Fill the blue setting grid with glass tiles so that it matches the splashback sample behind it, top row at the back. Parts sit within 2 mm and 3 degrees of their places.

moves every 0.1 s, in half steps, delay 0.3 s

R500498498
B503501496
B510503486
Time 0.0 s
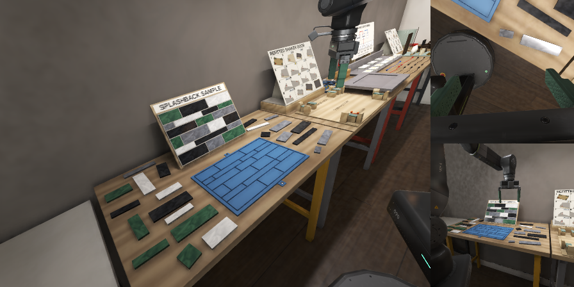C529 R599550424500600500527500596110e620460339

B520507473
B530510460
B539512448
B546514438
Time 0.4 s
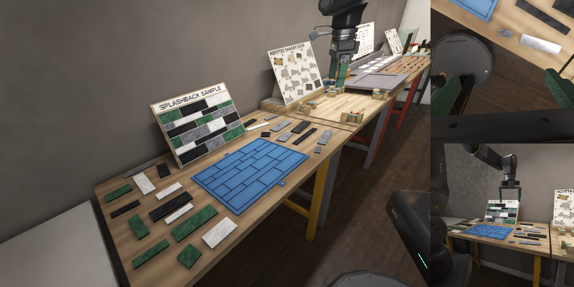C529 R600550425500600500529500596110e619460340

B551515431
R498500498 B555516426
B557516423
B557516424
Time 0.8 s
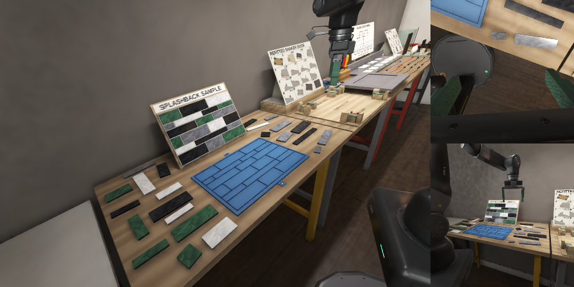C529 R600550430500600500544500590110e607460343

B554515427
B550514433
B543513441
B536511451
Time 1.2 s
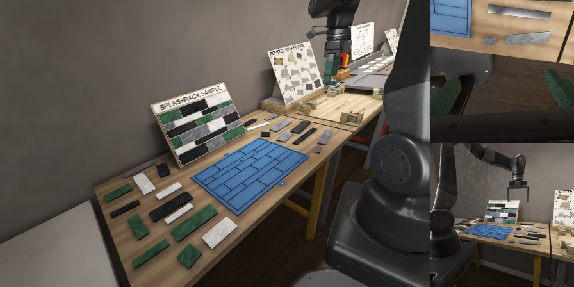C529 R602550438500600500563500578110e590460351

B527508463
B517505477
B507502490
hold
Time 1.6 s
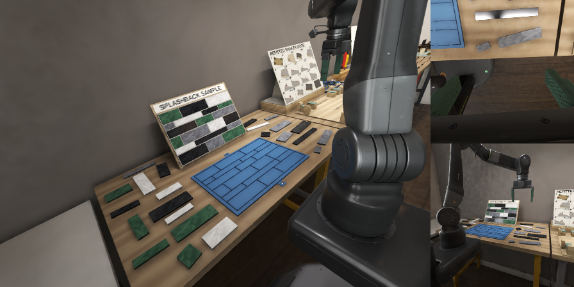C529 R606550444500600500575500566110e578460361

hold
hold
hold
hold
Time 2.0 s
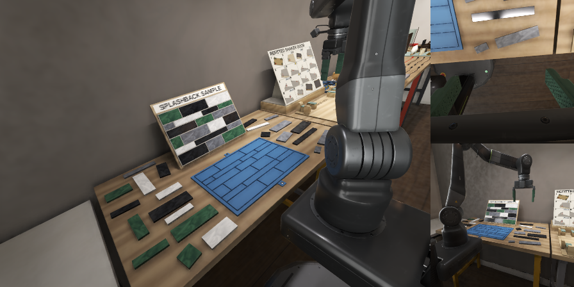C529 R607550445500600500577500564110e576460364

hold
R497514506500500500460
R493532517500502500460
R490556529500514500460
R487572539500528500460
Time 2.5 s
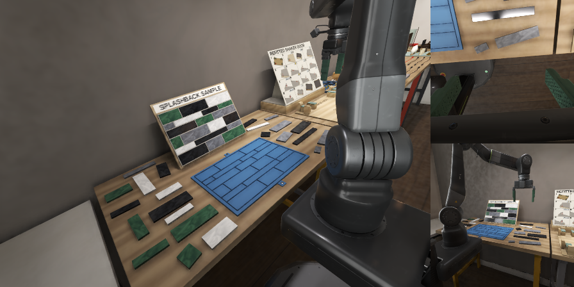C529 R607550445500600500577500564110e576460364

R484584548500546500474
R484590550502558500500
R484592548502564500500
R484594546502566500500
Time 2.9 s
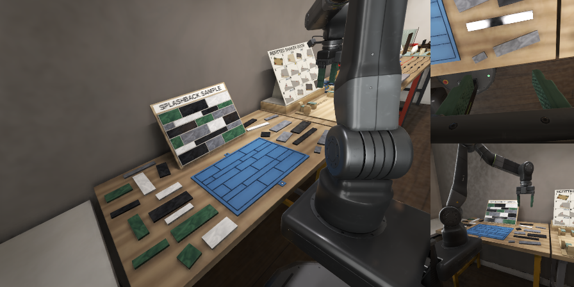C529 R605561451500600499583501556070e577462373

R486596545502568500500
R487598541500568500500
R489598537500566500500
R489598537502566500500
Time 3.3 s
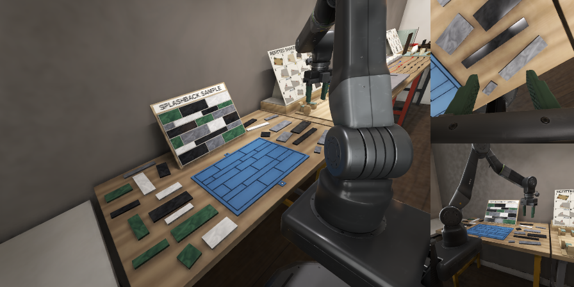C529 R602581462500600500599500513061e577470390

R488590543502566500500
R484580550502564500500
R484556548502552500500
R487530539502538500500
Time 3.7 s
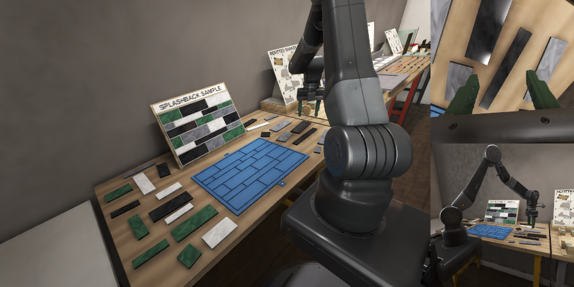C529 R600603471500600499594500465061e577481406

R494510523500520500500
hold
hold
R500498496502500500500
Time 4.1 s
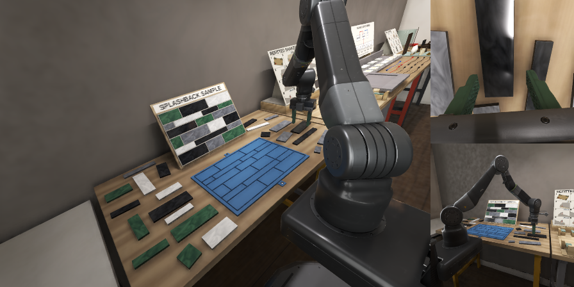C529 R596616481500600500573500432061e576492418

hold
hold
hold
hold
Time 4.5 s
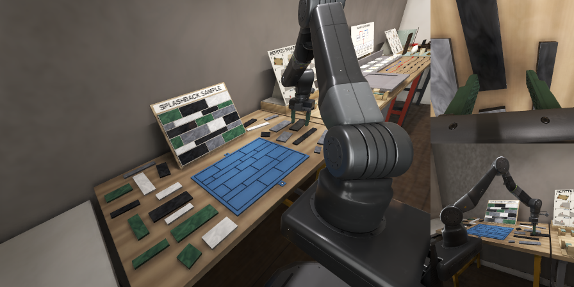C529 R596616482500600500571500430061e576492419

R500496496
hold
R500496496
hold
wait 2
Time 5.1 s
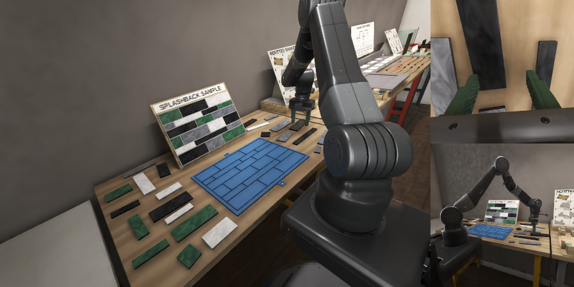C529 R596616482500600500571500430061e576492418

R501494510
R502490522
R503496532500496500500
R501504534500494500500
R500504522
hold
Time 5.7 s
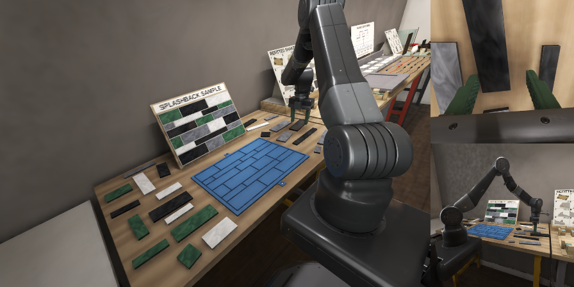C529 R597615485500600500571500430061e576493419

R500498498
hold
R500502498
R500514498
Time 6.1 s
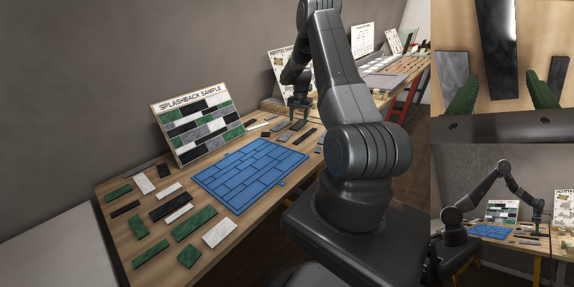C529 R597616489500600500573500432061e576496422

R500528498
R500528498
R500520498
R500510496
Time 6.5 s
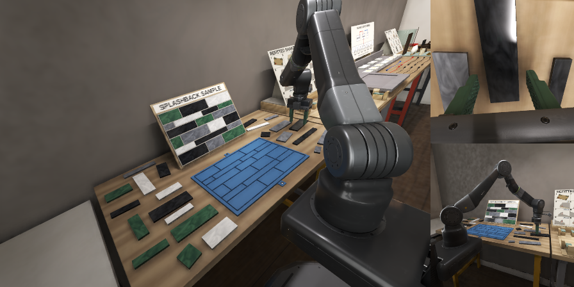C529 R597618489500600500573500432061e576497422

R500502496
hold
hold
R500498498500500500478
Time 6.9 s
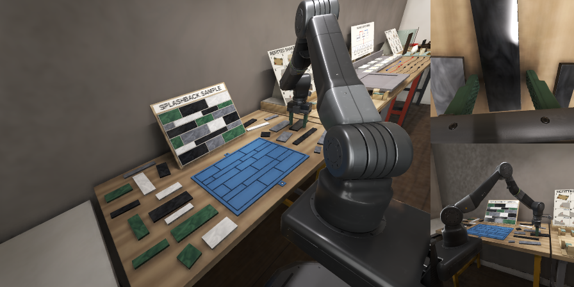C529 R597622489500600500573500432061e576500425

hold
hold
hold
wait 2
R500488498500500500491
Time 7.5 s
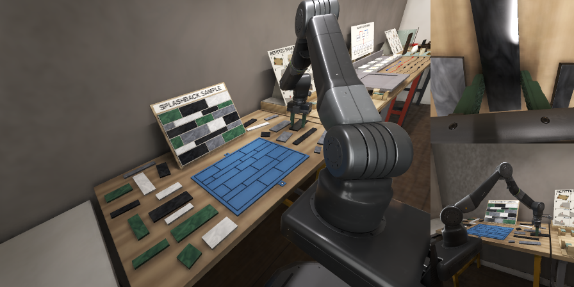C529 R597622489500600500573500432047e576500425

R500472498
R487454489
R466444473502502500500
R440454455
R419474443500502500500
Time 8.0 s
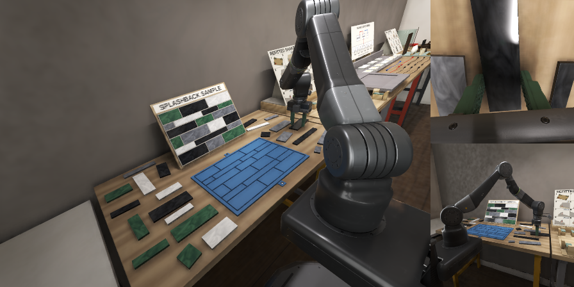C529 R597620489500600500573500432046e576498424

R408492436500504500500
R406498434500504500500
R406498434
R406496434498502500500
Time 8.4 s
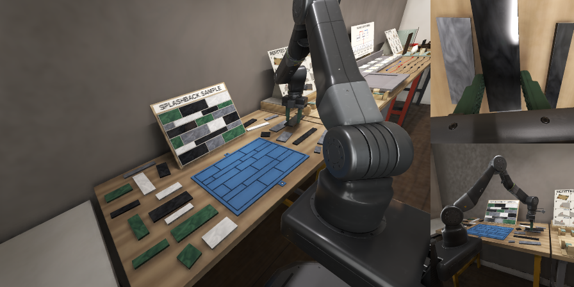C529 R585611481500600500572500431046e570489415

R406496432500504500500
R408498432500504502500
R408498434500504502500
R406498434
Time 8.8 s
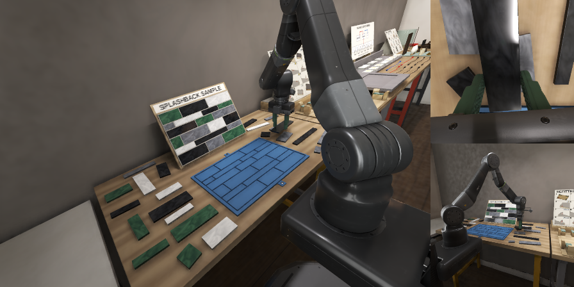C529 R565611468501600500570500429046e559482407

R406498434500502500500
R406498434500504500500
R406498434
R406498434
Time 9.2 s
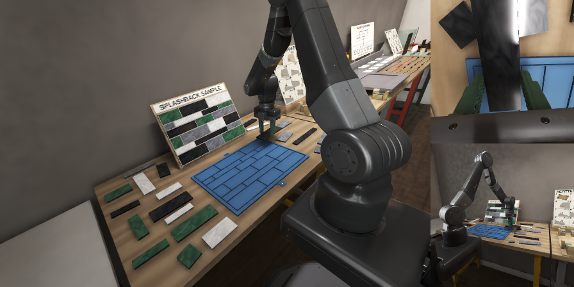C529 R545611454500600500568500427046e548478399

R408498434498504502500
R408498436
R408502436500504500500
R410508437
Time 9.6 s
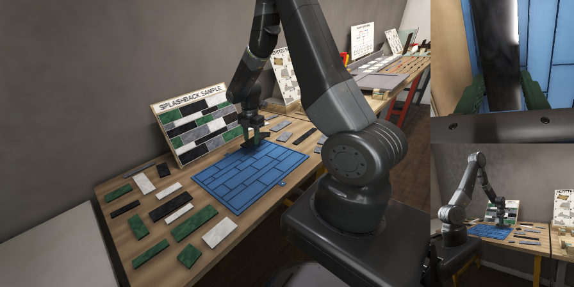C529 R525611440501600500567500426046e538476390

R423516446500502500500
R444518461500502502500
R468514477
R489506491500502502500
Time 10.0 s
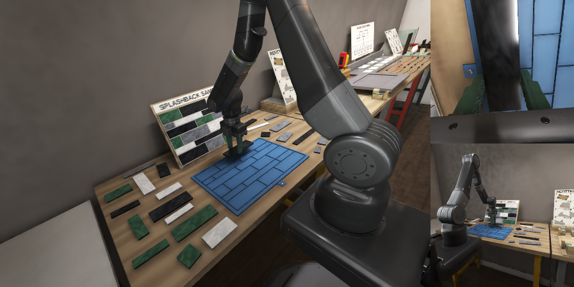C529 R505612426501600500565500424046e527476381

R500500498
hold
hold
hold
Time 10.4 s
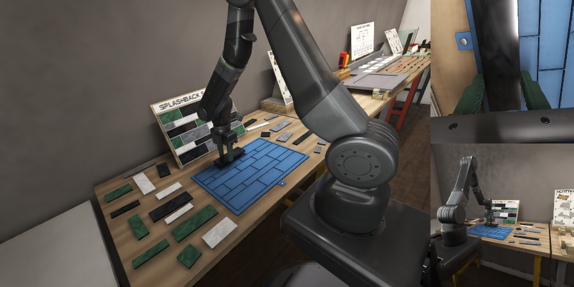C529 R497616421500600500564500423046e522478379

hold
R502500500
hold
R502498500
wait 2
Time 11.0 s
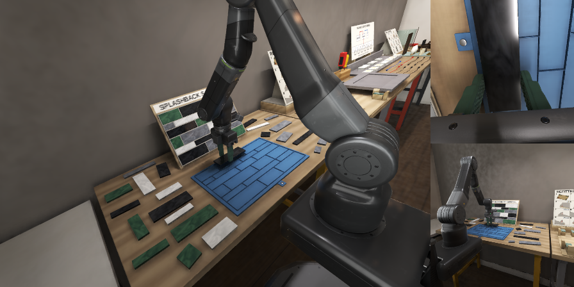C529 R497616421500600500564500423046e522478379

R502508500
R502518498
R502520498
R502514498
R502506498
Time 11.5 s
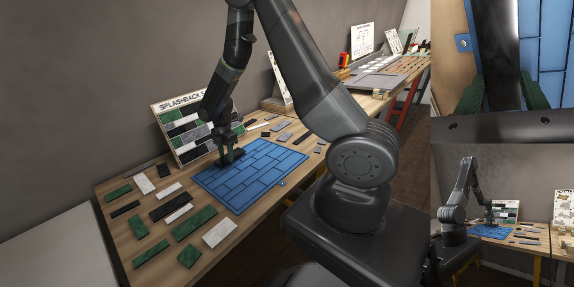C529 R497617421500600500564500423046e522478380

hold
hold
R502500500500500500515
hold
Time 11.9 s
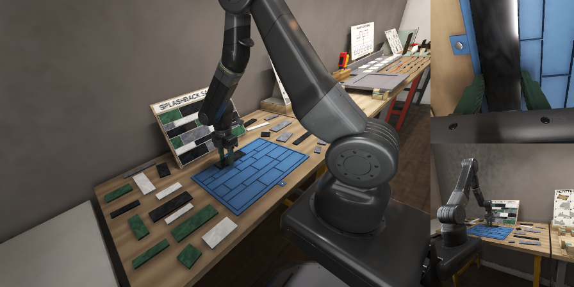C529 R497620421500600500564500423046e519480381

hold
hold
R500496498
R500480500
R506464503
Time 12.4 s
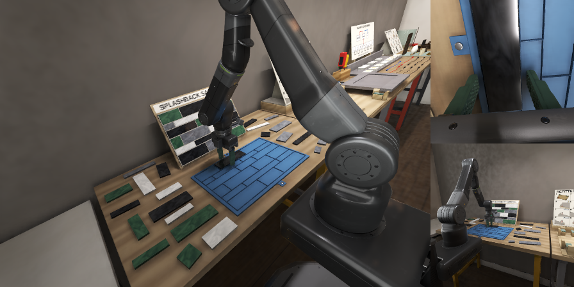C529 R497620421500600500563500423061e519480381

R526458522
R548464542
R565476561
R576490570
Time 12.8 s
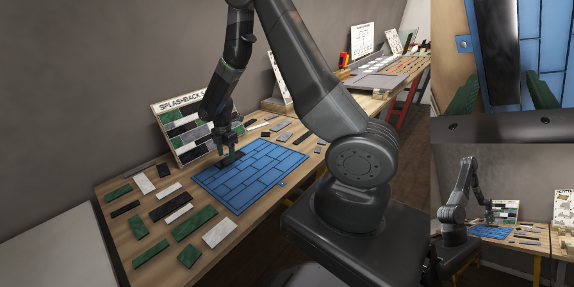C529 R498615422500600500564500423061e522478380

R579498574
R578500572
R578498572
R580498571
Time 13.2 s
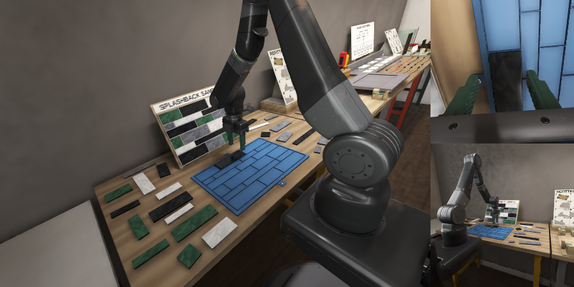C529 R512611435500600500564500423061e531476385

R581498573
R578498572
R578500572500498498500
R578500572
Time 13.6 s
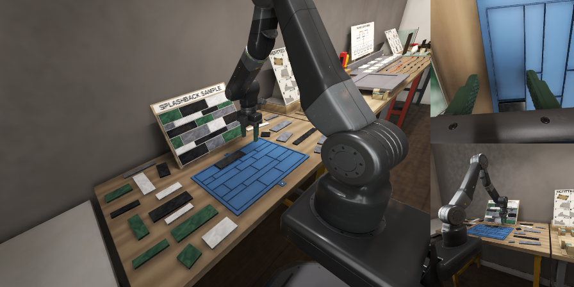C529 R529611451500600500564500423061e539478395

R578498572
R576498572502500500500
R576498572
R576500572
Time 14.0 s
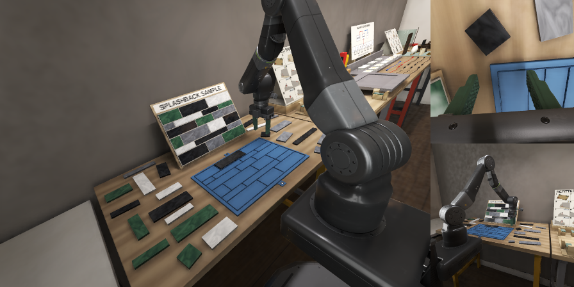C529 R545611467500600499564499423061e548483404

R576506568
R570514562
R554518550
R537518533
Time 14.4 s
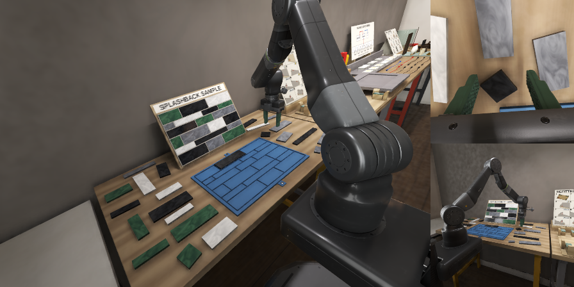C529 R562612482500600500564500423061e557488413

R517510517
hold
R500498498
hold
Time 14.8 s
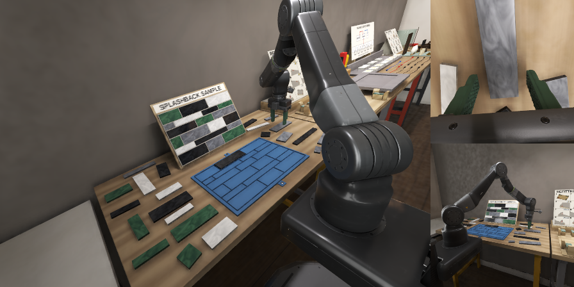C529 R572616492500600500564500423061e563496421

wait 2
R498498496
hold
R498496496
hold
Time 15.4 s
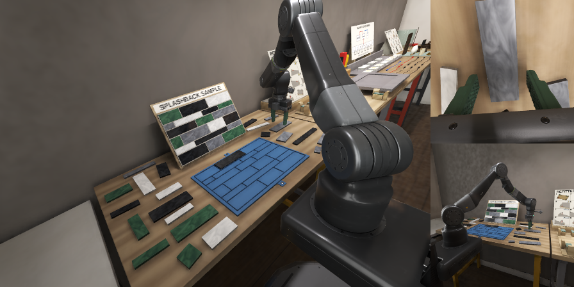C529 R573616492500600500564500423061e563497422

hold
hold
R500514498
R500530498
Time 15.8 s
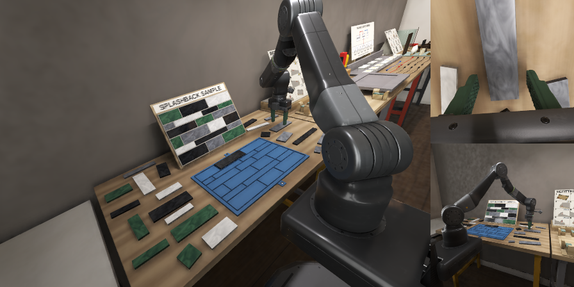C529 R572616492500600500564500423061e563497422

R500532498
R500522498
hold
hold
R500498496
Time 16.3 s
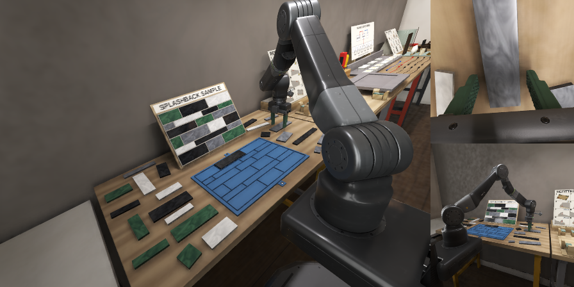C529 R572621492500600500564500423061e563499424

hold
R500498498500500500477
hold
hold
hold
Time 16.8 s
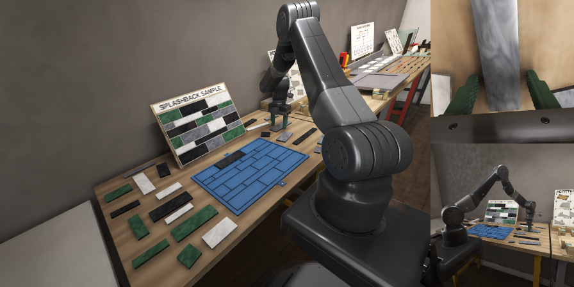C529 R572622492500600500564500423061e563500425

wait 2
R500496498500500500491
R500480498
R497462492
R484448473
R468446449
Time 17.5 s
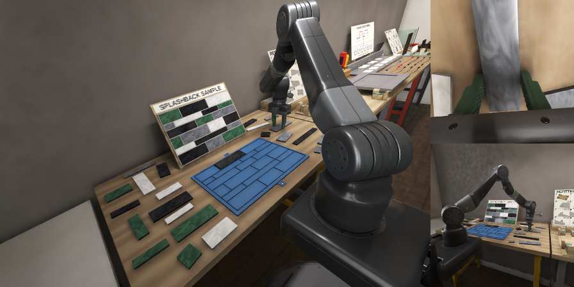C529 R572622492500600500564500423046e563500425

R452462426
R442484409
R440496403
R437498401
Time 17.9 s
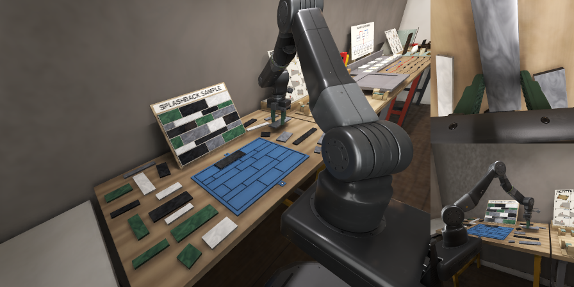C529 R569613487500600500564500423046e561492418

R437498401
R437498401
R438498403
R438498403
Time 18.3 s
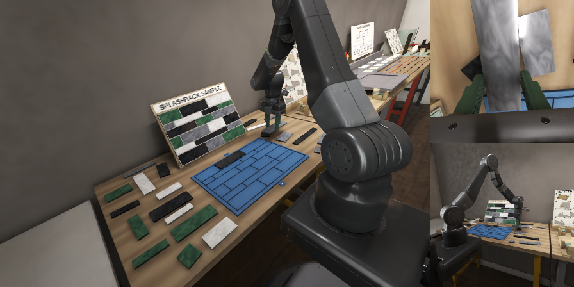C529 R556611468500600500564500423046e554483406

R438498403
R438498403
R438498403
R440498403
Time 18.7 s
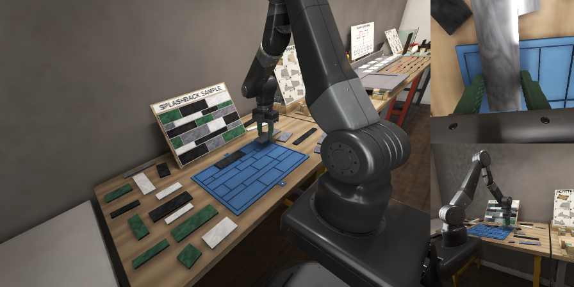C529 R543611447500600500564500423046e547476395

R439498401
R438498403
R438498403
R438500405500502502500
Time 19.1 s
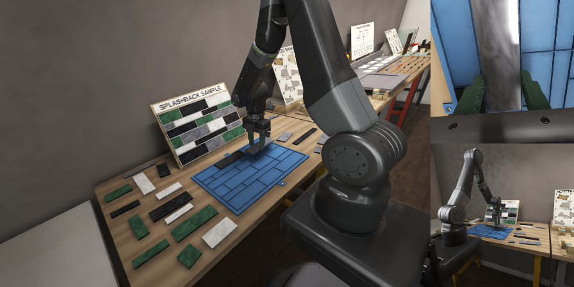C529 R529611427501600500564500423046e540472383

R440506407
R444512412
R456516431498500500500
R470518452
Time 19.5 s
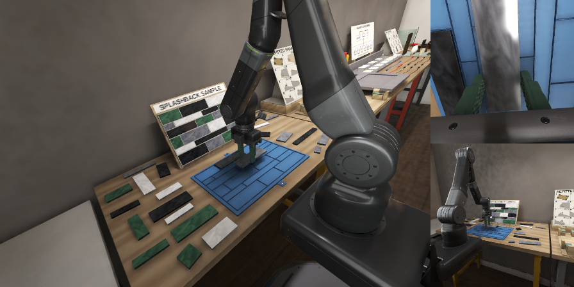C529 R516611406500600501564500423046e533469370

R484512477
R495504492
hold
hold
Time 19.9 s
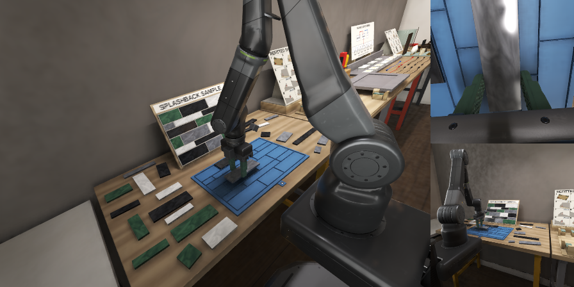C529 R507615391500600500564500423046e525470363

hold
hold
R502498502
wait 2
R502500500
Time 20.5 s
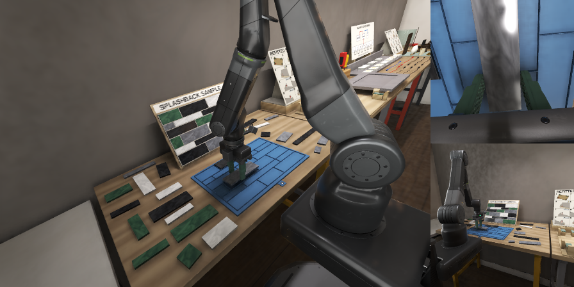C529 R506616390500600500563500423046e524471363

hold
R502500500
R502508500
R502518500
R502520498
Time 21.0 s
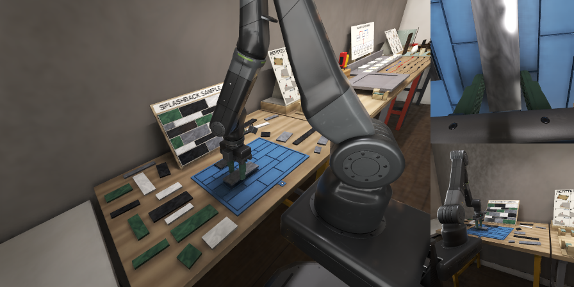C529 R506616391500600500564500423046e524471363

R502516498
hold
R502502500
hold
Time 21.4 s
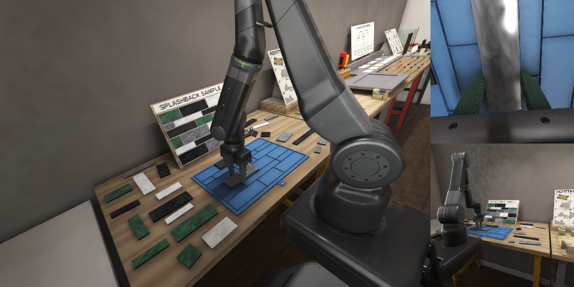C529 R506619391500600500563500423046e521473364

hold
R502500500500500500510
R502500500500500500509
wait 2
R502490500
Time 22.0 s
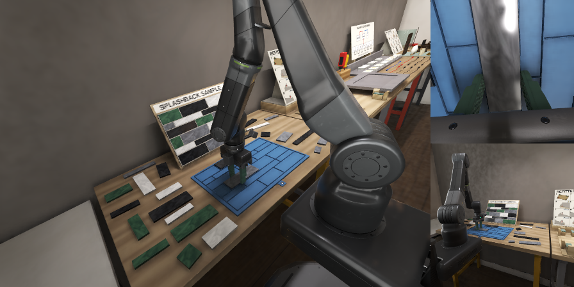C529 R506620391500600500563500423046e520474365

R502472500
R508462517500492500500
R520460548500476500500
R533470577500456500500
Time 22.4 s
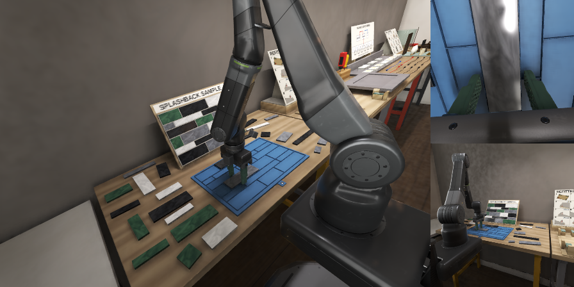C529 R506620391500600500563500423055e521473365

R538484595500438500500
R541496603500426500500
R543500605502422500500
R543500605502420500500
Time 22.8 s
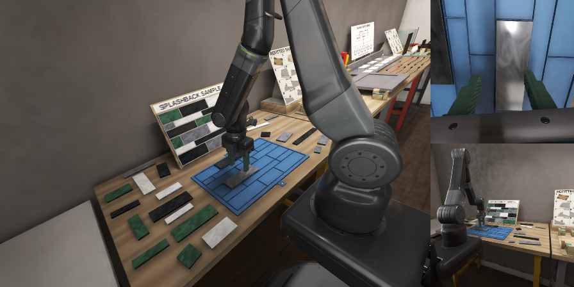C529 R510612400500600500576500435055e530469367

R543500605502420498500
R543500605502422498500
R543500605500422500500
R543500605500422500500
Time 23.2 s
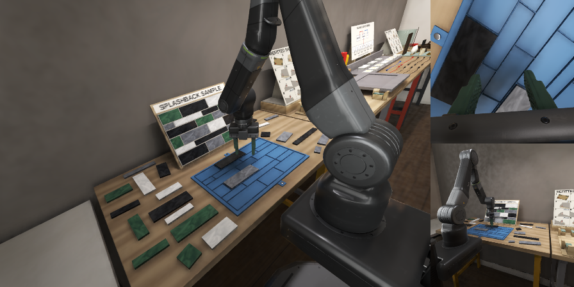C529 R518611422500600500599500485055e535472380

R543500605502422500500
R543498605502420500500
R543498603502420500500
R541498603502422498500
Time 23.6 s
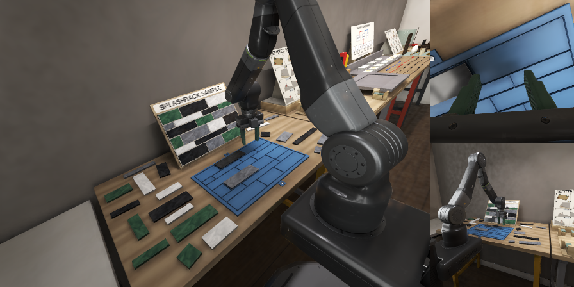C529 R527612444500600499591501541055e539477393

R541498603502422498500
R541500603502422500500
R543500603500422500500
R541504601500422500500
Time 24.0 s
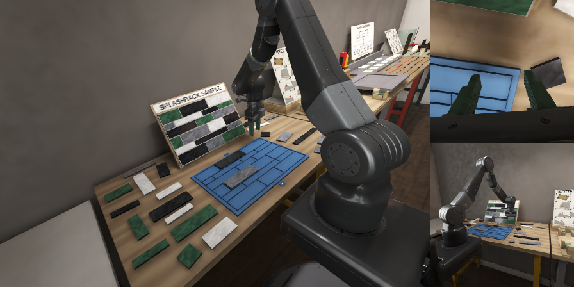C529 R536611467500600500554500584055e544484405

R538510597502422500500
R533516583502430500500
R525518560502446500500
R515516535502466500500
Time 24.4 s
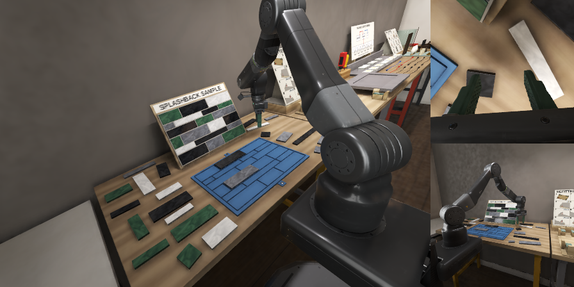C529 R545612489500600499499501600055e549495418

R507506513502484500500
hold
hold
hold
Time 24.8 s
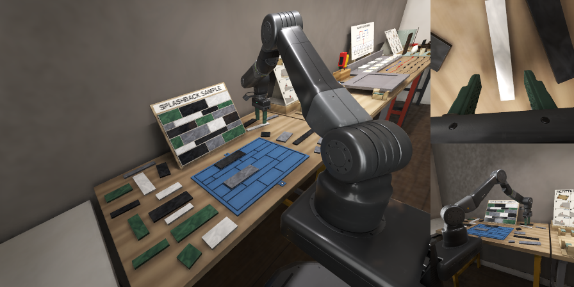C529 R551616503500600499460501591055e551505426

hold
R498498496
hold
R498496496
hold
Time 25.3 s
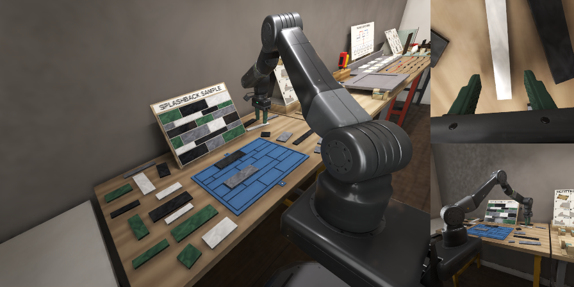C529 R551616504500600500458500591055e551506427

hold
hold
R500514496500500500483
R500530496
R500530498
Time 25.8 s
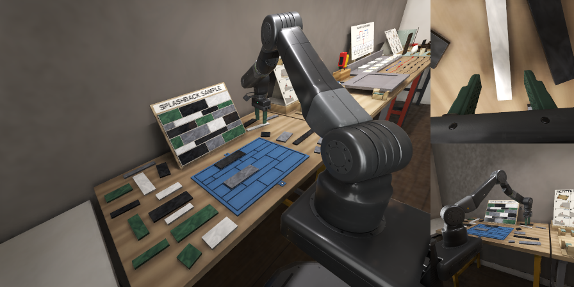C529 R551616504500600500458500591055e551505426

R500520498
R500508498
hold
hold
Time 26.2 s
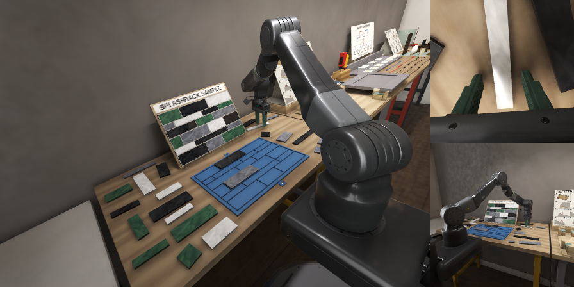C529 R551621504500600500458500591040e551508428

hold
hold
R500498498500500500477
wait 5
R500488496
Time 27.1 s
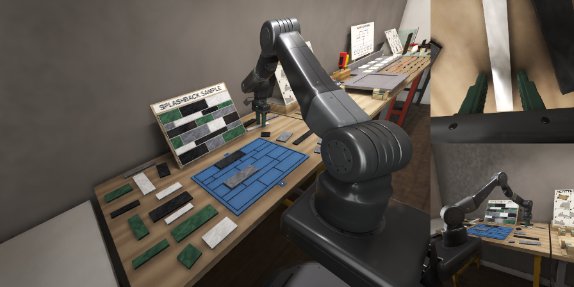C529 R551622504500600500458500591037e551509428

R500472496500500500492
R507454487
R522444470500496500500
R521452440500494500500
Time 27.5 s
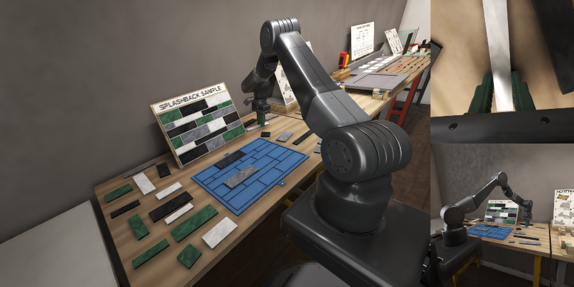C529 R551622504500600500458500591023e551508428

R498474412500494500500
R469492396500492500500
R449498396500492500500
R441498401500492500500
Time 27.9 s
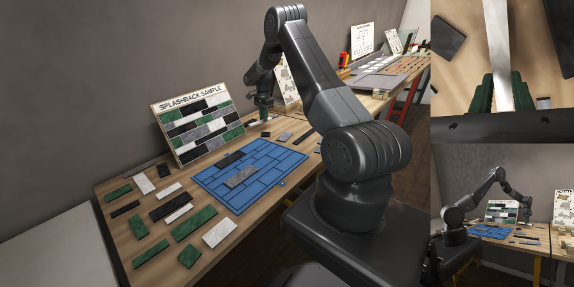C529 R554612497500600500456500590023e553499422

R437498401498494500500
R437498401498494500500
R438498403500492500500
R436498403500492500500
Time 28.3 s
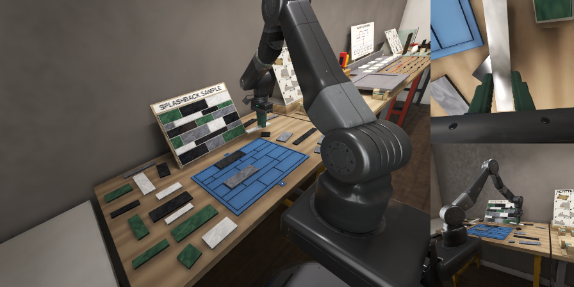C529 R545611476500600501451500587023e548487410

R436498403500494500500
R436498403498494502500
R438498403498492502500
R438500403500492500500
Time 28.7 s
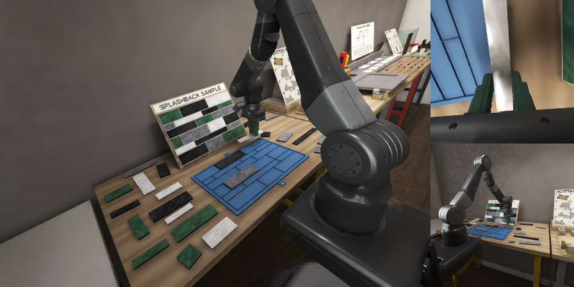C529 R531611456501600500446500584023e541480398

R438500403500492500500
R438502405498494502500
R440510409498494502500
R447516422500492500500
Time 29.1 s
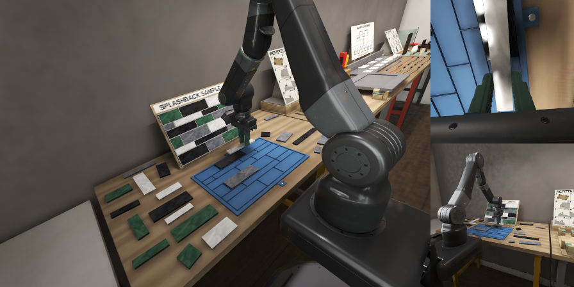C529 R518611435501600500442500582023e534476386

R463518441500492500500
R479514464
R491506487498498502500
hold
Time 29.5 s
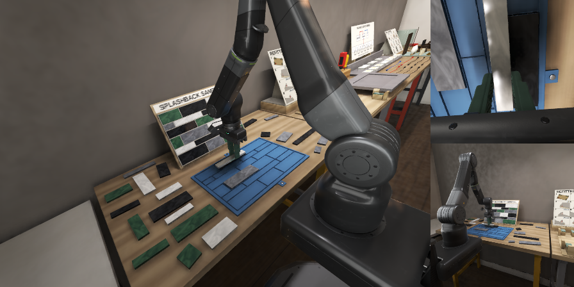C529 R505613416501600501438500578023e526474376

hold
hold
hold
hold
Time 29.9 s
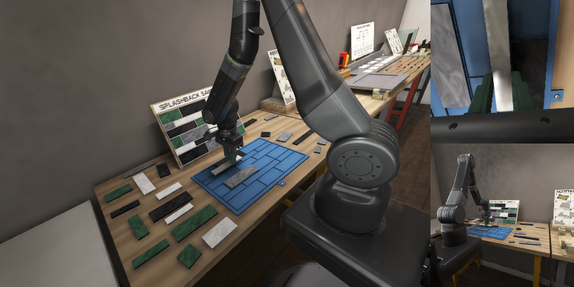C529 R502615412500600500436500577023e524475375

R504500500
hold
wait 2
R502506498
R502514498
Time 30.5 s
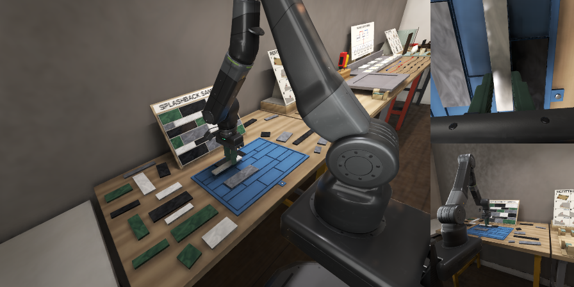C529 R502616412500600500436500577023e524475375

R502516500
R500514500
hold
hold
hold
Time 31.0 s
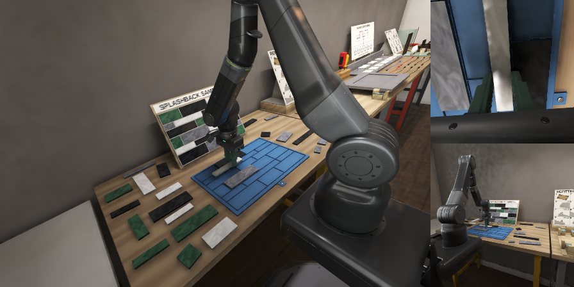C529 R502618412500600500436500577023e522477376

R502500498500500500526
hold
hold
hold
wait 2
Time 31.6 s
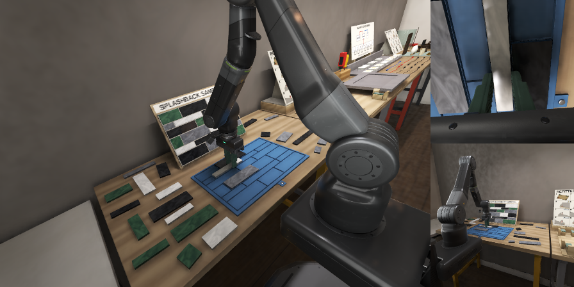C529 R502619412500600500436500577023e521477377

R502490502
R502474502
R513464517
R530464546
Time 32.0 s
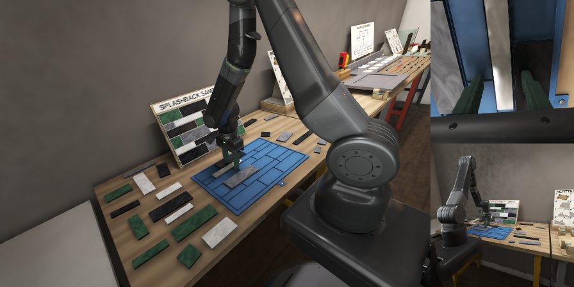C529 R502619412500600500436500577049e521477377

R546474572500498500500
R556486588
R558494591500498500500
R558498593502498500500
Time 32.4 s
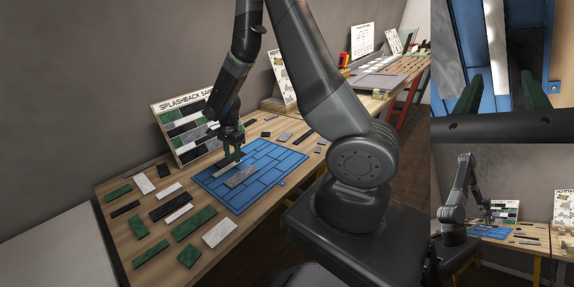C529 R505613417500600500436500577049e527474377

R560500593502496500500
R560498593
R558498591
R558498591502498498500
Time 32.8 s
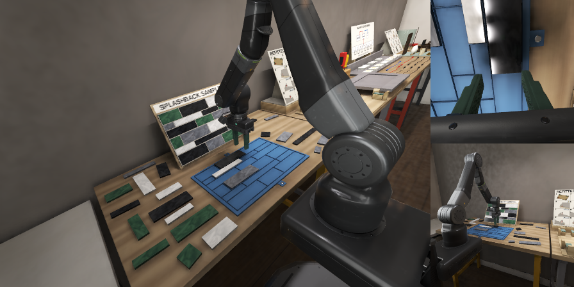C529 R517611436500600500435500576049e534476387

R558500591
R558500593500498500500
R556498594500498500500
R552498594
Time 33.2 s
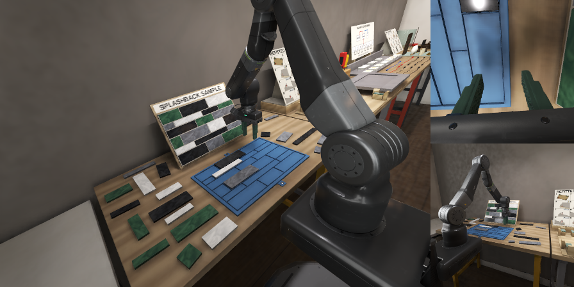C529 R529611456500600500433500574049e540481399

R540498597502498500500
R527500604502498500500
R507500606502498500500
R489500605502498500500
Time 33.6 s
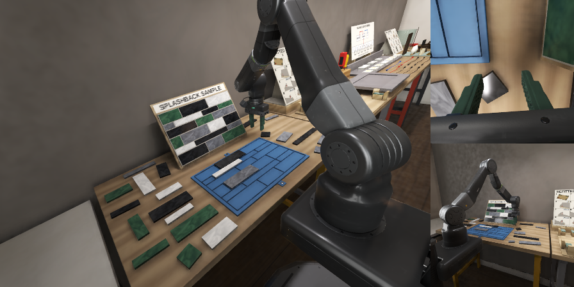C529 R541611477500600499432501574049e547488410

R474502601502498500500
R470510597500498500500
R471516583500498500500
R479520560502498500500
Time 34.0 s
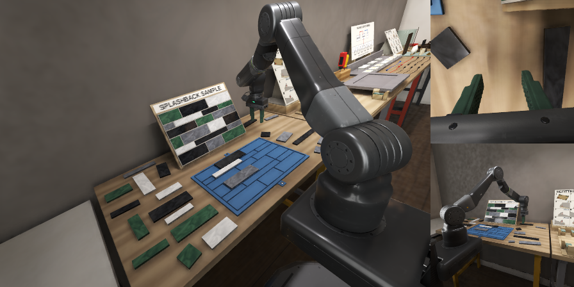C529 R543612499500600500431500572049e548501422

R487514533
R495504512502498500500
R498498502
hold
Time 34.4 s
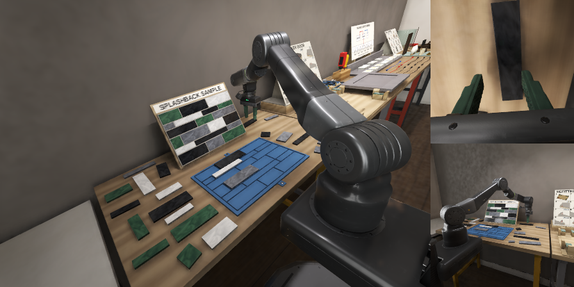C529 R538615517500600499430501571049e545519433

hold
hold
hold
R498496496
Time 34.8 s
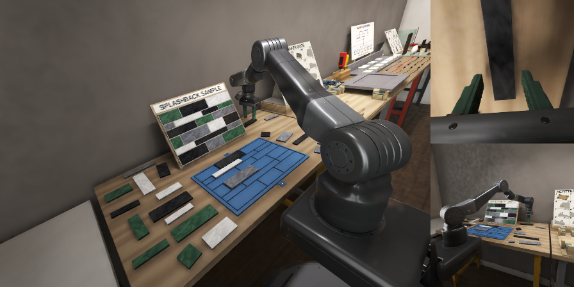C529 R537616519500600500429500571049e544522434

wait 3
R500514496
R500528496
R500530498
R500520498
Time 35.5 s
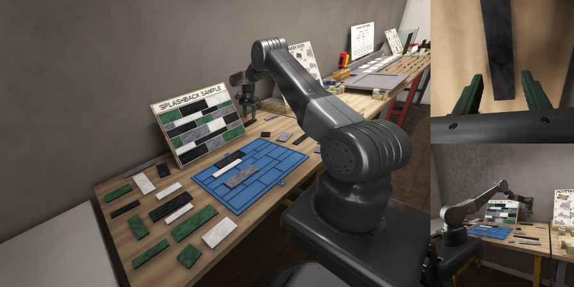C529 R537616519500600500429500571049e544521433

hold
hold
R500498498
hold
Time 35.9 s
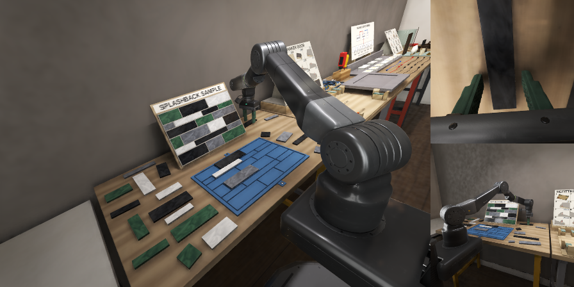C529 R537622519500600500429500571049e544524435

R500498498500500500477
hold
hold
hold
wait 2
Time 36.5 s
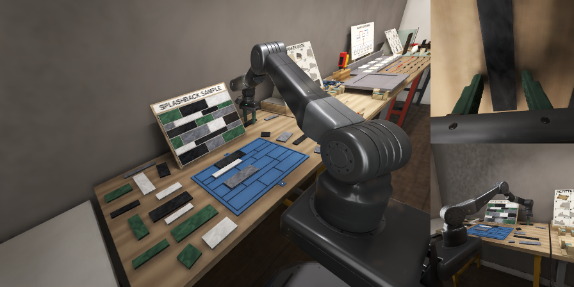C529 R537622519500600500429500571049e544525435

R500496498
R500480498
R503462494
R518450474
R538450451500502500500
R554462429
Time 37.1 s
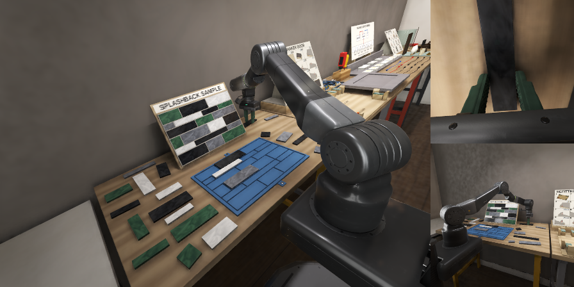C529 R537621519500600500429501571034e544524435

R561480416500502500500
R552492405500502500500
R533496397
R505496393498502500500
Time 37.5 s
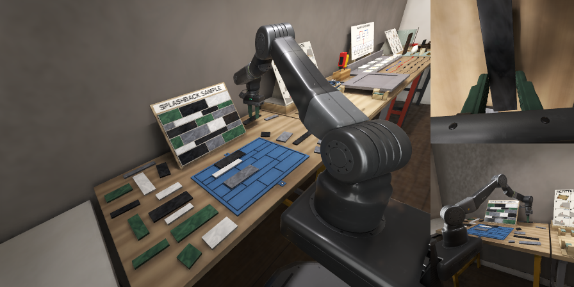C529 R544612510500600500430500571034e548509428

R479498393498502500500
R459498397
R447498400500502500500
R443498402
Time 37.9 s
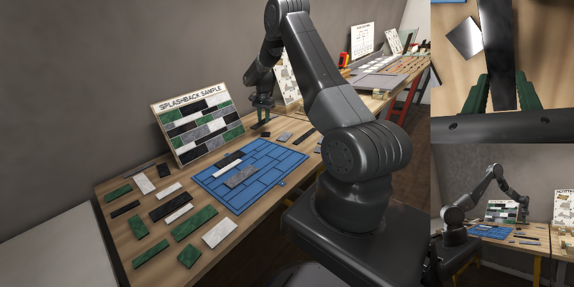C529 R551611490500600500431500572034e552494417

R442498403500502500500
R442496405498502500500
R442496405498502500500
R442498405
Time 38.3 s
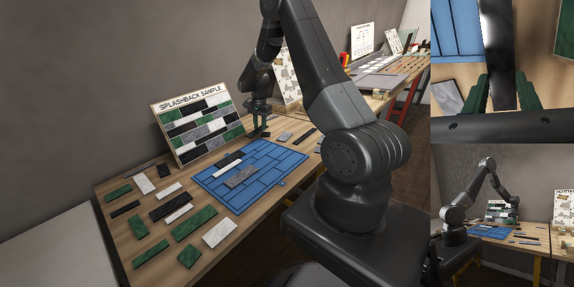C529 R541611469500600500432500573034e547484406

R442498403500502500500
R444498404
R444498404
R442498405498502502500
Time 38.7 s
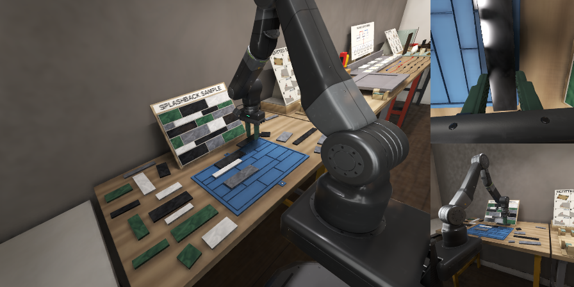C529 R529611448500600500433500574034e540478394

R442500405
R444500404500502500500
R444502404500502500500
R444506408
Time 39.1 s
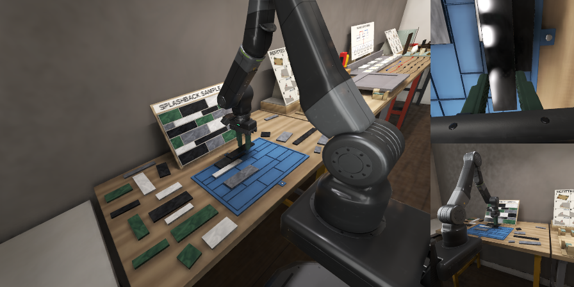C529 R516611428501600500434500575034e533474382

R449510416498502502500
R460516433
R472518454498502502500
R486512477
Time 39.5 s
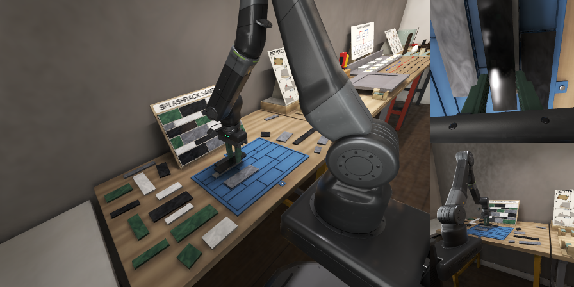C529 R504612408501600501435500576034e527472371

R497502492
R502498498500500500500
hold
hold
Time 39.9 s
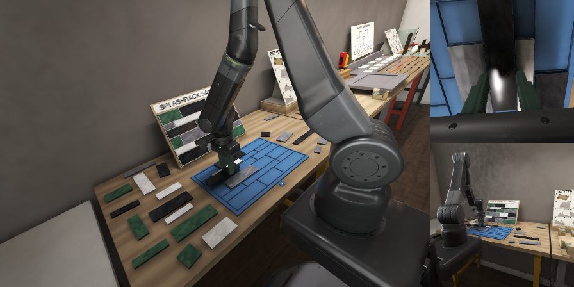C529 R497616398500600500436500577034e521473366

hold
hold
R502500502
hold
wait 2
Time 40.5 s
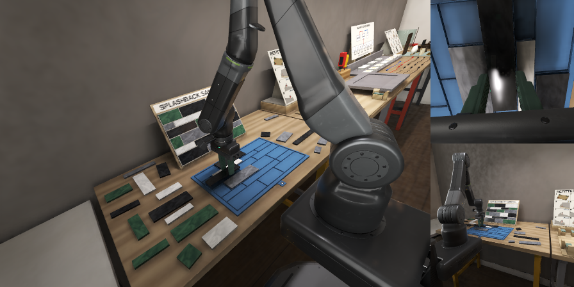C529 R497615398500600500436500577034e521473366

R504506500
R504514500
R502516500
R502512500
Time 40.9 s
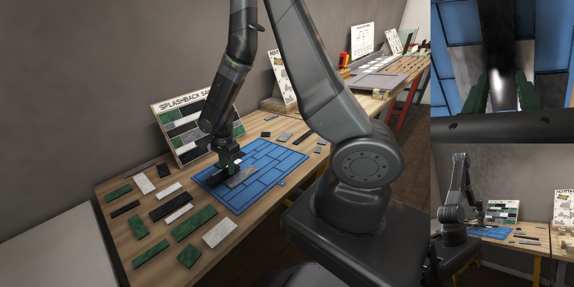C529 R497616398500600500436500577034e521473366

R502508500
hold
hold
R502500500500500500510
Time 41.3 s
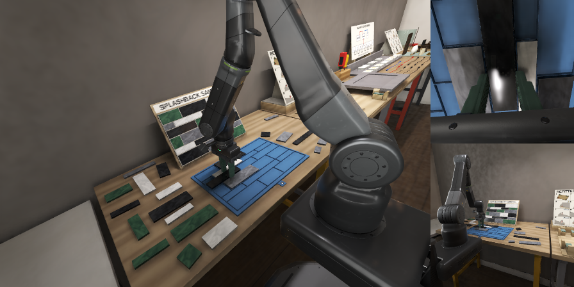C529 R498619398500600500436500577034e519475368

R502500500500500500509
hold
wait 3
R502496500
R502482500
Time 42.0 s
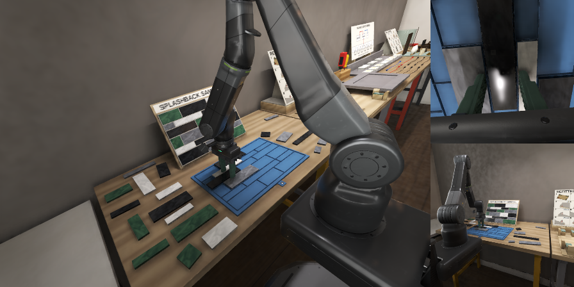C529 R498619398500600500436500577043e518476368

R504468506500502500500
R519462531500514500500
R535466557500530500500
R547480578500548500500
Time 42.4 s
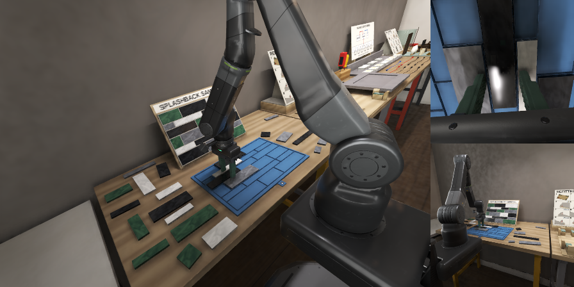C529 R498618398500600500436500577043e519475367

R552492588500562500500
R554500592500568500500
R554500594502568500500
R554500594502568498500
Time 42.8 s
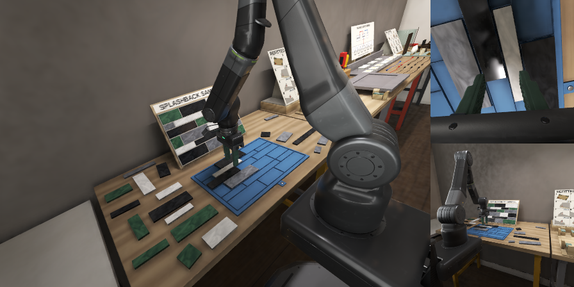C529 R504611409500600500453500588043e528472371

R554500592500568498500
R554498592502570500500
R554498592502570500500
R554498592502568500500
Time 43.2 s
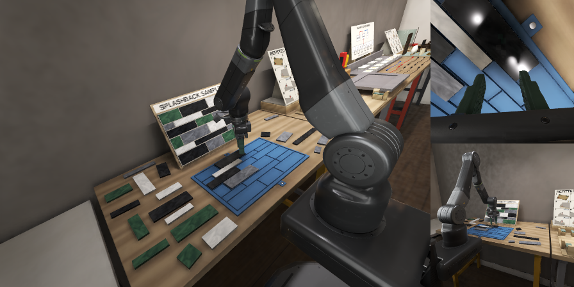C529 R515612429500600500502500600043e533474383

R554500590500568500500
R554498590500568498500
R554498590502568498500
R552500592502568500500
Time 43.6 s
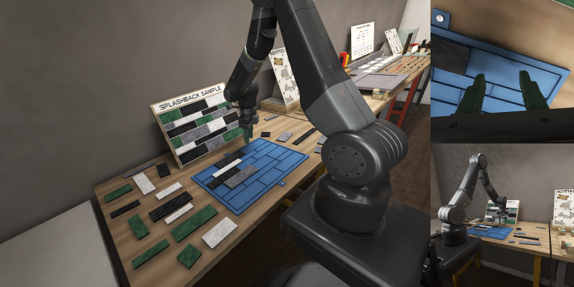C529 R526611449500600500551500586043e539479395

R552500592502568500500
R554498592502568500500
R554498590500568500500
R554498590500568500500
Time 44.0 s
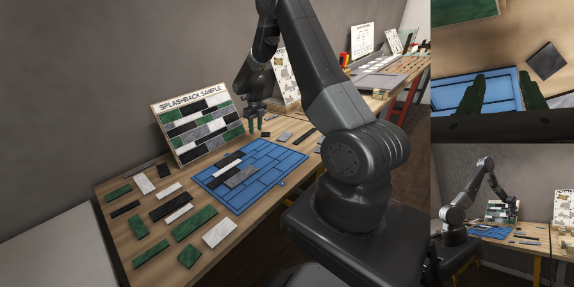C529 R538612469500600500586500551043e545485406

R552498590502568500500
R552498590502570500500
R552498590502570500500
R552500590500568498500
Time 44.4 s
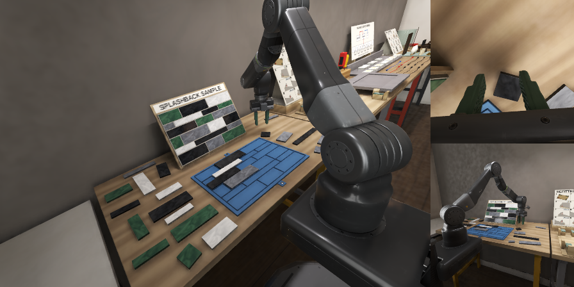C529 R549612489500600499600500502043e551494417

R552500590500568498500
R552508588502568500500
R547514580502566500500
R537518561502554500500
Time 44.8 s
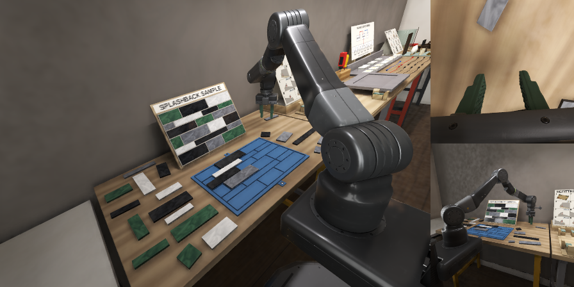C529 R560611508500600499588500453043e557506428

R524518542502538500500
R512510519502520500500
hold
R500496498
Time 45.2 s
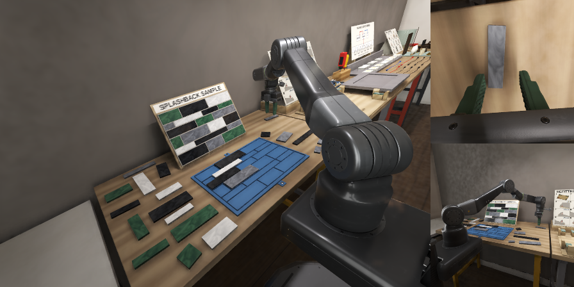C529 R570615525500600499557499418043e562525438

R500496498502500500500
hold
hold
hold
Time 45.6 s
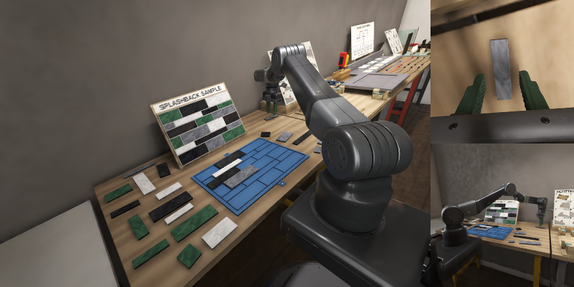C529 R572616528500600500550500413043e563529440

hold
R498496496
hold
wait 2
R500514496500500500495
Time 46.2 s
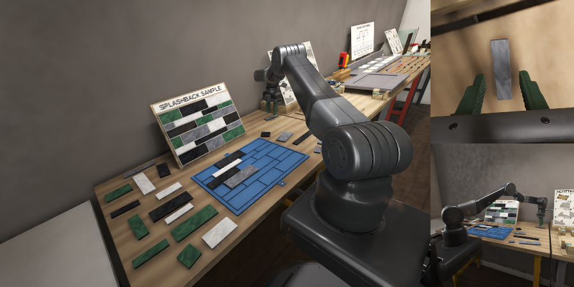C529 R572616528500600500550500413043e563529440

R500528496
R500530496
R500520498
hold
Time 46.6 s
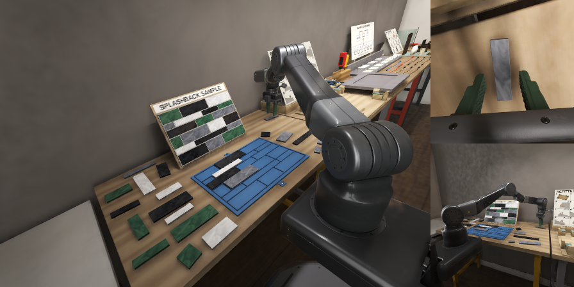C529 R572618528500600500550500413043e563529440

R500502498
hold
hold
hold
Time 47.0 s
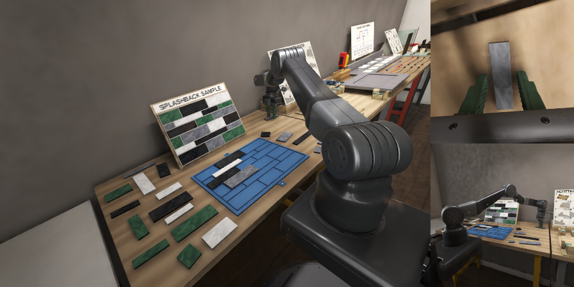C529 R572622528500600500550500413038e563532441

hold
R500496496500498500477
hold
R500498498500500500500
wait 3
R500488496
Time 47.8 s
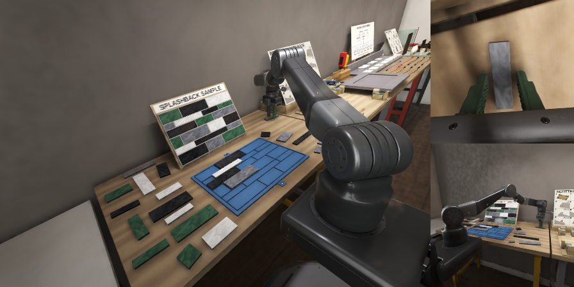C529 R572622528500600500550500414026e563532441

R500472496
R497454484
R494446456500498500500
R492452426500496500500
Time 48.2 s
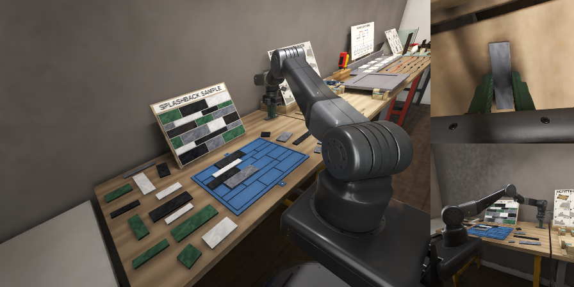C529 R572621528500600500550500413023e563531441

R490472403500494500500
R487490391
R486496387500496500500
R488498387498496500500
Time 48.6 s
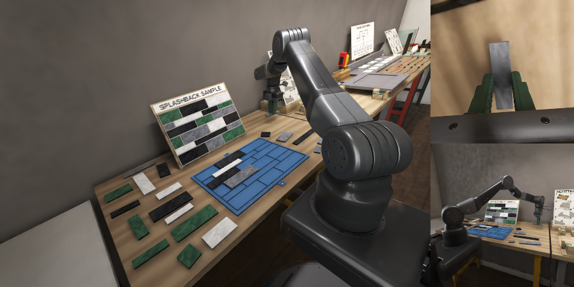C529 R570612517500600500552500414023e562516435

R488498387498496500500
R486498387498496500500
R486498387500496500500
R488498387500496500500
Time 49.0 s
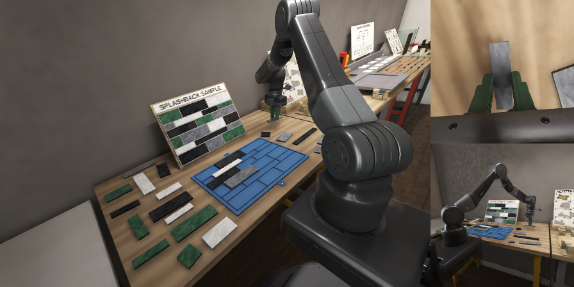C529 R568611494500600500554500416023e561497422

R488498387498496500500
R488498387498496500500
R486498387500494500500
R486498387
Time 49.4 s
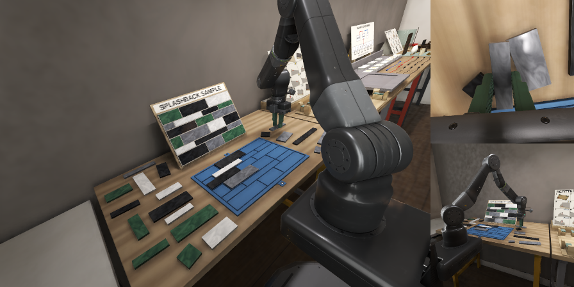C529 R565611470500600501557500418023e559485410

R488498387498496500500
R488502389498496500500
R487510393500496500500
R490516409500496500500
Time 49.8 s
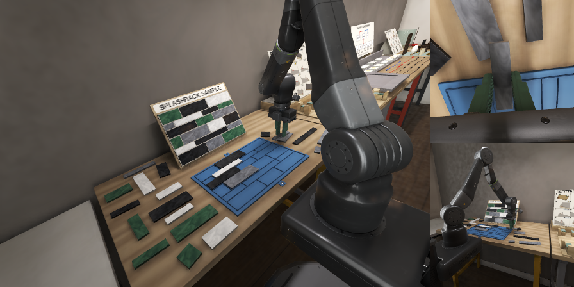C529 R562611447500600501560500420023e558476398

R492518432500494500500
R497514460
R498506482
hold
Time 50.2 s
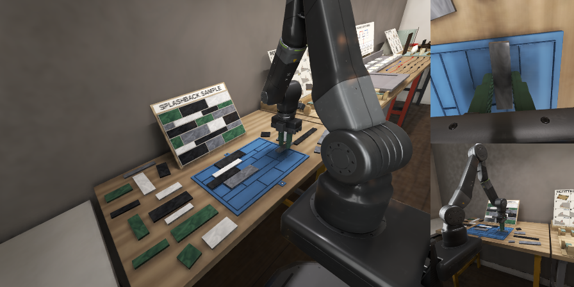C529 R560614426500600500562500422023e555471389

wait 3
R500500498
R500502498
hold
hold
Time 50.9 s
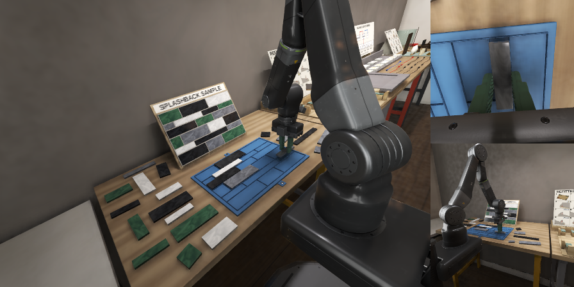C529 R560615423500600500563500423023e554471389

hold
R502510500
R502520500500498500500
R500520500
R500514498
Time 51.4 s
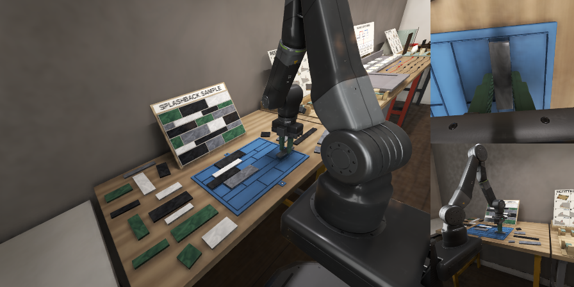C529 R560616423500600500563500423023e554471389

R500508496
R500502498
hold
hold
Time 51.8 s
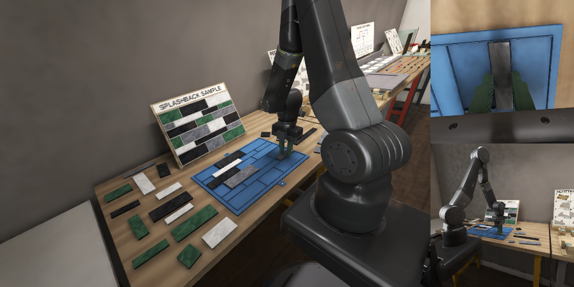C529 R560620423500600500564500423023e553473393

R500500498500500500515
hold
hold
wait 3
R500490498
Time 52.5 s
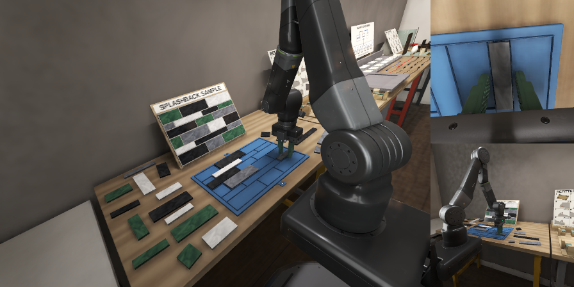C529 R560620423500600500564500423038e552474393

R502472500
R511460511
R529460530
R546470548500498500500
R557484561
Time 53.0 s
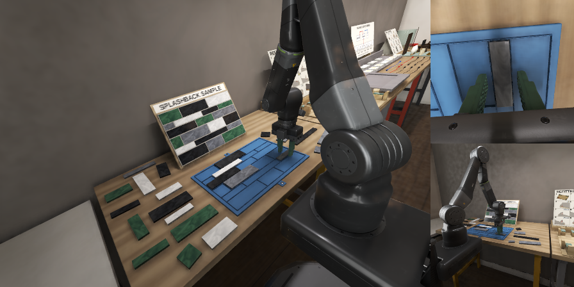C529 R560618423500600500564500423038e553472391

R564496569
R564500571
R564504569500498498500
R560512565
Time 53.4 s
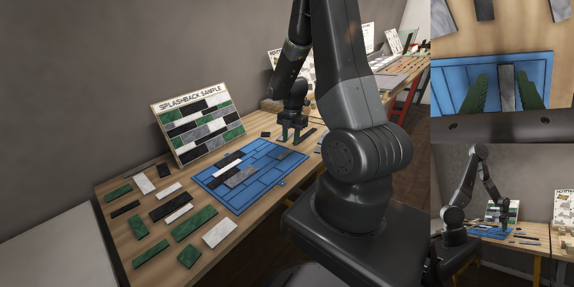C529 R568611432500600500565500424038e561470390

R551518556
R538520541502498500500
R522514522
R509506507
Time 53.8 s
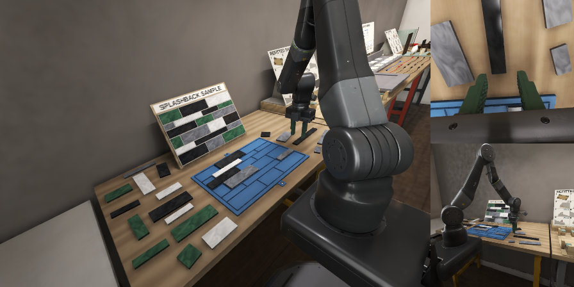C529 R582613447500600499565500424038e568476400

hold
hold
hold
R500498498
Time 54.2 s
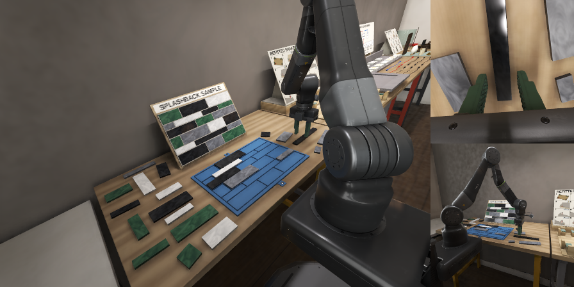C529 R588616453500600500566500425038e571480405

R500506498
R500522498
R500530498
R500526498
R498514498
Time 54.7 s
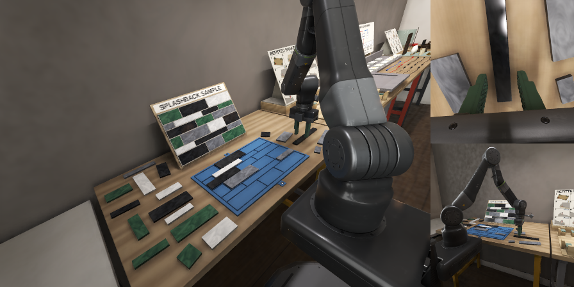C529 R588617453500600500566500425038e571480405

R498506498
hold
hold
hold
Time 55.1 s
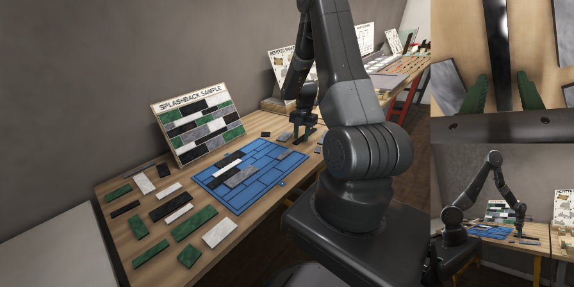C529 R587622453500600500566500425038e571483409

hold
R500498496500500500478
hold
R500498498
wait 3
R500496498
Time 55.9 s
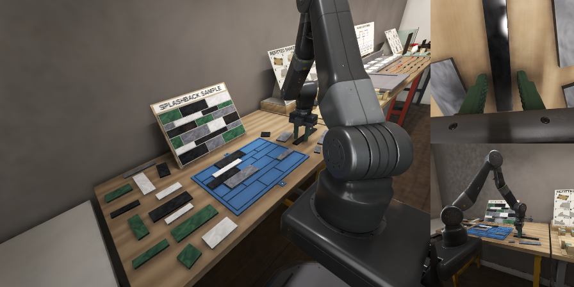C529 R587622453500600500566500425030e571483409

R500480498500500500492
R497464494
R480450480
R461448461
R441464443500502500500
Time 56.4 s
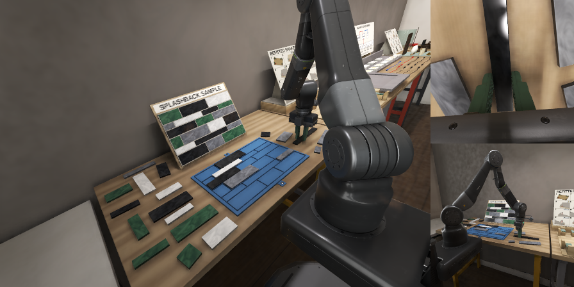C529 R588621453500600500566500425023e571482409

R430484430
R423496426
R421498426
R421498424
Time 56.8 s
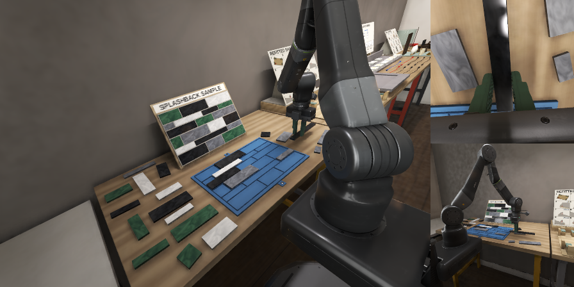C529 R580612446500600500566500424023e567475398

R421498424
R421498424500502500500
R421500424
R423498424
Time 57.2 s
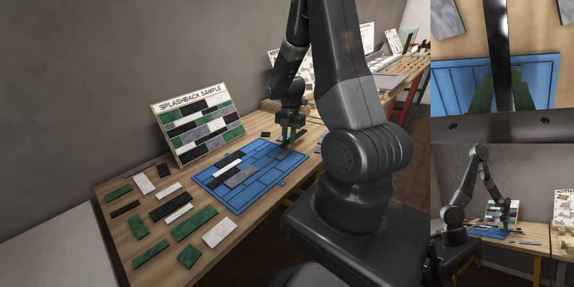C529 R564611431500600500565500424023e558470389

R423498424
R421500424
R421502426
R424508428
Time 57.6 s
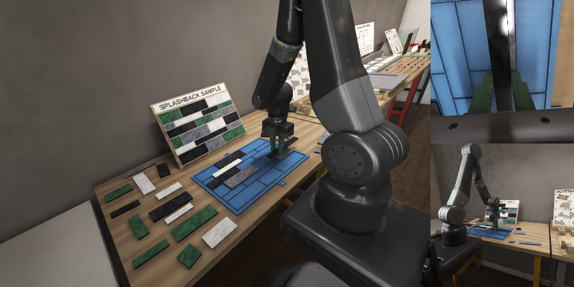C529 R547611415501600500565500424023e548467379

R430514434500502502500
R445518448
R463518463
R480510482
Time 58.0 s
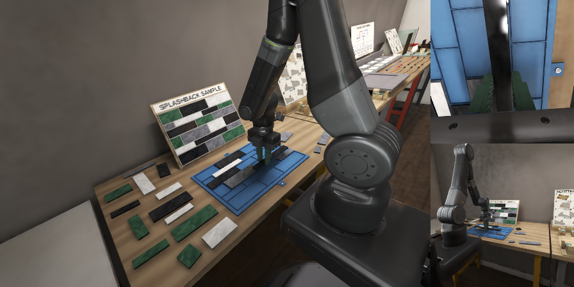C529 R531612399501600500565500424023e539466369

R494504495
hold
hold
hold
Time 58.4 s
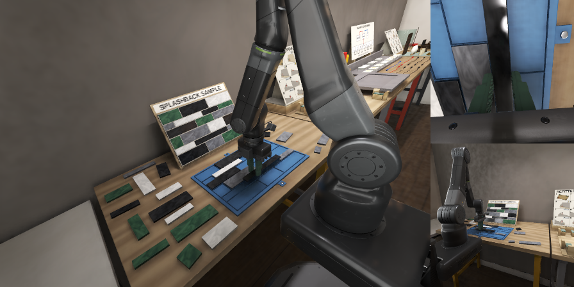C529 R522615391500600500564500423023e531468365

hold
R502506500
R502514500
R500516500
R500514500
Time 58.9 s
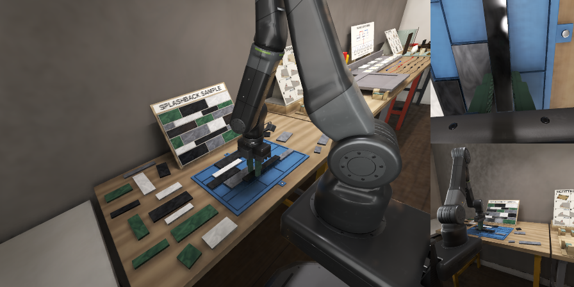C529 R522616391500600500564500423023e531469365

hold
hold
hold
hold
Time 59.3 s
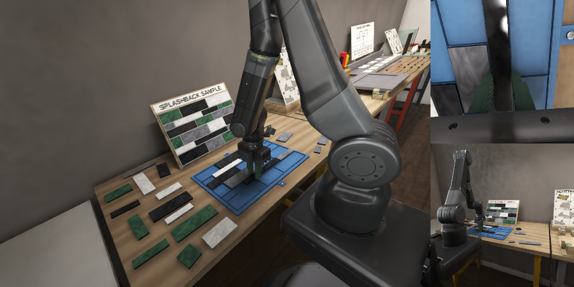C529 R522619391500600500564500423023e527471368

hold
R502500500500500500526
hold
hold
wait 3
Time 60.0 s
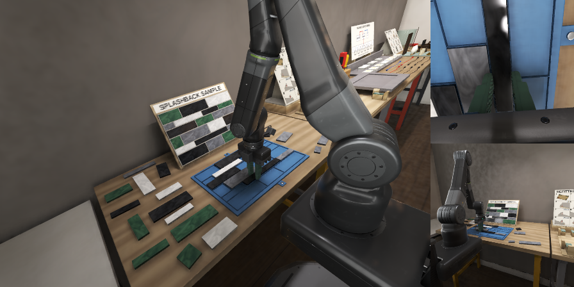C529 R522619391500600500564500423023e527471368

R502490500
R502474500
R517462511
R547462528500496500500
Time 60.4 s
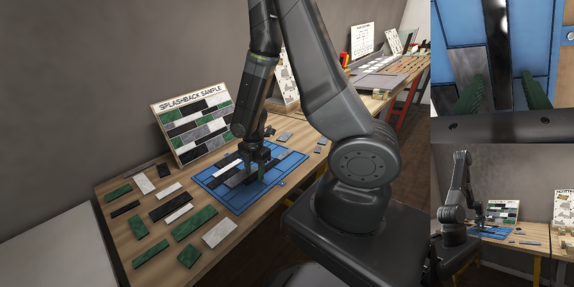C529 R522619391500600500564500423049e527471368

R572474544500494500500
R587488553500494500500
R593498558500494500500
R595500558500494498500
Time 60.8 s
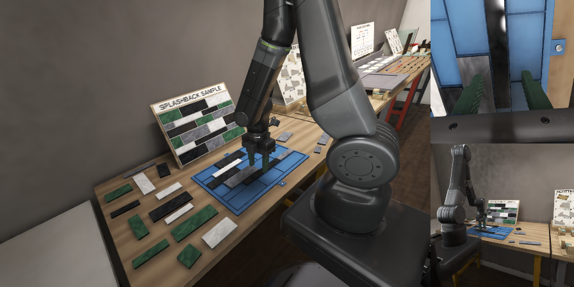C529 R528612395500600500565500424049e536466366

R595500558500494498500
R595500558
R595500560502494498500
R597500560502494498500
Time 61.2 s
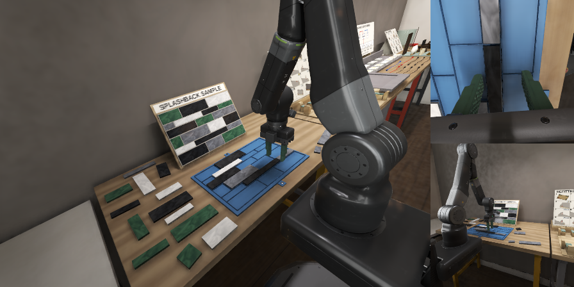C529 R547611407500600499569500427049e547466374

R595500560502494498500
R595500558500494498500
R595500558500494498500
R595500558500494498500
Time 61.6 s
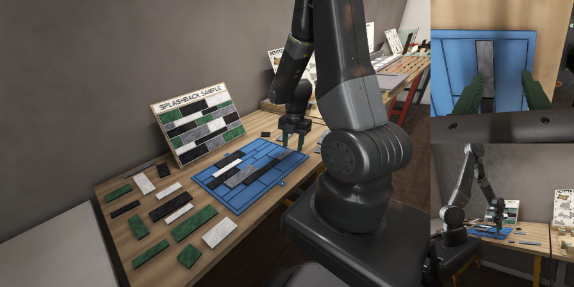C529 R568611420499600500571500430049e559467383

R595500558502494498500
R595502558502494498500
R593506558500494498500
R589512557500494500500
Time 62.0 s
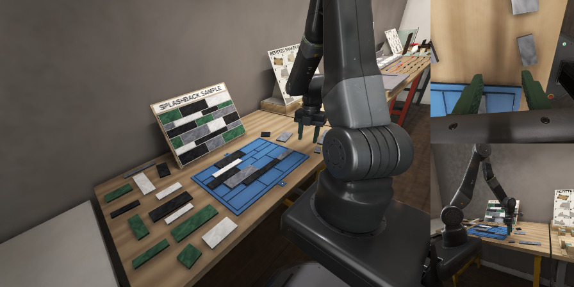C529 R588611433500600499574500433049e570470391

R574518548500494500500
R555520533502494498500
R532516519
hold
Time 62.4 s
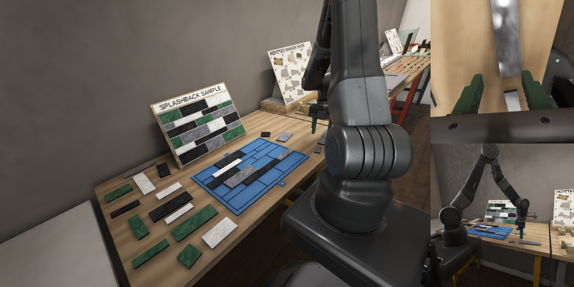C529 R607613445499600499577500436049e581476399

R502500500
R500498498
R500498498500500500500
hold
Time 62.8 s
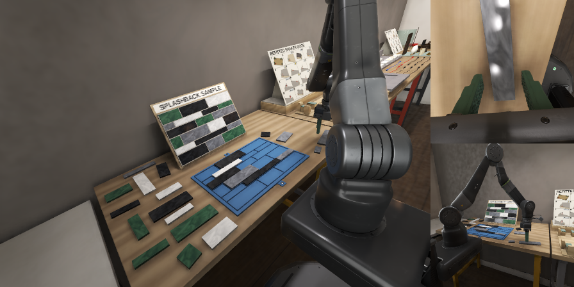C529 R613616449500600500579500438049e586480404

hold
hold
hold
R498498498
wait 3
R500516498
R500530498
R500530498
R498520498
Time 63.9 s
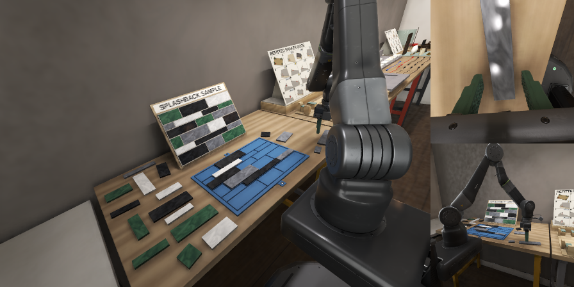C529 R613616449500600500579500438049e586480404

R498510498
hold
hold
hold
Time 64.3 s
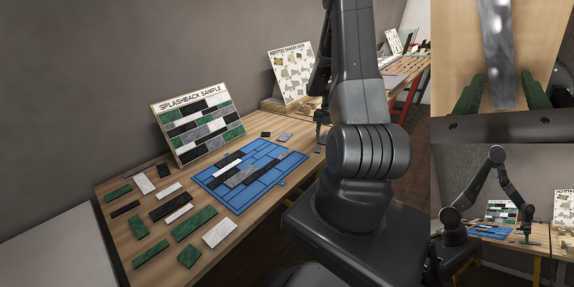C529 R613621449500600500579500438049e587483408

R500498498500500500477
hold
hold
hold
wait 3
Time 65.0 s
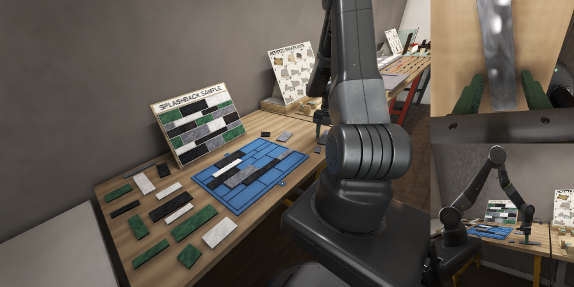C529 R613622449500600500579500438049e587484408

hold
R500490498
R498474498
R486456495
R463446491500504500500
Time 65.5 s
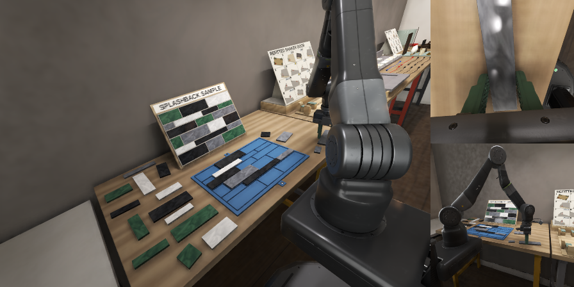C529 R613622449500600500579500438034e587484408

R436454483500506500500
R412476477500508500500
R399492474500508500500
R397498475500508500500
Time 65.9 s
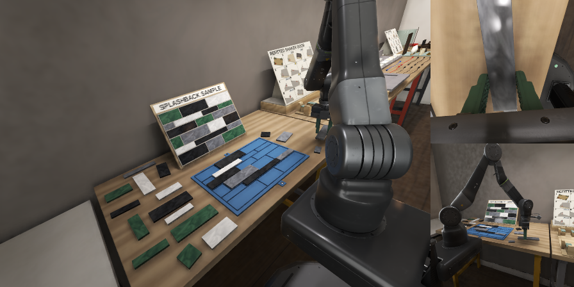C529 R608613448500600500577500437034e584479403

R397498475500506502500
R397498475500506502500
R397498473500508500500
R397500473500508500500
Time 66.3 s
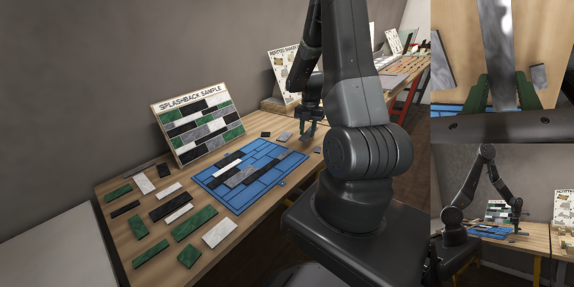C529 R587611443501600500574499432034e572474397

R397500475502508502500
R397500475500508502500
R399502474500506502500
R402510476500506502500
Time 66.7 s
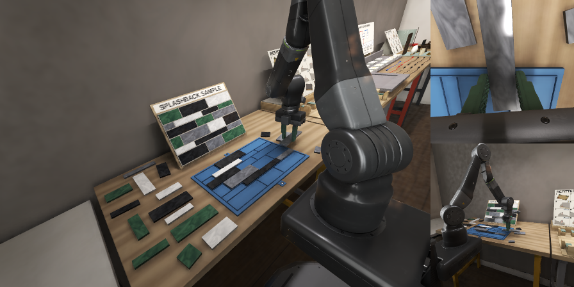C529 R565611437501600500570499429034e560472393

R416516479500508502500
R439518485500508500500
R465514491500506500500
R486508495
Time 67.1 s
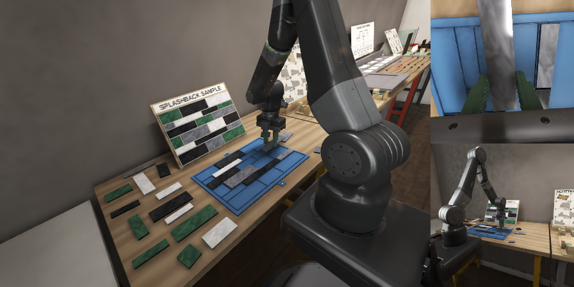C529 R544613432500600500566500425034e548472389

hold
hold
hold
hold
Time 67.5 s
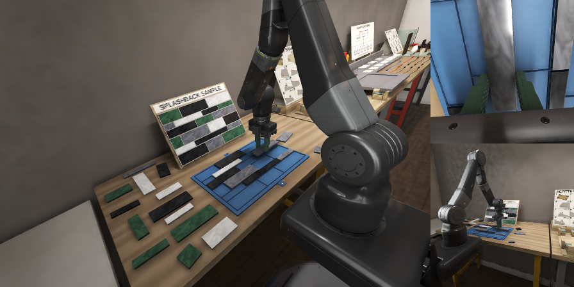C529 R537616431501600500563499423034e542474389

hold
R502498500
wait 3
R502508498
R502518498
R500520498
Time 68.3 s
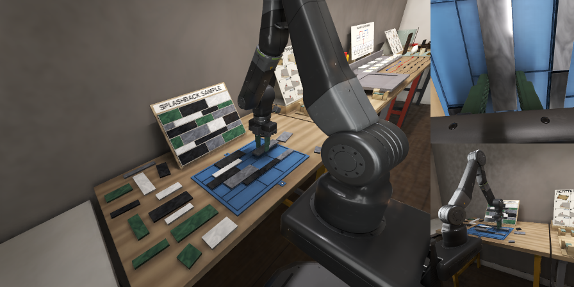C529 R538616431500600500563500423034e542474390

R500516498
hold
hold
hold
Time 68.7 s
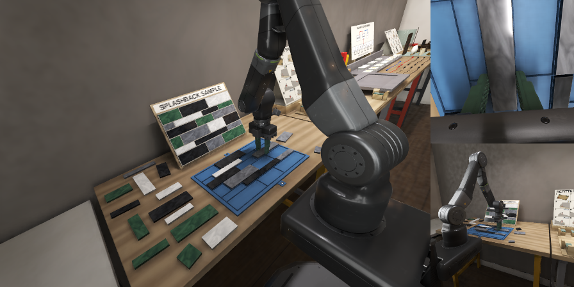C529 R538619431500600500563500423034e541476392

R502500498500500500527
hold
hold
hold
hold
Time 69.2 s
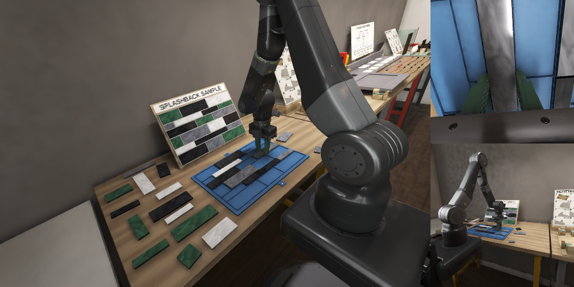C529 R538620431500600500563500423034e540477393

hold
R500496498
R500482498
R504466502
R524458522500496500500
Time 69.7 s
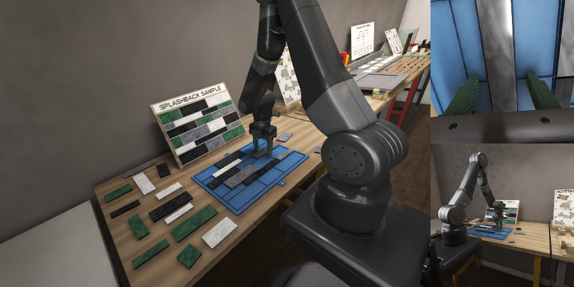C529 R538620431500600500563500423061e540477393

R548462544500492500500
R568476562500488500500
R576490572500488500500
R581498575500490500500
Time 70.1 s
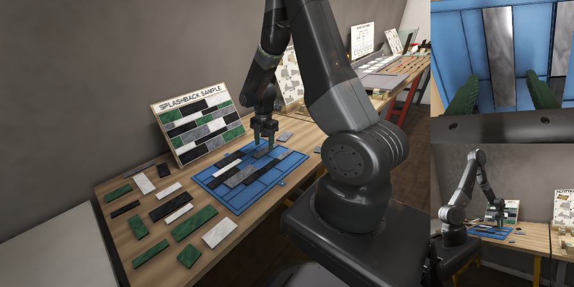C529 R541613434500600500565500424061e544474390

R581500575502490500500
R578508572502488500500
R572514566500488498500
R555520554500490498500
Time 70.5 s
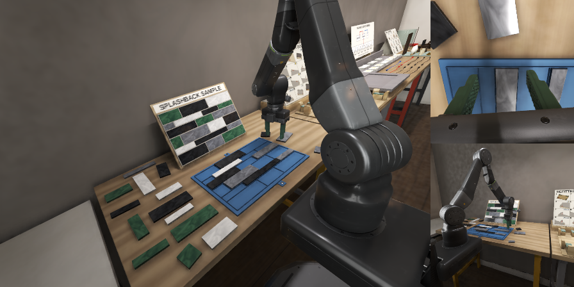C529 R557611450500600499571500429061e554475397

R537520535502490500500
R519512514
hold
R500498498
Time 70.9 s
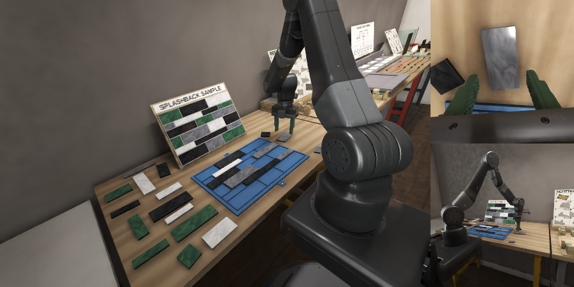C529 R571615463500600499577500436061e561482407

hold
hold
hold
R498498496
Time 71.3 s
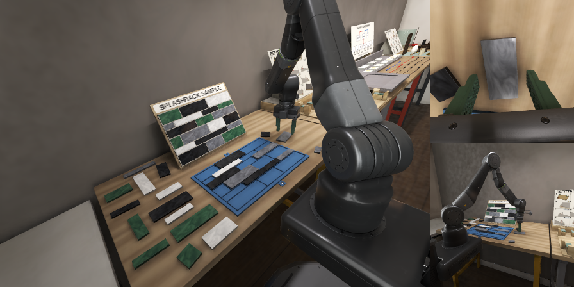C529 R572616464500600500578500437061e563483409

hold
R498498496
hold
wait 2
R500514498
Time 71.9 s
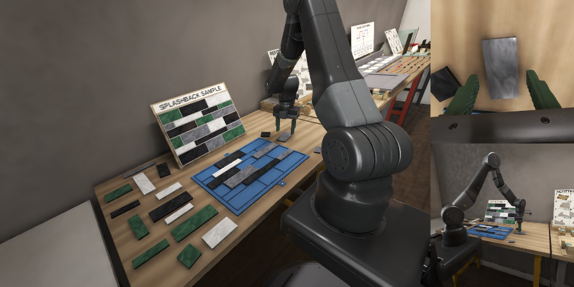C529 R572616464500600500578500437061e563483409

R500528498
R500530498
R500520498
R500510496
hold
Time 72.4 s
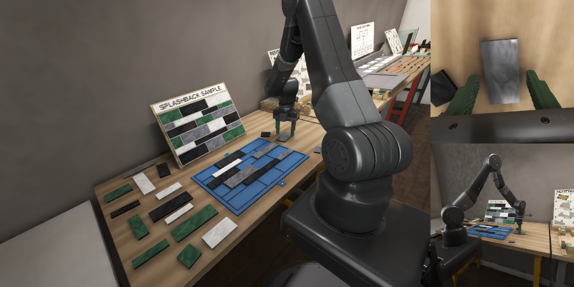C529 R572620464500600500578500437061e562485411

hold
hold
R500498498500500500477
hold
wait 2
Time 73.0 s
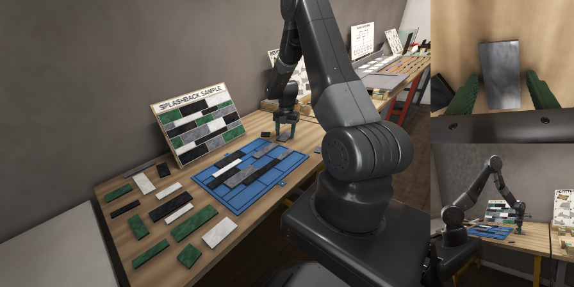C529 R572622464500600500578500437061e562487413

hold
hold
R500488496
R500472496
R493456485
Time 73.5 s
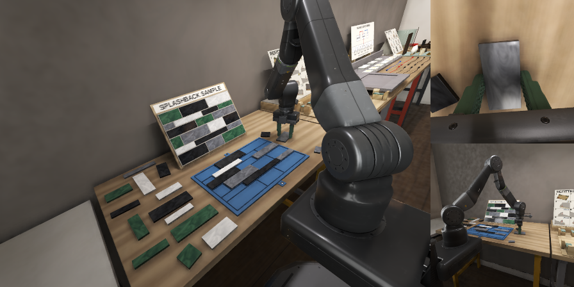C529 R572622464500600500578500437046e562487413

R483446461500504500500
R468454436500506500500
R458474413500508500500
R454492404500506500500
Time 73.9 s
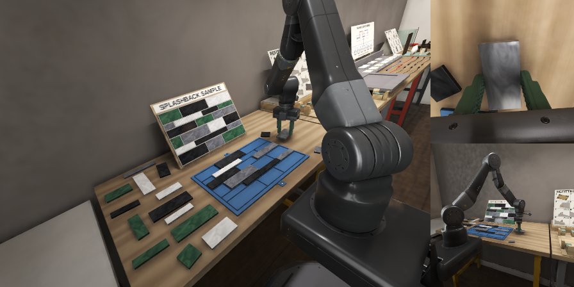C529 R571616462500600500577500437046e562484409

R453498400500506500500
R453498398498506500500
R453498398498508500500
R453498400500508500500
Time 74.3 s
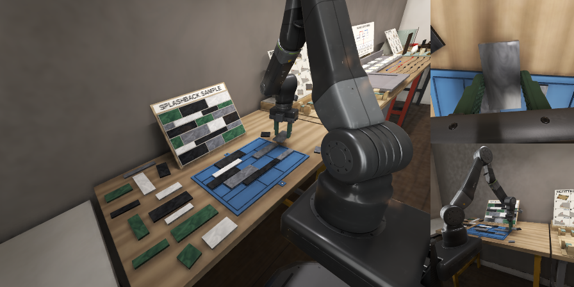C529 R562611444500600500574500433046e558475397

R451498400500506500500
R451498400500506502500
R453500400498506502500
R455504401498506500500
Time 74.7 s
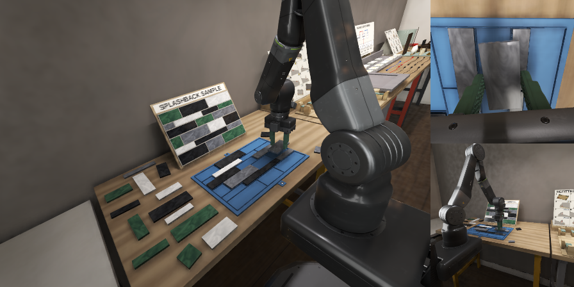C529 R552611423501600500570500429046e552469385

R456510403498506500500
R461514417500506502500
R471518440500506502500
R483516465498506500500
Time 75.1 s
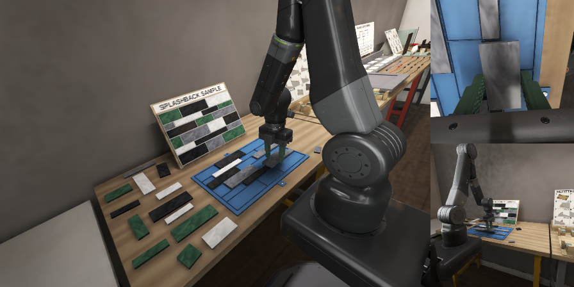C529 R542612402501600500567499426046e546466373

R493508487
R498502496
hold
hold
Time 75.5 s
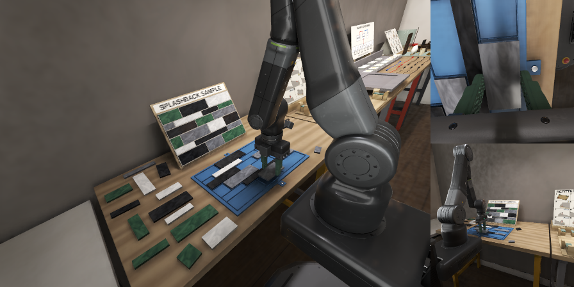C529 R537615391501600500564499423046e538467369

hold
hold
R502500502
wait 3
R500506500
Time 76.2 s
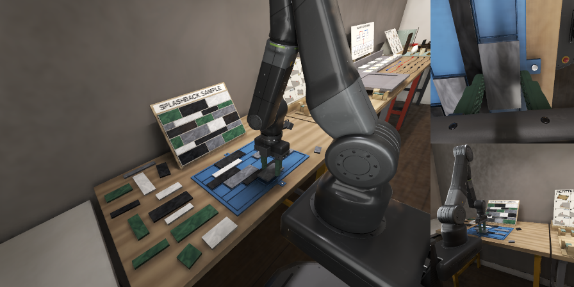C529 R537615391501600500564499423046e537467369

R500514500
R500518500
R500514500
R500508500
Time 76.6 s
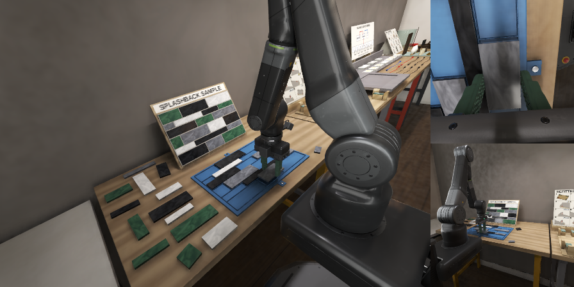C529 R537617391501600500564499423046e536468370

hold
hold
R502500498500500500510
R502500498500500500509
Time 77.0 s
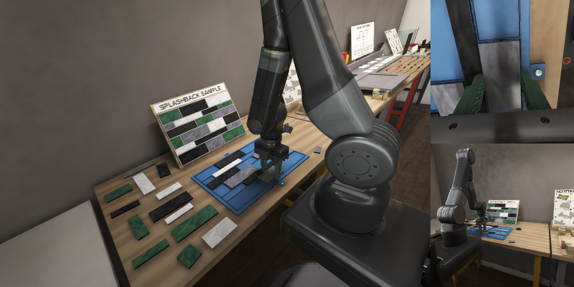C529 R537619391500600500564499423046e533470373

hold
hold
hold
hold
R500496500
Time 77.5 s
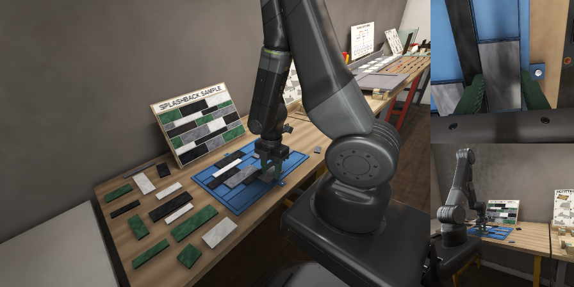C529 R537619391500600500564500423053e533470373

R502482500
R508468503
R532462517500494502500
R557468535500490500500
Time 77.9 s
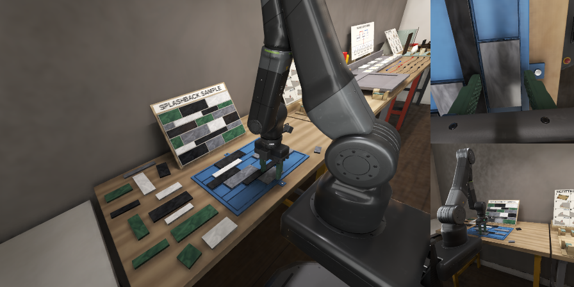C529 R537619391500600500564499423055e533470373

R578480550500488500500
R587492555500488500500
R593500556502488500500
R593502556502486498500
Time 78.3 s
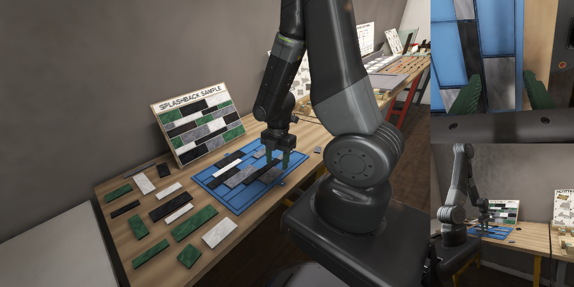C529 R545612396500600500567500426055e544465369

R593500556500486498500
R593500556500488498500
R593500556502488498500
R593502556502486498500
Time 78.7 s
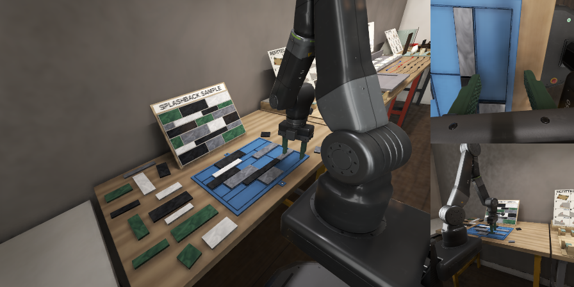C529 R564611408499600500574500433055e556465377

R591508554500486498500
R585516551500488498500
R566522539502488498500
R544522526502488498500
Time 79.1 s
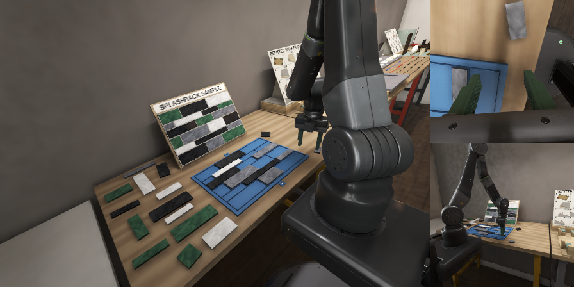C529 R584612420499600500580501440055e568467385

R521512512500492498500
hold
hold
hold
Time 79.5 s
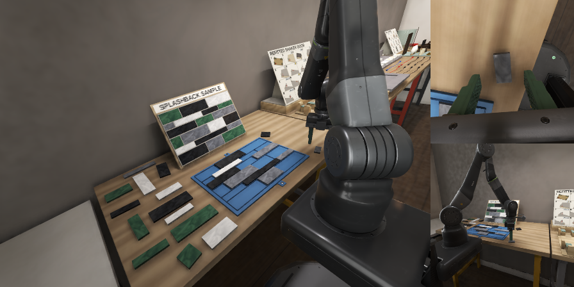C529 R596616428499600500585501447055e577472394

R500500500
hold
R498508498500500500483
R498524498
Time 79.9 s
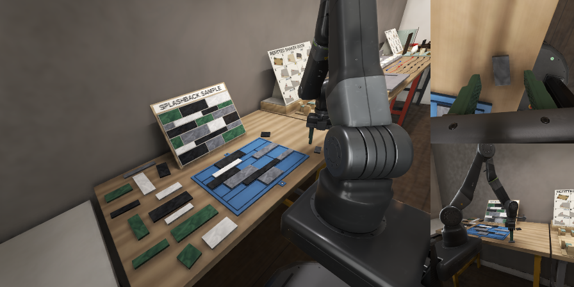C529 R597616428500600500585500448055e577473395

R498530498
R500524498
R500514498
R500506498
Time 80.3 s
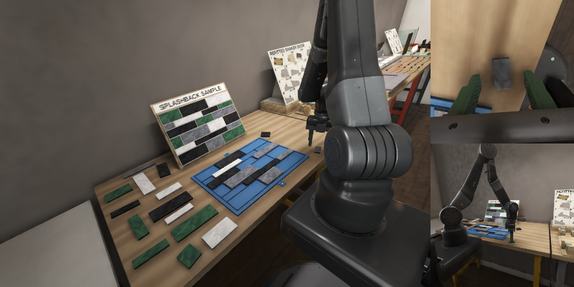C529 R596619428500600499585500448055e577474398

hold
hold
hold
hold
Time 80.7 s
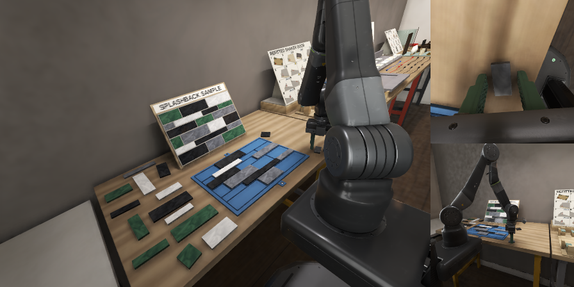C529 R597622428500600500585500448038e578477401

hold
hold
R498498498
hold
R498498496
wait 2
R500498498502502500477
hold
R498500498500500500500
hold
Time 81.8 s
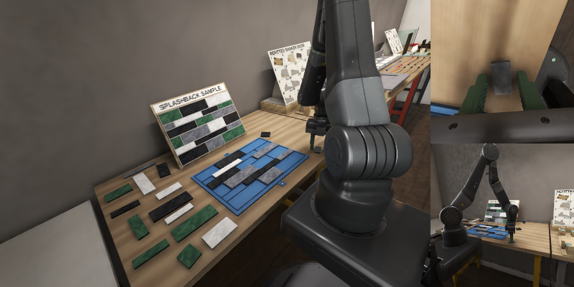C529 R596622428500600500585500447038e577477401

R498496498
R500482498
R496466496
R475452490500502500500
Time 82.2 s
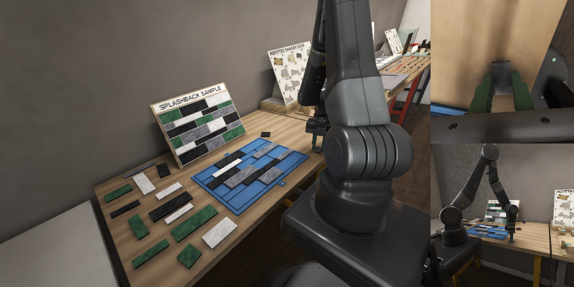C529 R596622428500600500585500447023e577477401

R448450484500506500500
R424466476500508500500
R407486472500508500500
R399496468500506500500
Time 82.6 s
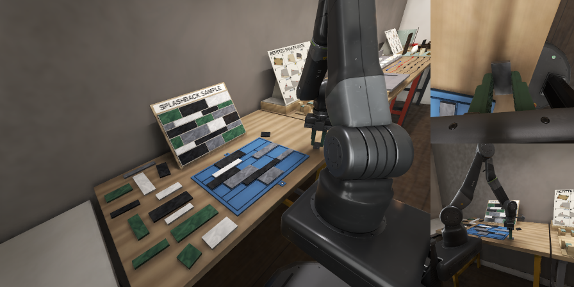C529 R593614427500600500584500446023e576472395

R397498467500506500500
R399500466500506502500
R399500468500508502500
R399500468500508502500
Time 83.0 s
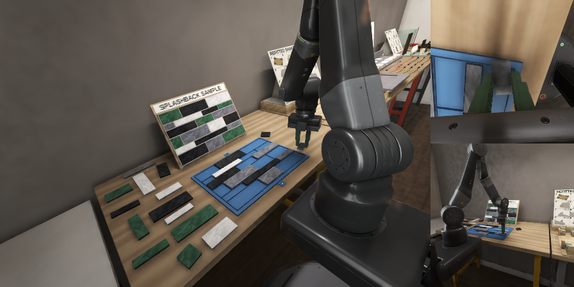C529 R573611421501600500581499442023e564468386

R397500469500506502500
R397500469500506502500
R397500469500508502500
R397500469498508502500
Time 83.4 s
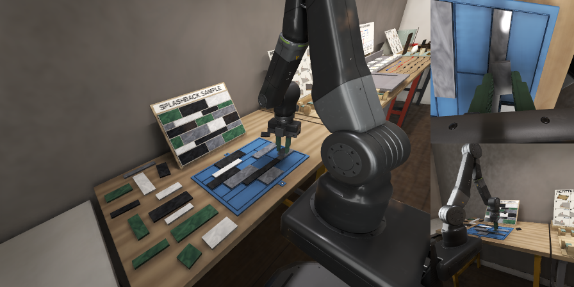C529 R552611415501600500578499437023e552467380

R397500469498506502500
R399500470500506502500
R399500470500508502500
R397500469500508502500
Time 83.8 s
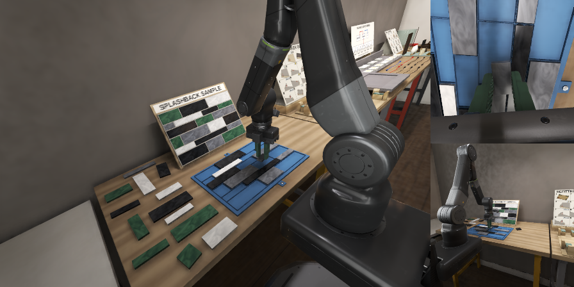C529 R530611408501600500575499433023e541467374

R397500469498506502500
R397500471498506502500
R399502470500508500500
R401508470500508500500
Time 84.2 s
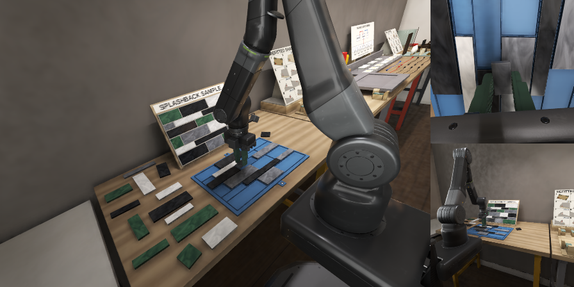C529 R509611401501600500571500430023e531469368

R409514472500506502500
R430518478500506502500
R453518486500506502500
R477512494498504502500
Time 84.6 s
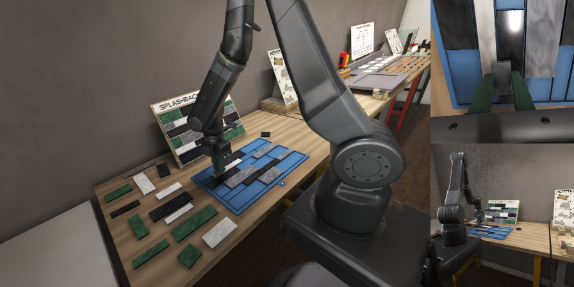C529 R487612395501600500567500426023e520473363

hold
R502498500
hold
hold
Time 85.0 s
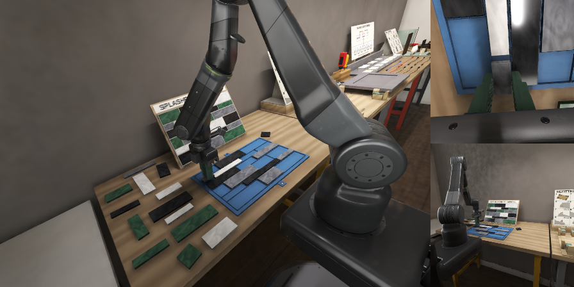C529 R478616393500600500565500424023e513477361

hold
R504498500
R506498501
hold
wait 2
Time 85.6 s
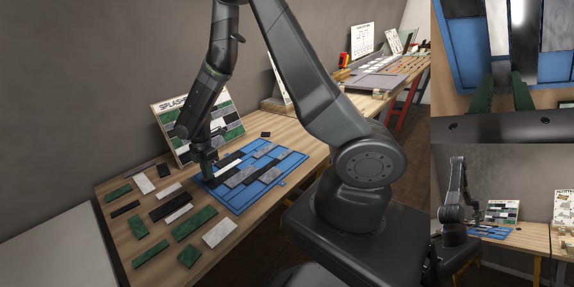C529 R479616393500600500565500424023e513477362

R502508498
R502514498
R502516500
R502514500
hold
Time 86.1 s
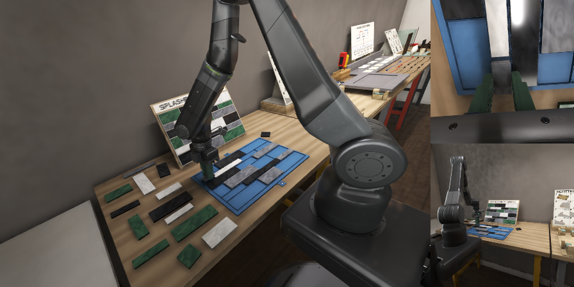C529 R479616393500600500565500424023e513477362

hold
hold
R502500500500500500526
hold
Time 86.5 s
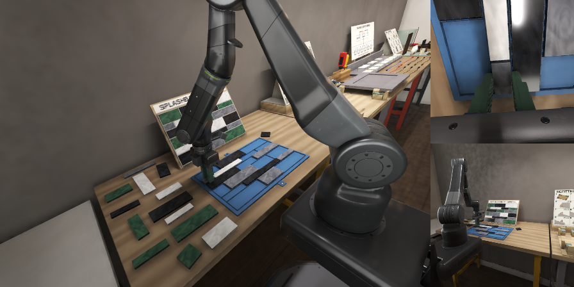C529 R479619393500600500565500424023e511479363

hold
hold
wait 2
R502490498
R502474498
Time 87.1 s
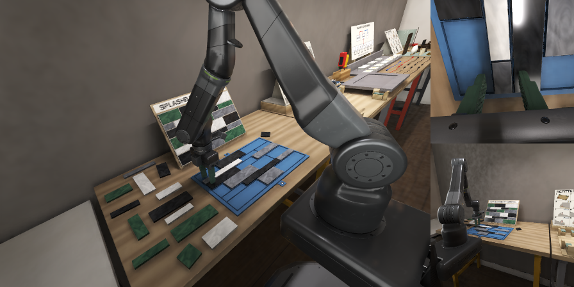C529 R479619393500600500565500424049e511479363

R487462487500492500500
R461462467500478500500
R437472447502460500500
R424486436500444500500
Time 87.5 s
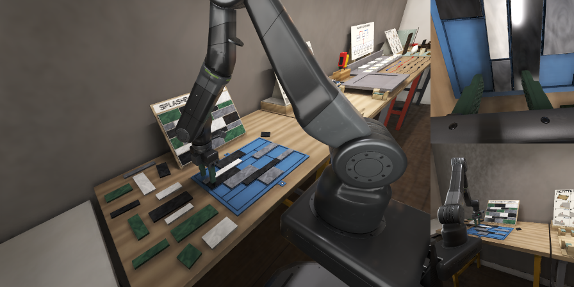C529 R479617393500600500565500424049e512478362

R420496433500434500500
R420500433500430500500
R420500433498428500500
R420498433498428502500
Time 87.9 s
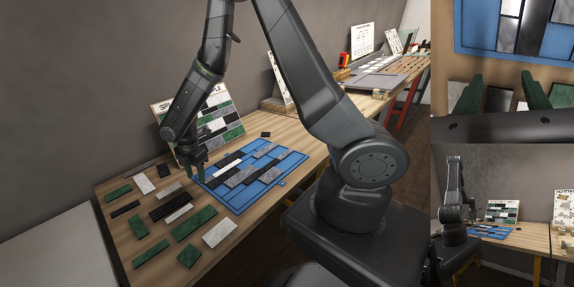C529 R467611383500600500583500444049e511477354

R418498433498430502500
R420500431500430500500
R420504433500430500500
R424510436498430502500
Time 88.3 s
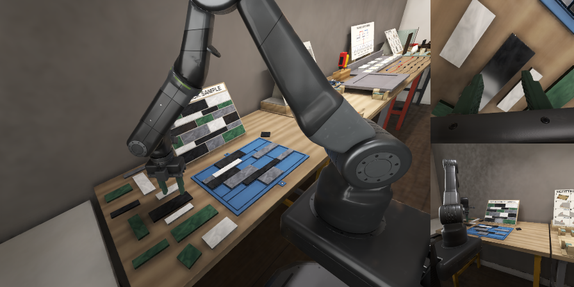C529 R449612369500600500600500493049e503481346

R435516445498436502500
R454520460500450500500
R474516476500470500500
R489506491
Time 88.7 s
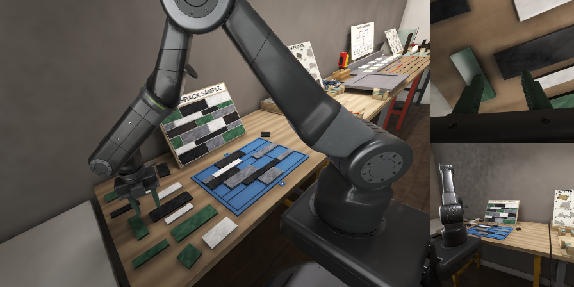C529 R432613354500600500590499544049e495488338

R500498498498498502500
hold
hold
R502516500500500500500
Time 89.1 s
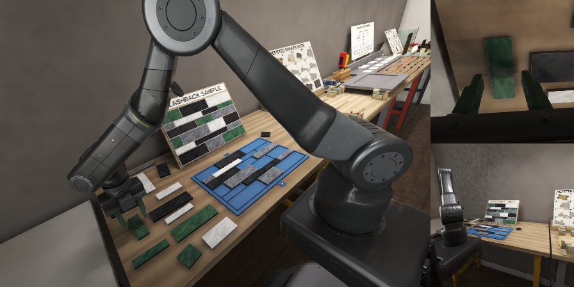C529 R425616348501600500576499565049e490494335

R500530500
R500530500
R502518500
R504508500
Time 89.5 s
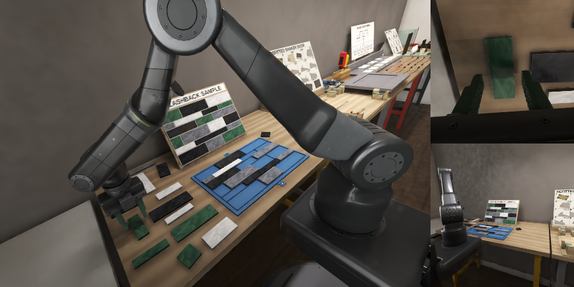C529 R425617348500600500576500565049e490494335

R502502500
hold
hold
R502498500500500500478
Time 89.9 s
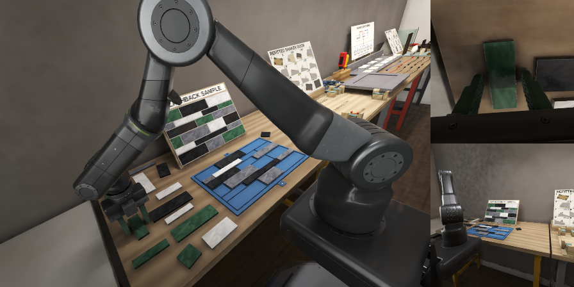C529 R424622348500600500576500565049e488497335

hold
hold
hold
hold
hold
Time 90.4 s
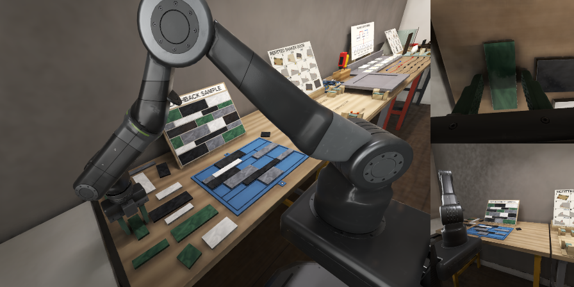C529 R424622348500600500576500565048e488497335

R504494500500500500492
R504480500
R506462503500498502500
R523450516500484502500
R545448530500470500500
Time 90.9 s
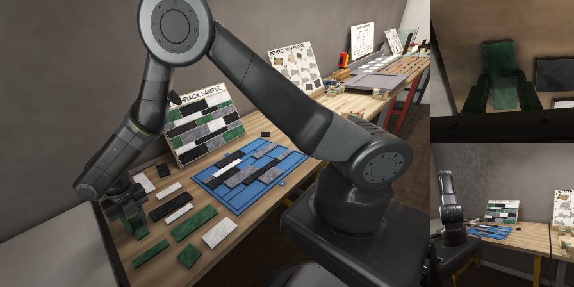C529 R425622348501600500576500565034e488497335

R568464546500464500500
R583484557500462500500
R589496561500462498500
R592498562502462498500
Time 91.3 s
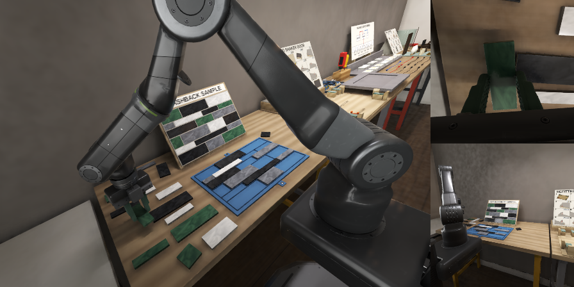C529 R431612353500600500566501575034e494490337

R592498562502462500500
R590496563500462500500
R589498561500462500500
R590498563502462500500
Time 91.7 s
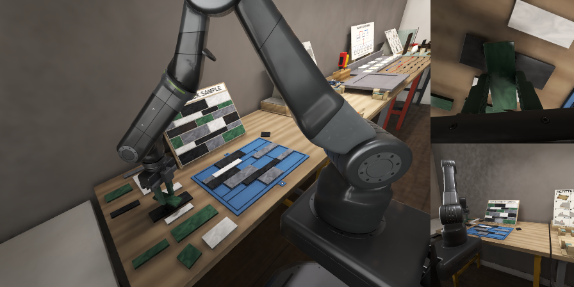C529 R449611366500600500542500591034e503482344

R592498562502462500500
R592498562500462498500
R590498563500462498500
R590498563502462500500
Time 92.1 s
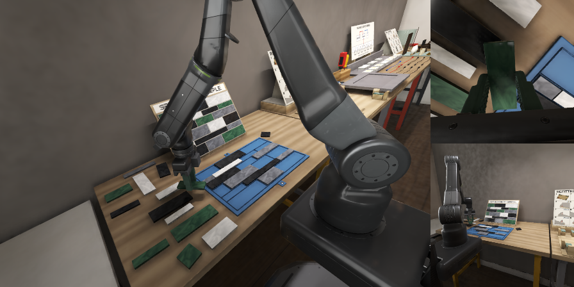C529 R468611379500600500515500599034e511476351

R589498561502462500500
R589498561502462500500
R590500563500462500500
R590502563500462500500
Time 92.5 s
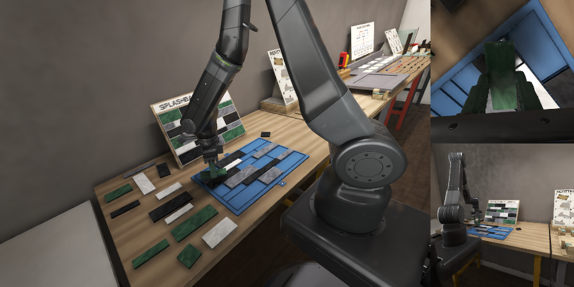C529 R487611393500600500487500599034e519473360

R587506561502462498500
R581512555502462498500
R564518543502462500500
R543518530502466500500
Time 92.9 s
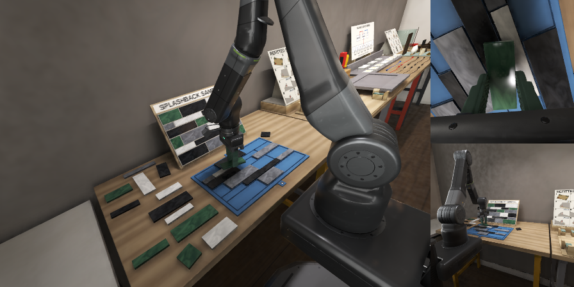C529 R506612406499600499460500592034e527471369

R521512516502478498500
hold
hold
hold
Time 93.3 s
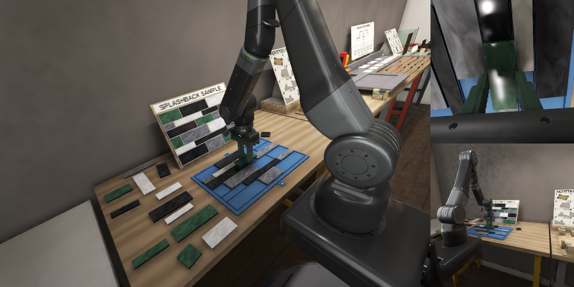C529 R517615414500600500438500578034e531472377

R502506498
R502514498
R502516500
R500512500
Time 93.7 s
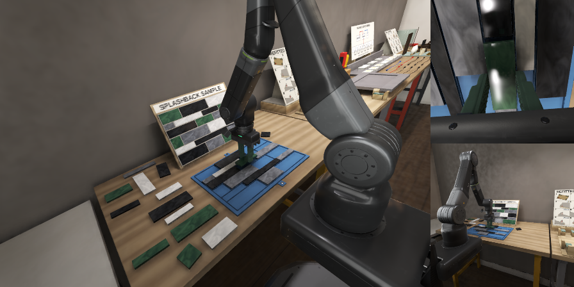C529 R518616415500600500436500577034e531473378

R500506500
R502502498
hold
hold
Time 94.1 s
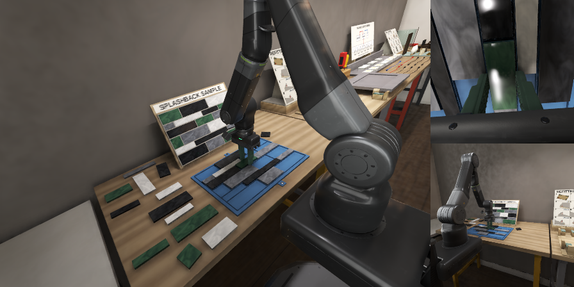C529 R518619415501600500437500577034e529475380

R500498498500500500527
hold
hold
R502500500
hold
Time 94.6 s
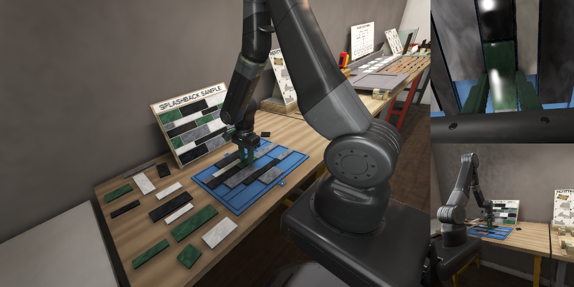C529 R518619414501600500437500577034e529475380

hold
R502496498
R500482498
R496466494
R472460478
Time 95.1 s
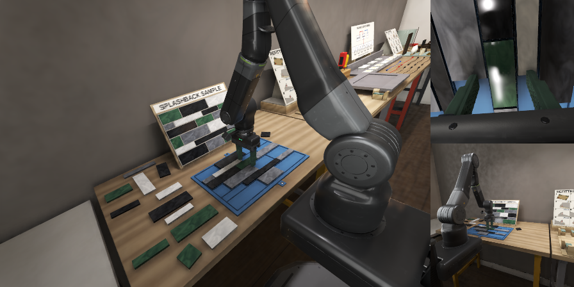C529 R518619415501600500437500577061e529475381

R447466462
R425480450
R417494443
R413500439498502502500
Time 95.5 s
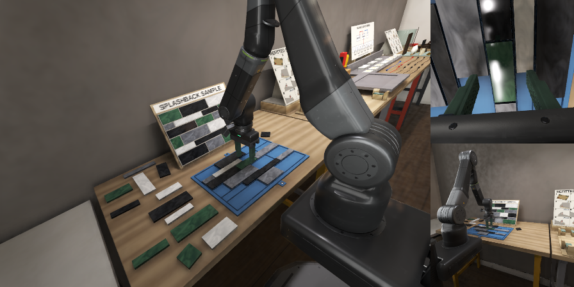C529 R515614413500600500437500577061e531472376

R415500439
R415498441
R413500439
R413500439500502500500
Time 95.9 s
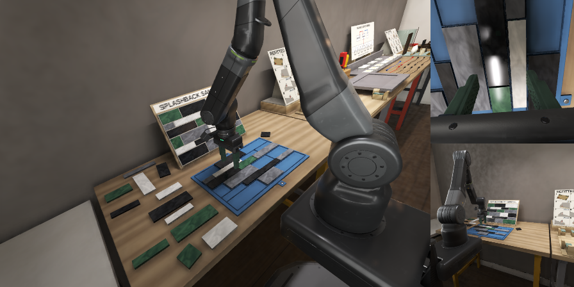C529 R498611401501600500437500578061e525471366

R415500441
R415500441
R415500441
R417508443498502502500
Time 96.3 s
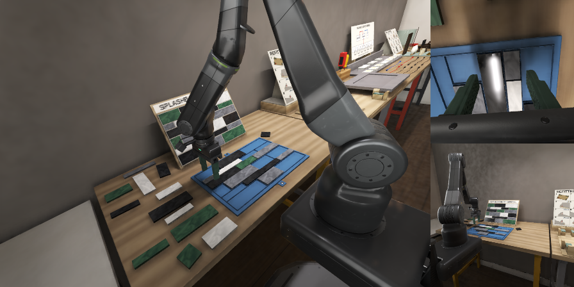C529 R479611389501600500438500578061e517474358

R423514448
R440518459
R461518471
R483512485
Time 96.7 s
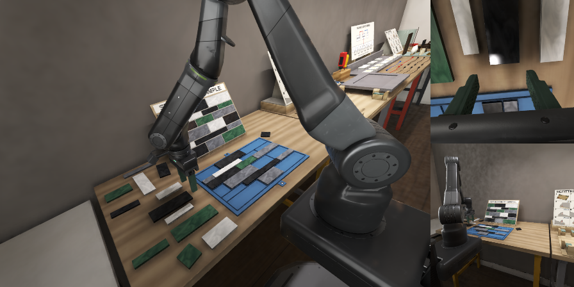C529 R461612376501600500438500579061e508478350

hold
R502498500
hold
R502498500500500500491
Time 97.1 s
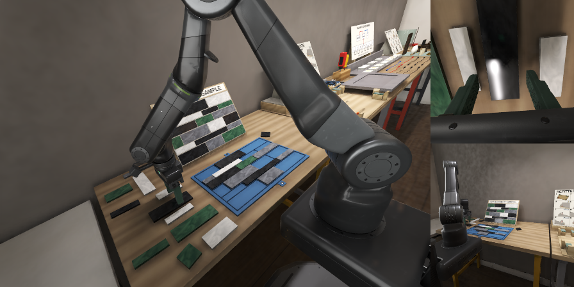C529 R451616370500600500439500579061e502483347

hold
hold
hold
R502500500
R502514500
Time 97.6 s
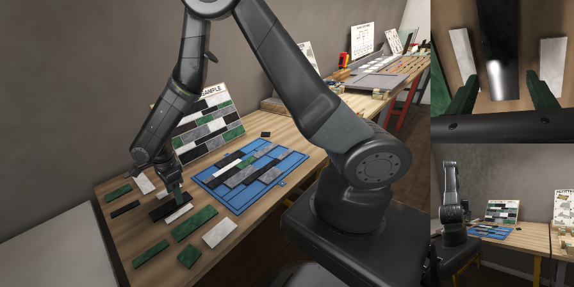C529 R451616370500600500439500579061e502483347

R502528500
R502530500
R502520502
hold
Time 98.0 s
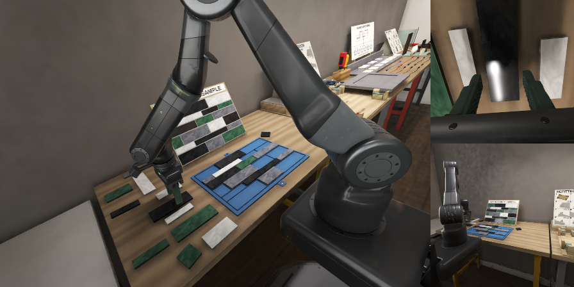C529 R451617370500600500439500579052e501483347

R504502500
hold
hold
R502498500500500500486
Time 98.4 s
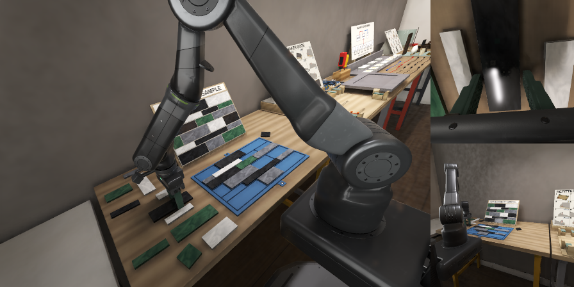C529 R451622370500600500439500579052e498486348

hold
hold
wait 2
R502498500
R502496500
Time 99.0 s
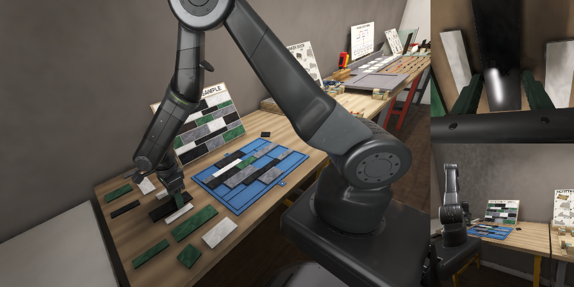C529 R451622370500600500439500579049e498486348

R502480500
R506462499
R528450502
R552448504
R581464505
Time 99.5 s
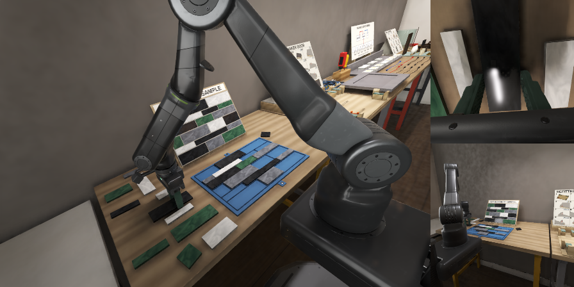C529 R451621370500600500439500579046e499486347

R597484508500498500500
R605496509
R607496507
R607498507
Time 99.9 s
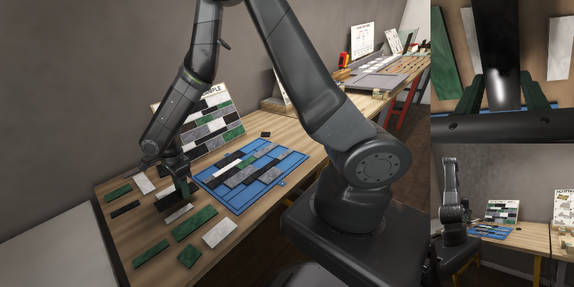C529 R461612370500600500439500579046e509477347

R607498507500498500500
R605498507
R605500507
R603506507
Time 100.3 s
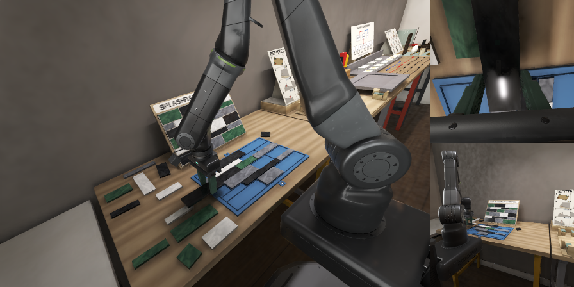C529 R483611372500600500438500578046e520471348

R595514508500498500500
R575518506
R550518504
R526510502
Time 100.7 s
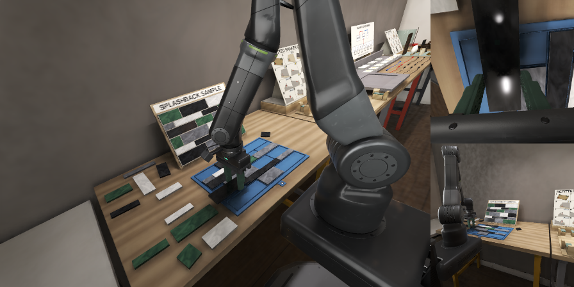C529 R505612374500600500437500578046e528467351

hold
hold
hold
hold
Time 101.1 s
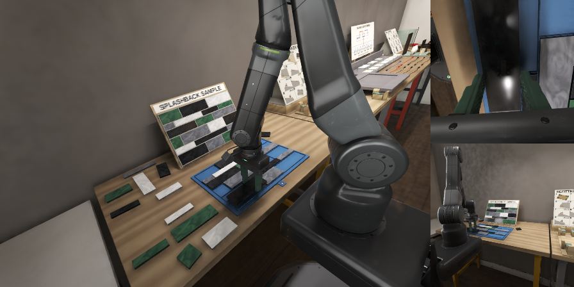C529 R517615375500600500437500577046e528467354

hold
R500500500
hold
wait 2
R502506500
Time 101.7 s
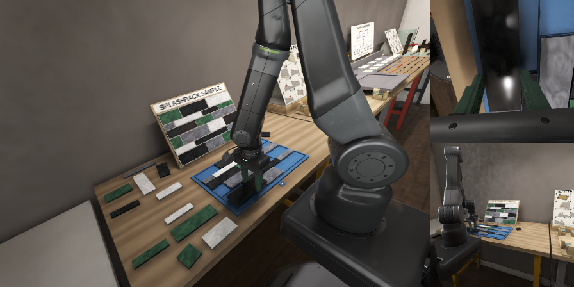C529 R517616375500600500437500577046e528467354

R502514500
R502516500
R500514500
R502508500
hold
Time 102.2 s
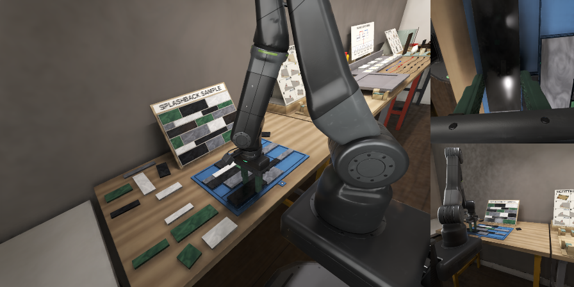C529 R517617375500600500437500577046e525468355

hold
hold
R500500500500500500515
hold
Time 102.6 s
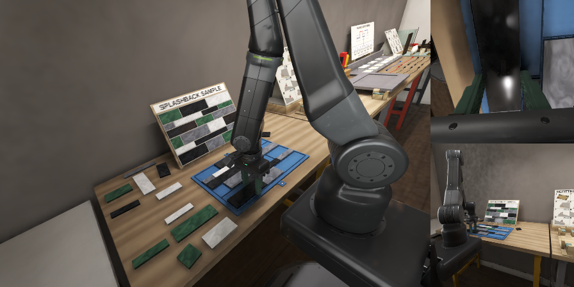C529 R517619375500600500437500577046e522470356

hold
hold
R502498500
hold
R502490498
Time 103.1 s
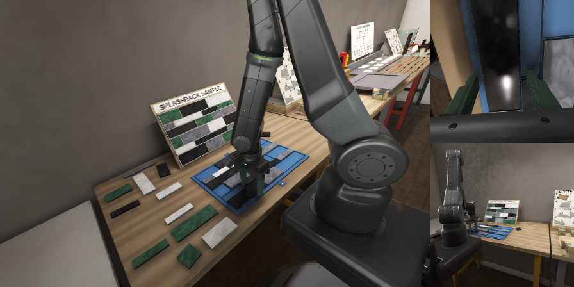C529 R517619375500600500437500577061e522470356

R500474498
R489464483
R471464460
R452474436
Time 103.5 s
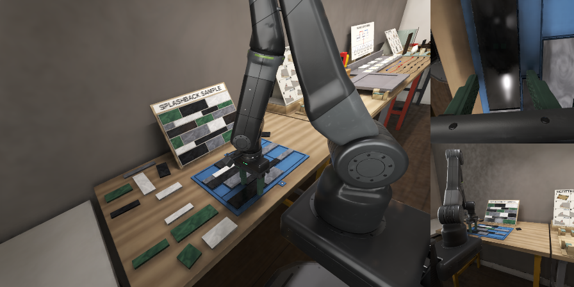C529 R517618375500600500437500577061e523470355

R439486423500498500500
R435496417
R435500415
R437506417498498500500
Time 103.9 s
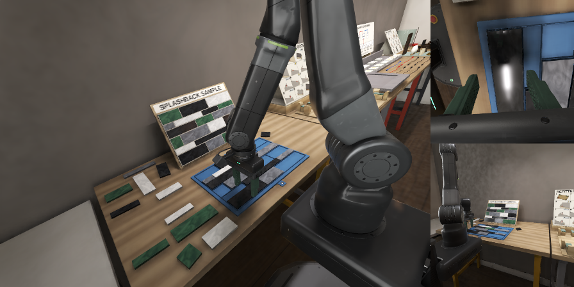C529 R509611365500600500436500577061e531465346

R439514419
R448518432
R462522449
R477518470
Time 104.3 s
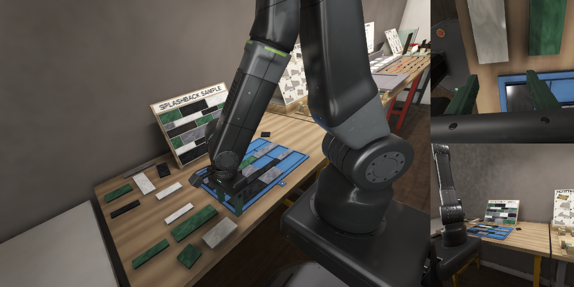C529 R495612347500600501435500576061e527466335

hold
hold
hold
R500500500500498500500
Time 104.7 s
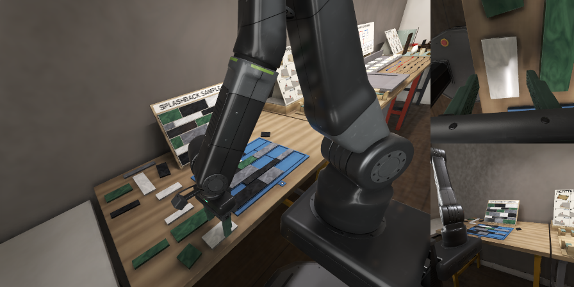C529 R488616338500600500435500576061e520471328

R500502500
R502516502
R502528502
R502530502
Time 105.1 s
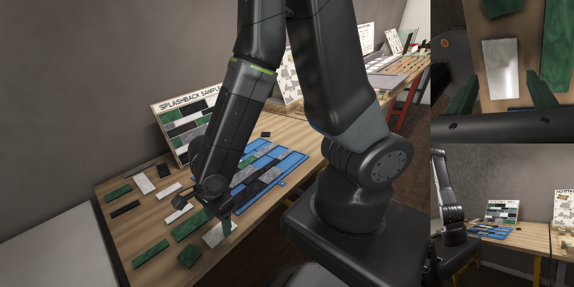C529 R488616337500600500435500576061e520471327

R502520502
R502510502
hold
hold
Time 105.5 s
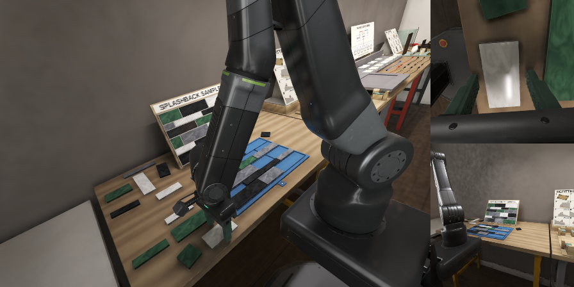C529 R488621338500600500435500576061e514474326

hold
R502500500500500500477
hold
hold
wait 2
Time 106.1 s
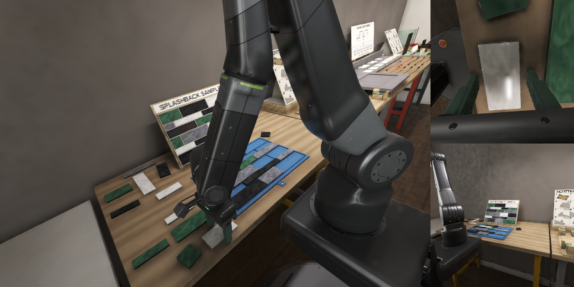C529 R488622338500600500435500576061e513475326

hold
R502488502500500500492
R502472502
R509458513
R521448532
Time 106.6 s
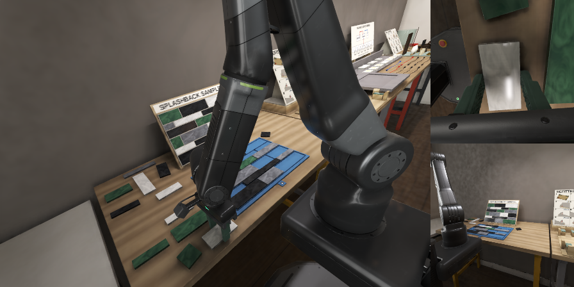C529 R488622338500600500435500576046e513475326

R535456557
R547476576500502500500
R554494588
R556498592
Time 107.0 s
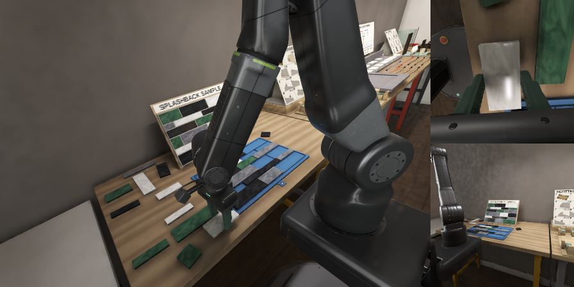C529 R491613342500600500435500576046e522469330

R556498592
R556500592
R556500592
R556500592
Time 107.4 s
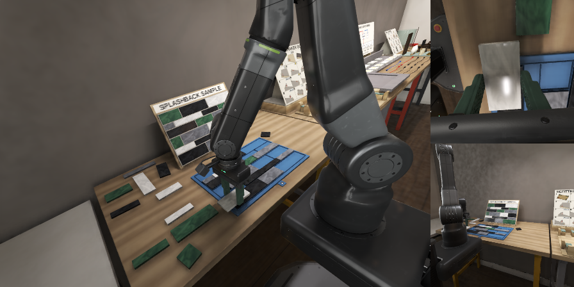C529 R502611361500600499435501576046e528466341

R556500592
R556500592
R558500591502502500500
R556500592
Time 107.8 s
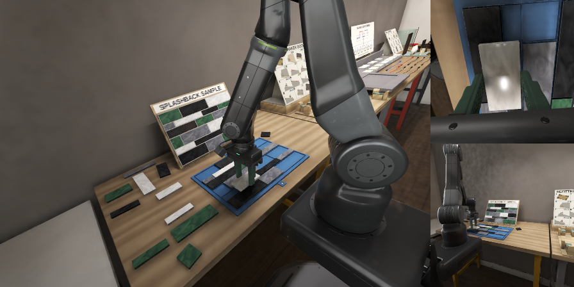C529 R513611380500600499435500576046e532465353

R554504590
R554512588
R546518574
R533518555
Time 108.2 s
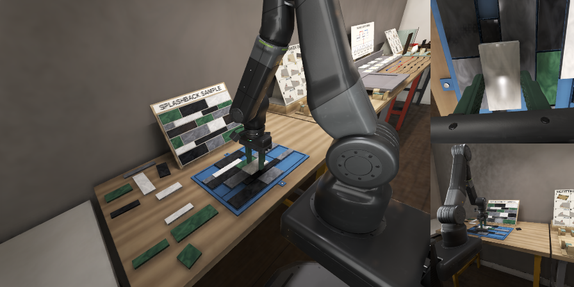C529 R525611399499600499436500577046e537466366

R519514533
R509508515
hold
hold
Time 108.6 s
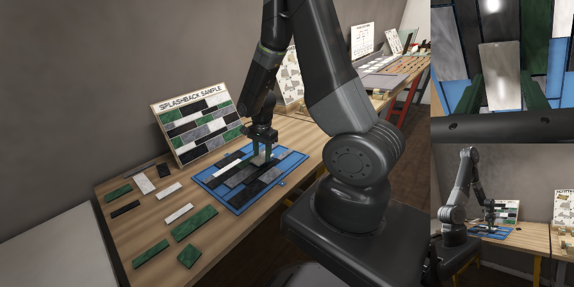C529 R533615413500600500436500577046e539470379

hold
R500498498
hold
R500498496
hold
R500498498
hold
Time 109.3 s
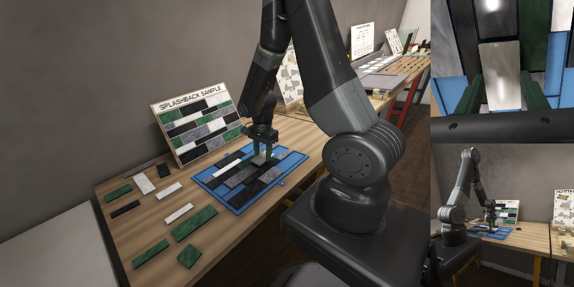C529 R534616414500600500436500577046e539471381

hold
R500506498
R500514498
R500516498
R502514498
R502508498
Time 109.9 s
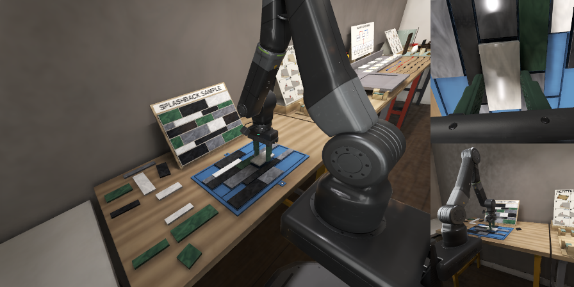C529 R534616414500600500436500577046e539471381

hold
hold
R500498498500500500510
R500498498500500500509
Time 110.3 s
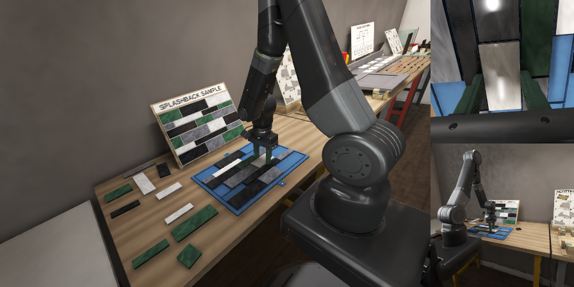C529 R534619414500600500436500577046e537473383

hold
hold
R502496500
R502482498
R496468494
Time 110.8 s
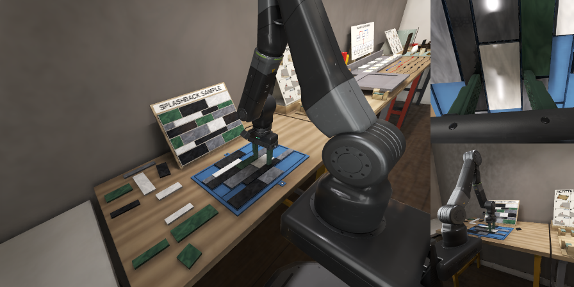C529 R534619414500600500436500577056e537473383

R476462474
R452466452
R434480435500502500500
R426492428
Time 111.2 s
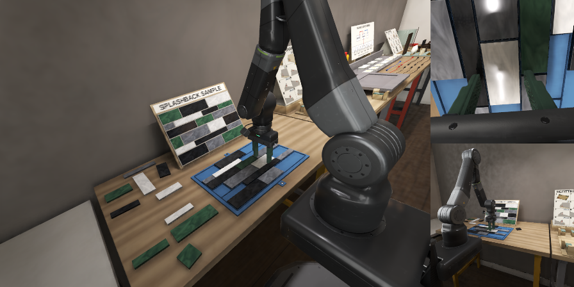C529 R534616413500600500436500577055e539471380

R423500424
R423500424
R421500424
R421500424498502500500
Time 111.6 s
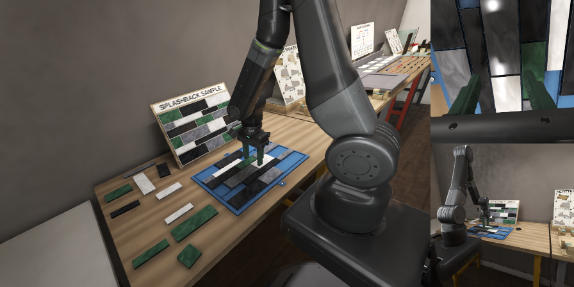C529 R521611401500600500437500577055e535467368

R423500424
R421500426
R421500426
R421500426500502502500
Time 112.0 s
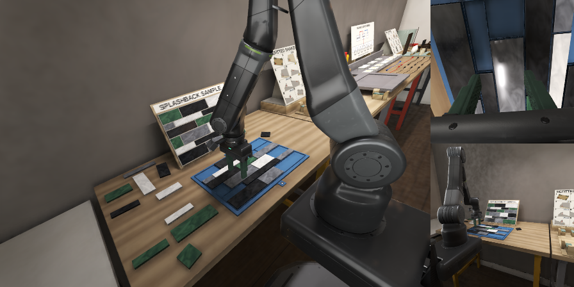C529 R504611385501600500437500578055e528468357

R423500424
R423500424
R421500426
R421500426498502500500
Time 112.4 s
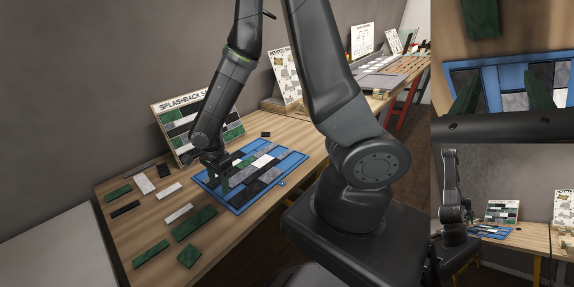C529 R487611370501600501438500578055e521469347

R423500426
R421498426
R423500426
R424502428498502502500
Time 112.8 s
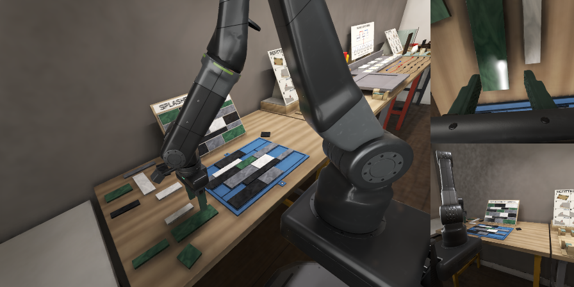C529 R471611354501600501439500579055e515473337

R428508430
R432514434
R447518448
R465518465
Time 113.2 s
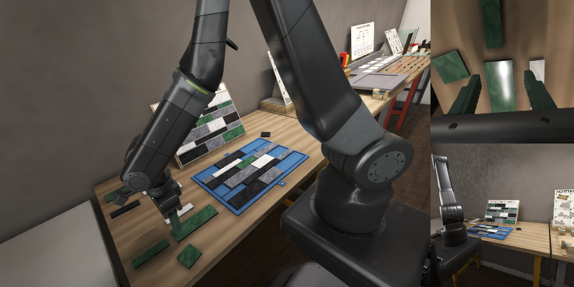C529 R454611338500600500439500579055e508478329

R483512483
hold
hold
hold
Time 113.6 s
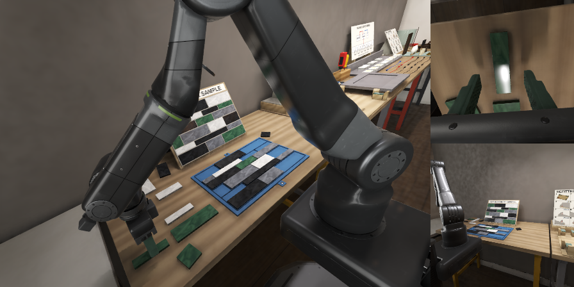C529 R442615326500600500439500580055e501485323

hold
hold
R504498504
hold
hold
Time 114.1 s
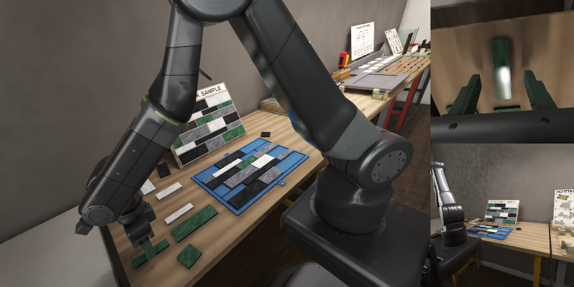C529 R441616326500600500439500580055e500485322

hold
R502516500500502500483
R502530500
R502530500
R502520500
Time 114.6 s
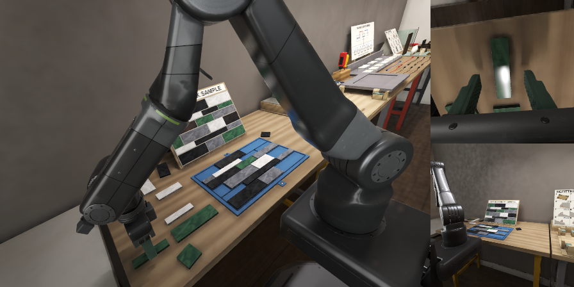C529 R442616326500600500439500580055e500485322

R502510500
hold
hold
hold
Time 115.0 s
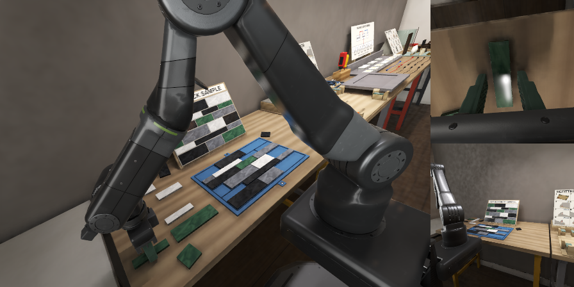C529 R442621326500600500440500580038e497488322

R502498502500500500477
hold
hold
hold
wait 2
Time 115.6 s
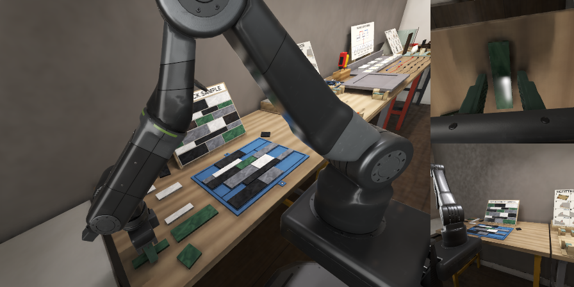C529 R442622326500600500440500580038e497489322

R502490500
R502472500
R511456511
R529448532
R549456556500498500500
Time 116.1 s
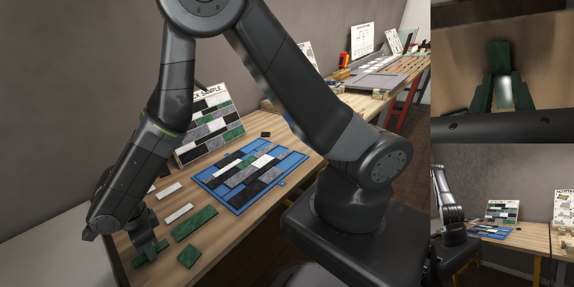C529 R442621326500600500440500580023e497488322

R563476575
R571492584
R574498586
R574498586
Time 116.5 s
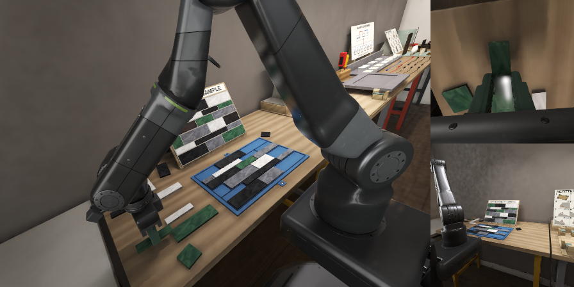C529 R447612332500600500440500580023e505481326

R574498586
R574498586502498500500
R576498586
R576498586
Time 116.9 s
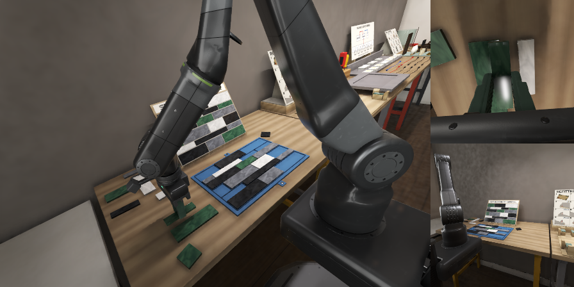C529 R462611350500600499439500580023e511475336

R574500586
R574500586
R574498586
R574498586500498500500
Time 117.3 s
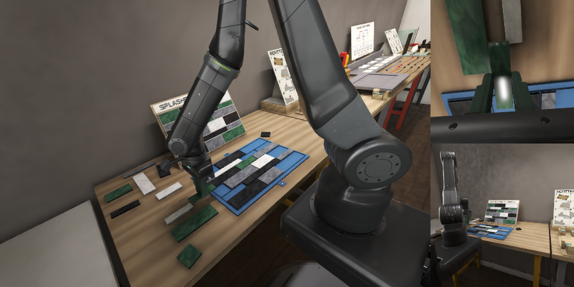C529 R477611369500600500439500579023e517472346

R574498586
R574500586
R574500586
R574500586
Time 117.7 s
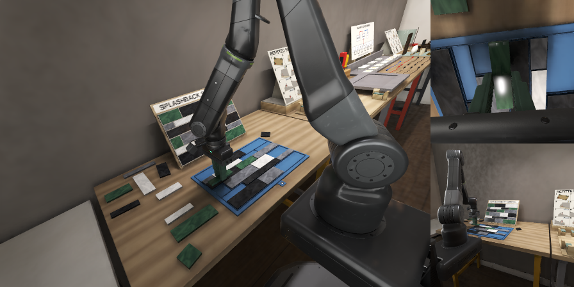C529 R493611387500600499438500579023e523470358

R574498588502498498500
R574498588
R572498586
R572500586
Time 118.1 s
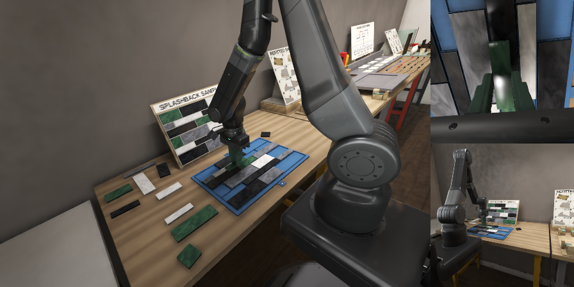C529 R508611405499600499438500578023e530470370

R572500588
R572504586
R569510582502498500500
R560516569
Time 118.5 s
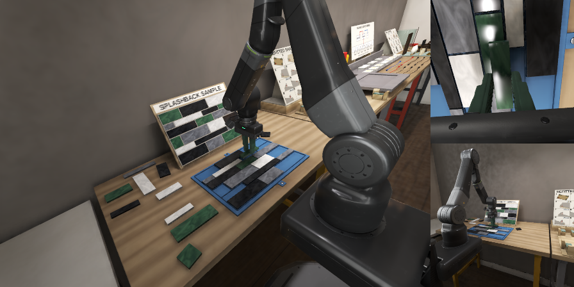C529 R524611424500600499437500578023e537472381

R545518552
R527514532
hold
R502500500
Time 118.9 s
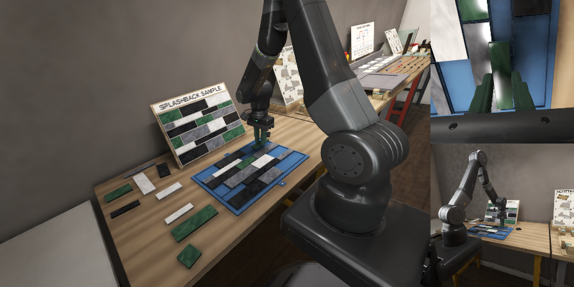C529 R538613441499600500437500577023e544476393

hold
hold
hold
hold
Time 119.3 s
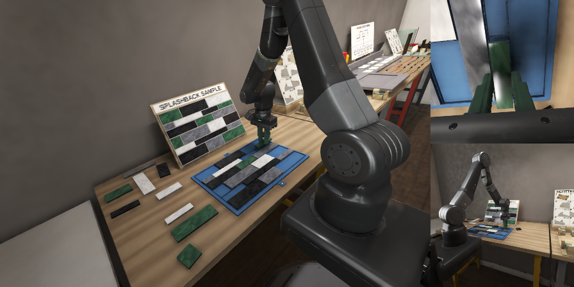C529 R542615445500600500437500577023e545478397

R498498496
hold
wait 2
R502506498
R502514498
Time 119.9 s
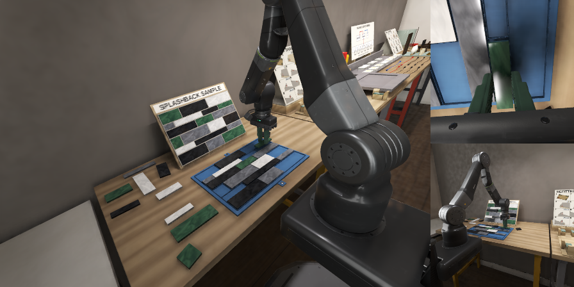C529 R541615445500600500437500577023e545478397

R502518498
R500514498
hold
R500500498
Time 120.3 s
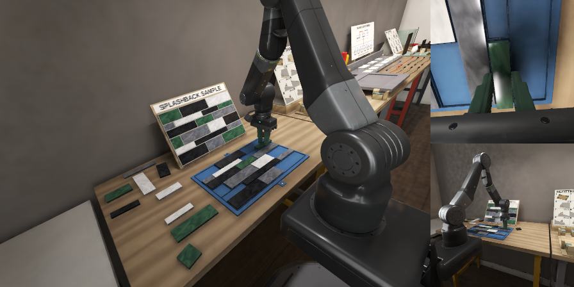C529 R541618445500600500437500577023e545479398

hold
hold
R500500498500500500538
hold
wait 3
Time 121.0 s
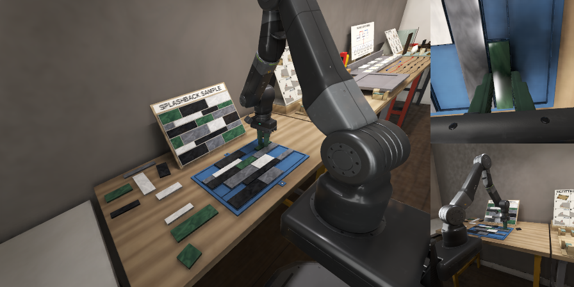C529 R541619445500600500437500577023e544480399

R502498498
hold
hold
R500490498
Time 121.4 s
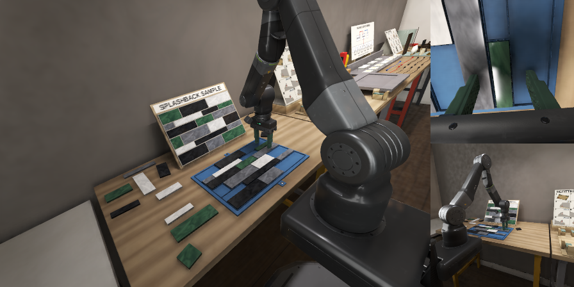C529 R541619445500600500437500577061e544480399

R498472496
R481462490
R450464476
R423474466
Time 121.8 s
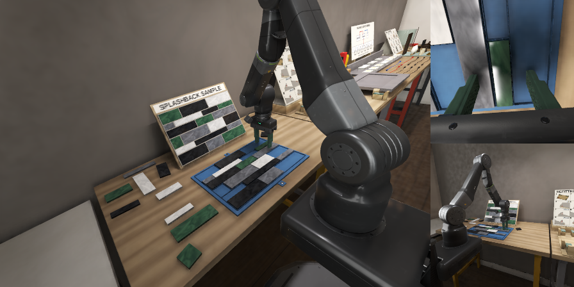C529 R541618445500600500437500577061e544479399

R408486460
R402494456
R400498456
R402500456
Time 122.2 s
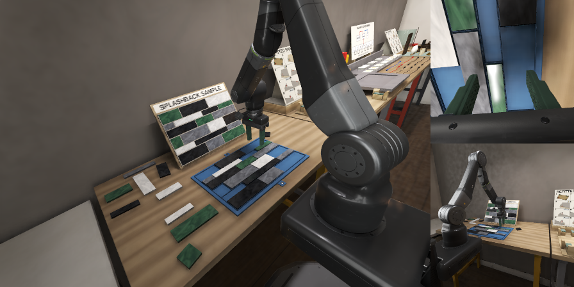C529 R529611440500600500437500577061e541475391

R402500456
R400498456
R400498458
R402500458
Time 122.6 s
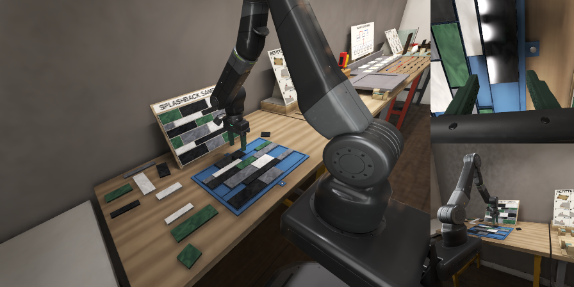C529 R508611431501600500437500577061e531476384

R404500456
R402498456
R402498458
R402498458
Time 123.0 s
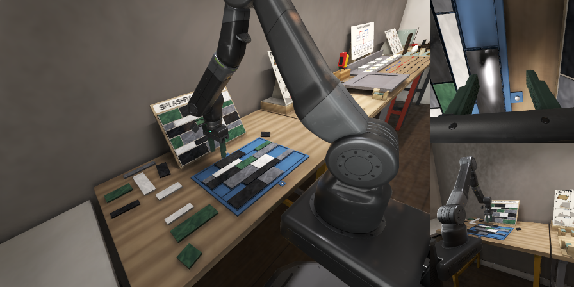C529 R487611422500600500437500577061e521478378

R402498458
R402500456
R404500456
R402498458
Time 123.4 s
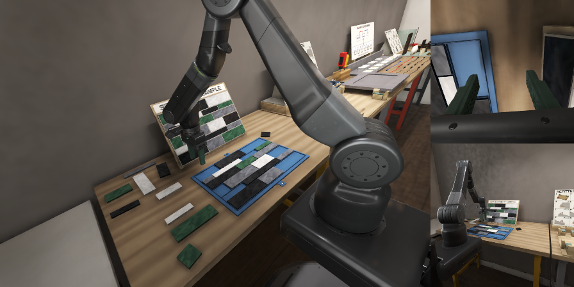C529 R465611413501600500437500577061e511482372

R402498458
R402498458
R404498458
R404498458
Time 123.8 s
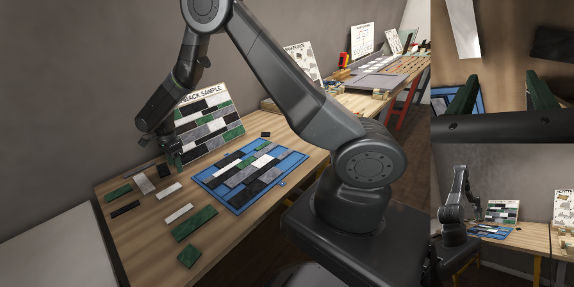C529 R444611404500600500437500577061e501488366

R404498458
R402498460
R402500462
R403504472
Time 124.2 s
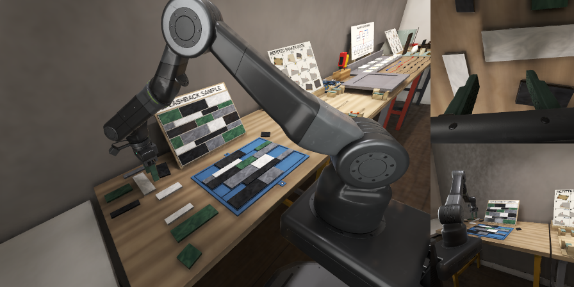C529 R423611395500600500437500577061e491497361

R405510488
R420516501
R440520507
R466516507
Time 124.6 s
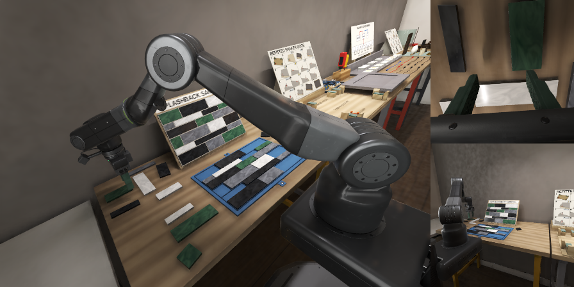C529 R402612388501600500437500577061e480510356

R486506503
hold
hold
hold
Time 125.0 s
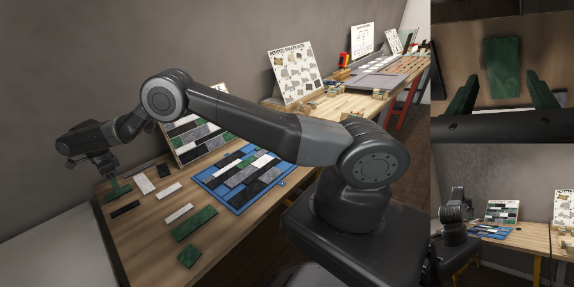C529 R390616389500600500437500577061e472527357

hold
R504498502
hold
R504498502
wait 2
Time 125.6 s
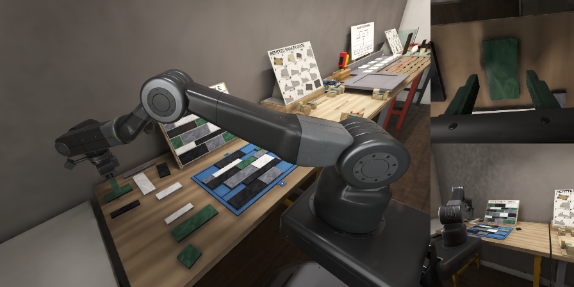C529 R390616389500600500437500577061e472527357

hold
R502512500
R502528500
R502530500
R502520500
R504508500
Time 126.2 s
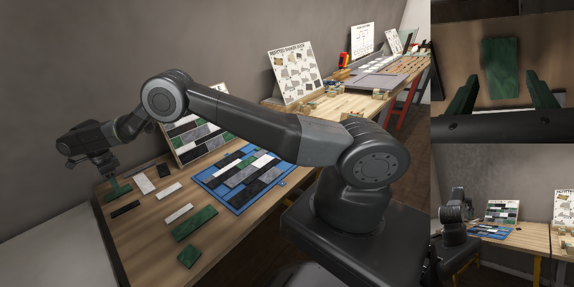C529 R390617389500600500437500577061e472527357

hold
hold
hold
R502498500500500500478
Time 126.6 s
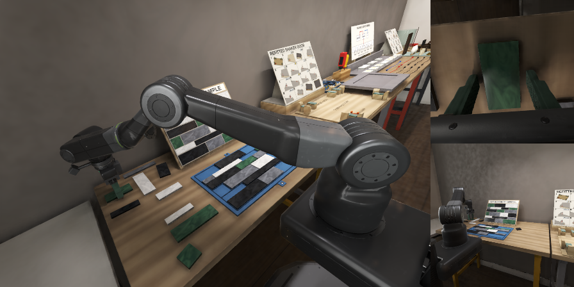C529 R390622389500600500437500577061e471530357

hold
hold
hold
hold
hold
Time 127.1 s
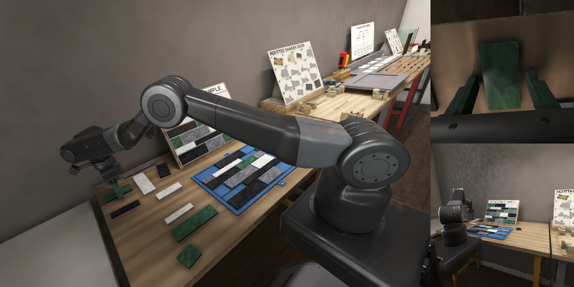C529 R390622389500600500437500577061e471530357

R504488500500500500492
R504470500
R516454501
R539446505
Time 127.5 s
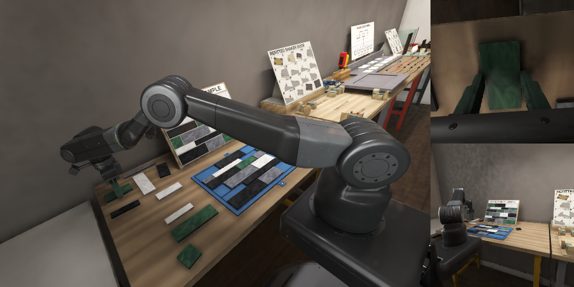C529 R390622389500600500437500577046e471530357

R567454510
R590472516
R602488517
R606496519
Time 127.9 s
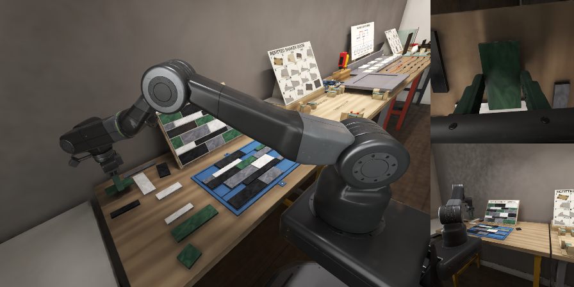C529 R395613390500600500437500577046e474522357

R606496517
R606496517
R606496517
R606498517
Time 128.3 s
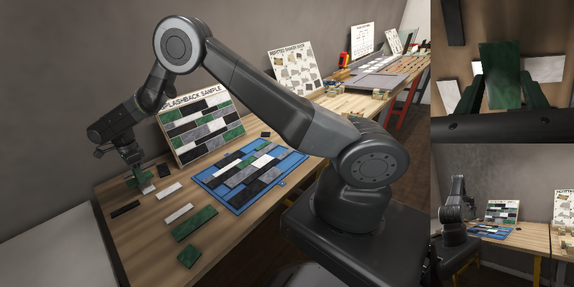C529 R416611394500600500437500577046e485504359

R606498517
R606498517
R606498517
R606498517
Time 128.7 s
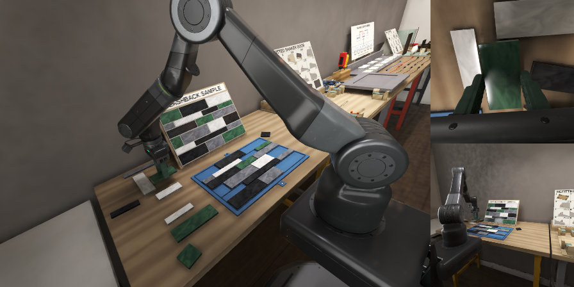C529 R438611397500600500437500577046e496491362

R604502517
R600510518
R586516515
R563518509
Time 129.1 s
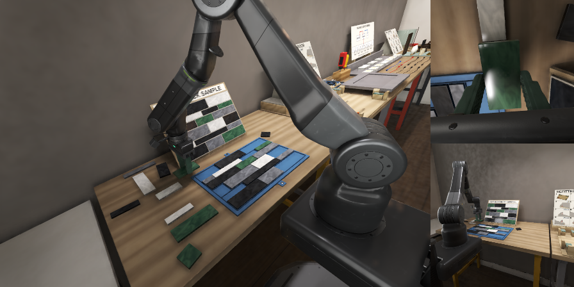C529 R460611401500600500437500577046e506482364

R539512505
R518504502
R506500499
hold
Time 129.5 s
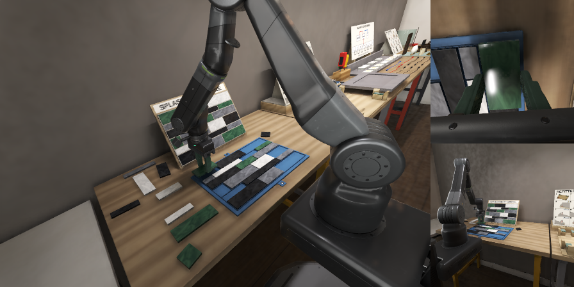C529 R476615404500600500437500577046e512479367

hold
hold
R502506500
R502514500
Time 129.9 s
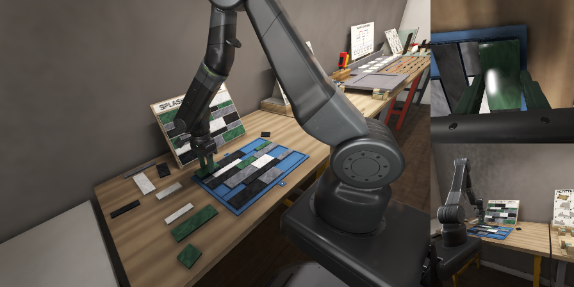C529 R477615404500600500437500577046e513479368

R502516500
R502512500
hold
hold
hold
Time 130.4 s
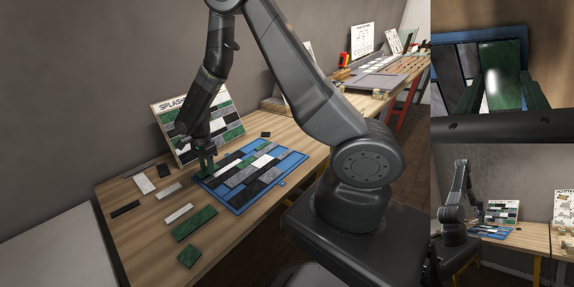C529 R477618404500600500437500577046e511481369

R502500498500500500510
R502500498500500500509
hold
hold
hold
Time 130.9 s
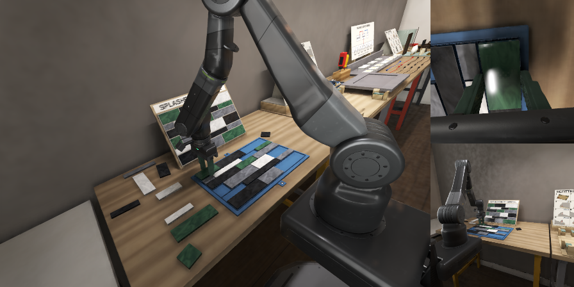C529 R477619404500600500437500577046e510481369

hold
R500490500
R500472500
R485462491
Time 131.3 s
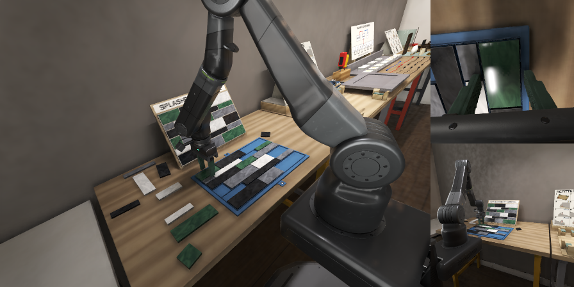C529 R477619404500600500437500577055e510481369

R458462476500502500500
R430474462
R416486455500502500500
R410496452500504502500
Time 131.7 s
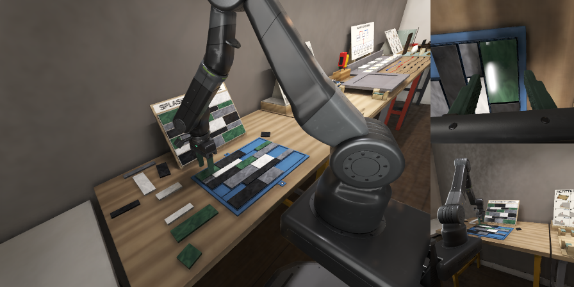C529 R476614404500600500437500577055e513479367

R408498452
R408498452500502500500
R410498452500502500500
R410500452500504502500
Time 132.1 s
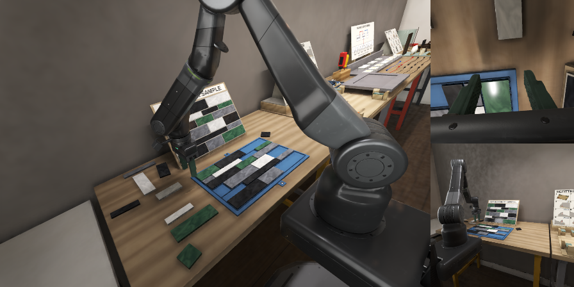C529 R459611395500600500438500579055e507481361

R410498452498504502500
R410498452
R410500452500502500500
R410504452500504502500
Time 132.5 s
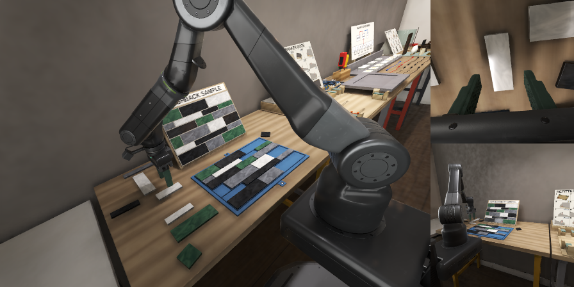C529 R439611385500600501440500580055e498487355

R412510453
R427516462500502502500
R447520472500502500500
R470514482
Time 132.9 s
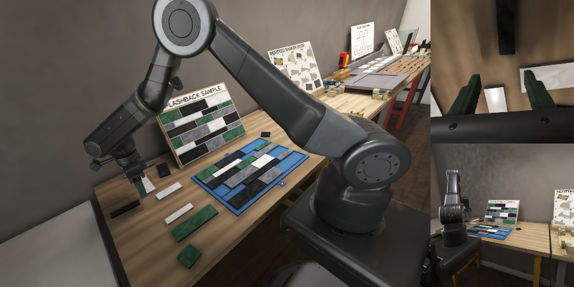C529 R419612374501600500442500581055e488497349

R489506493500502502500
hold
hold
hold
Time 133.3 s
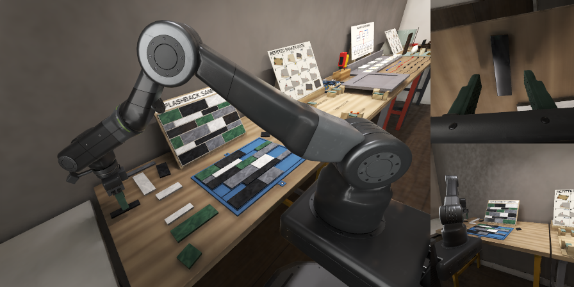C529 R406616368501600500443500582055e481506345

R502514500498500500483
R502528500
R502530500500500500500
R502520500
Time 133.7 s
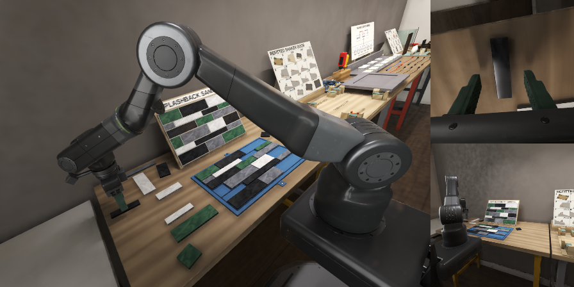C529 R406616368500600500444500583055e481506345

hold
hold
hold
hold
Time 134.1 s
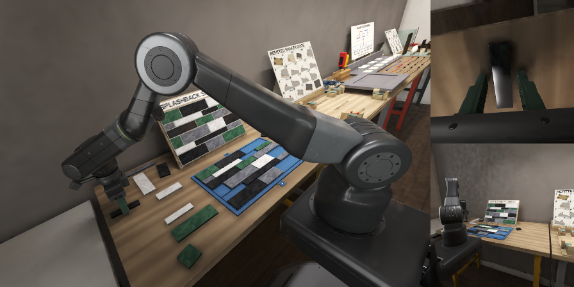C529 R406622368500600500444500583038e479509345

hold
hold
R502498500500500500477
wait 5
R504488500
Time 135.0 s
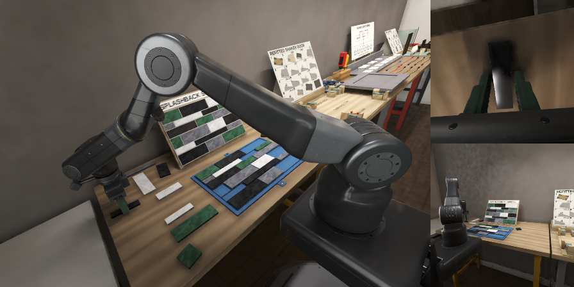C529 R406622368500600500444500583024e479510346

R504472500
R517456507
R540448519500498500500
R565454535
R586474545500498500500
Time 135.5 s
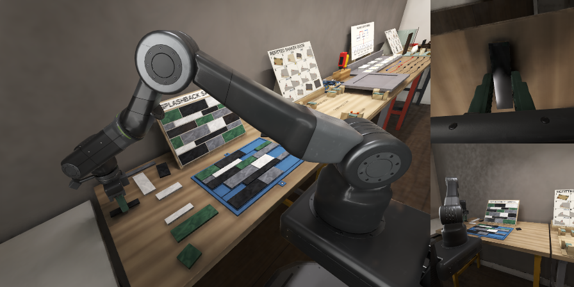C529 R406619368500600500444500583023e480508345

R599492550500498500500
R603498551
R603496551500498500500
R601496552
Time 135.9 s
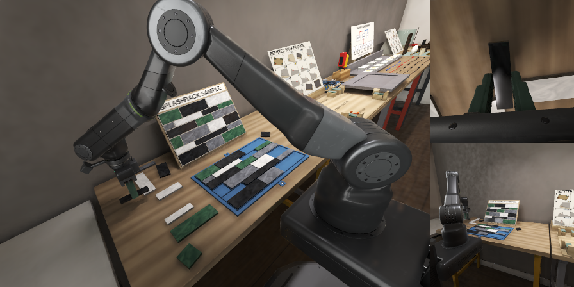C529 R418611374500600500443500582023e488497349

R601498552500498498500
R601500552502498498500
R601498552502498500500
R603496551500498500500
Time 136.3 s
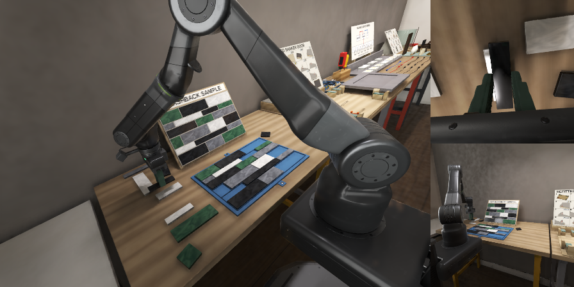C529 R440611385499600500441500581023e499487355

R603498551
R601498552500498500500
R601498552
R601498552502498498500
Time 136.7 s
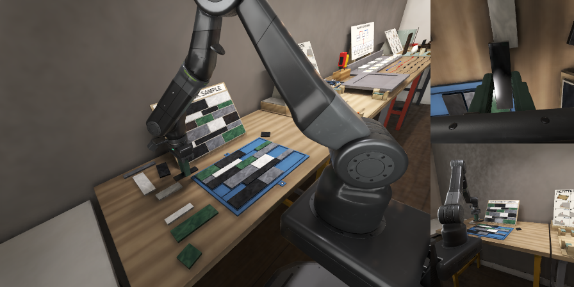C529 R461611396500600500440500580023e508480362

R601498552502498498500
R601498552
R601498552500498500500
R601500552
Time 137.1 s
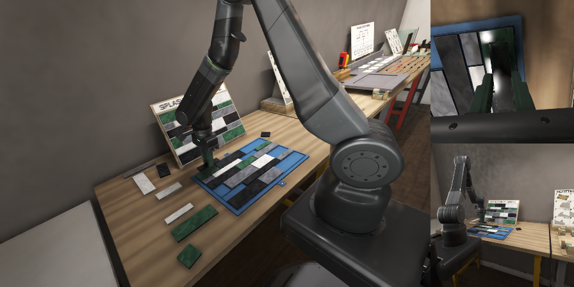C529 R482611408500600500439500579023e518476369

R601504550502498500500
R596508548502498500500
R582514541
R559518531500498498500
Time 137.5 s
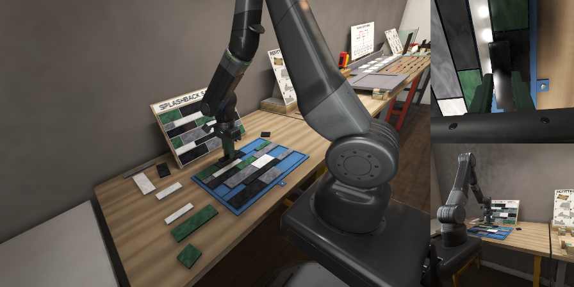C529 R503611419500600499438500578023e527474377

R536516517
R515508507
hold
R500498498
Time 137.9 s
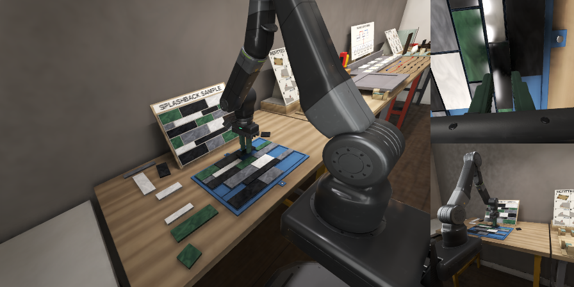C529 R520614428500600499437500578023e534475385

hold
hold
hold
hold
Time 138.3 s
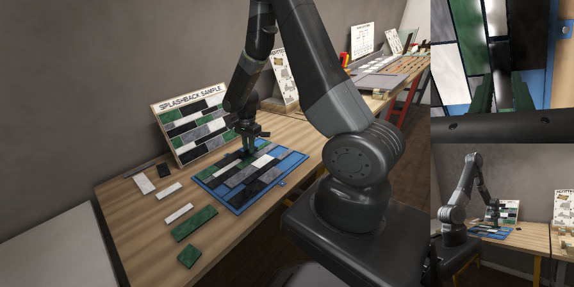C529 R522615429500600500437501577023e534475386

R500500496
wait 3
R502506500
R500514500500498500500
R500516500
R500512498
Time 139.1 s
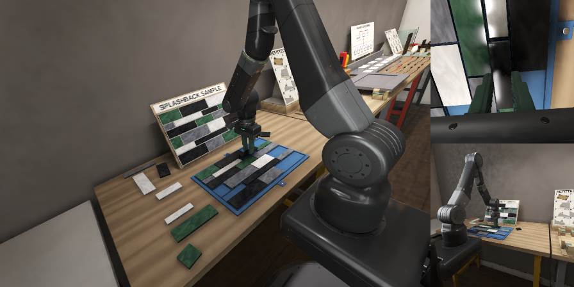C529 R522616429500600500437501577023e534475386

R502506498
R502502498
hold
hold
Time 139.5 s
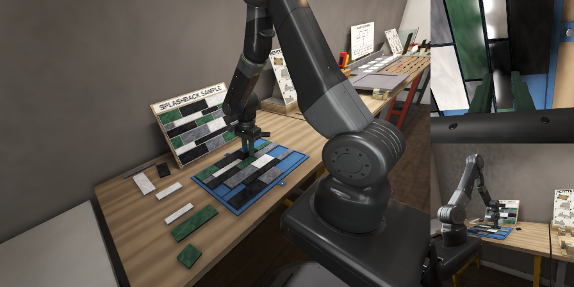C529 R522619429500600499436501577023e532477389

R500498498502500500538
hold
R502498498
hold
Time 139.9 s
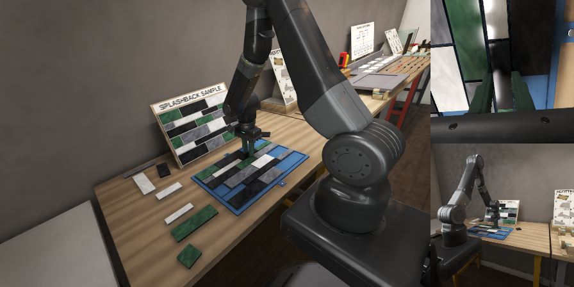C529 R522619429500600500436501577023e532478389

hold
hold
R500496498
R500482498
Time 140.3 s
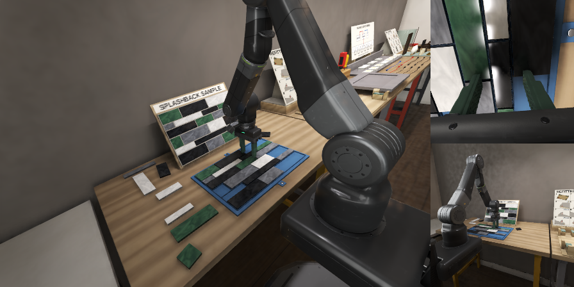C529 R522619429500600500436500577061e532478389

R494466497500502502500
R469462489500516502500
R440466479500532500500
R415480473500538500500
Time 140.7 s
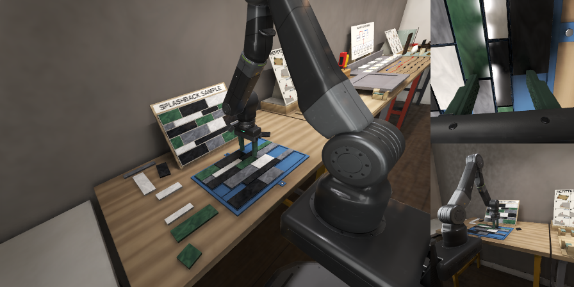C529 R522617429500600500436500577061e533477388

R405492470500538500500
R403500468498538500500
R403500468500540500500
R403498468500540502500
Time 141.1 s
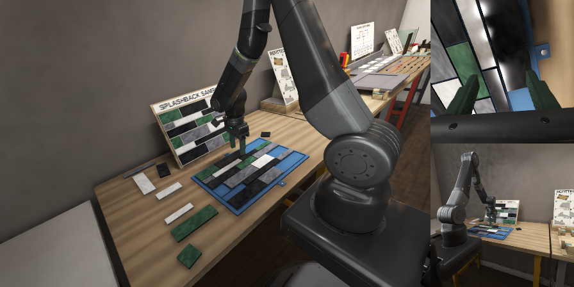C529 R508611424500600500455500589061e531474380

R401498468500538502500
R403498468498538502500
R403500468500540500500
R403498468500540500500
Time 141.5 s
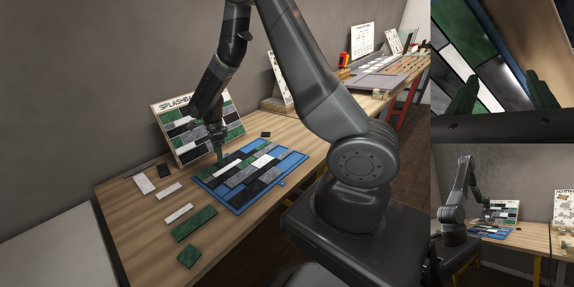C529 R487611418500600500482500598061e521477375

R401498468500538502500
R403498468500538502500
R403500468500538502500
R403500468498538502500
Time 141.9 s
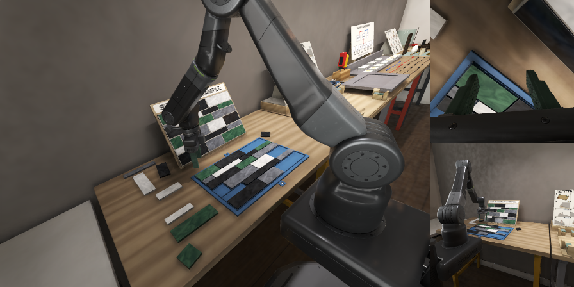C529 R465611411501600500511500599061e511481370

R403498470498540502500
R403498470500540500500
R405500470500538500500
R407508470500538502500
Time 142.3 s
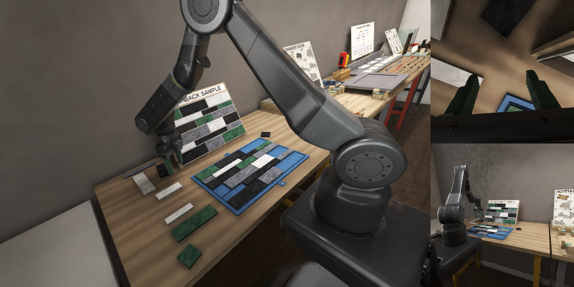C529 R444611404500600500539500592061e501488366

R413514471500538502500
R432518478500538502500
R455518486500536502500
R479510494500524502500
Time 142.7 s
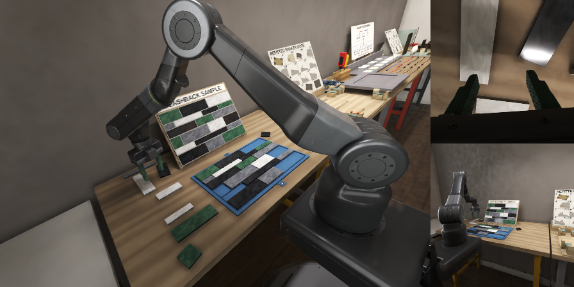C529 R424613398501600500563499577061e490498362

hold
hold
hold
hold
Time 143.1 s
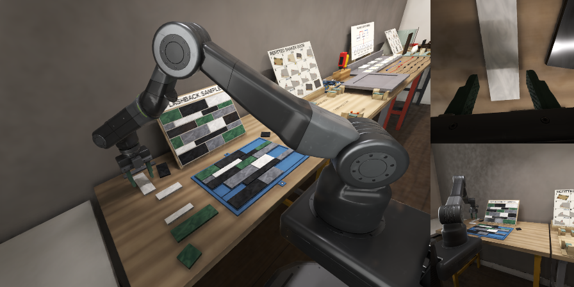C529 R415616395500600500578500562061e484506361

hold
R504498502
hold
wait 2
R504514500
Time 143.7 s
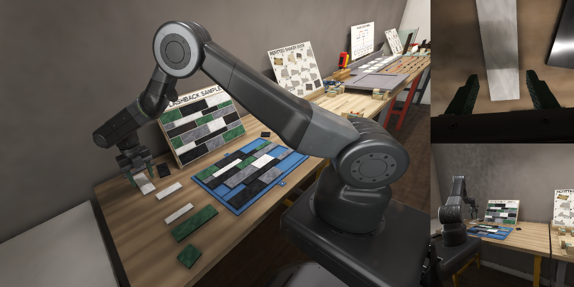C529 R415616396500600500578500562061e484505361

R504528500
R502530500
R502520500
R502508500
hold
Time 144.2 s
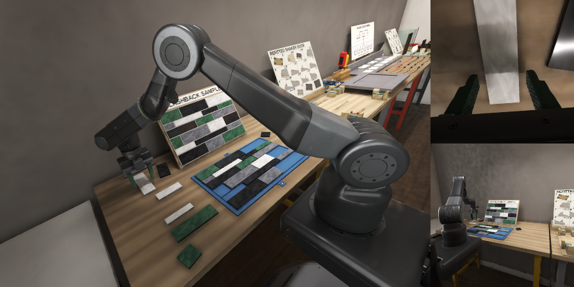C529 R415619396500600500578500562061e483507361

hold
R502498500500500500478
hold
hold
hold
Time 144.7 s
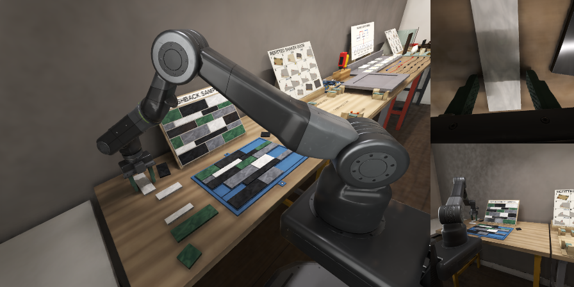C529 R415622396500600500578500562061e482509361

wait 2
R504494500500500500491
R504480500
R508464497500498500500
R530452493500486502500
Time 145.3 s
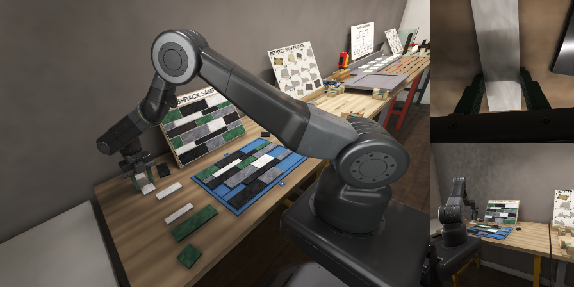C529 R415622396500600500578500562047e482509361

R559450487500474502500
R587462483500468500500
R603480481500468498500
R609492485500468498500
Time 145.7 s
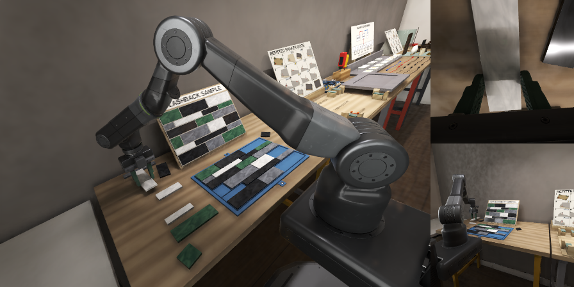C529 R419615395500600500574500568046e485504361

R610496491500468500500
R611498503500468500500
R610498517500466500500
R603498535500466498500
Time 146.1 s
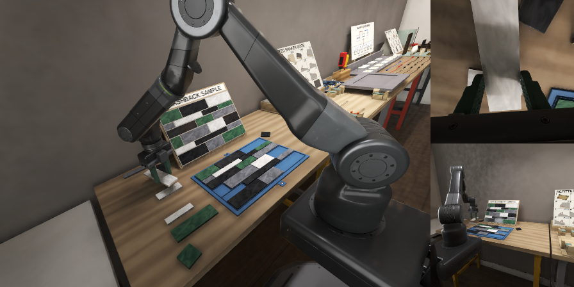C529 R440611391500600500555500583046e497489358

R599498550500468498500
R593498560500468500500
R590496565500468500500
R588496565502468500500
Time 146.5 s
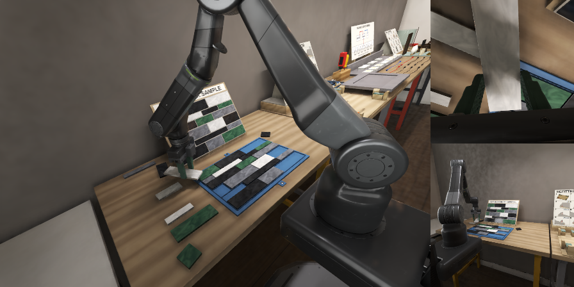C529 R462611396500600500533500594046e508481361

R588498565502468500500
R588498567502466500500
R588498567500466500500
R588498567500468500500
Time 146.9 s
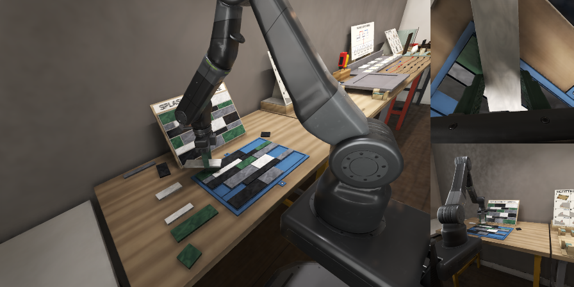C529 R481611410500600500510500600046e516477369

R588498567502468498500
R588498567502468498500
R588498565502468500500
R586498567500466500500
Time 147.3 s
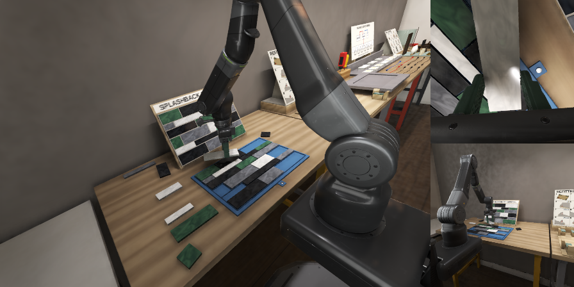C529 R500611424499600499486501599046e525476378

R586500567500466500500
R584506565502468500500
R579512559502468500500
R562516545500466498500
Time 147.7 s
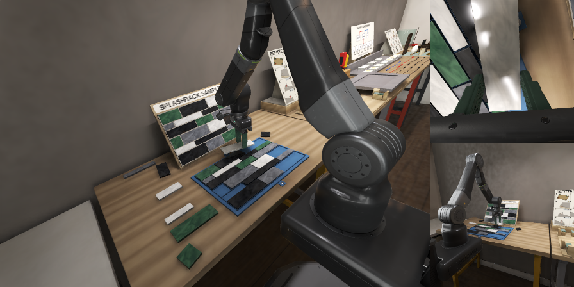C529 R518611439500600499462501592046e534476388

R541516531500470498500
R519510514502482500500
R506502503
R502498498500498500500
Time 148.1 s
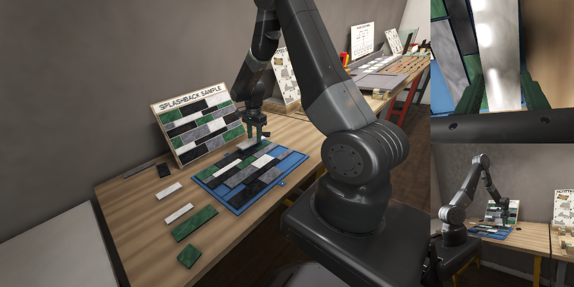C529 R533614450500600499441501580046e541479397

R500498498
R500498498500500500500
R500498498
R500504498
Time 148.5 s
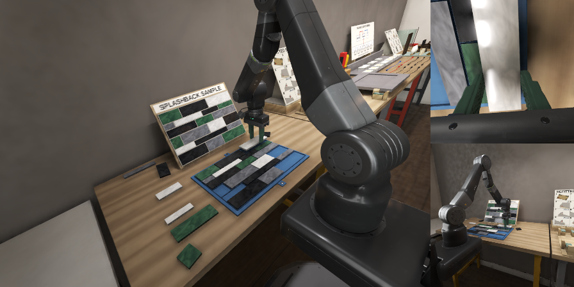C529 R535615452500600500436500577046e542481399

R500510498
R500510498
R500508498
R500506498
R500504498
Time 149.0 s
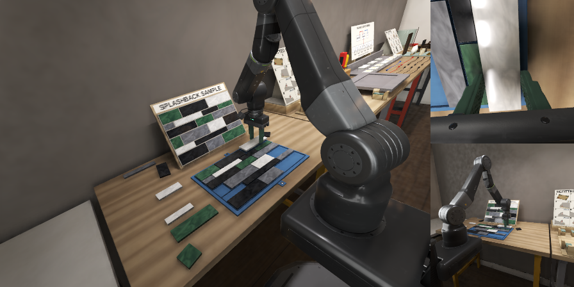C529 R535617452500600500436500577046e542481400

R500502498
R500502498
hold
hold
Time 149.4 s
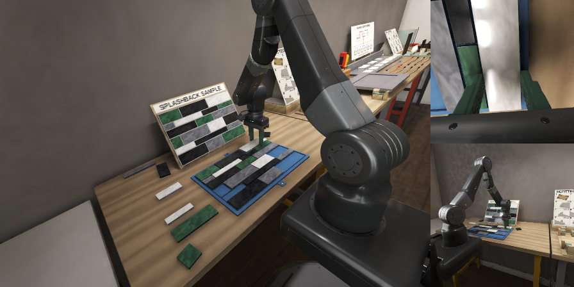C529 R535619452500600500436500577046e541482401

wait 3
R500498496
hold
hold
R500498498
hold
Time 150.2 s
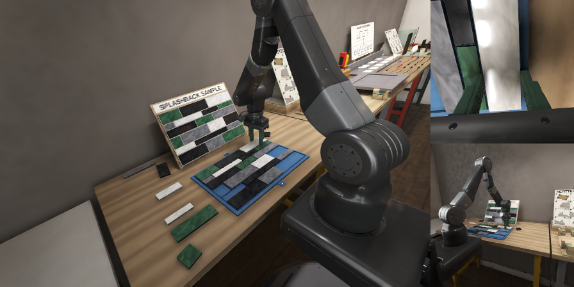C529 R534619452500600500436500577046e541483402

R500498498500500500515
hold
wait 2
R500496498
R500482496
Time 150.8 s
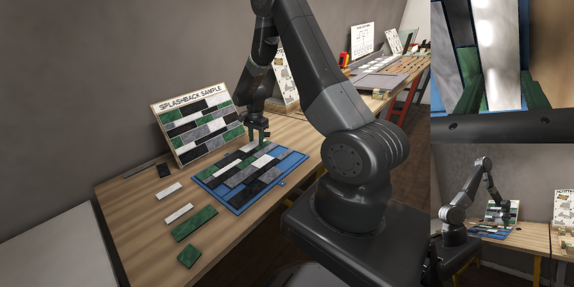C529 R534619452500600500436500577059e541483401

R493468493500498500500
R470462474500484500500
R444468455500472500500
R424480438500466500500
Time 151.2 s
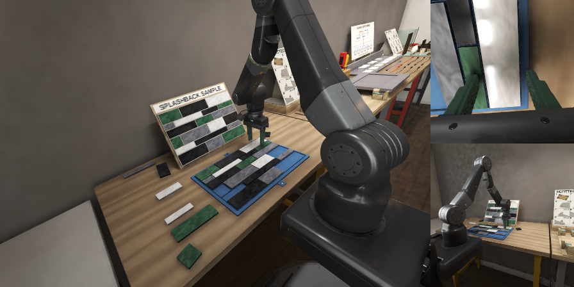C529 R534617451500600500436500577061e541482401

R416490433500464500500
R412496431500464500500
R412498431500464502500
R414498429500464502500
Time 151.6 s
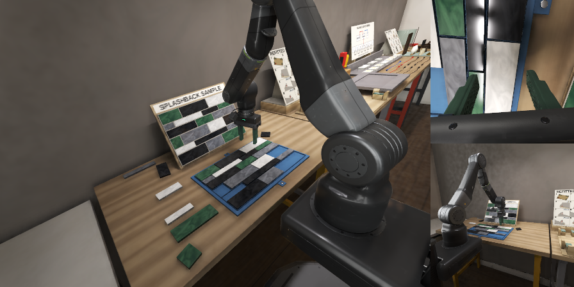C529 R522611441500600500422500563061e537477392

R414498429500466500500
R414498431500466500500
R414500431498464502500
R414500431498464502500
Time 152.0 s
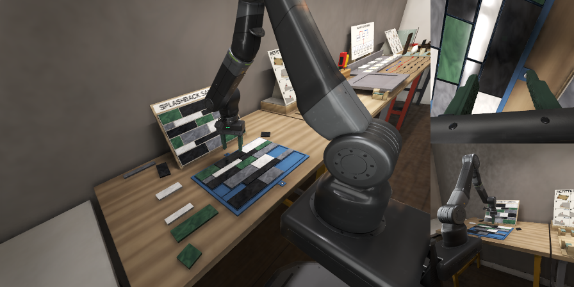C529 R503611427500600500408500540061e528476382

R414498431498464500500
R414498431500464500500
R414500431500466502500
R412500433498466502500
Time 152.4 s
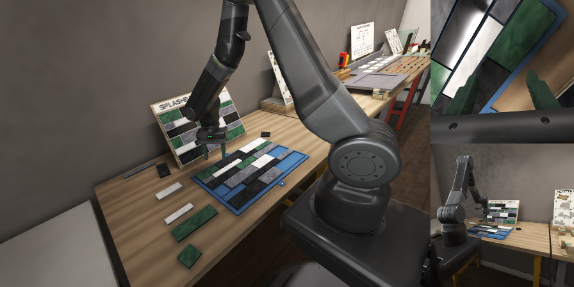C529 R484611412501600500401501515061e519477373

R412498437498464502500
R406498452500464502500
R401498472500466500500
R407500514498466500500
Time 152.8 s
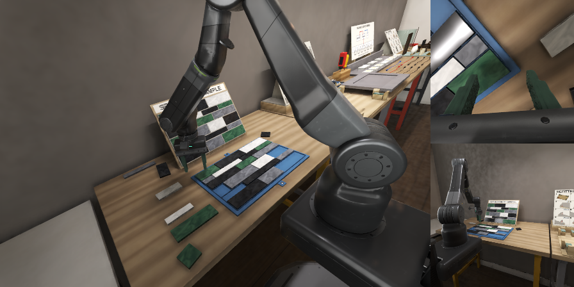C529 R465611398500600500401500489061e511479364

R416500551498466502500
R428506574500480502500
R436514574
R453520560
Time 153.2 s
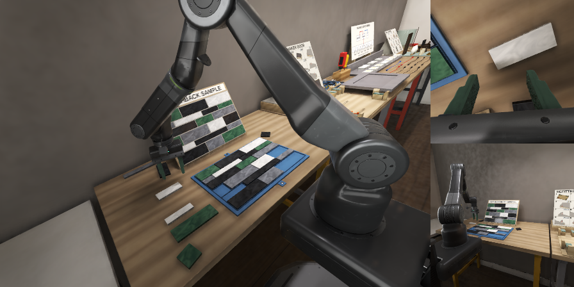C529 R444611396501600500407501463061e501486360

R469518541
R486510521500500502500
hold
hold
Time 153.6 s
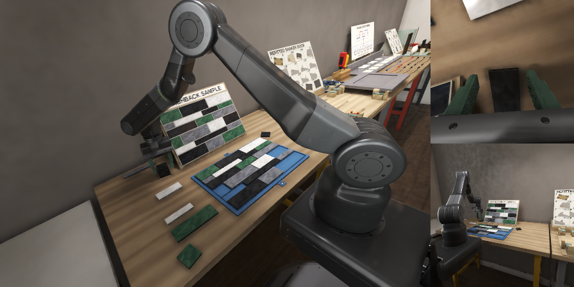C529 R432615410501600500409501458061e493497368

hold
hold
hold
hold
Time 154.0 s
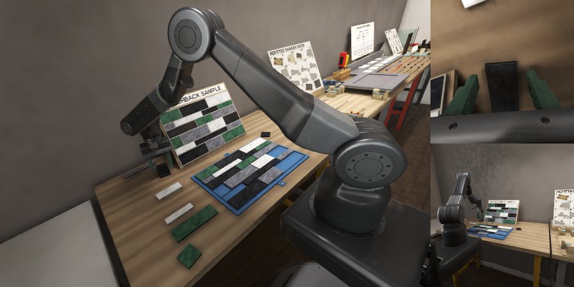C529 R430616412500600500409500458061e491500370

R504498502
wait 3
R502514498
R502528498
R502530500
R502520500
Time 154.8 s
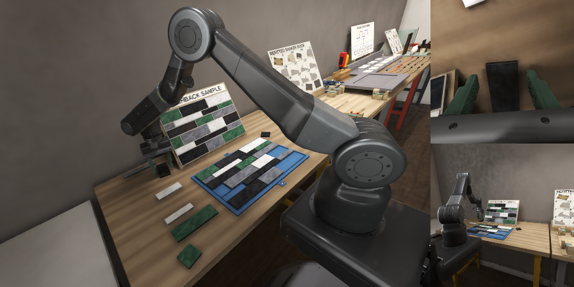C529 R431616412500600500409500458061e491500370

R504508500
R504502500
hold
hold
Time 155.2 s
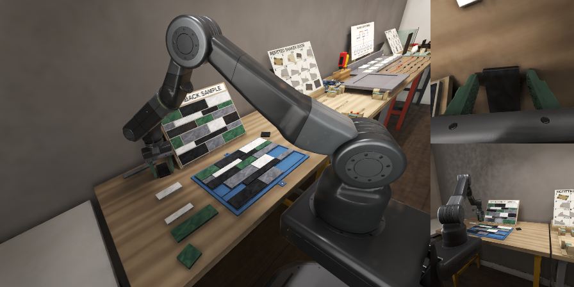C529 R431621412500600500409500458061e489503371

R502498500500500500477
hold
hold
hold
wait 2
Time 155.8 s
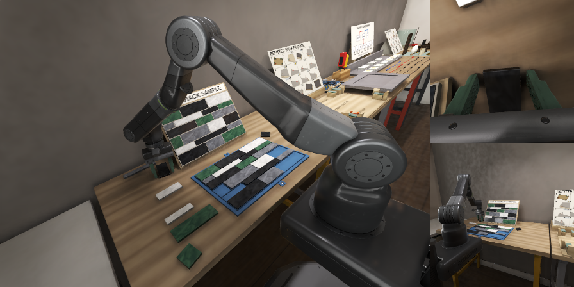C529 R431622412500600500409500458061e489503371

R502488500
R502472500500498500492
R513456487
R531448465
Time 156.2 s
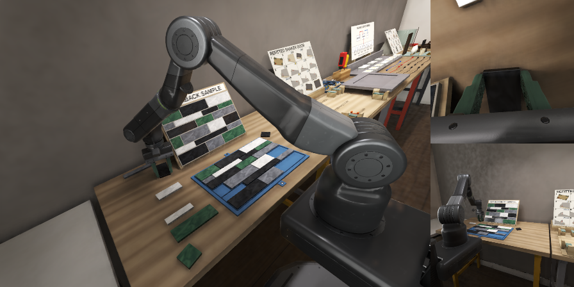C529 R431622412500600500409500458046e489503371

R551456443
R566474426
R578488425500508500500
R589494436500522500500
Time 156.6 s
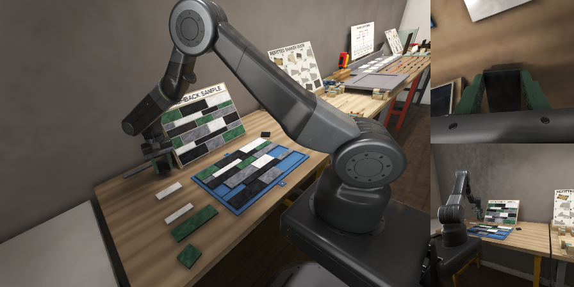C529 R435613407500600500410500457046e493497368

R601498459500532500500
R607498487498536500500
R609498513498536500500
R609498529500536498500
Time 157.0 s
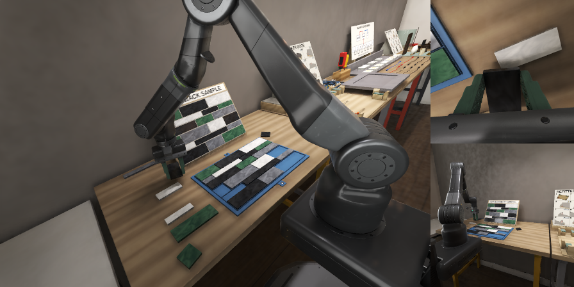C529 R452611393500600500406500467046e503484360

R608498537500536498500
R606498541500536500500
R606498541502536500500
R606498539502534498500
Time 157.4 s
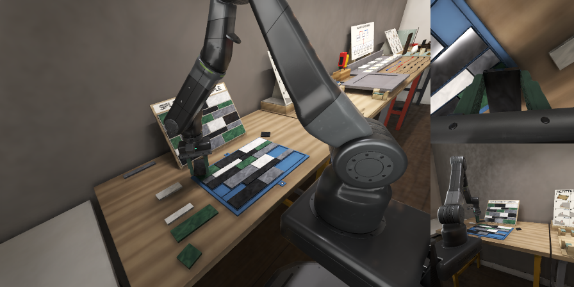C529 R474611396500600500400500493046e513477361

R606498539502534498500
R606498541500536500500
R606498541500536500500
R606498541500536498500
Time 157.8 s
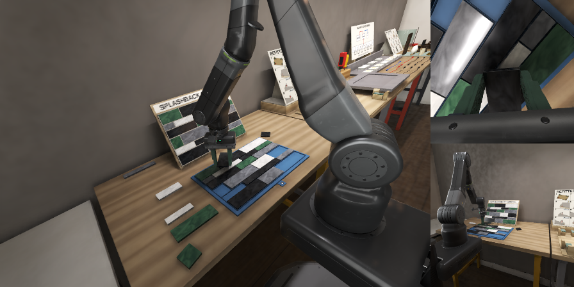C529 R497611404500600500402500519046e523472367

R604500539502534498500
R604500541502534498500
R604504539502536498500
R600510540500536498500
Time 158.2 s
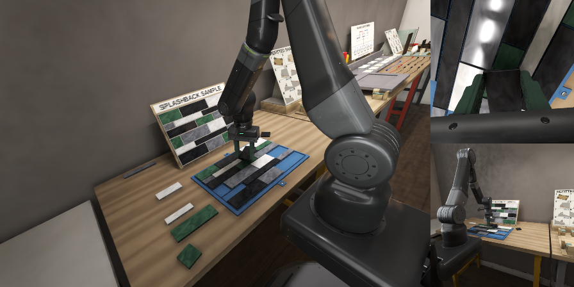C529 R519611413499600499411500545046e534470374

R585514533500536498500
R562518525502534500500
R537516515502526500500
R516508505500514498500
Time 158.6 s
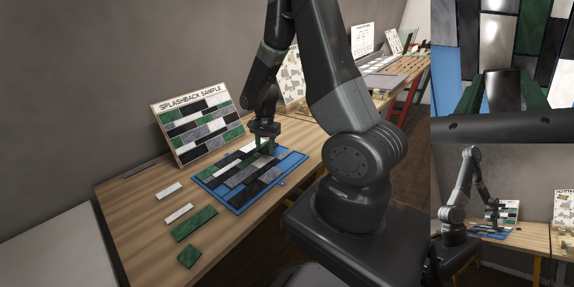C529 R540613422500600499425500567046e544470382

hold
hold
hold
R500498500
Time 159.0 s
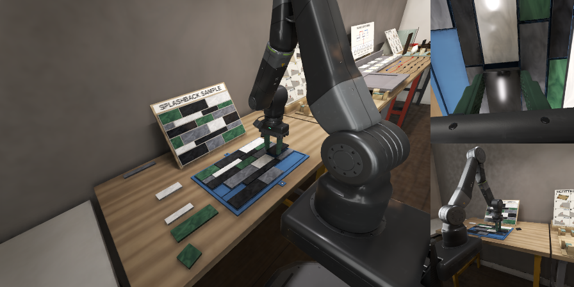C529 R547616424500600499437500578046e547472388

hold
R498498500
hold
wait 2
R500508498
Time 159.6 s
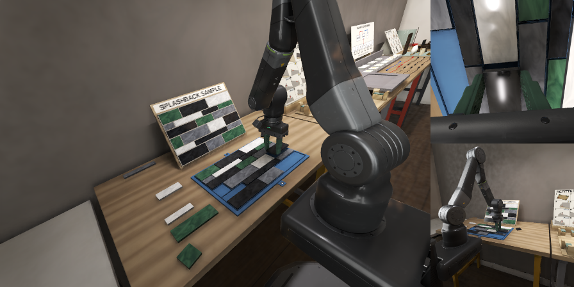C529 R547615425500600499437501578046e547472388

R502514498
R502514498
R502510498
R500506498
R500504498502500500500
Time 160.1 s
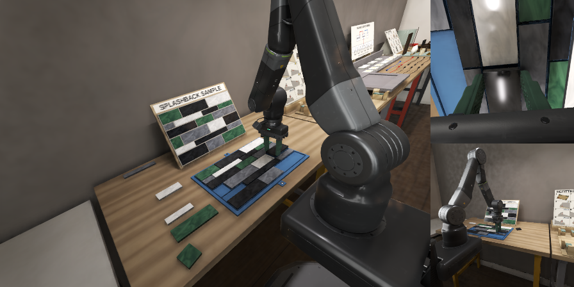C529 R547617425500600499437501578046e546473389

hold
hold
hold
R500498498500500500515
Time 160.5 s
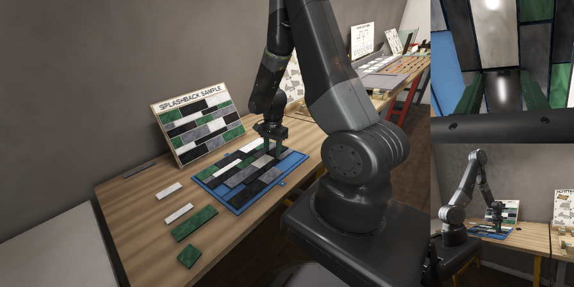C529 R547619424500600500437500578046e545474391

hold
hold
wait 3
R500490498
R500474498
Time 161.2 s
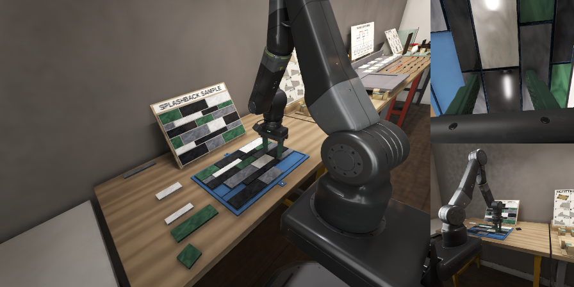C529 R547619424500600500437500578061e545474391

R489464483
R470464456500496500500
R450472432
R439486419500496500500
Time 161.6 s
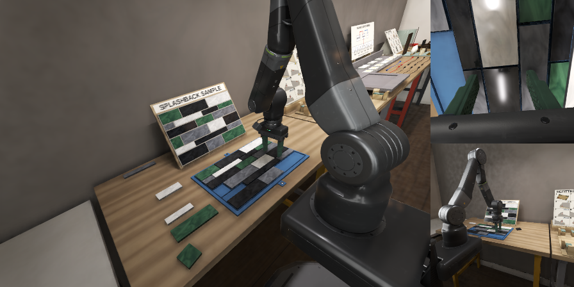C529 R546617424500600500437500578061e546473389

R435496415500494500500
R434500413500494502500
R434500413498496502500
R434500413498496500500
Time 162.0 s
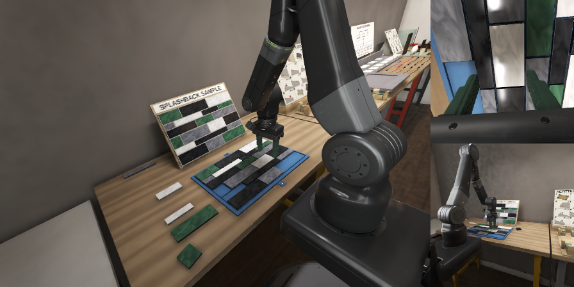C529 R537611412501600500435500576061e543467376

R434500413498494500500
R432500411500494502500
R432500411498496502500
R434500413498496502500
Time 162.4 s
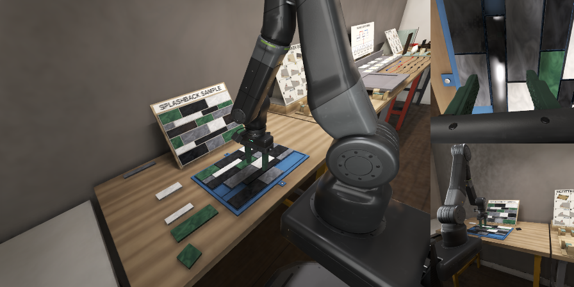C529 R523611394501600500432500574061e536466364

R435500415498494502500
R434500413498494500500
R432500413498496500500
R432500413498496502500
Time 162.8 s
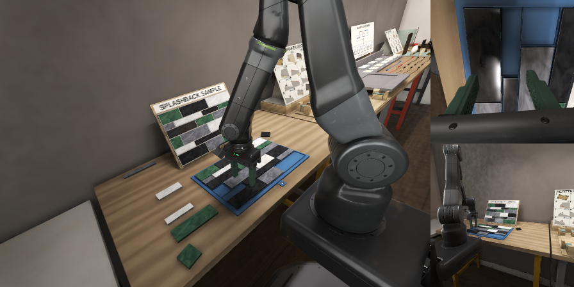C529 R509611376500600501430500571061e530466351

R432500413498494502500
R432500413498494500500
R432500413498496500500
R432500413498496500500
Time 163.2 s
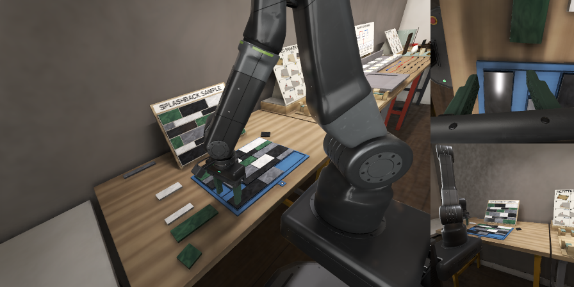C529 R495611357500600501427500568061e526467340

R435504415498494500500
R437512419
R446518432500496502500
R462520449500494502500
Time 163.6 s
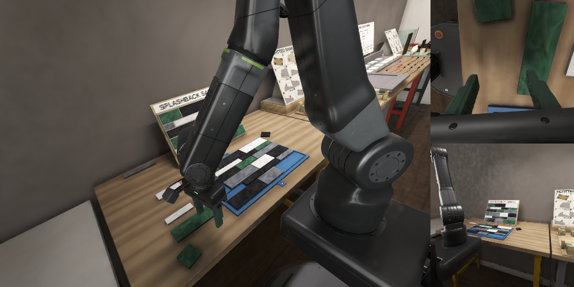C529 R481611339500600500424500565061e521470329

R479516470
R491508489498498500500
hold
hold
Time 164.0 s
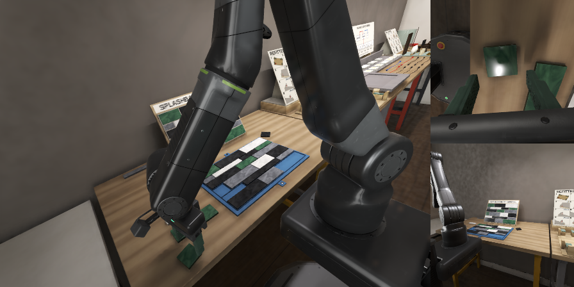C529 R469615324500600501422500562061e514475320

hold
hold
hold
R502498502
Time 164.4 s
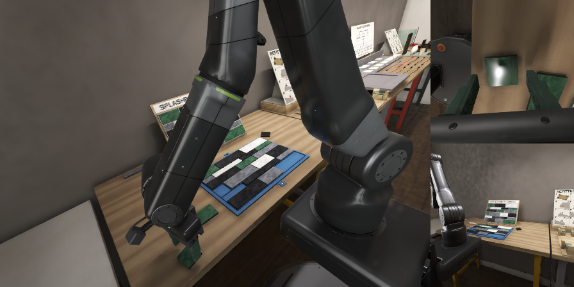C529 R468616322500600500421500562061e513476319

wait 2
R502500502
hold
R502502502
R502516500
R502528500
R502530500
R500520502
R502510502
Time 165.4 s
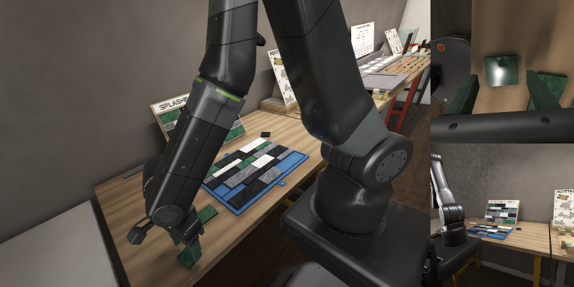C529 R468617323500600500421500562061e512477319

hold
hold
hold
R500498500500502500477
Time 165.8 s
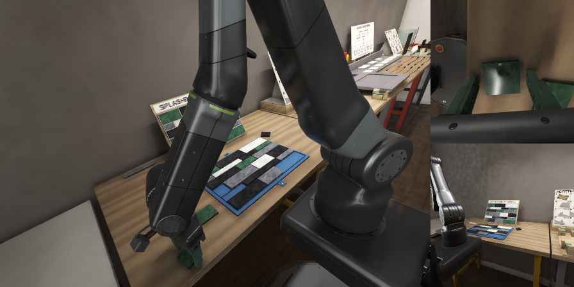C529 R468622323500600500421500562061e508480318

hold
hold
R502500502
hold
hold
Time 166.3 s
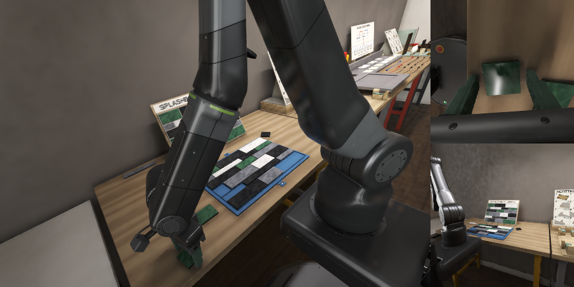C529 R468622323500600500422500563061e508480318

R502490502
R502474502
R507458515
R517448539500504500500
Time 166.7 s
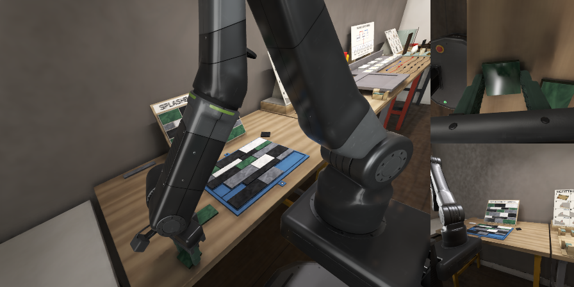C529 R468622323500600500422500562046e508480318

R530456568500508500500
R538476591500510500500
R543492603500510500500
R545498607500510500500
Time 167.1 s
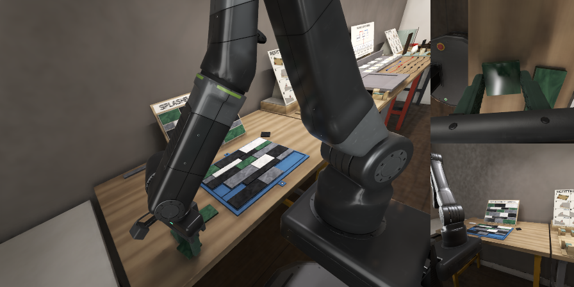C529 R469614326500600500423500563046e514475322

R545500607502510500500
R545500607502508500500
R543504605502508500500
R543510603502510500500
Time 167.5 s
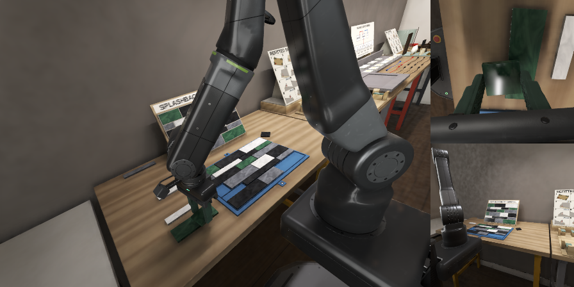C529 R478611347500600499427501569046e519470334

R538516587502510500500
R530520566502508500500
R517518539502506500500
R507508515
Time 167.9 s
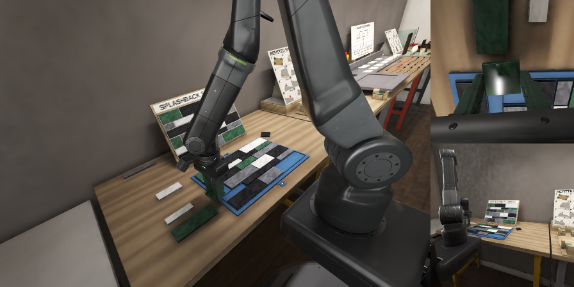C529 R487612369500600499432500574046e520470347

hold
R502498500
hold
R502504500
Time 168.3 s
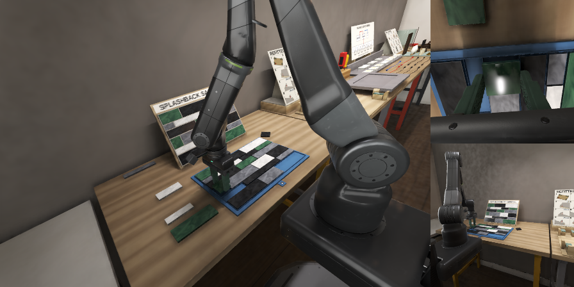C529 R491616378500600500436500577046e518472353

R502512500500502500500
R500516500
R500514500
R502510498
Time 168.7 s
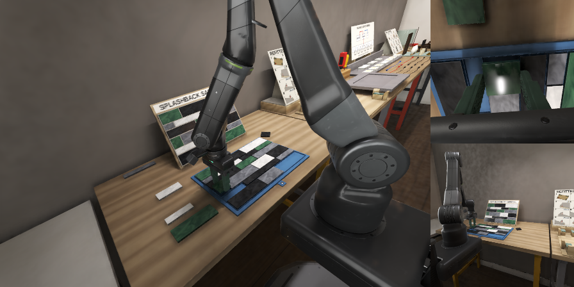C529 R491616378500600500436500577046e518472353

hold
R502500500
hold
hold
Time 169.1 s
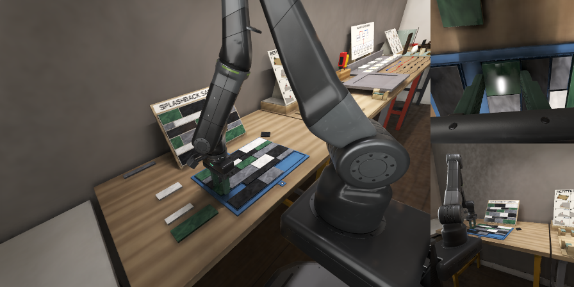C529 R491619378500600500436500577046e515474354

R502500500500500500510
R502500500500500500509
R502498500
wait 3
R502490500
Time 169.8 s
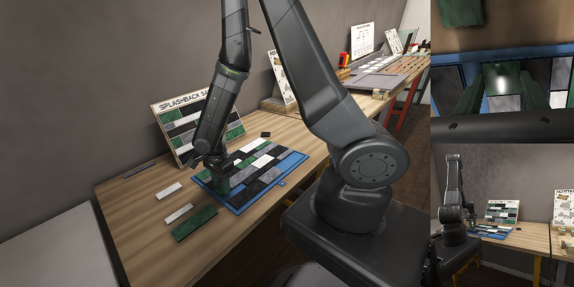C529 R491619378500600500436500577049e515474354

R500474500
R487462491
R464464477
R441474465
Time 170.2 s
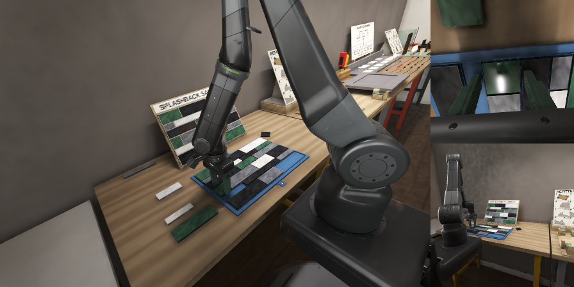C529 R491619378500600500436500577055e515474354

R428488456
R422496452
R422500452
R424504454
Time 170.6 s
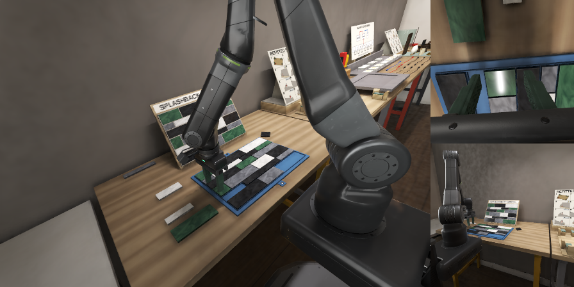C529 R484612374500600500436500577055e519471350

R426512454
R436518461
R455520472
R475514484
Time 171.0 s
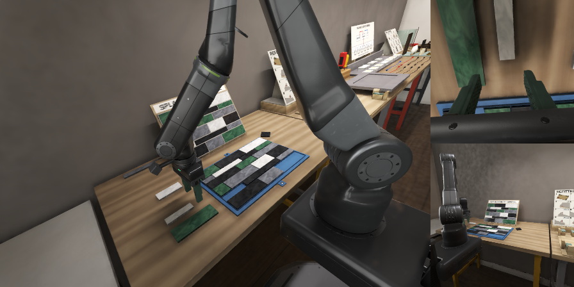C529 R467612364501600501436500577055e512475343

hold
hold
R502498500
hold
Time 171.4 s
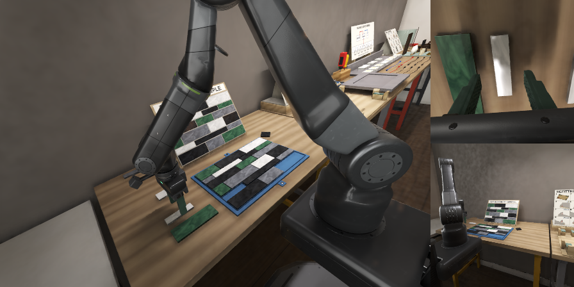C529 R456616358501600500436500577055e505480340

hold
R502498502500500500483
hold
hold
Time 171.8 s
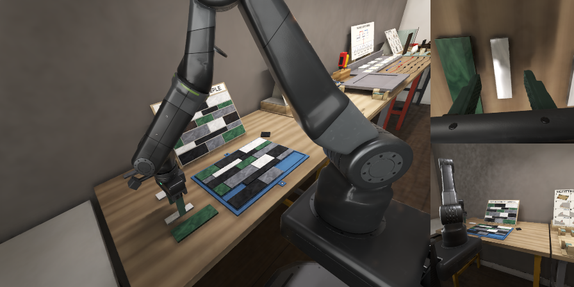C529 R456616357500600500436500577055e504480340

hold
R502502500
R502516500
R502528500
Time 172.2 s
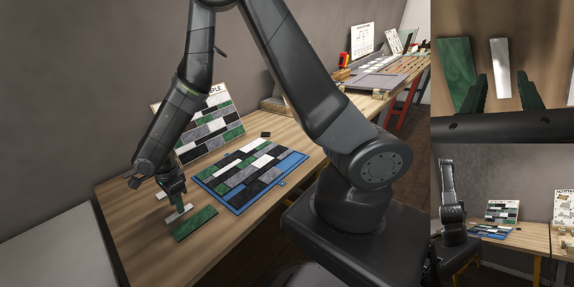C529 R456616357501600500436500577038e504480340

R502530500
R502520500
R502510500
hold
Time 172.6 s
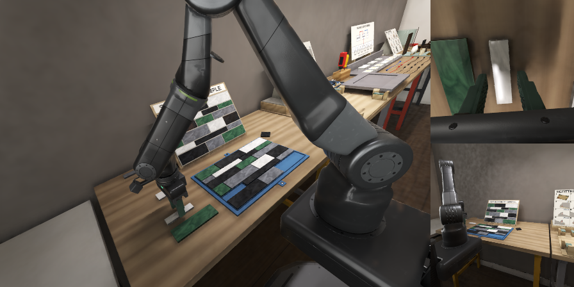C529 R456620357501600500436500577038e502482340

hold
hold
hold
R502498500500500502478
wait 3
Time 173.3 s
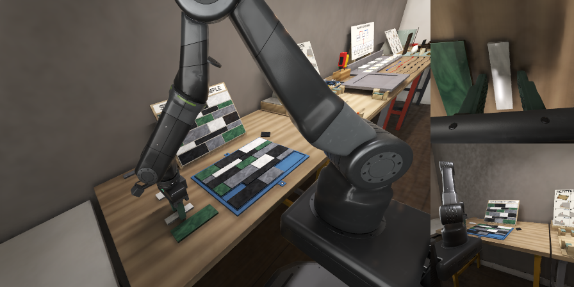C529 R456622357501600500436500577038e500484340

hold
hold
R502496500500500500492
R502482500
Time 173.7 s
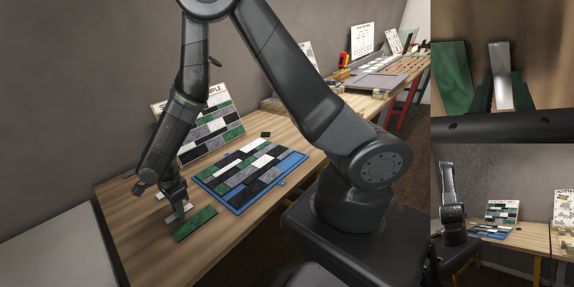C529 R456622357500600500436500577023e500484340

R506464501
R525452508
R544450516
R566464524
R583484531
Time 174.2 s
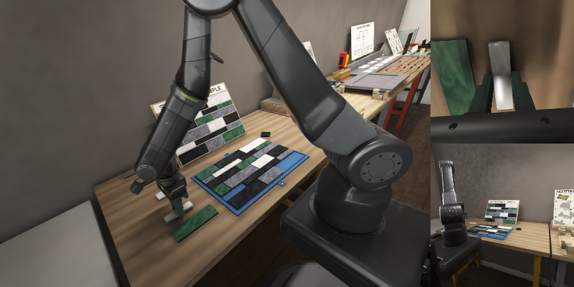C529 R456619357500600500436500577023e503482340

R591496532
R591498532
R591498532
R589500535
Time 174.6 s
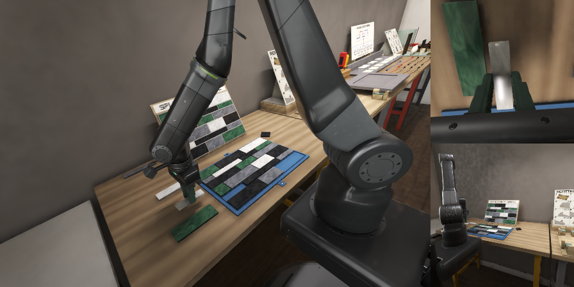C529 R468611362500600500436500577023e513474343

R587508533
R581516529
R564518523
R544516516
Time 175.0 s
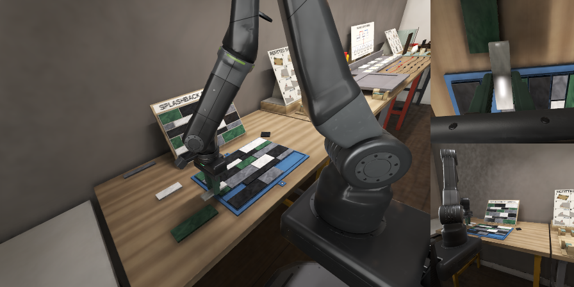C529 R487611369500600500436500577023e521469347

R523510508
hold
hold
hold
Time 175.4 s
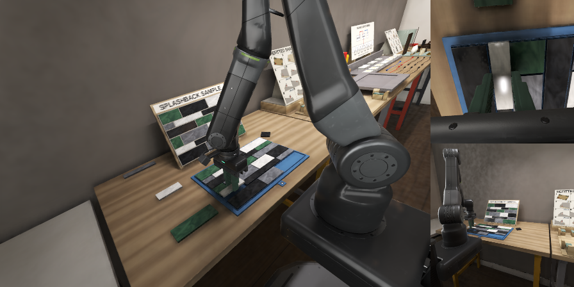C529 R501615374500600500436500577023e523469352

R502498500
R502500500
R502506500
R502514500
R502516500
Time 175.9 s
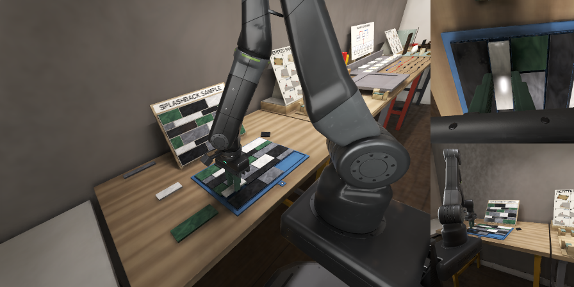C529 R502615375500600500436500577023e522469352

R502514500
R500508500
hold
hold
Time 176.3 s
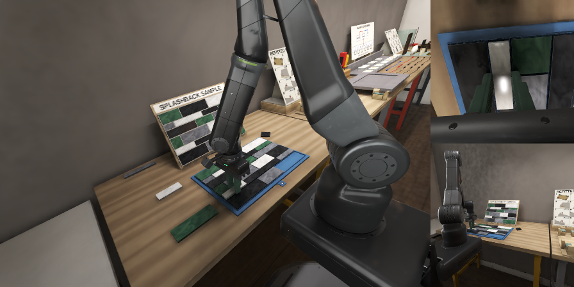C529 R502618375500600500436500577023e520471353

hold
R502500500500500500538
hold
hold
R502498500
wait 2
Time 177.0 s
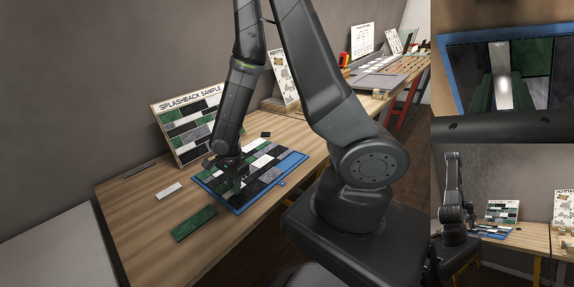C529 R502619375500600500436500577023e518472353

hold
hold
R502490500
R500474500
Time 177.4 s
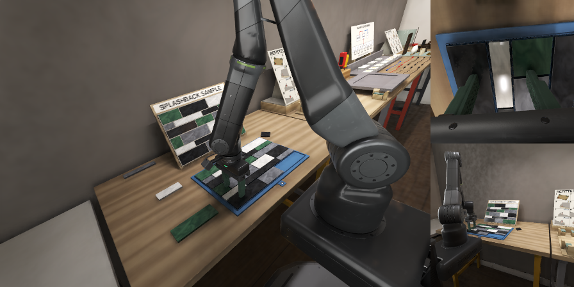C529 R502619375500600500436500577061e518472353

R487462487
R461462467
R437474447
R422488436
R418502433498502500500
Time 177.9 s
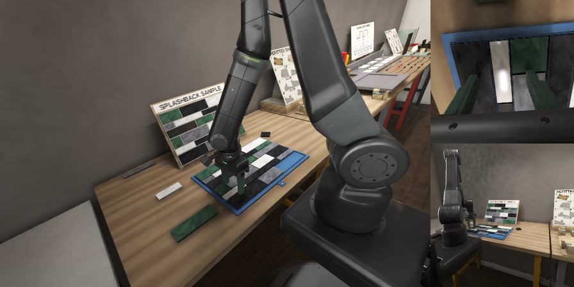C529 R501615374500600500436500577061e523469351

R420512435
R433518443
R452520458
R472516476
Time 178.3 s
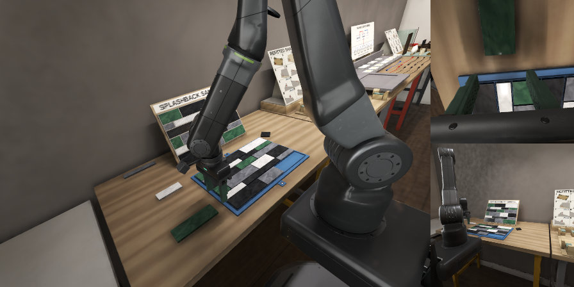C529 R485611361500600500437500577061e521469342

R489508491
hold
R502498500500502500500
hold
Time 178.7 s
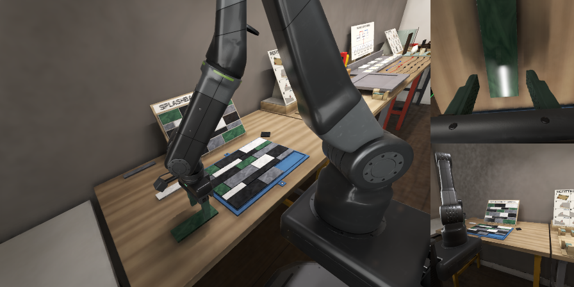C529 R474615352500600500437500578061e513474337

hold
hold
R502516502
R502530502
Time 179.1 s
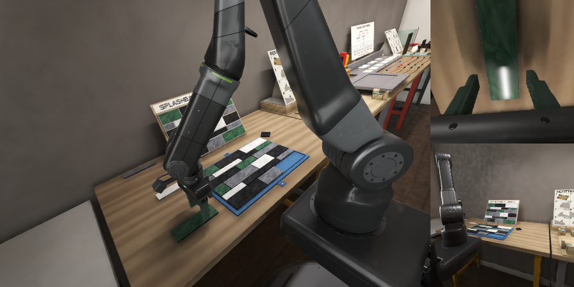C529 R474616352500600500438500578061e513474336

R502532500
R500520500
R502510500
hold
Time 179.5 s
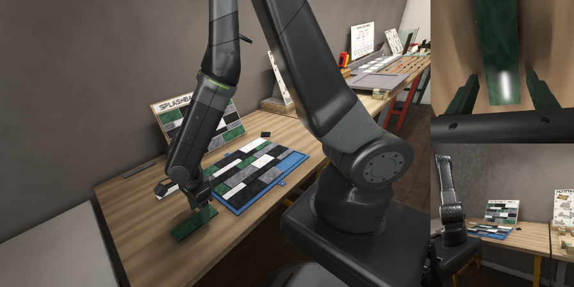C529 R474620352500600500438500578061e509476336

hold
hold
R502498500500500500478
hold
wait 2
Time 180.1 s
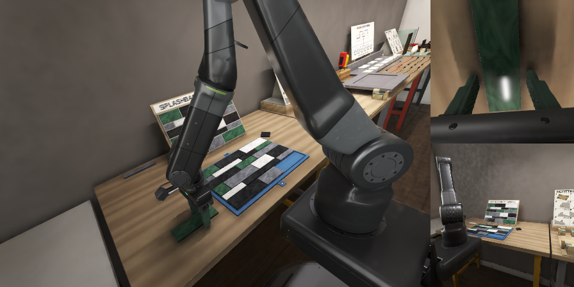C529 R474622352500600500438500578061e507478336

R502500502
hold
R502490502
R502474500500500502491
R513458507
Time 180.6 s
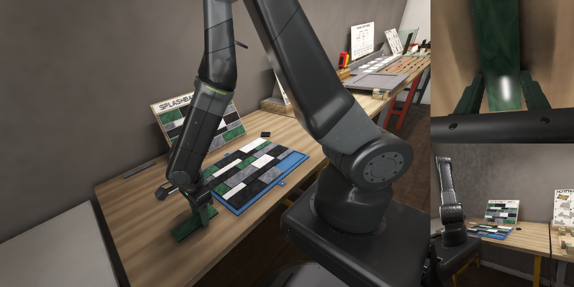C529 R474622352501600500438500578047e507478336

R534448521
R558454539
R575474552
R585492557500498498500
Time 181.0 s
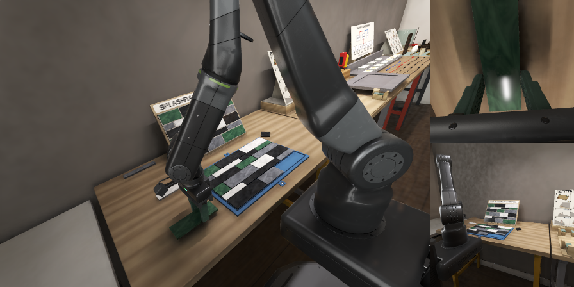C529 R474617352500600500438500578046e511475337

R587498559
R587498561
R589500561
R589500561
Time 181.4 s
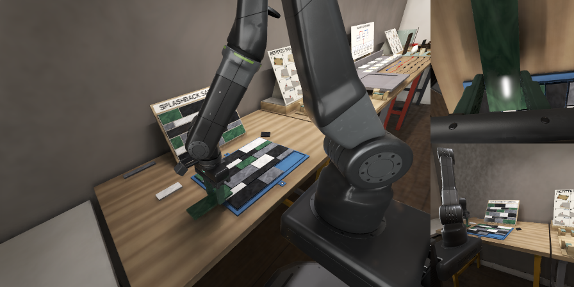C529 R489611362500600500437500578046e523469343

R589498559
R587498559
R587498561
R587500561
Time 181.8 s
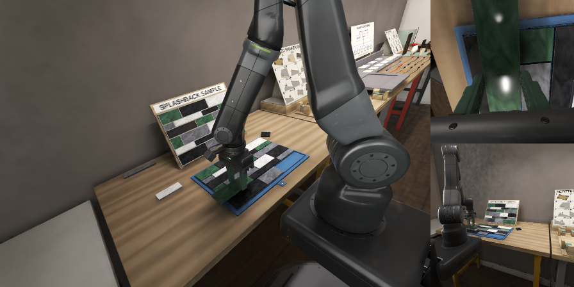C529 R507611375500600499437501578046e529466351

R587500561
R587498561
R589498561
R589500561
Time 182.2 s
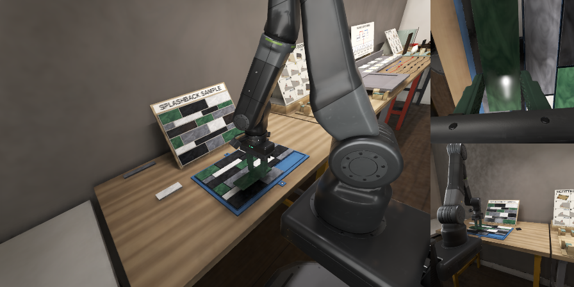C529 R526611387500600499437501578046e537465361

R587500561
R585504559502498500500
R583510557
R571516550
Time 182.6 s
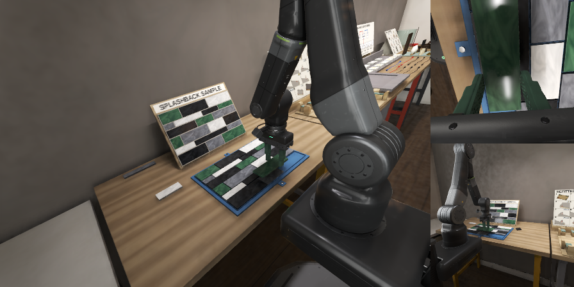C529 R544611400500600499437500578046e546465371

R553518538
R532516521
R513508509
hold
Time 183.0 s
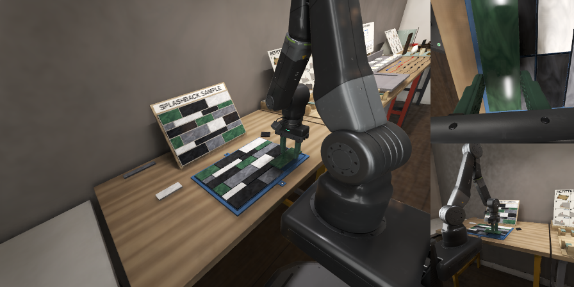C529 R561613412499600500437500577046e555467382

hold
hold
hold
hold
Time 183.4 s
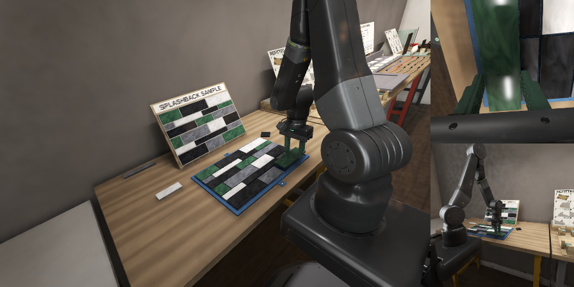C529 R565616415500600500436500577046e557469387

R498498496
hold
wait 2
R500506498
R500514498
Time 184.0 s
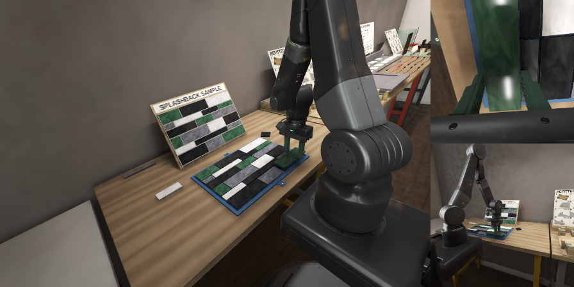C529 R565616414500600500436500577046e557469386

R500518498
R500514498
R500506498
hold
hold
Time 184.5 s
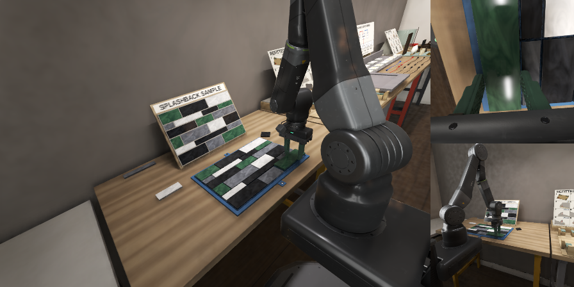C529 R565618414500600500437500577046e556471389

R500500500500500500510
R500500500500500500509
hold
hold
hold
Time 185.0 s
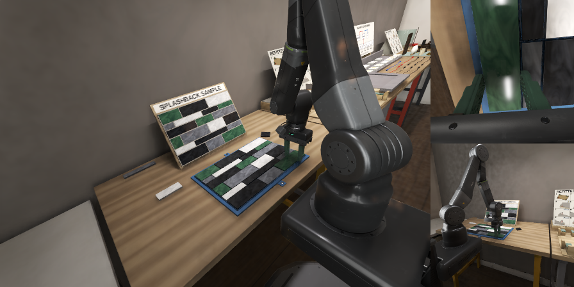C529 R565619414500600500436500577046e555472391

hold
R500496498
R500482498
R500464498
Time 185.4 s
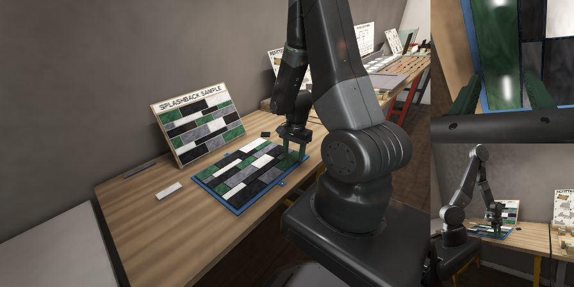C529 R565619415500600500437500577055e555472391

R500442498
R500424498
R500414498
R500414498
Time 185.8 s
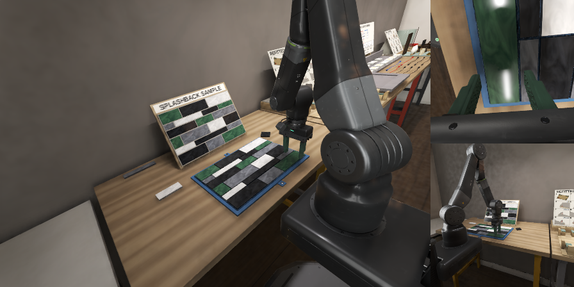C529 R565614415500600500437500577055e557469386

R500430498
R500450500
R500474500
hold
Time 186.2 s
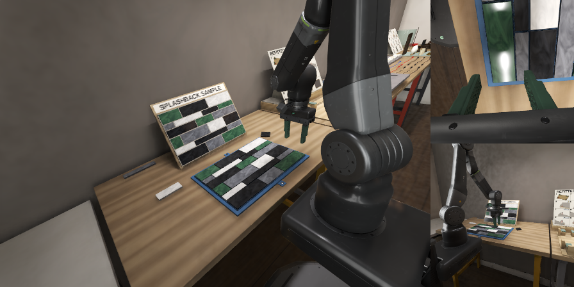C529 R565596414500600500436499577055e563461366

hold
hold
hold
hold
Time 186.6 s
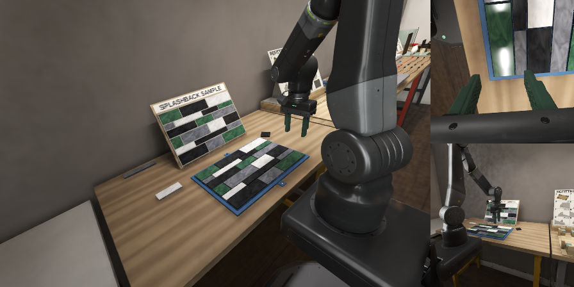C529 R565592414500600500436500577055e565459359

hold
hold
hold
hold
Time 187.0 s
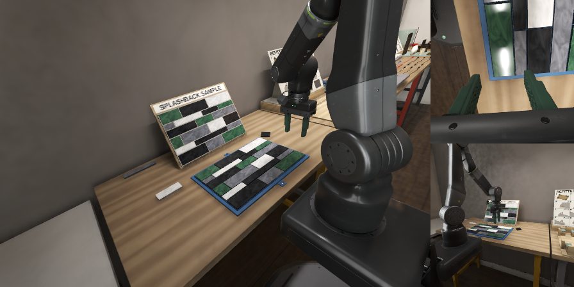C529 R565592414500600500436500577055e565459359

hold
hold
hold
hold
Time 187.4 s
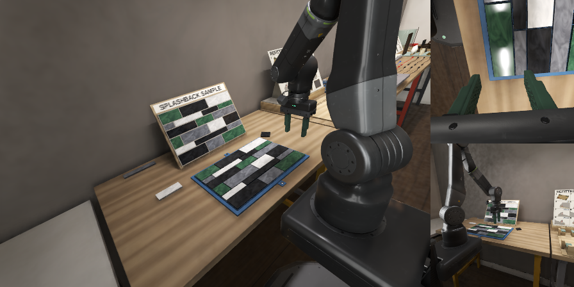C529 R565592414500600500436500577055e565459359

done
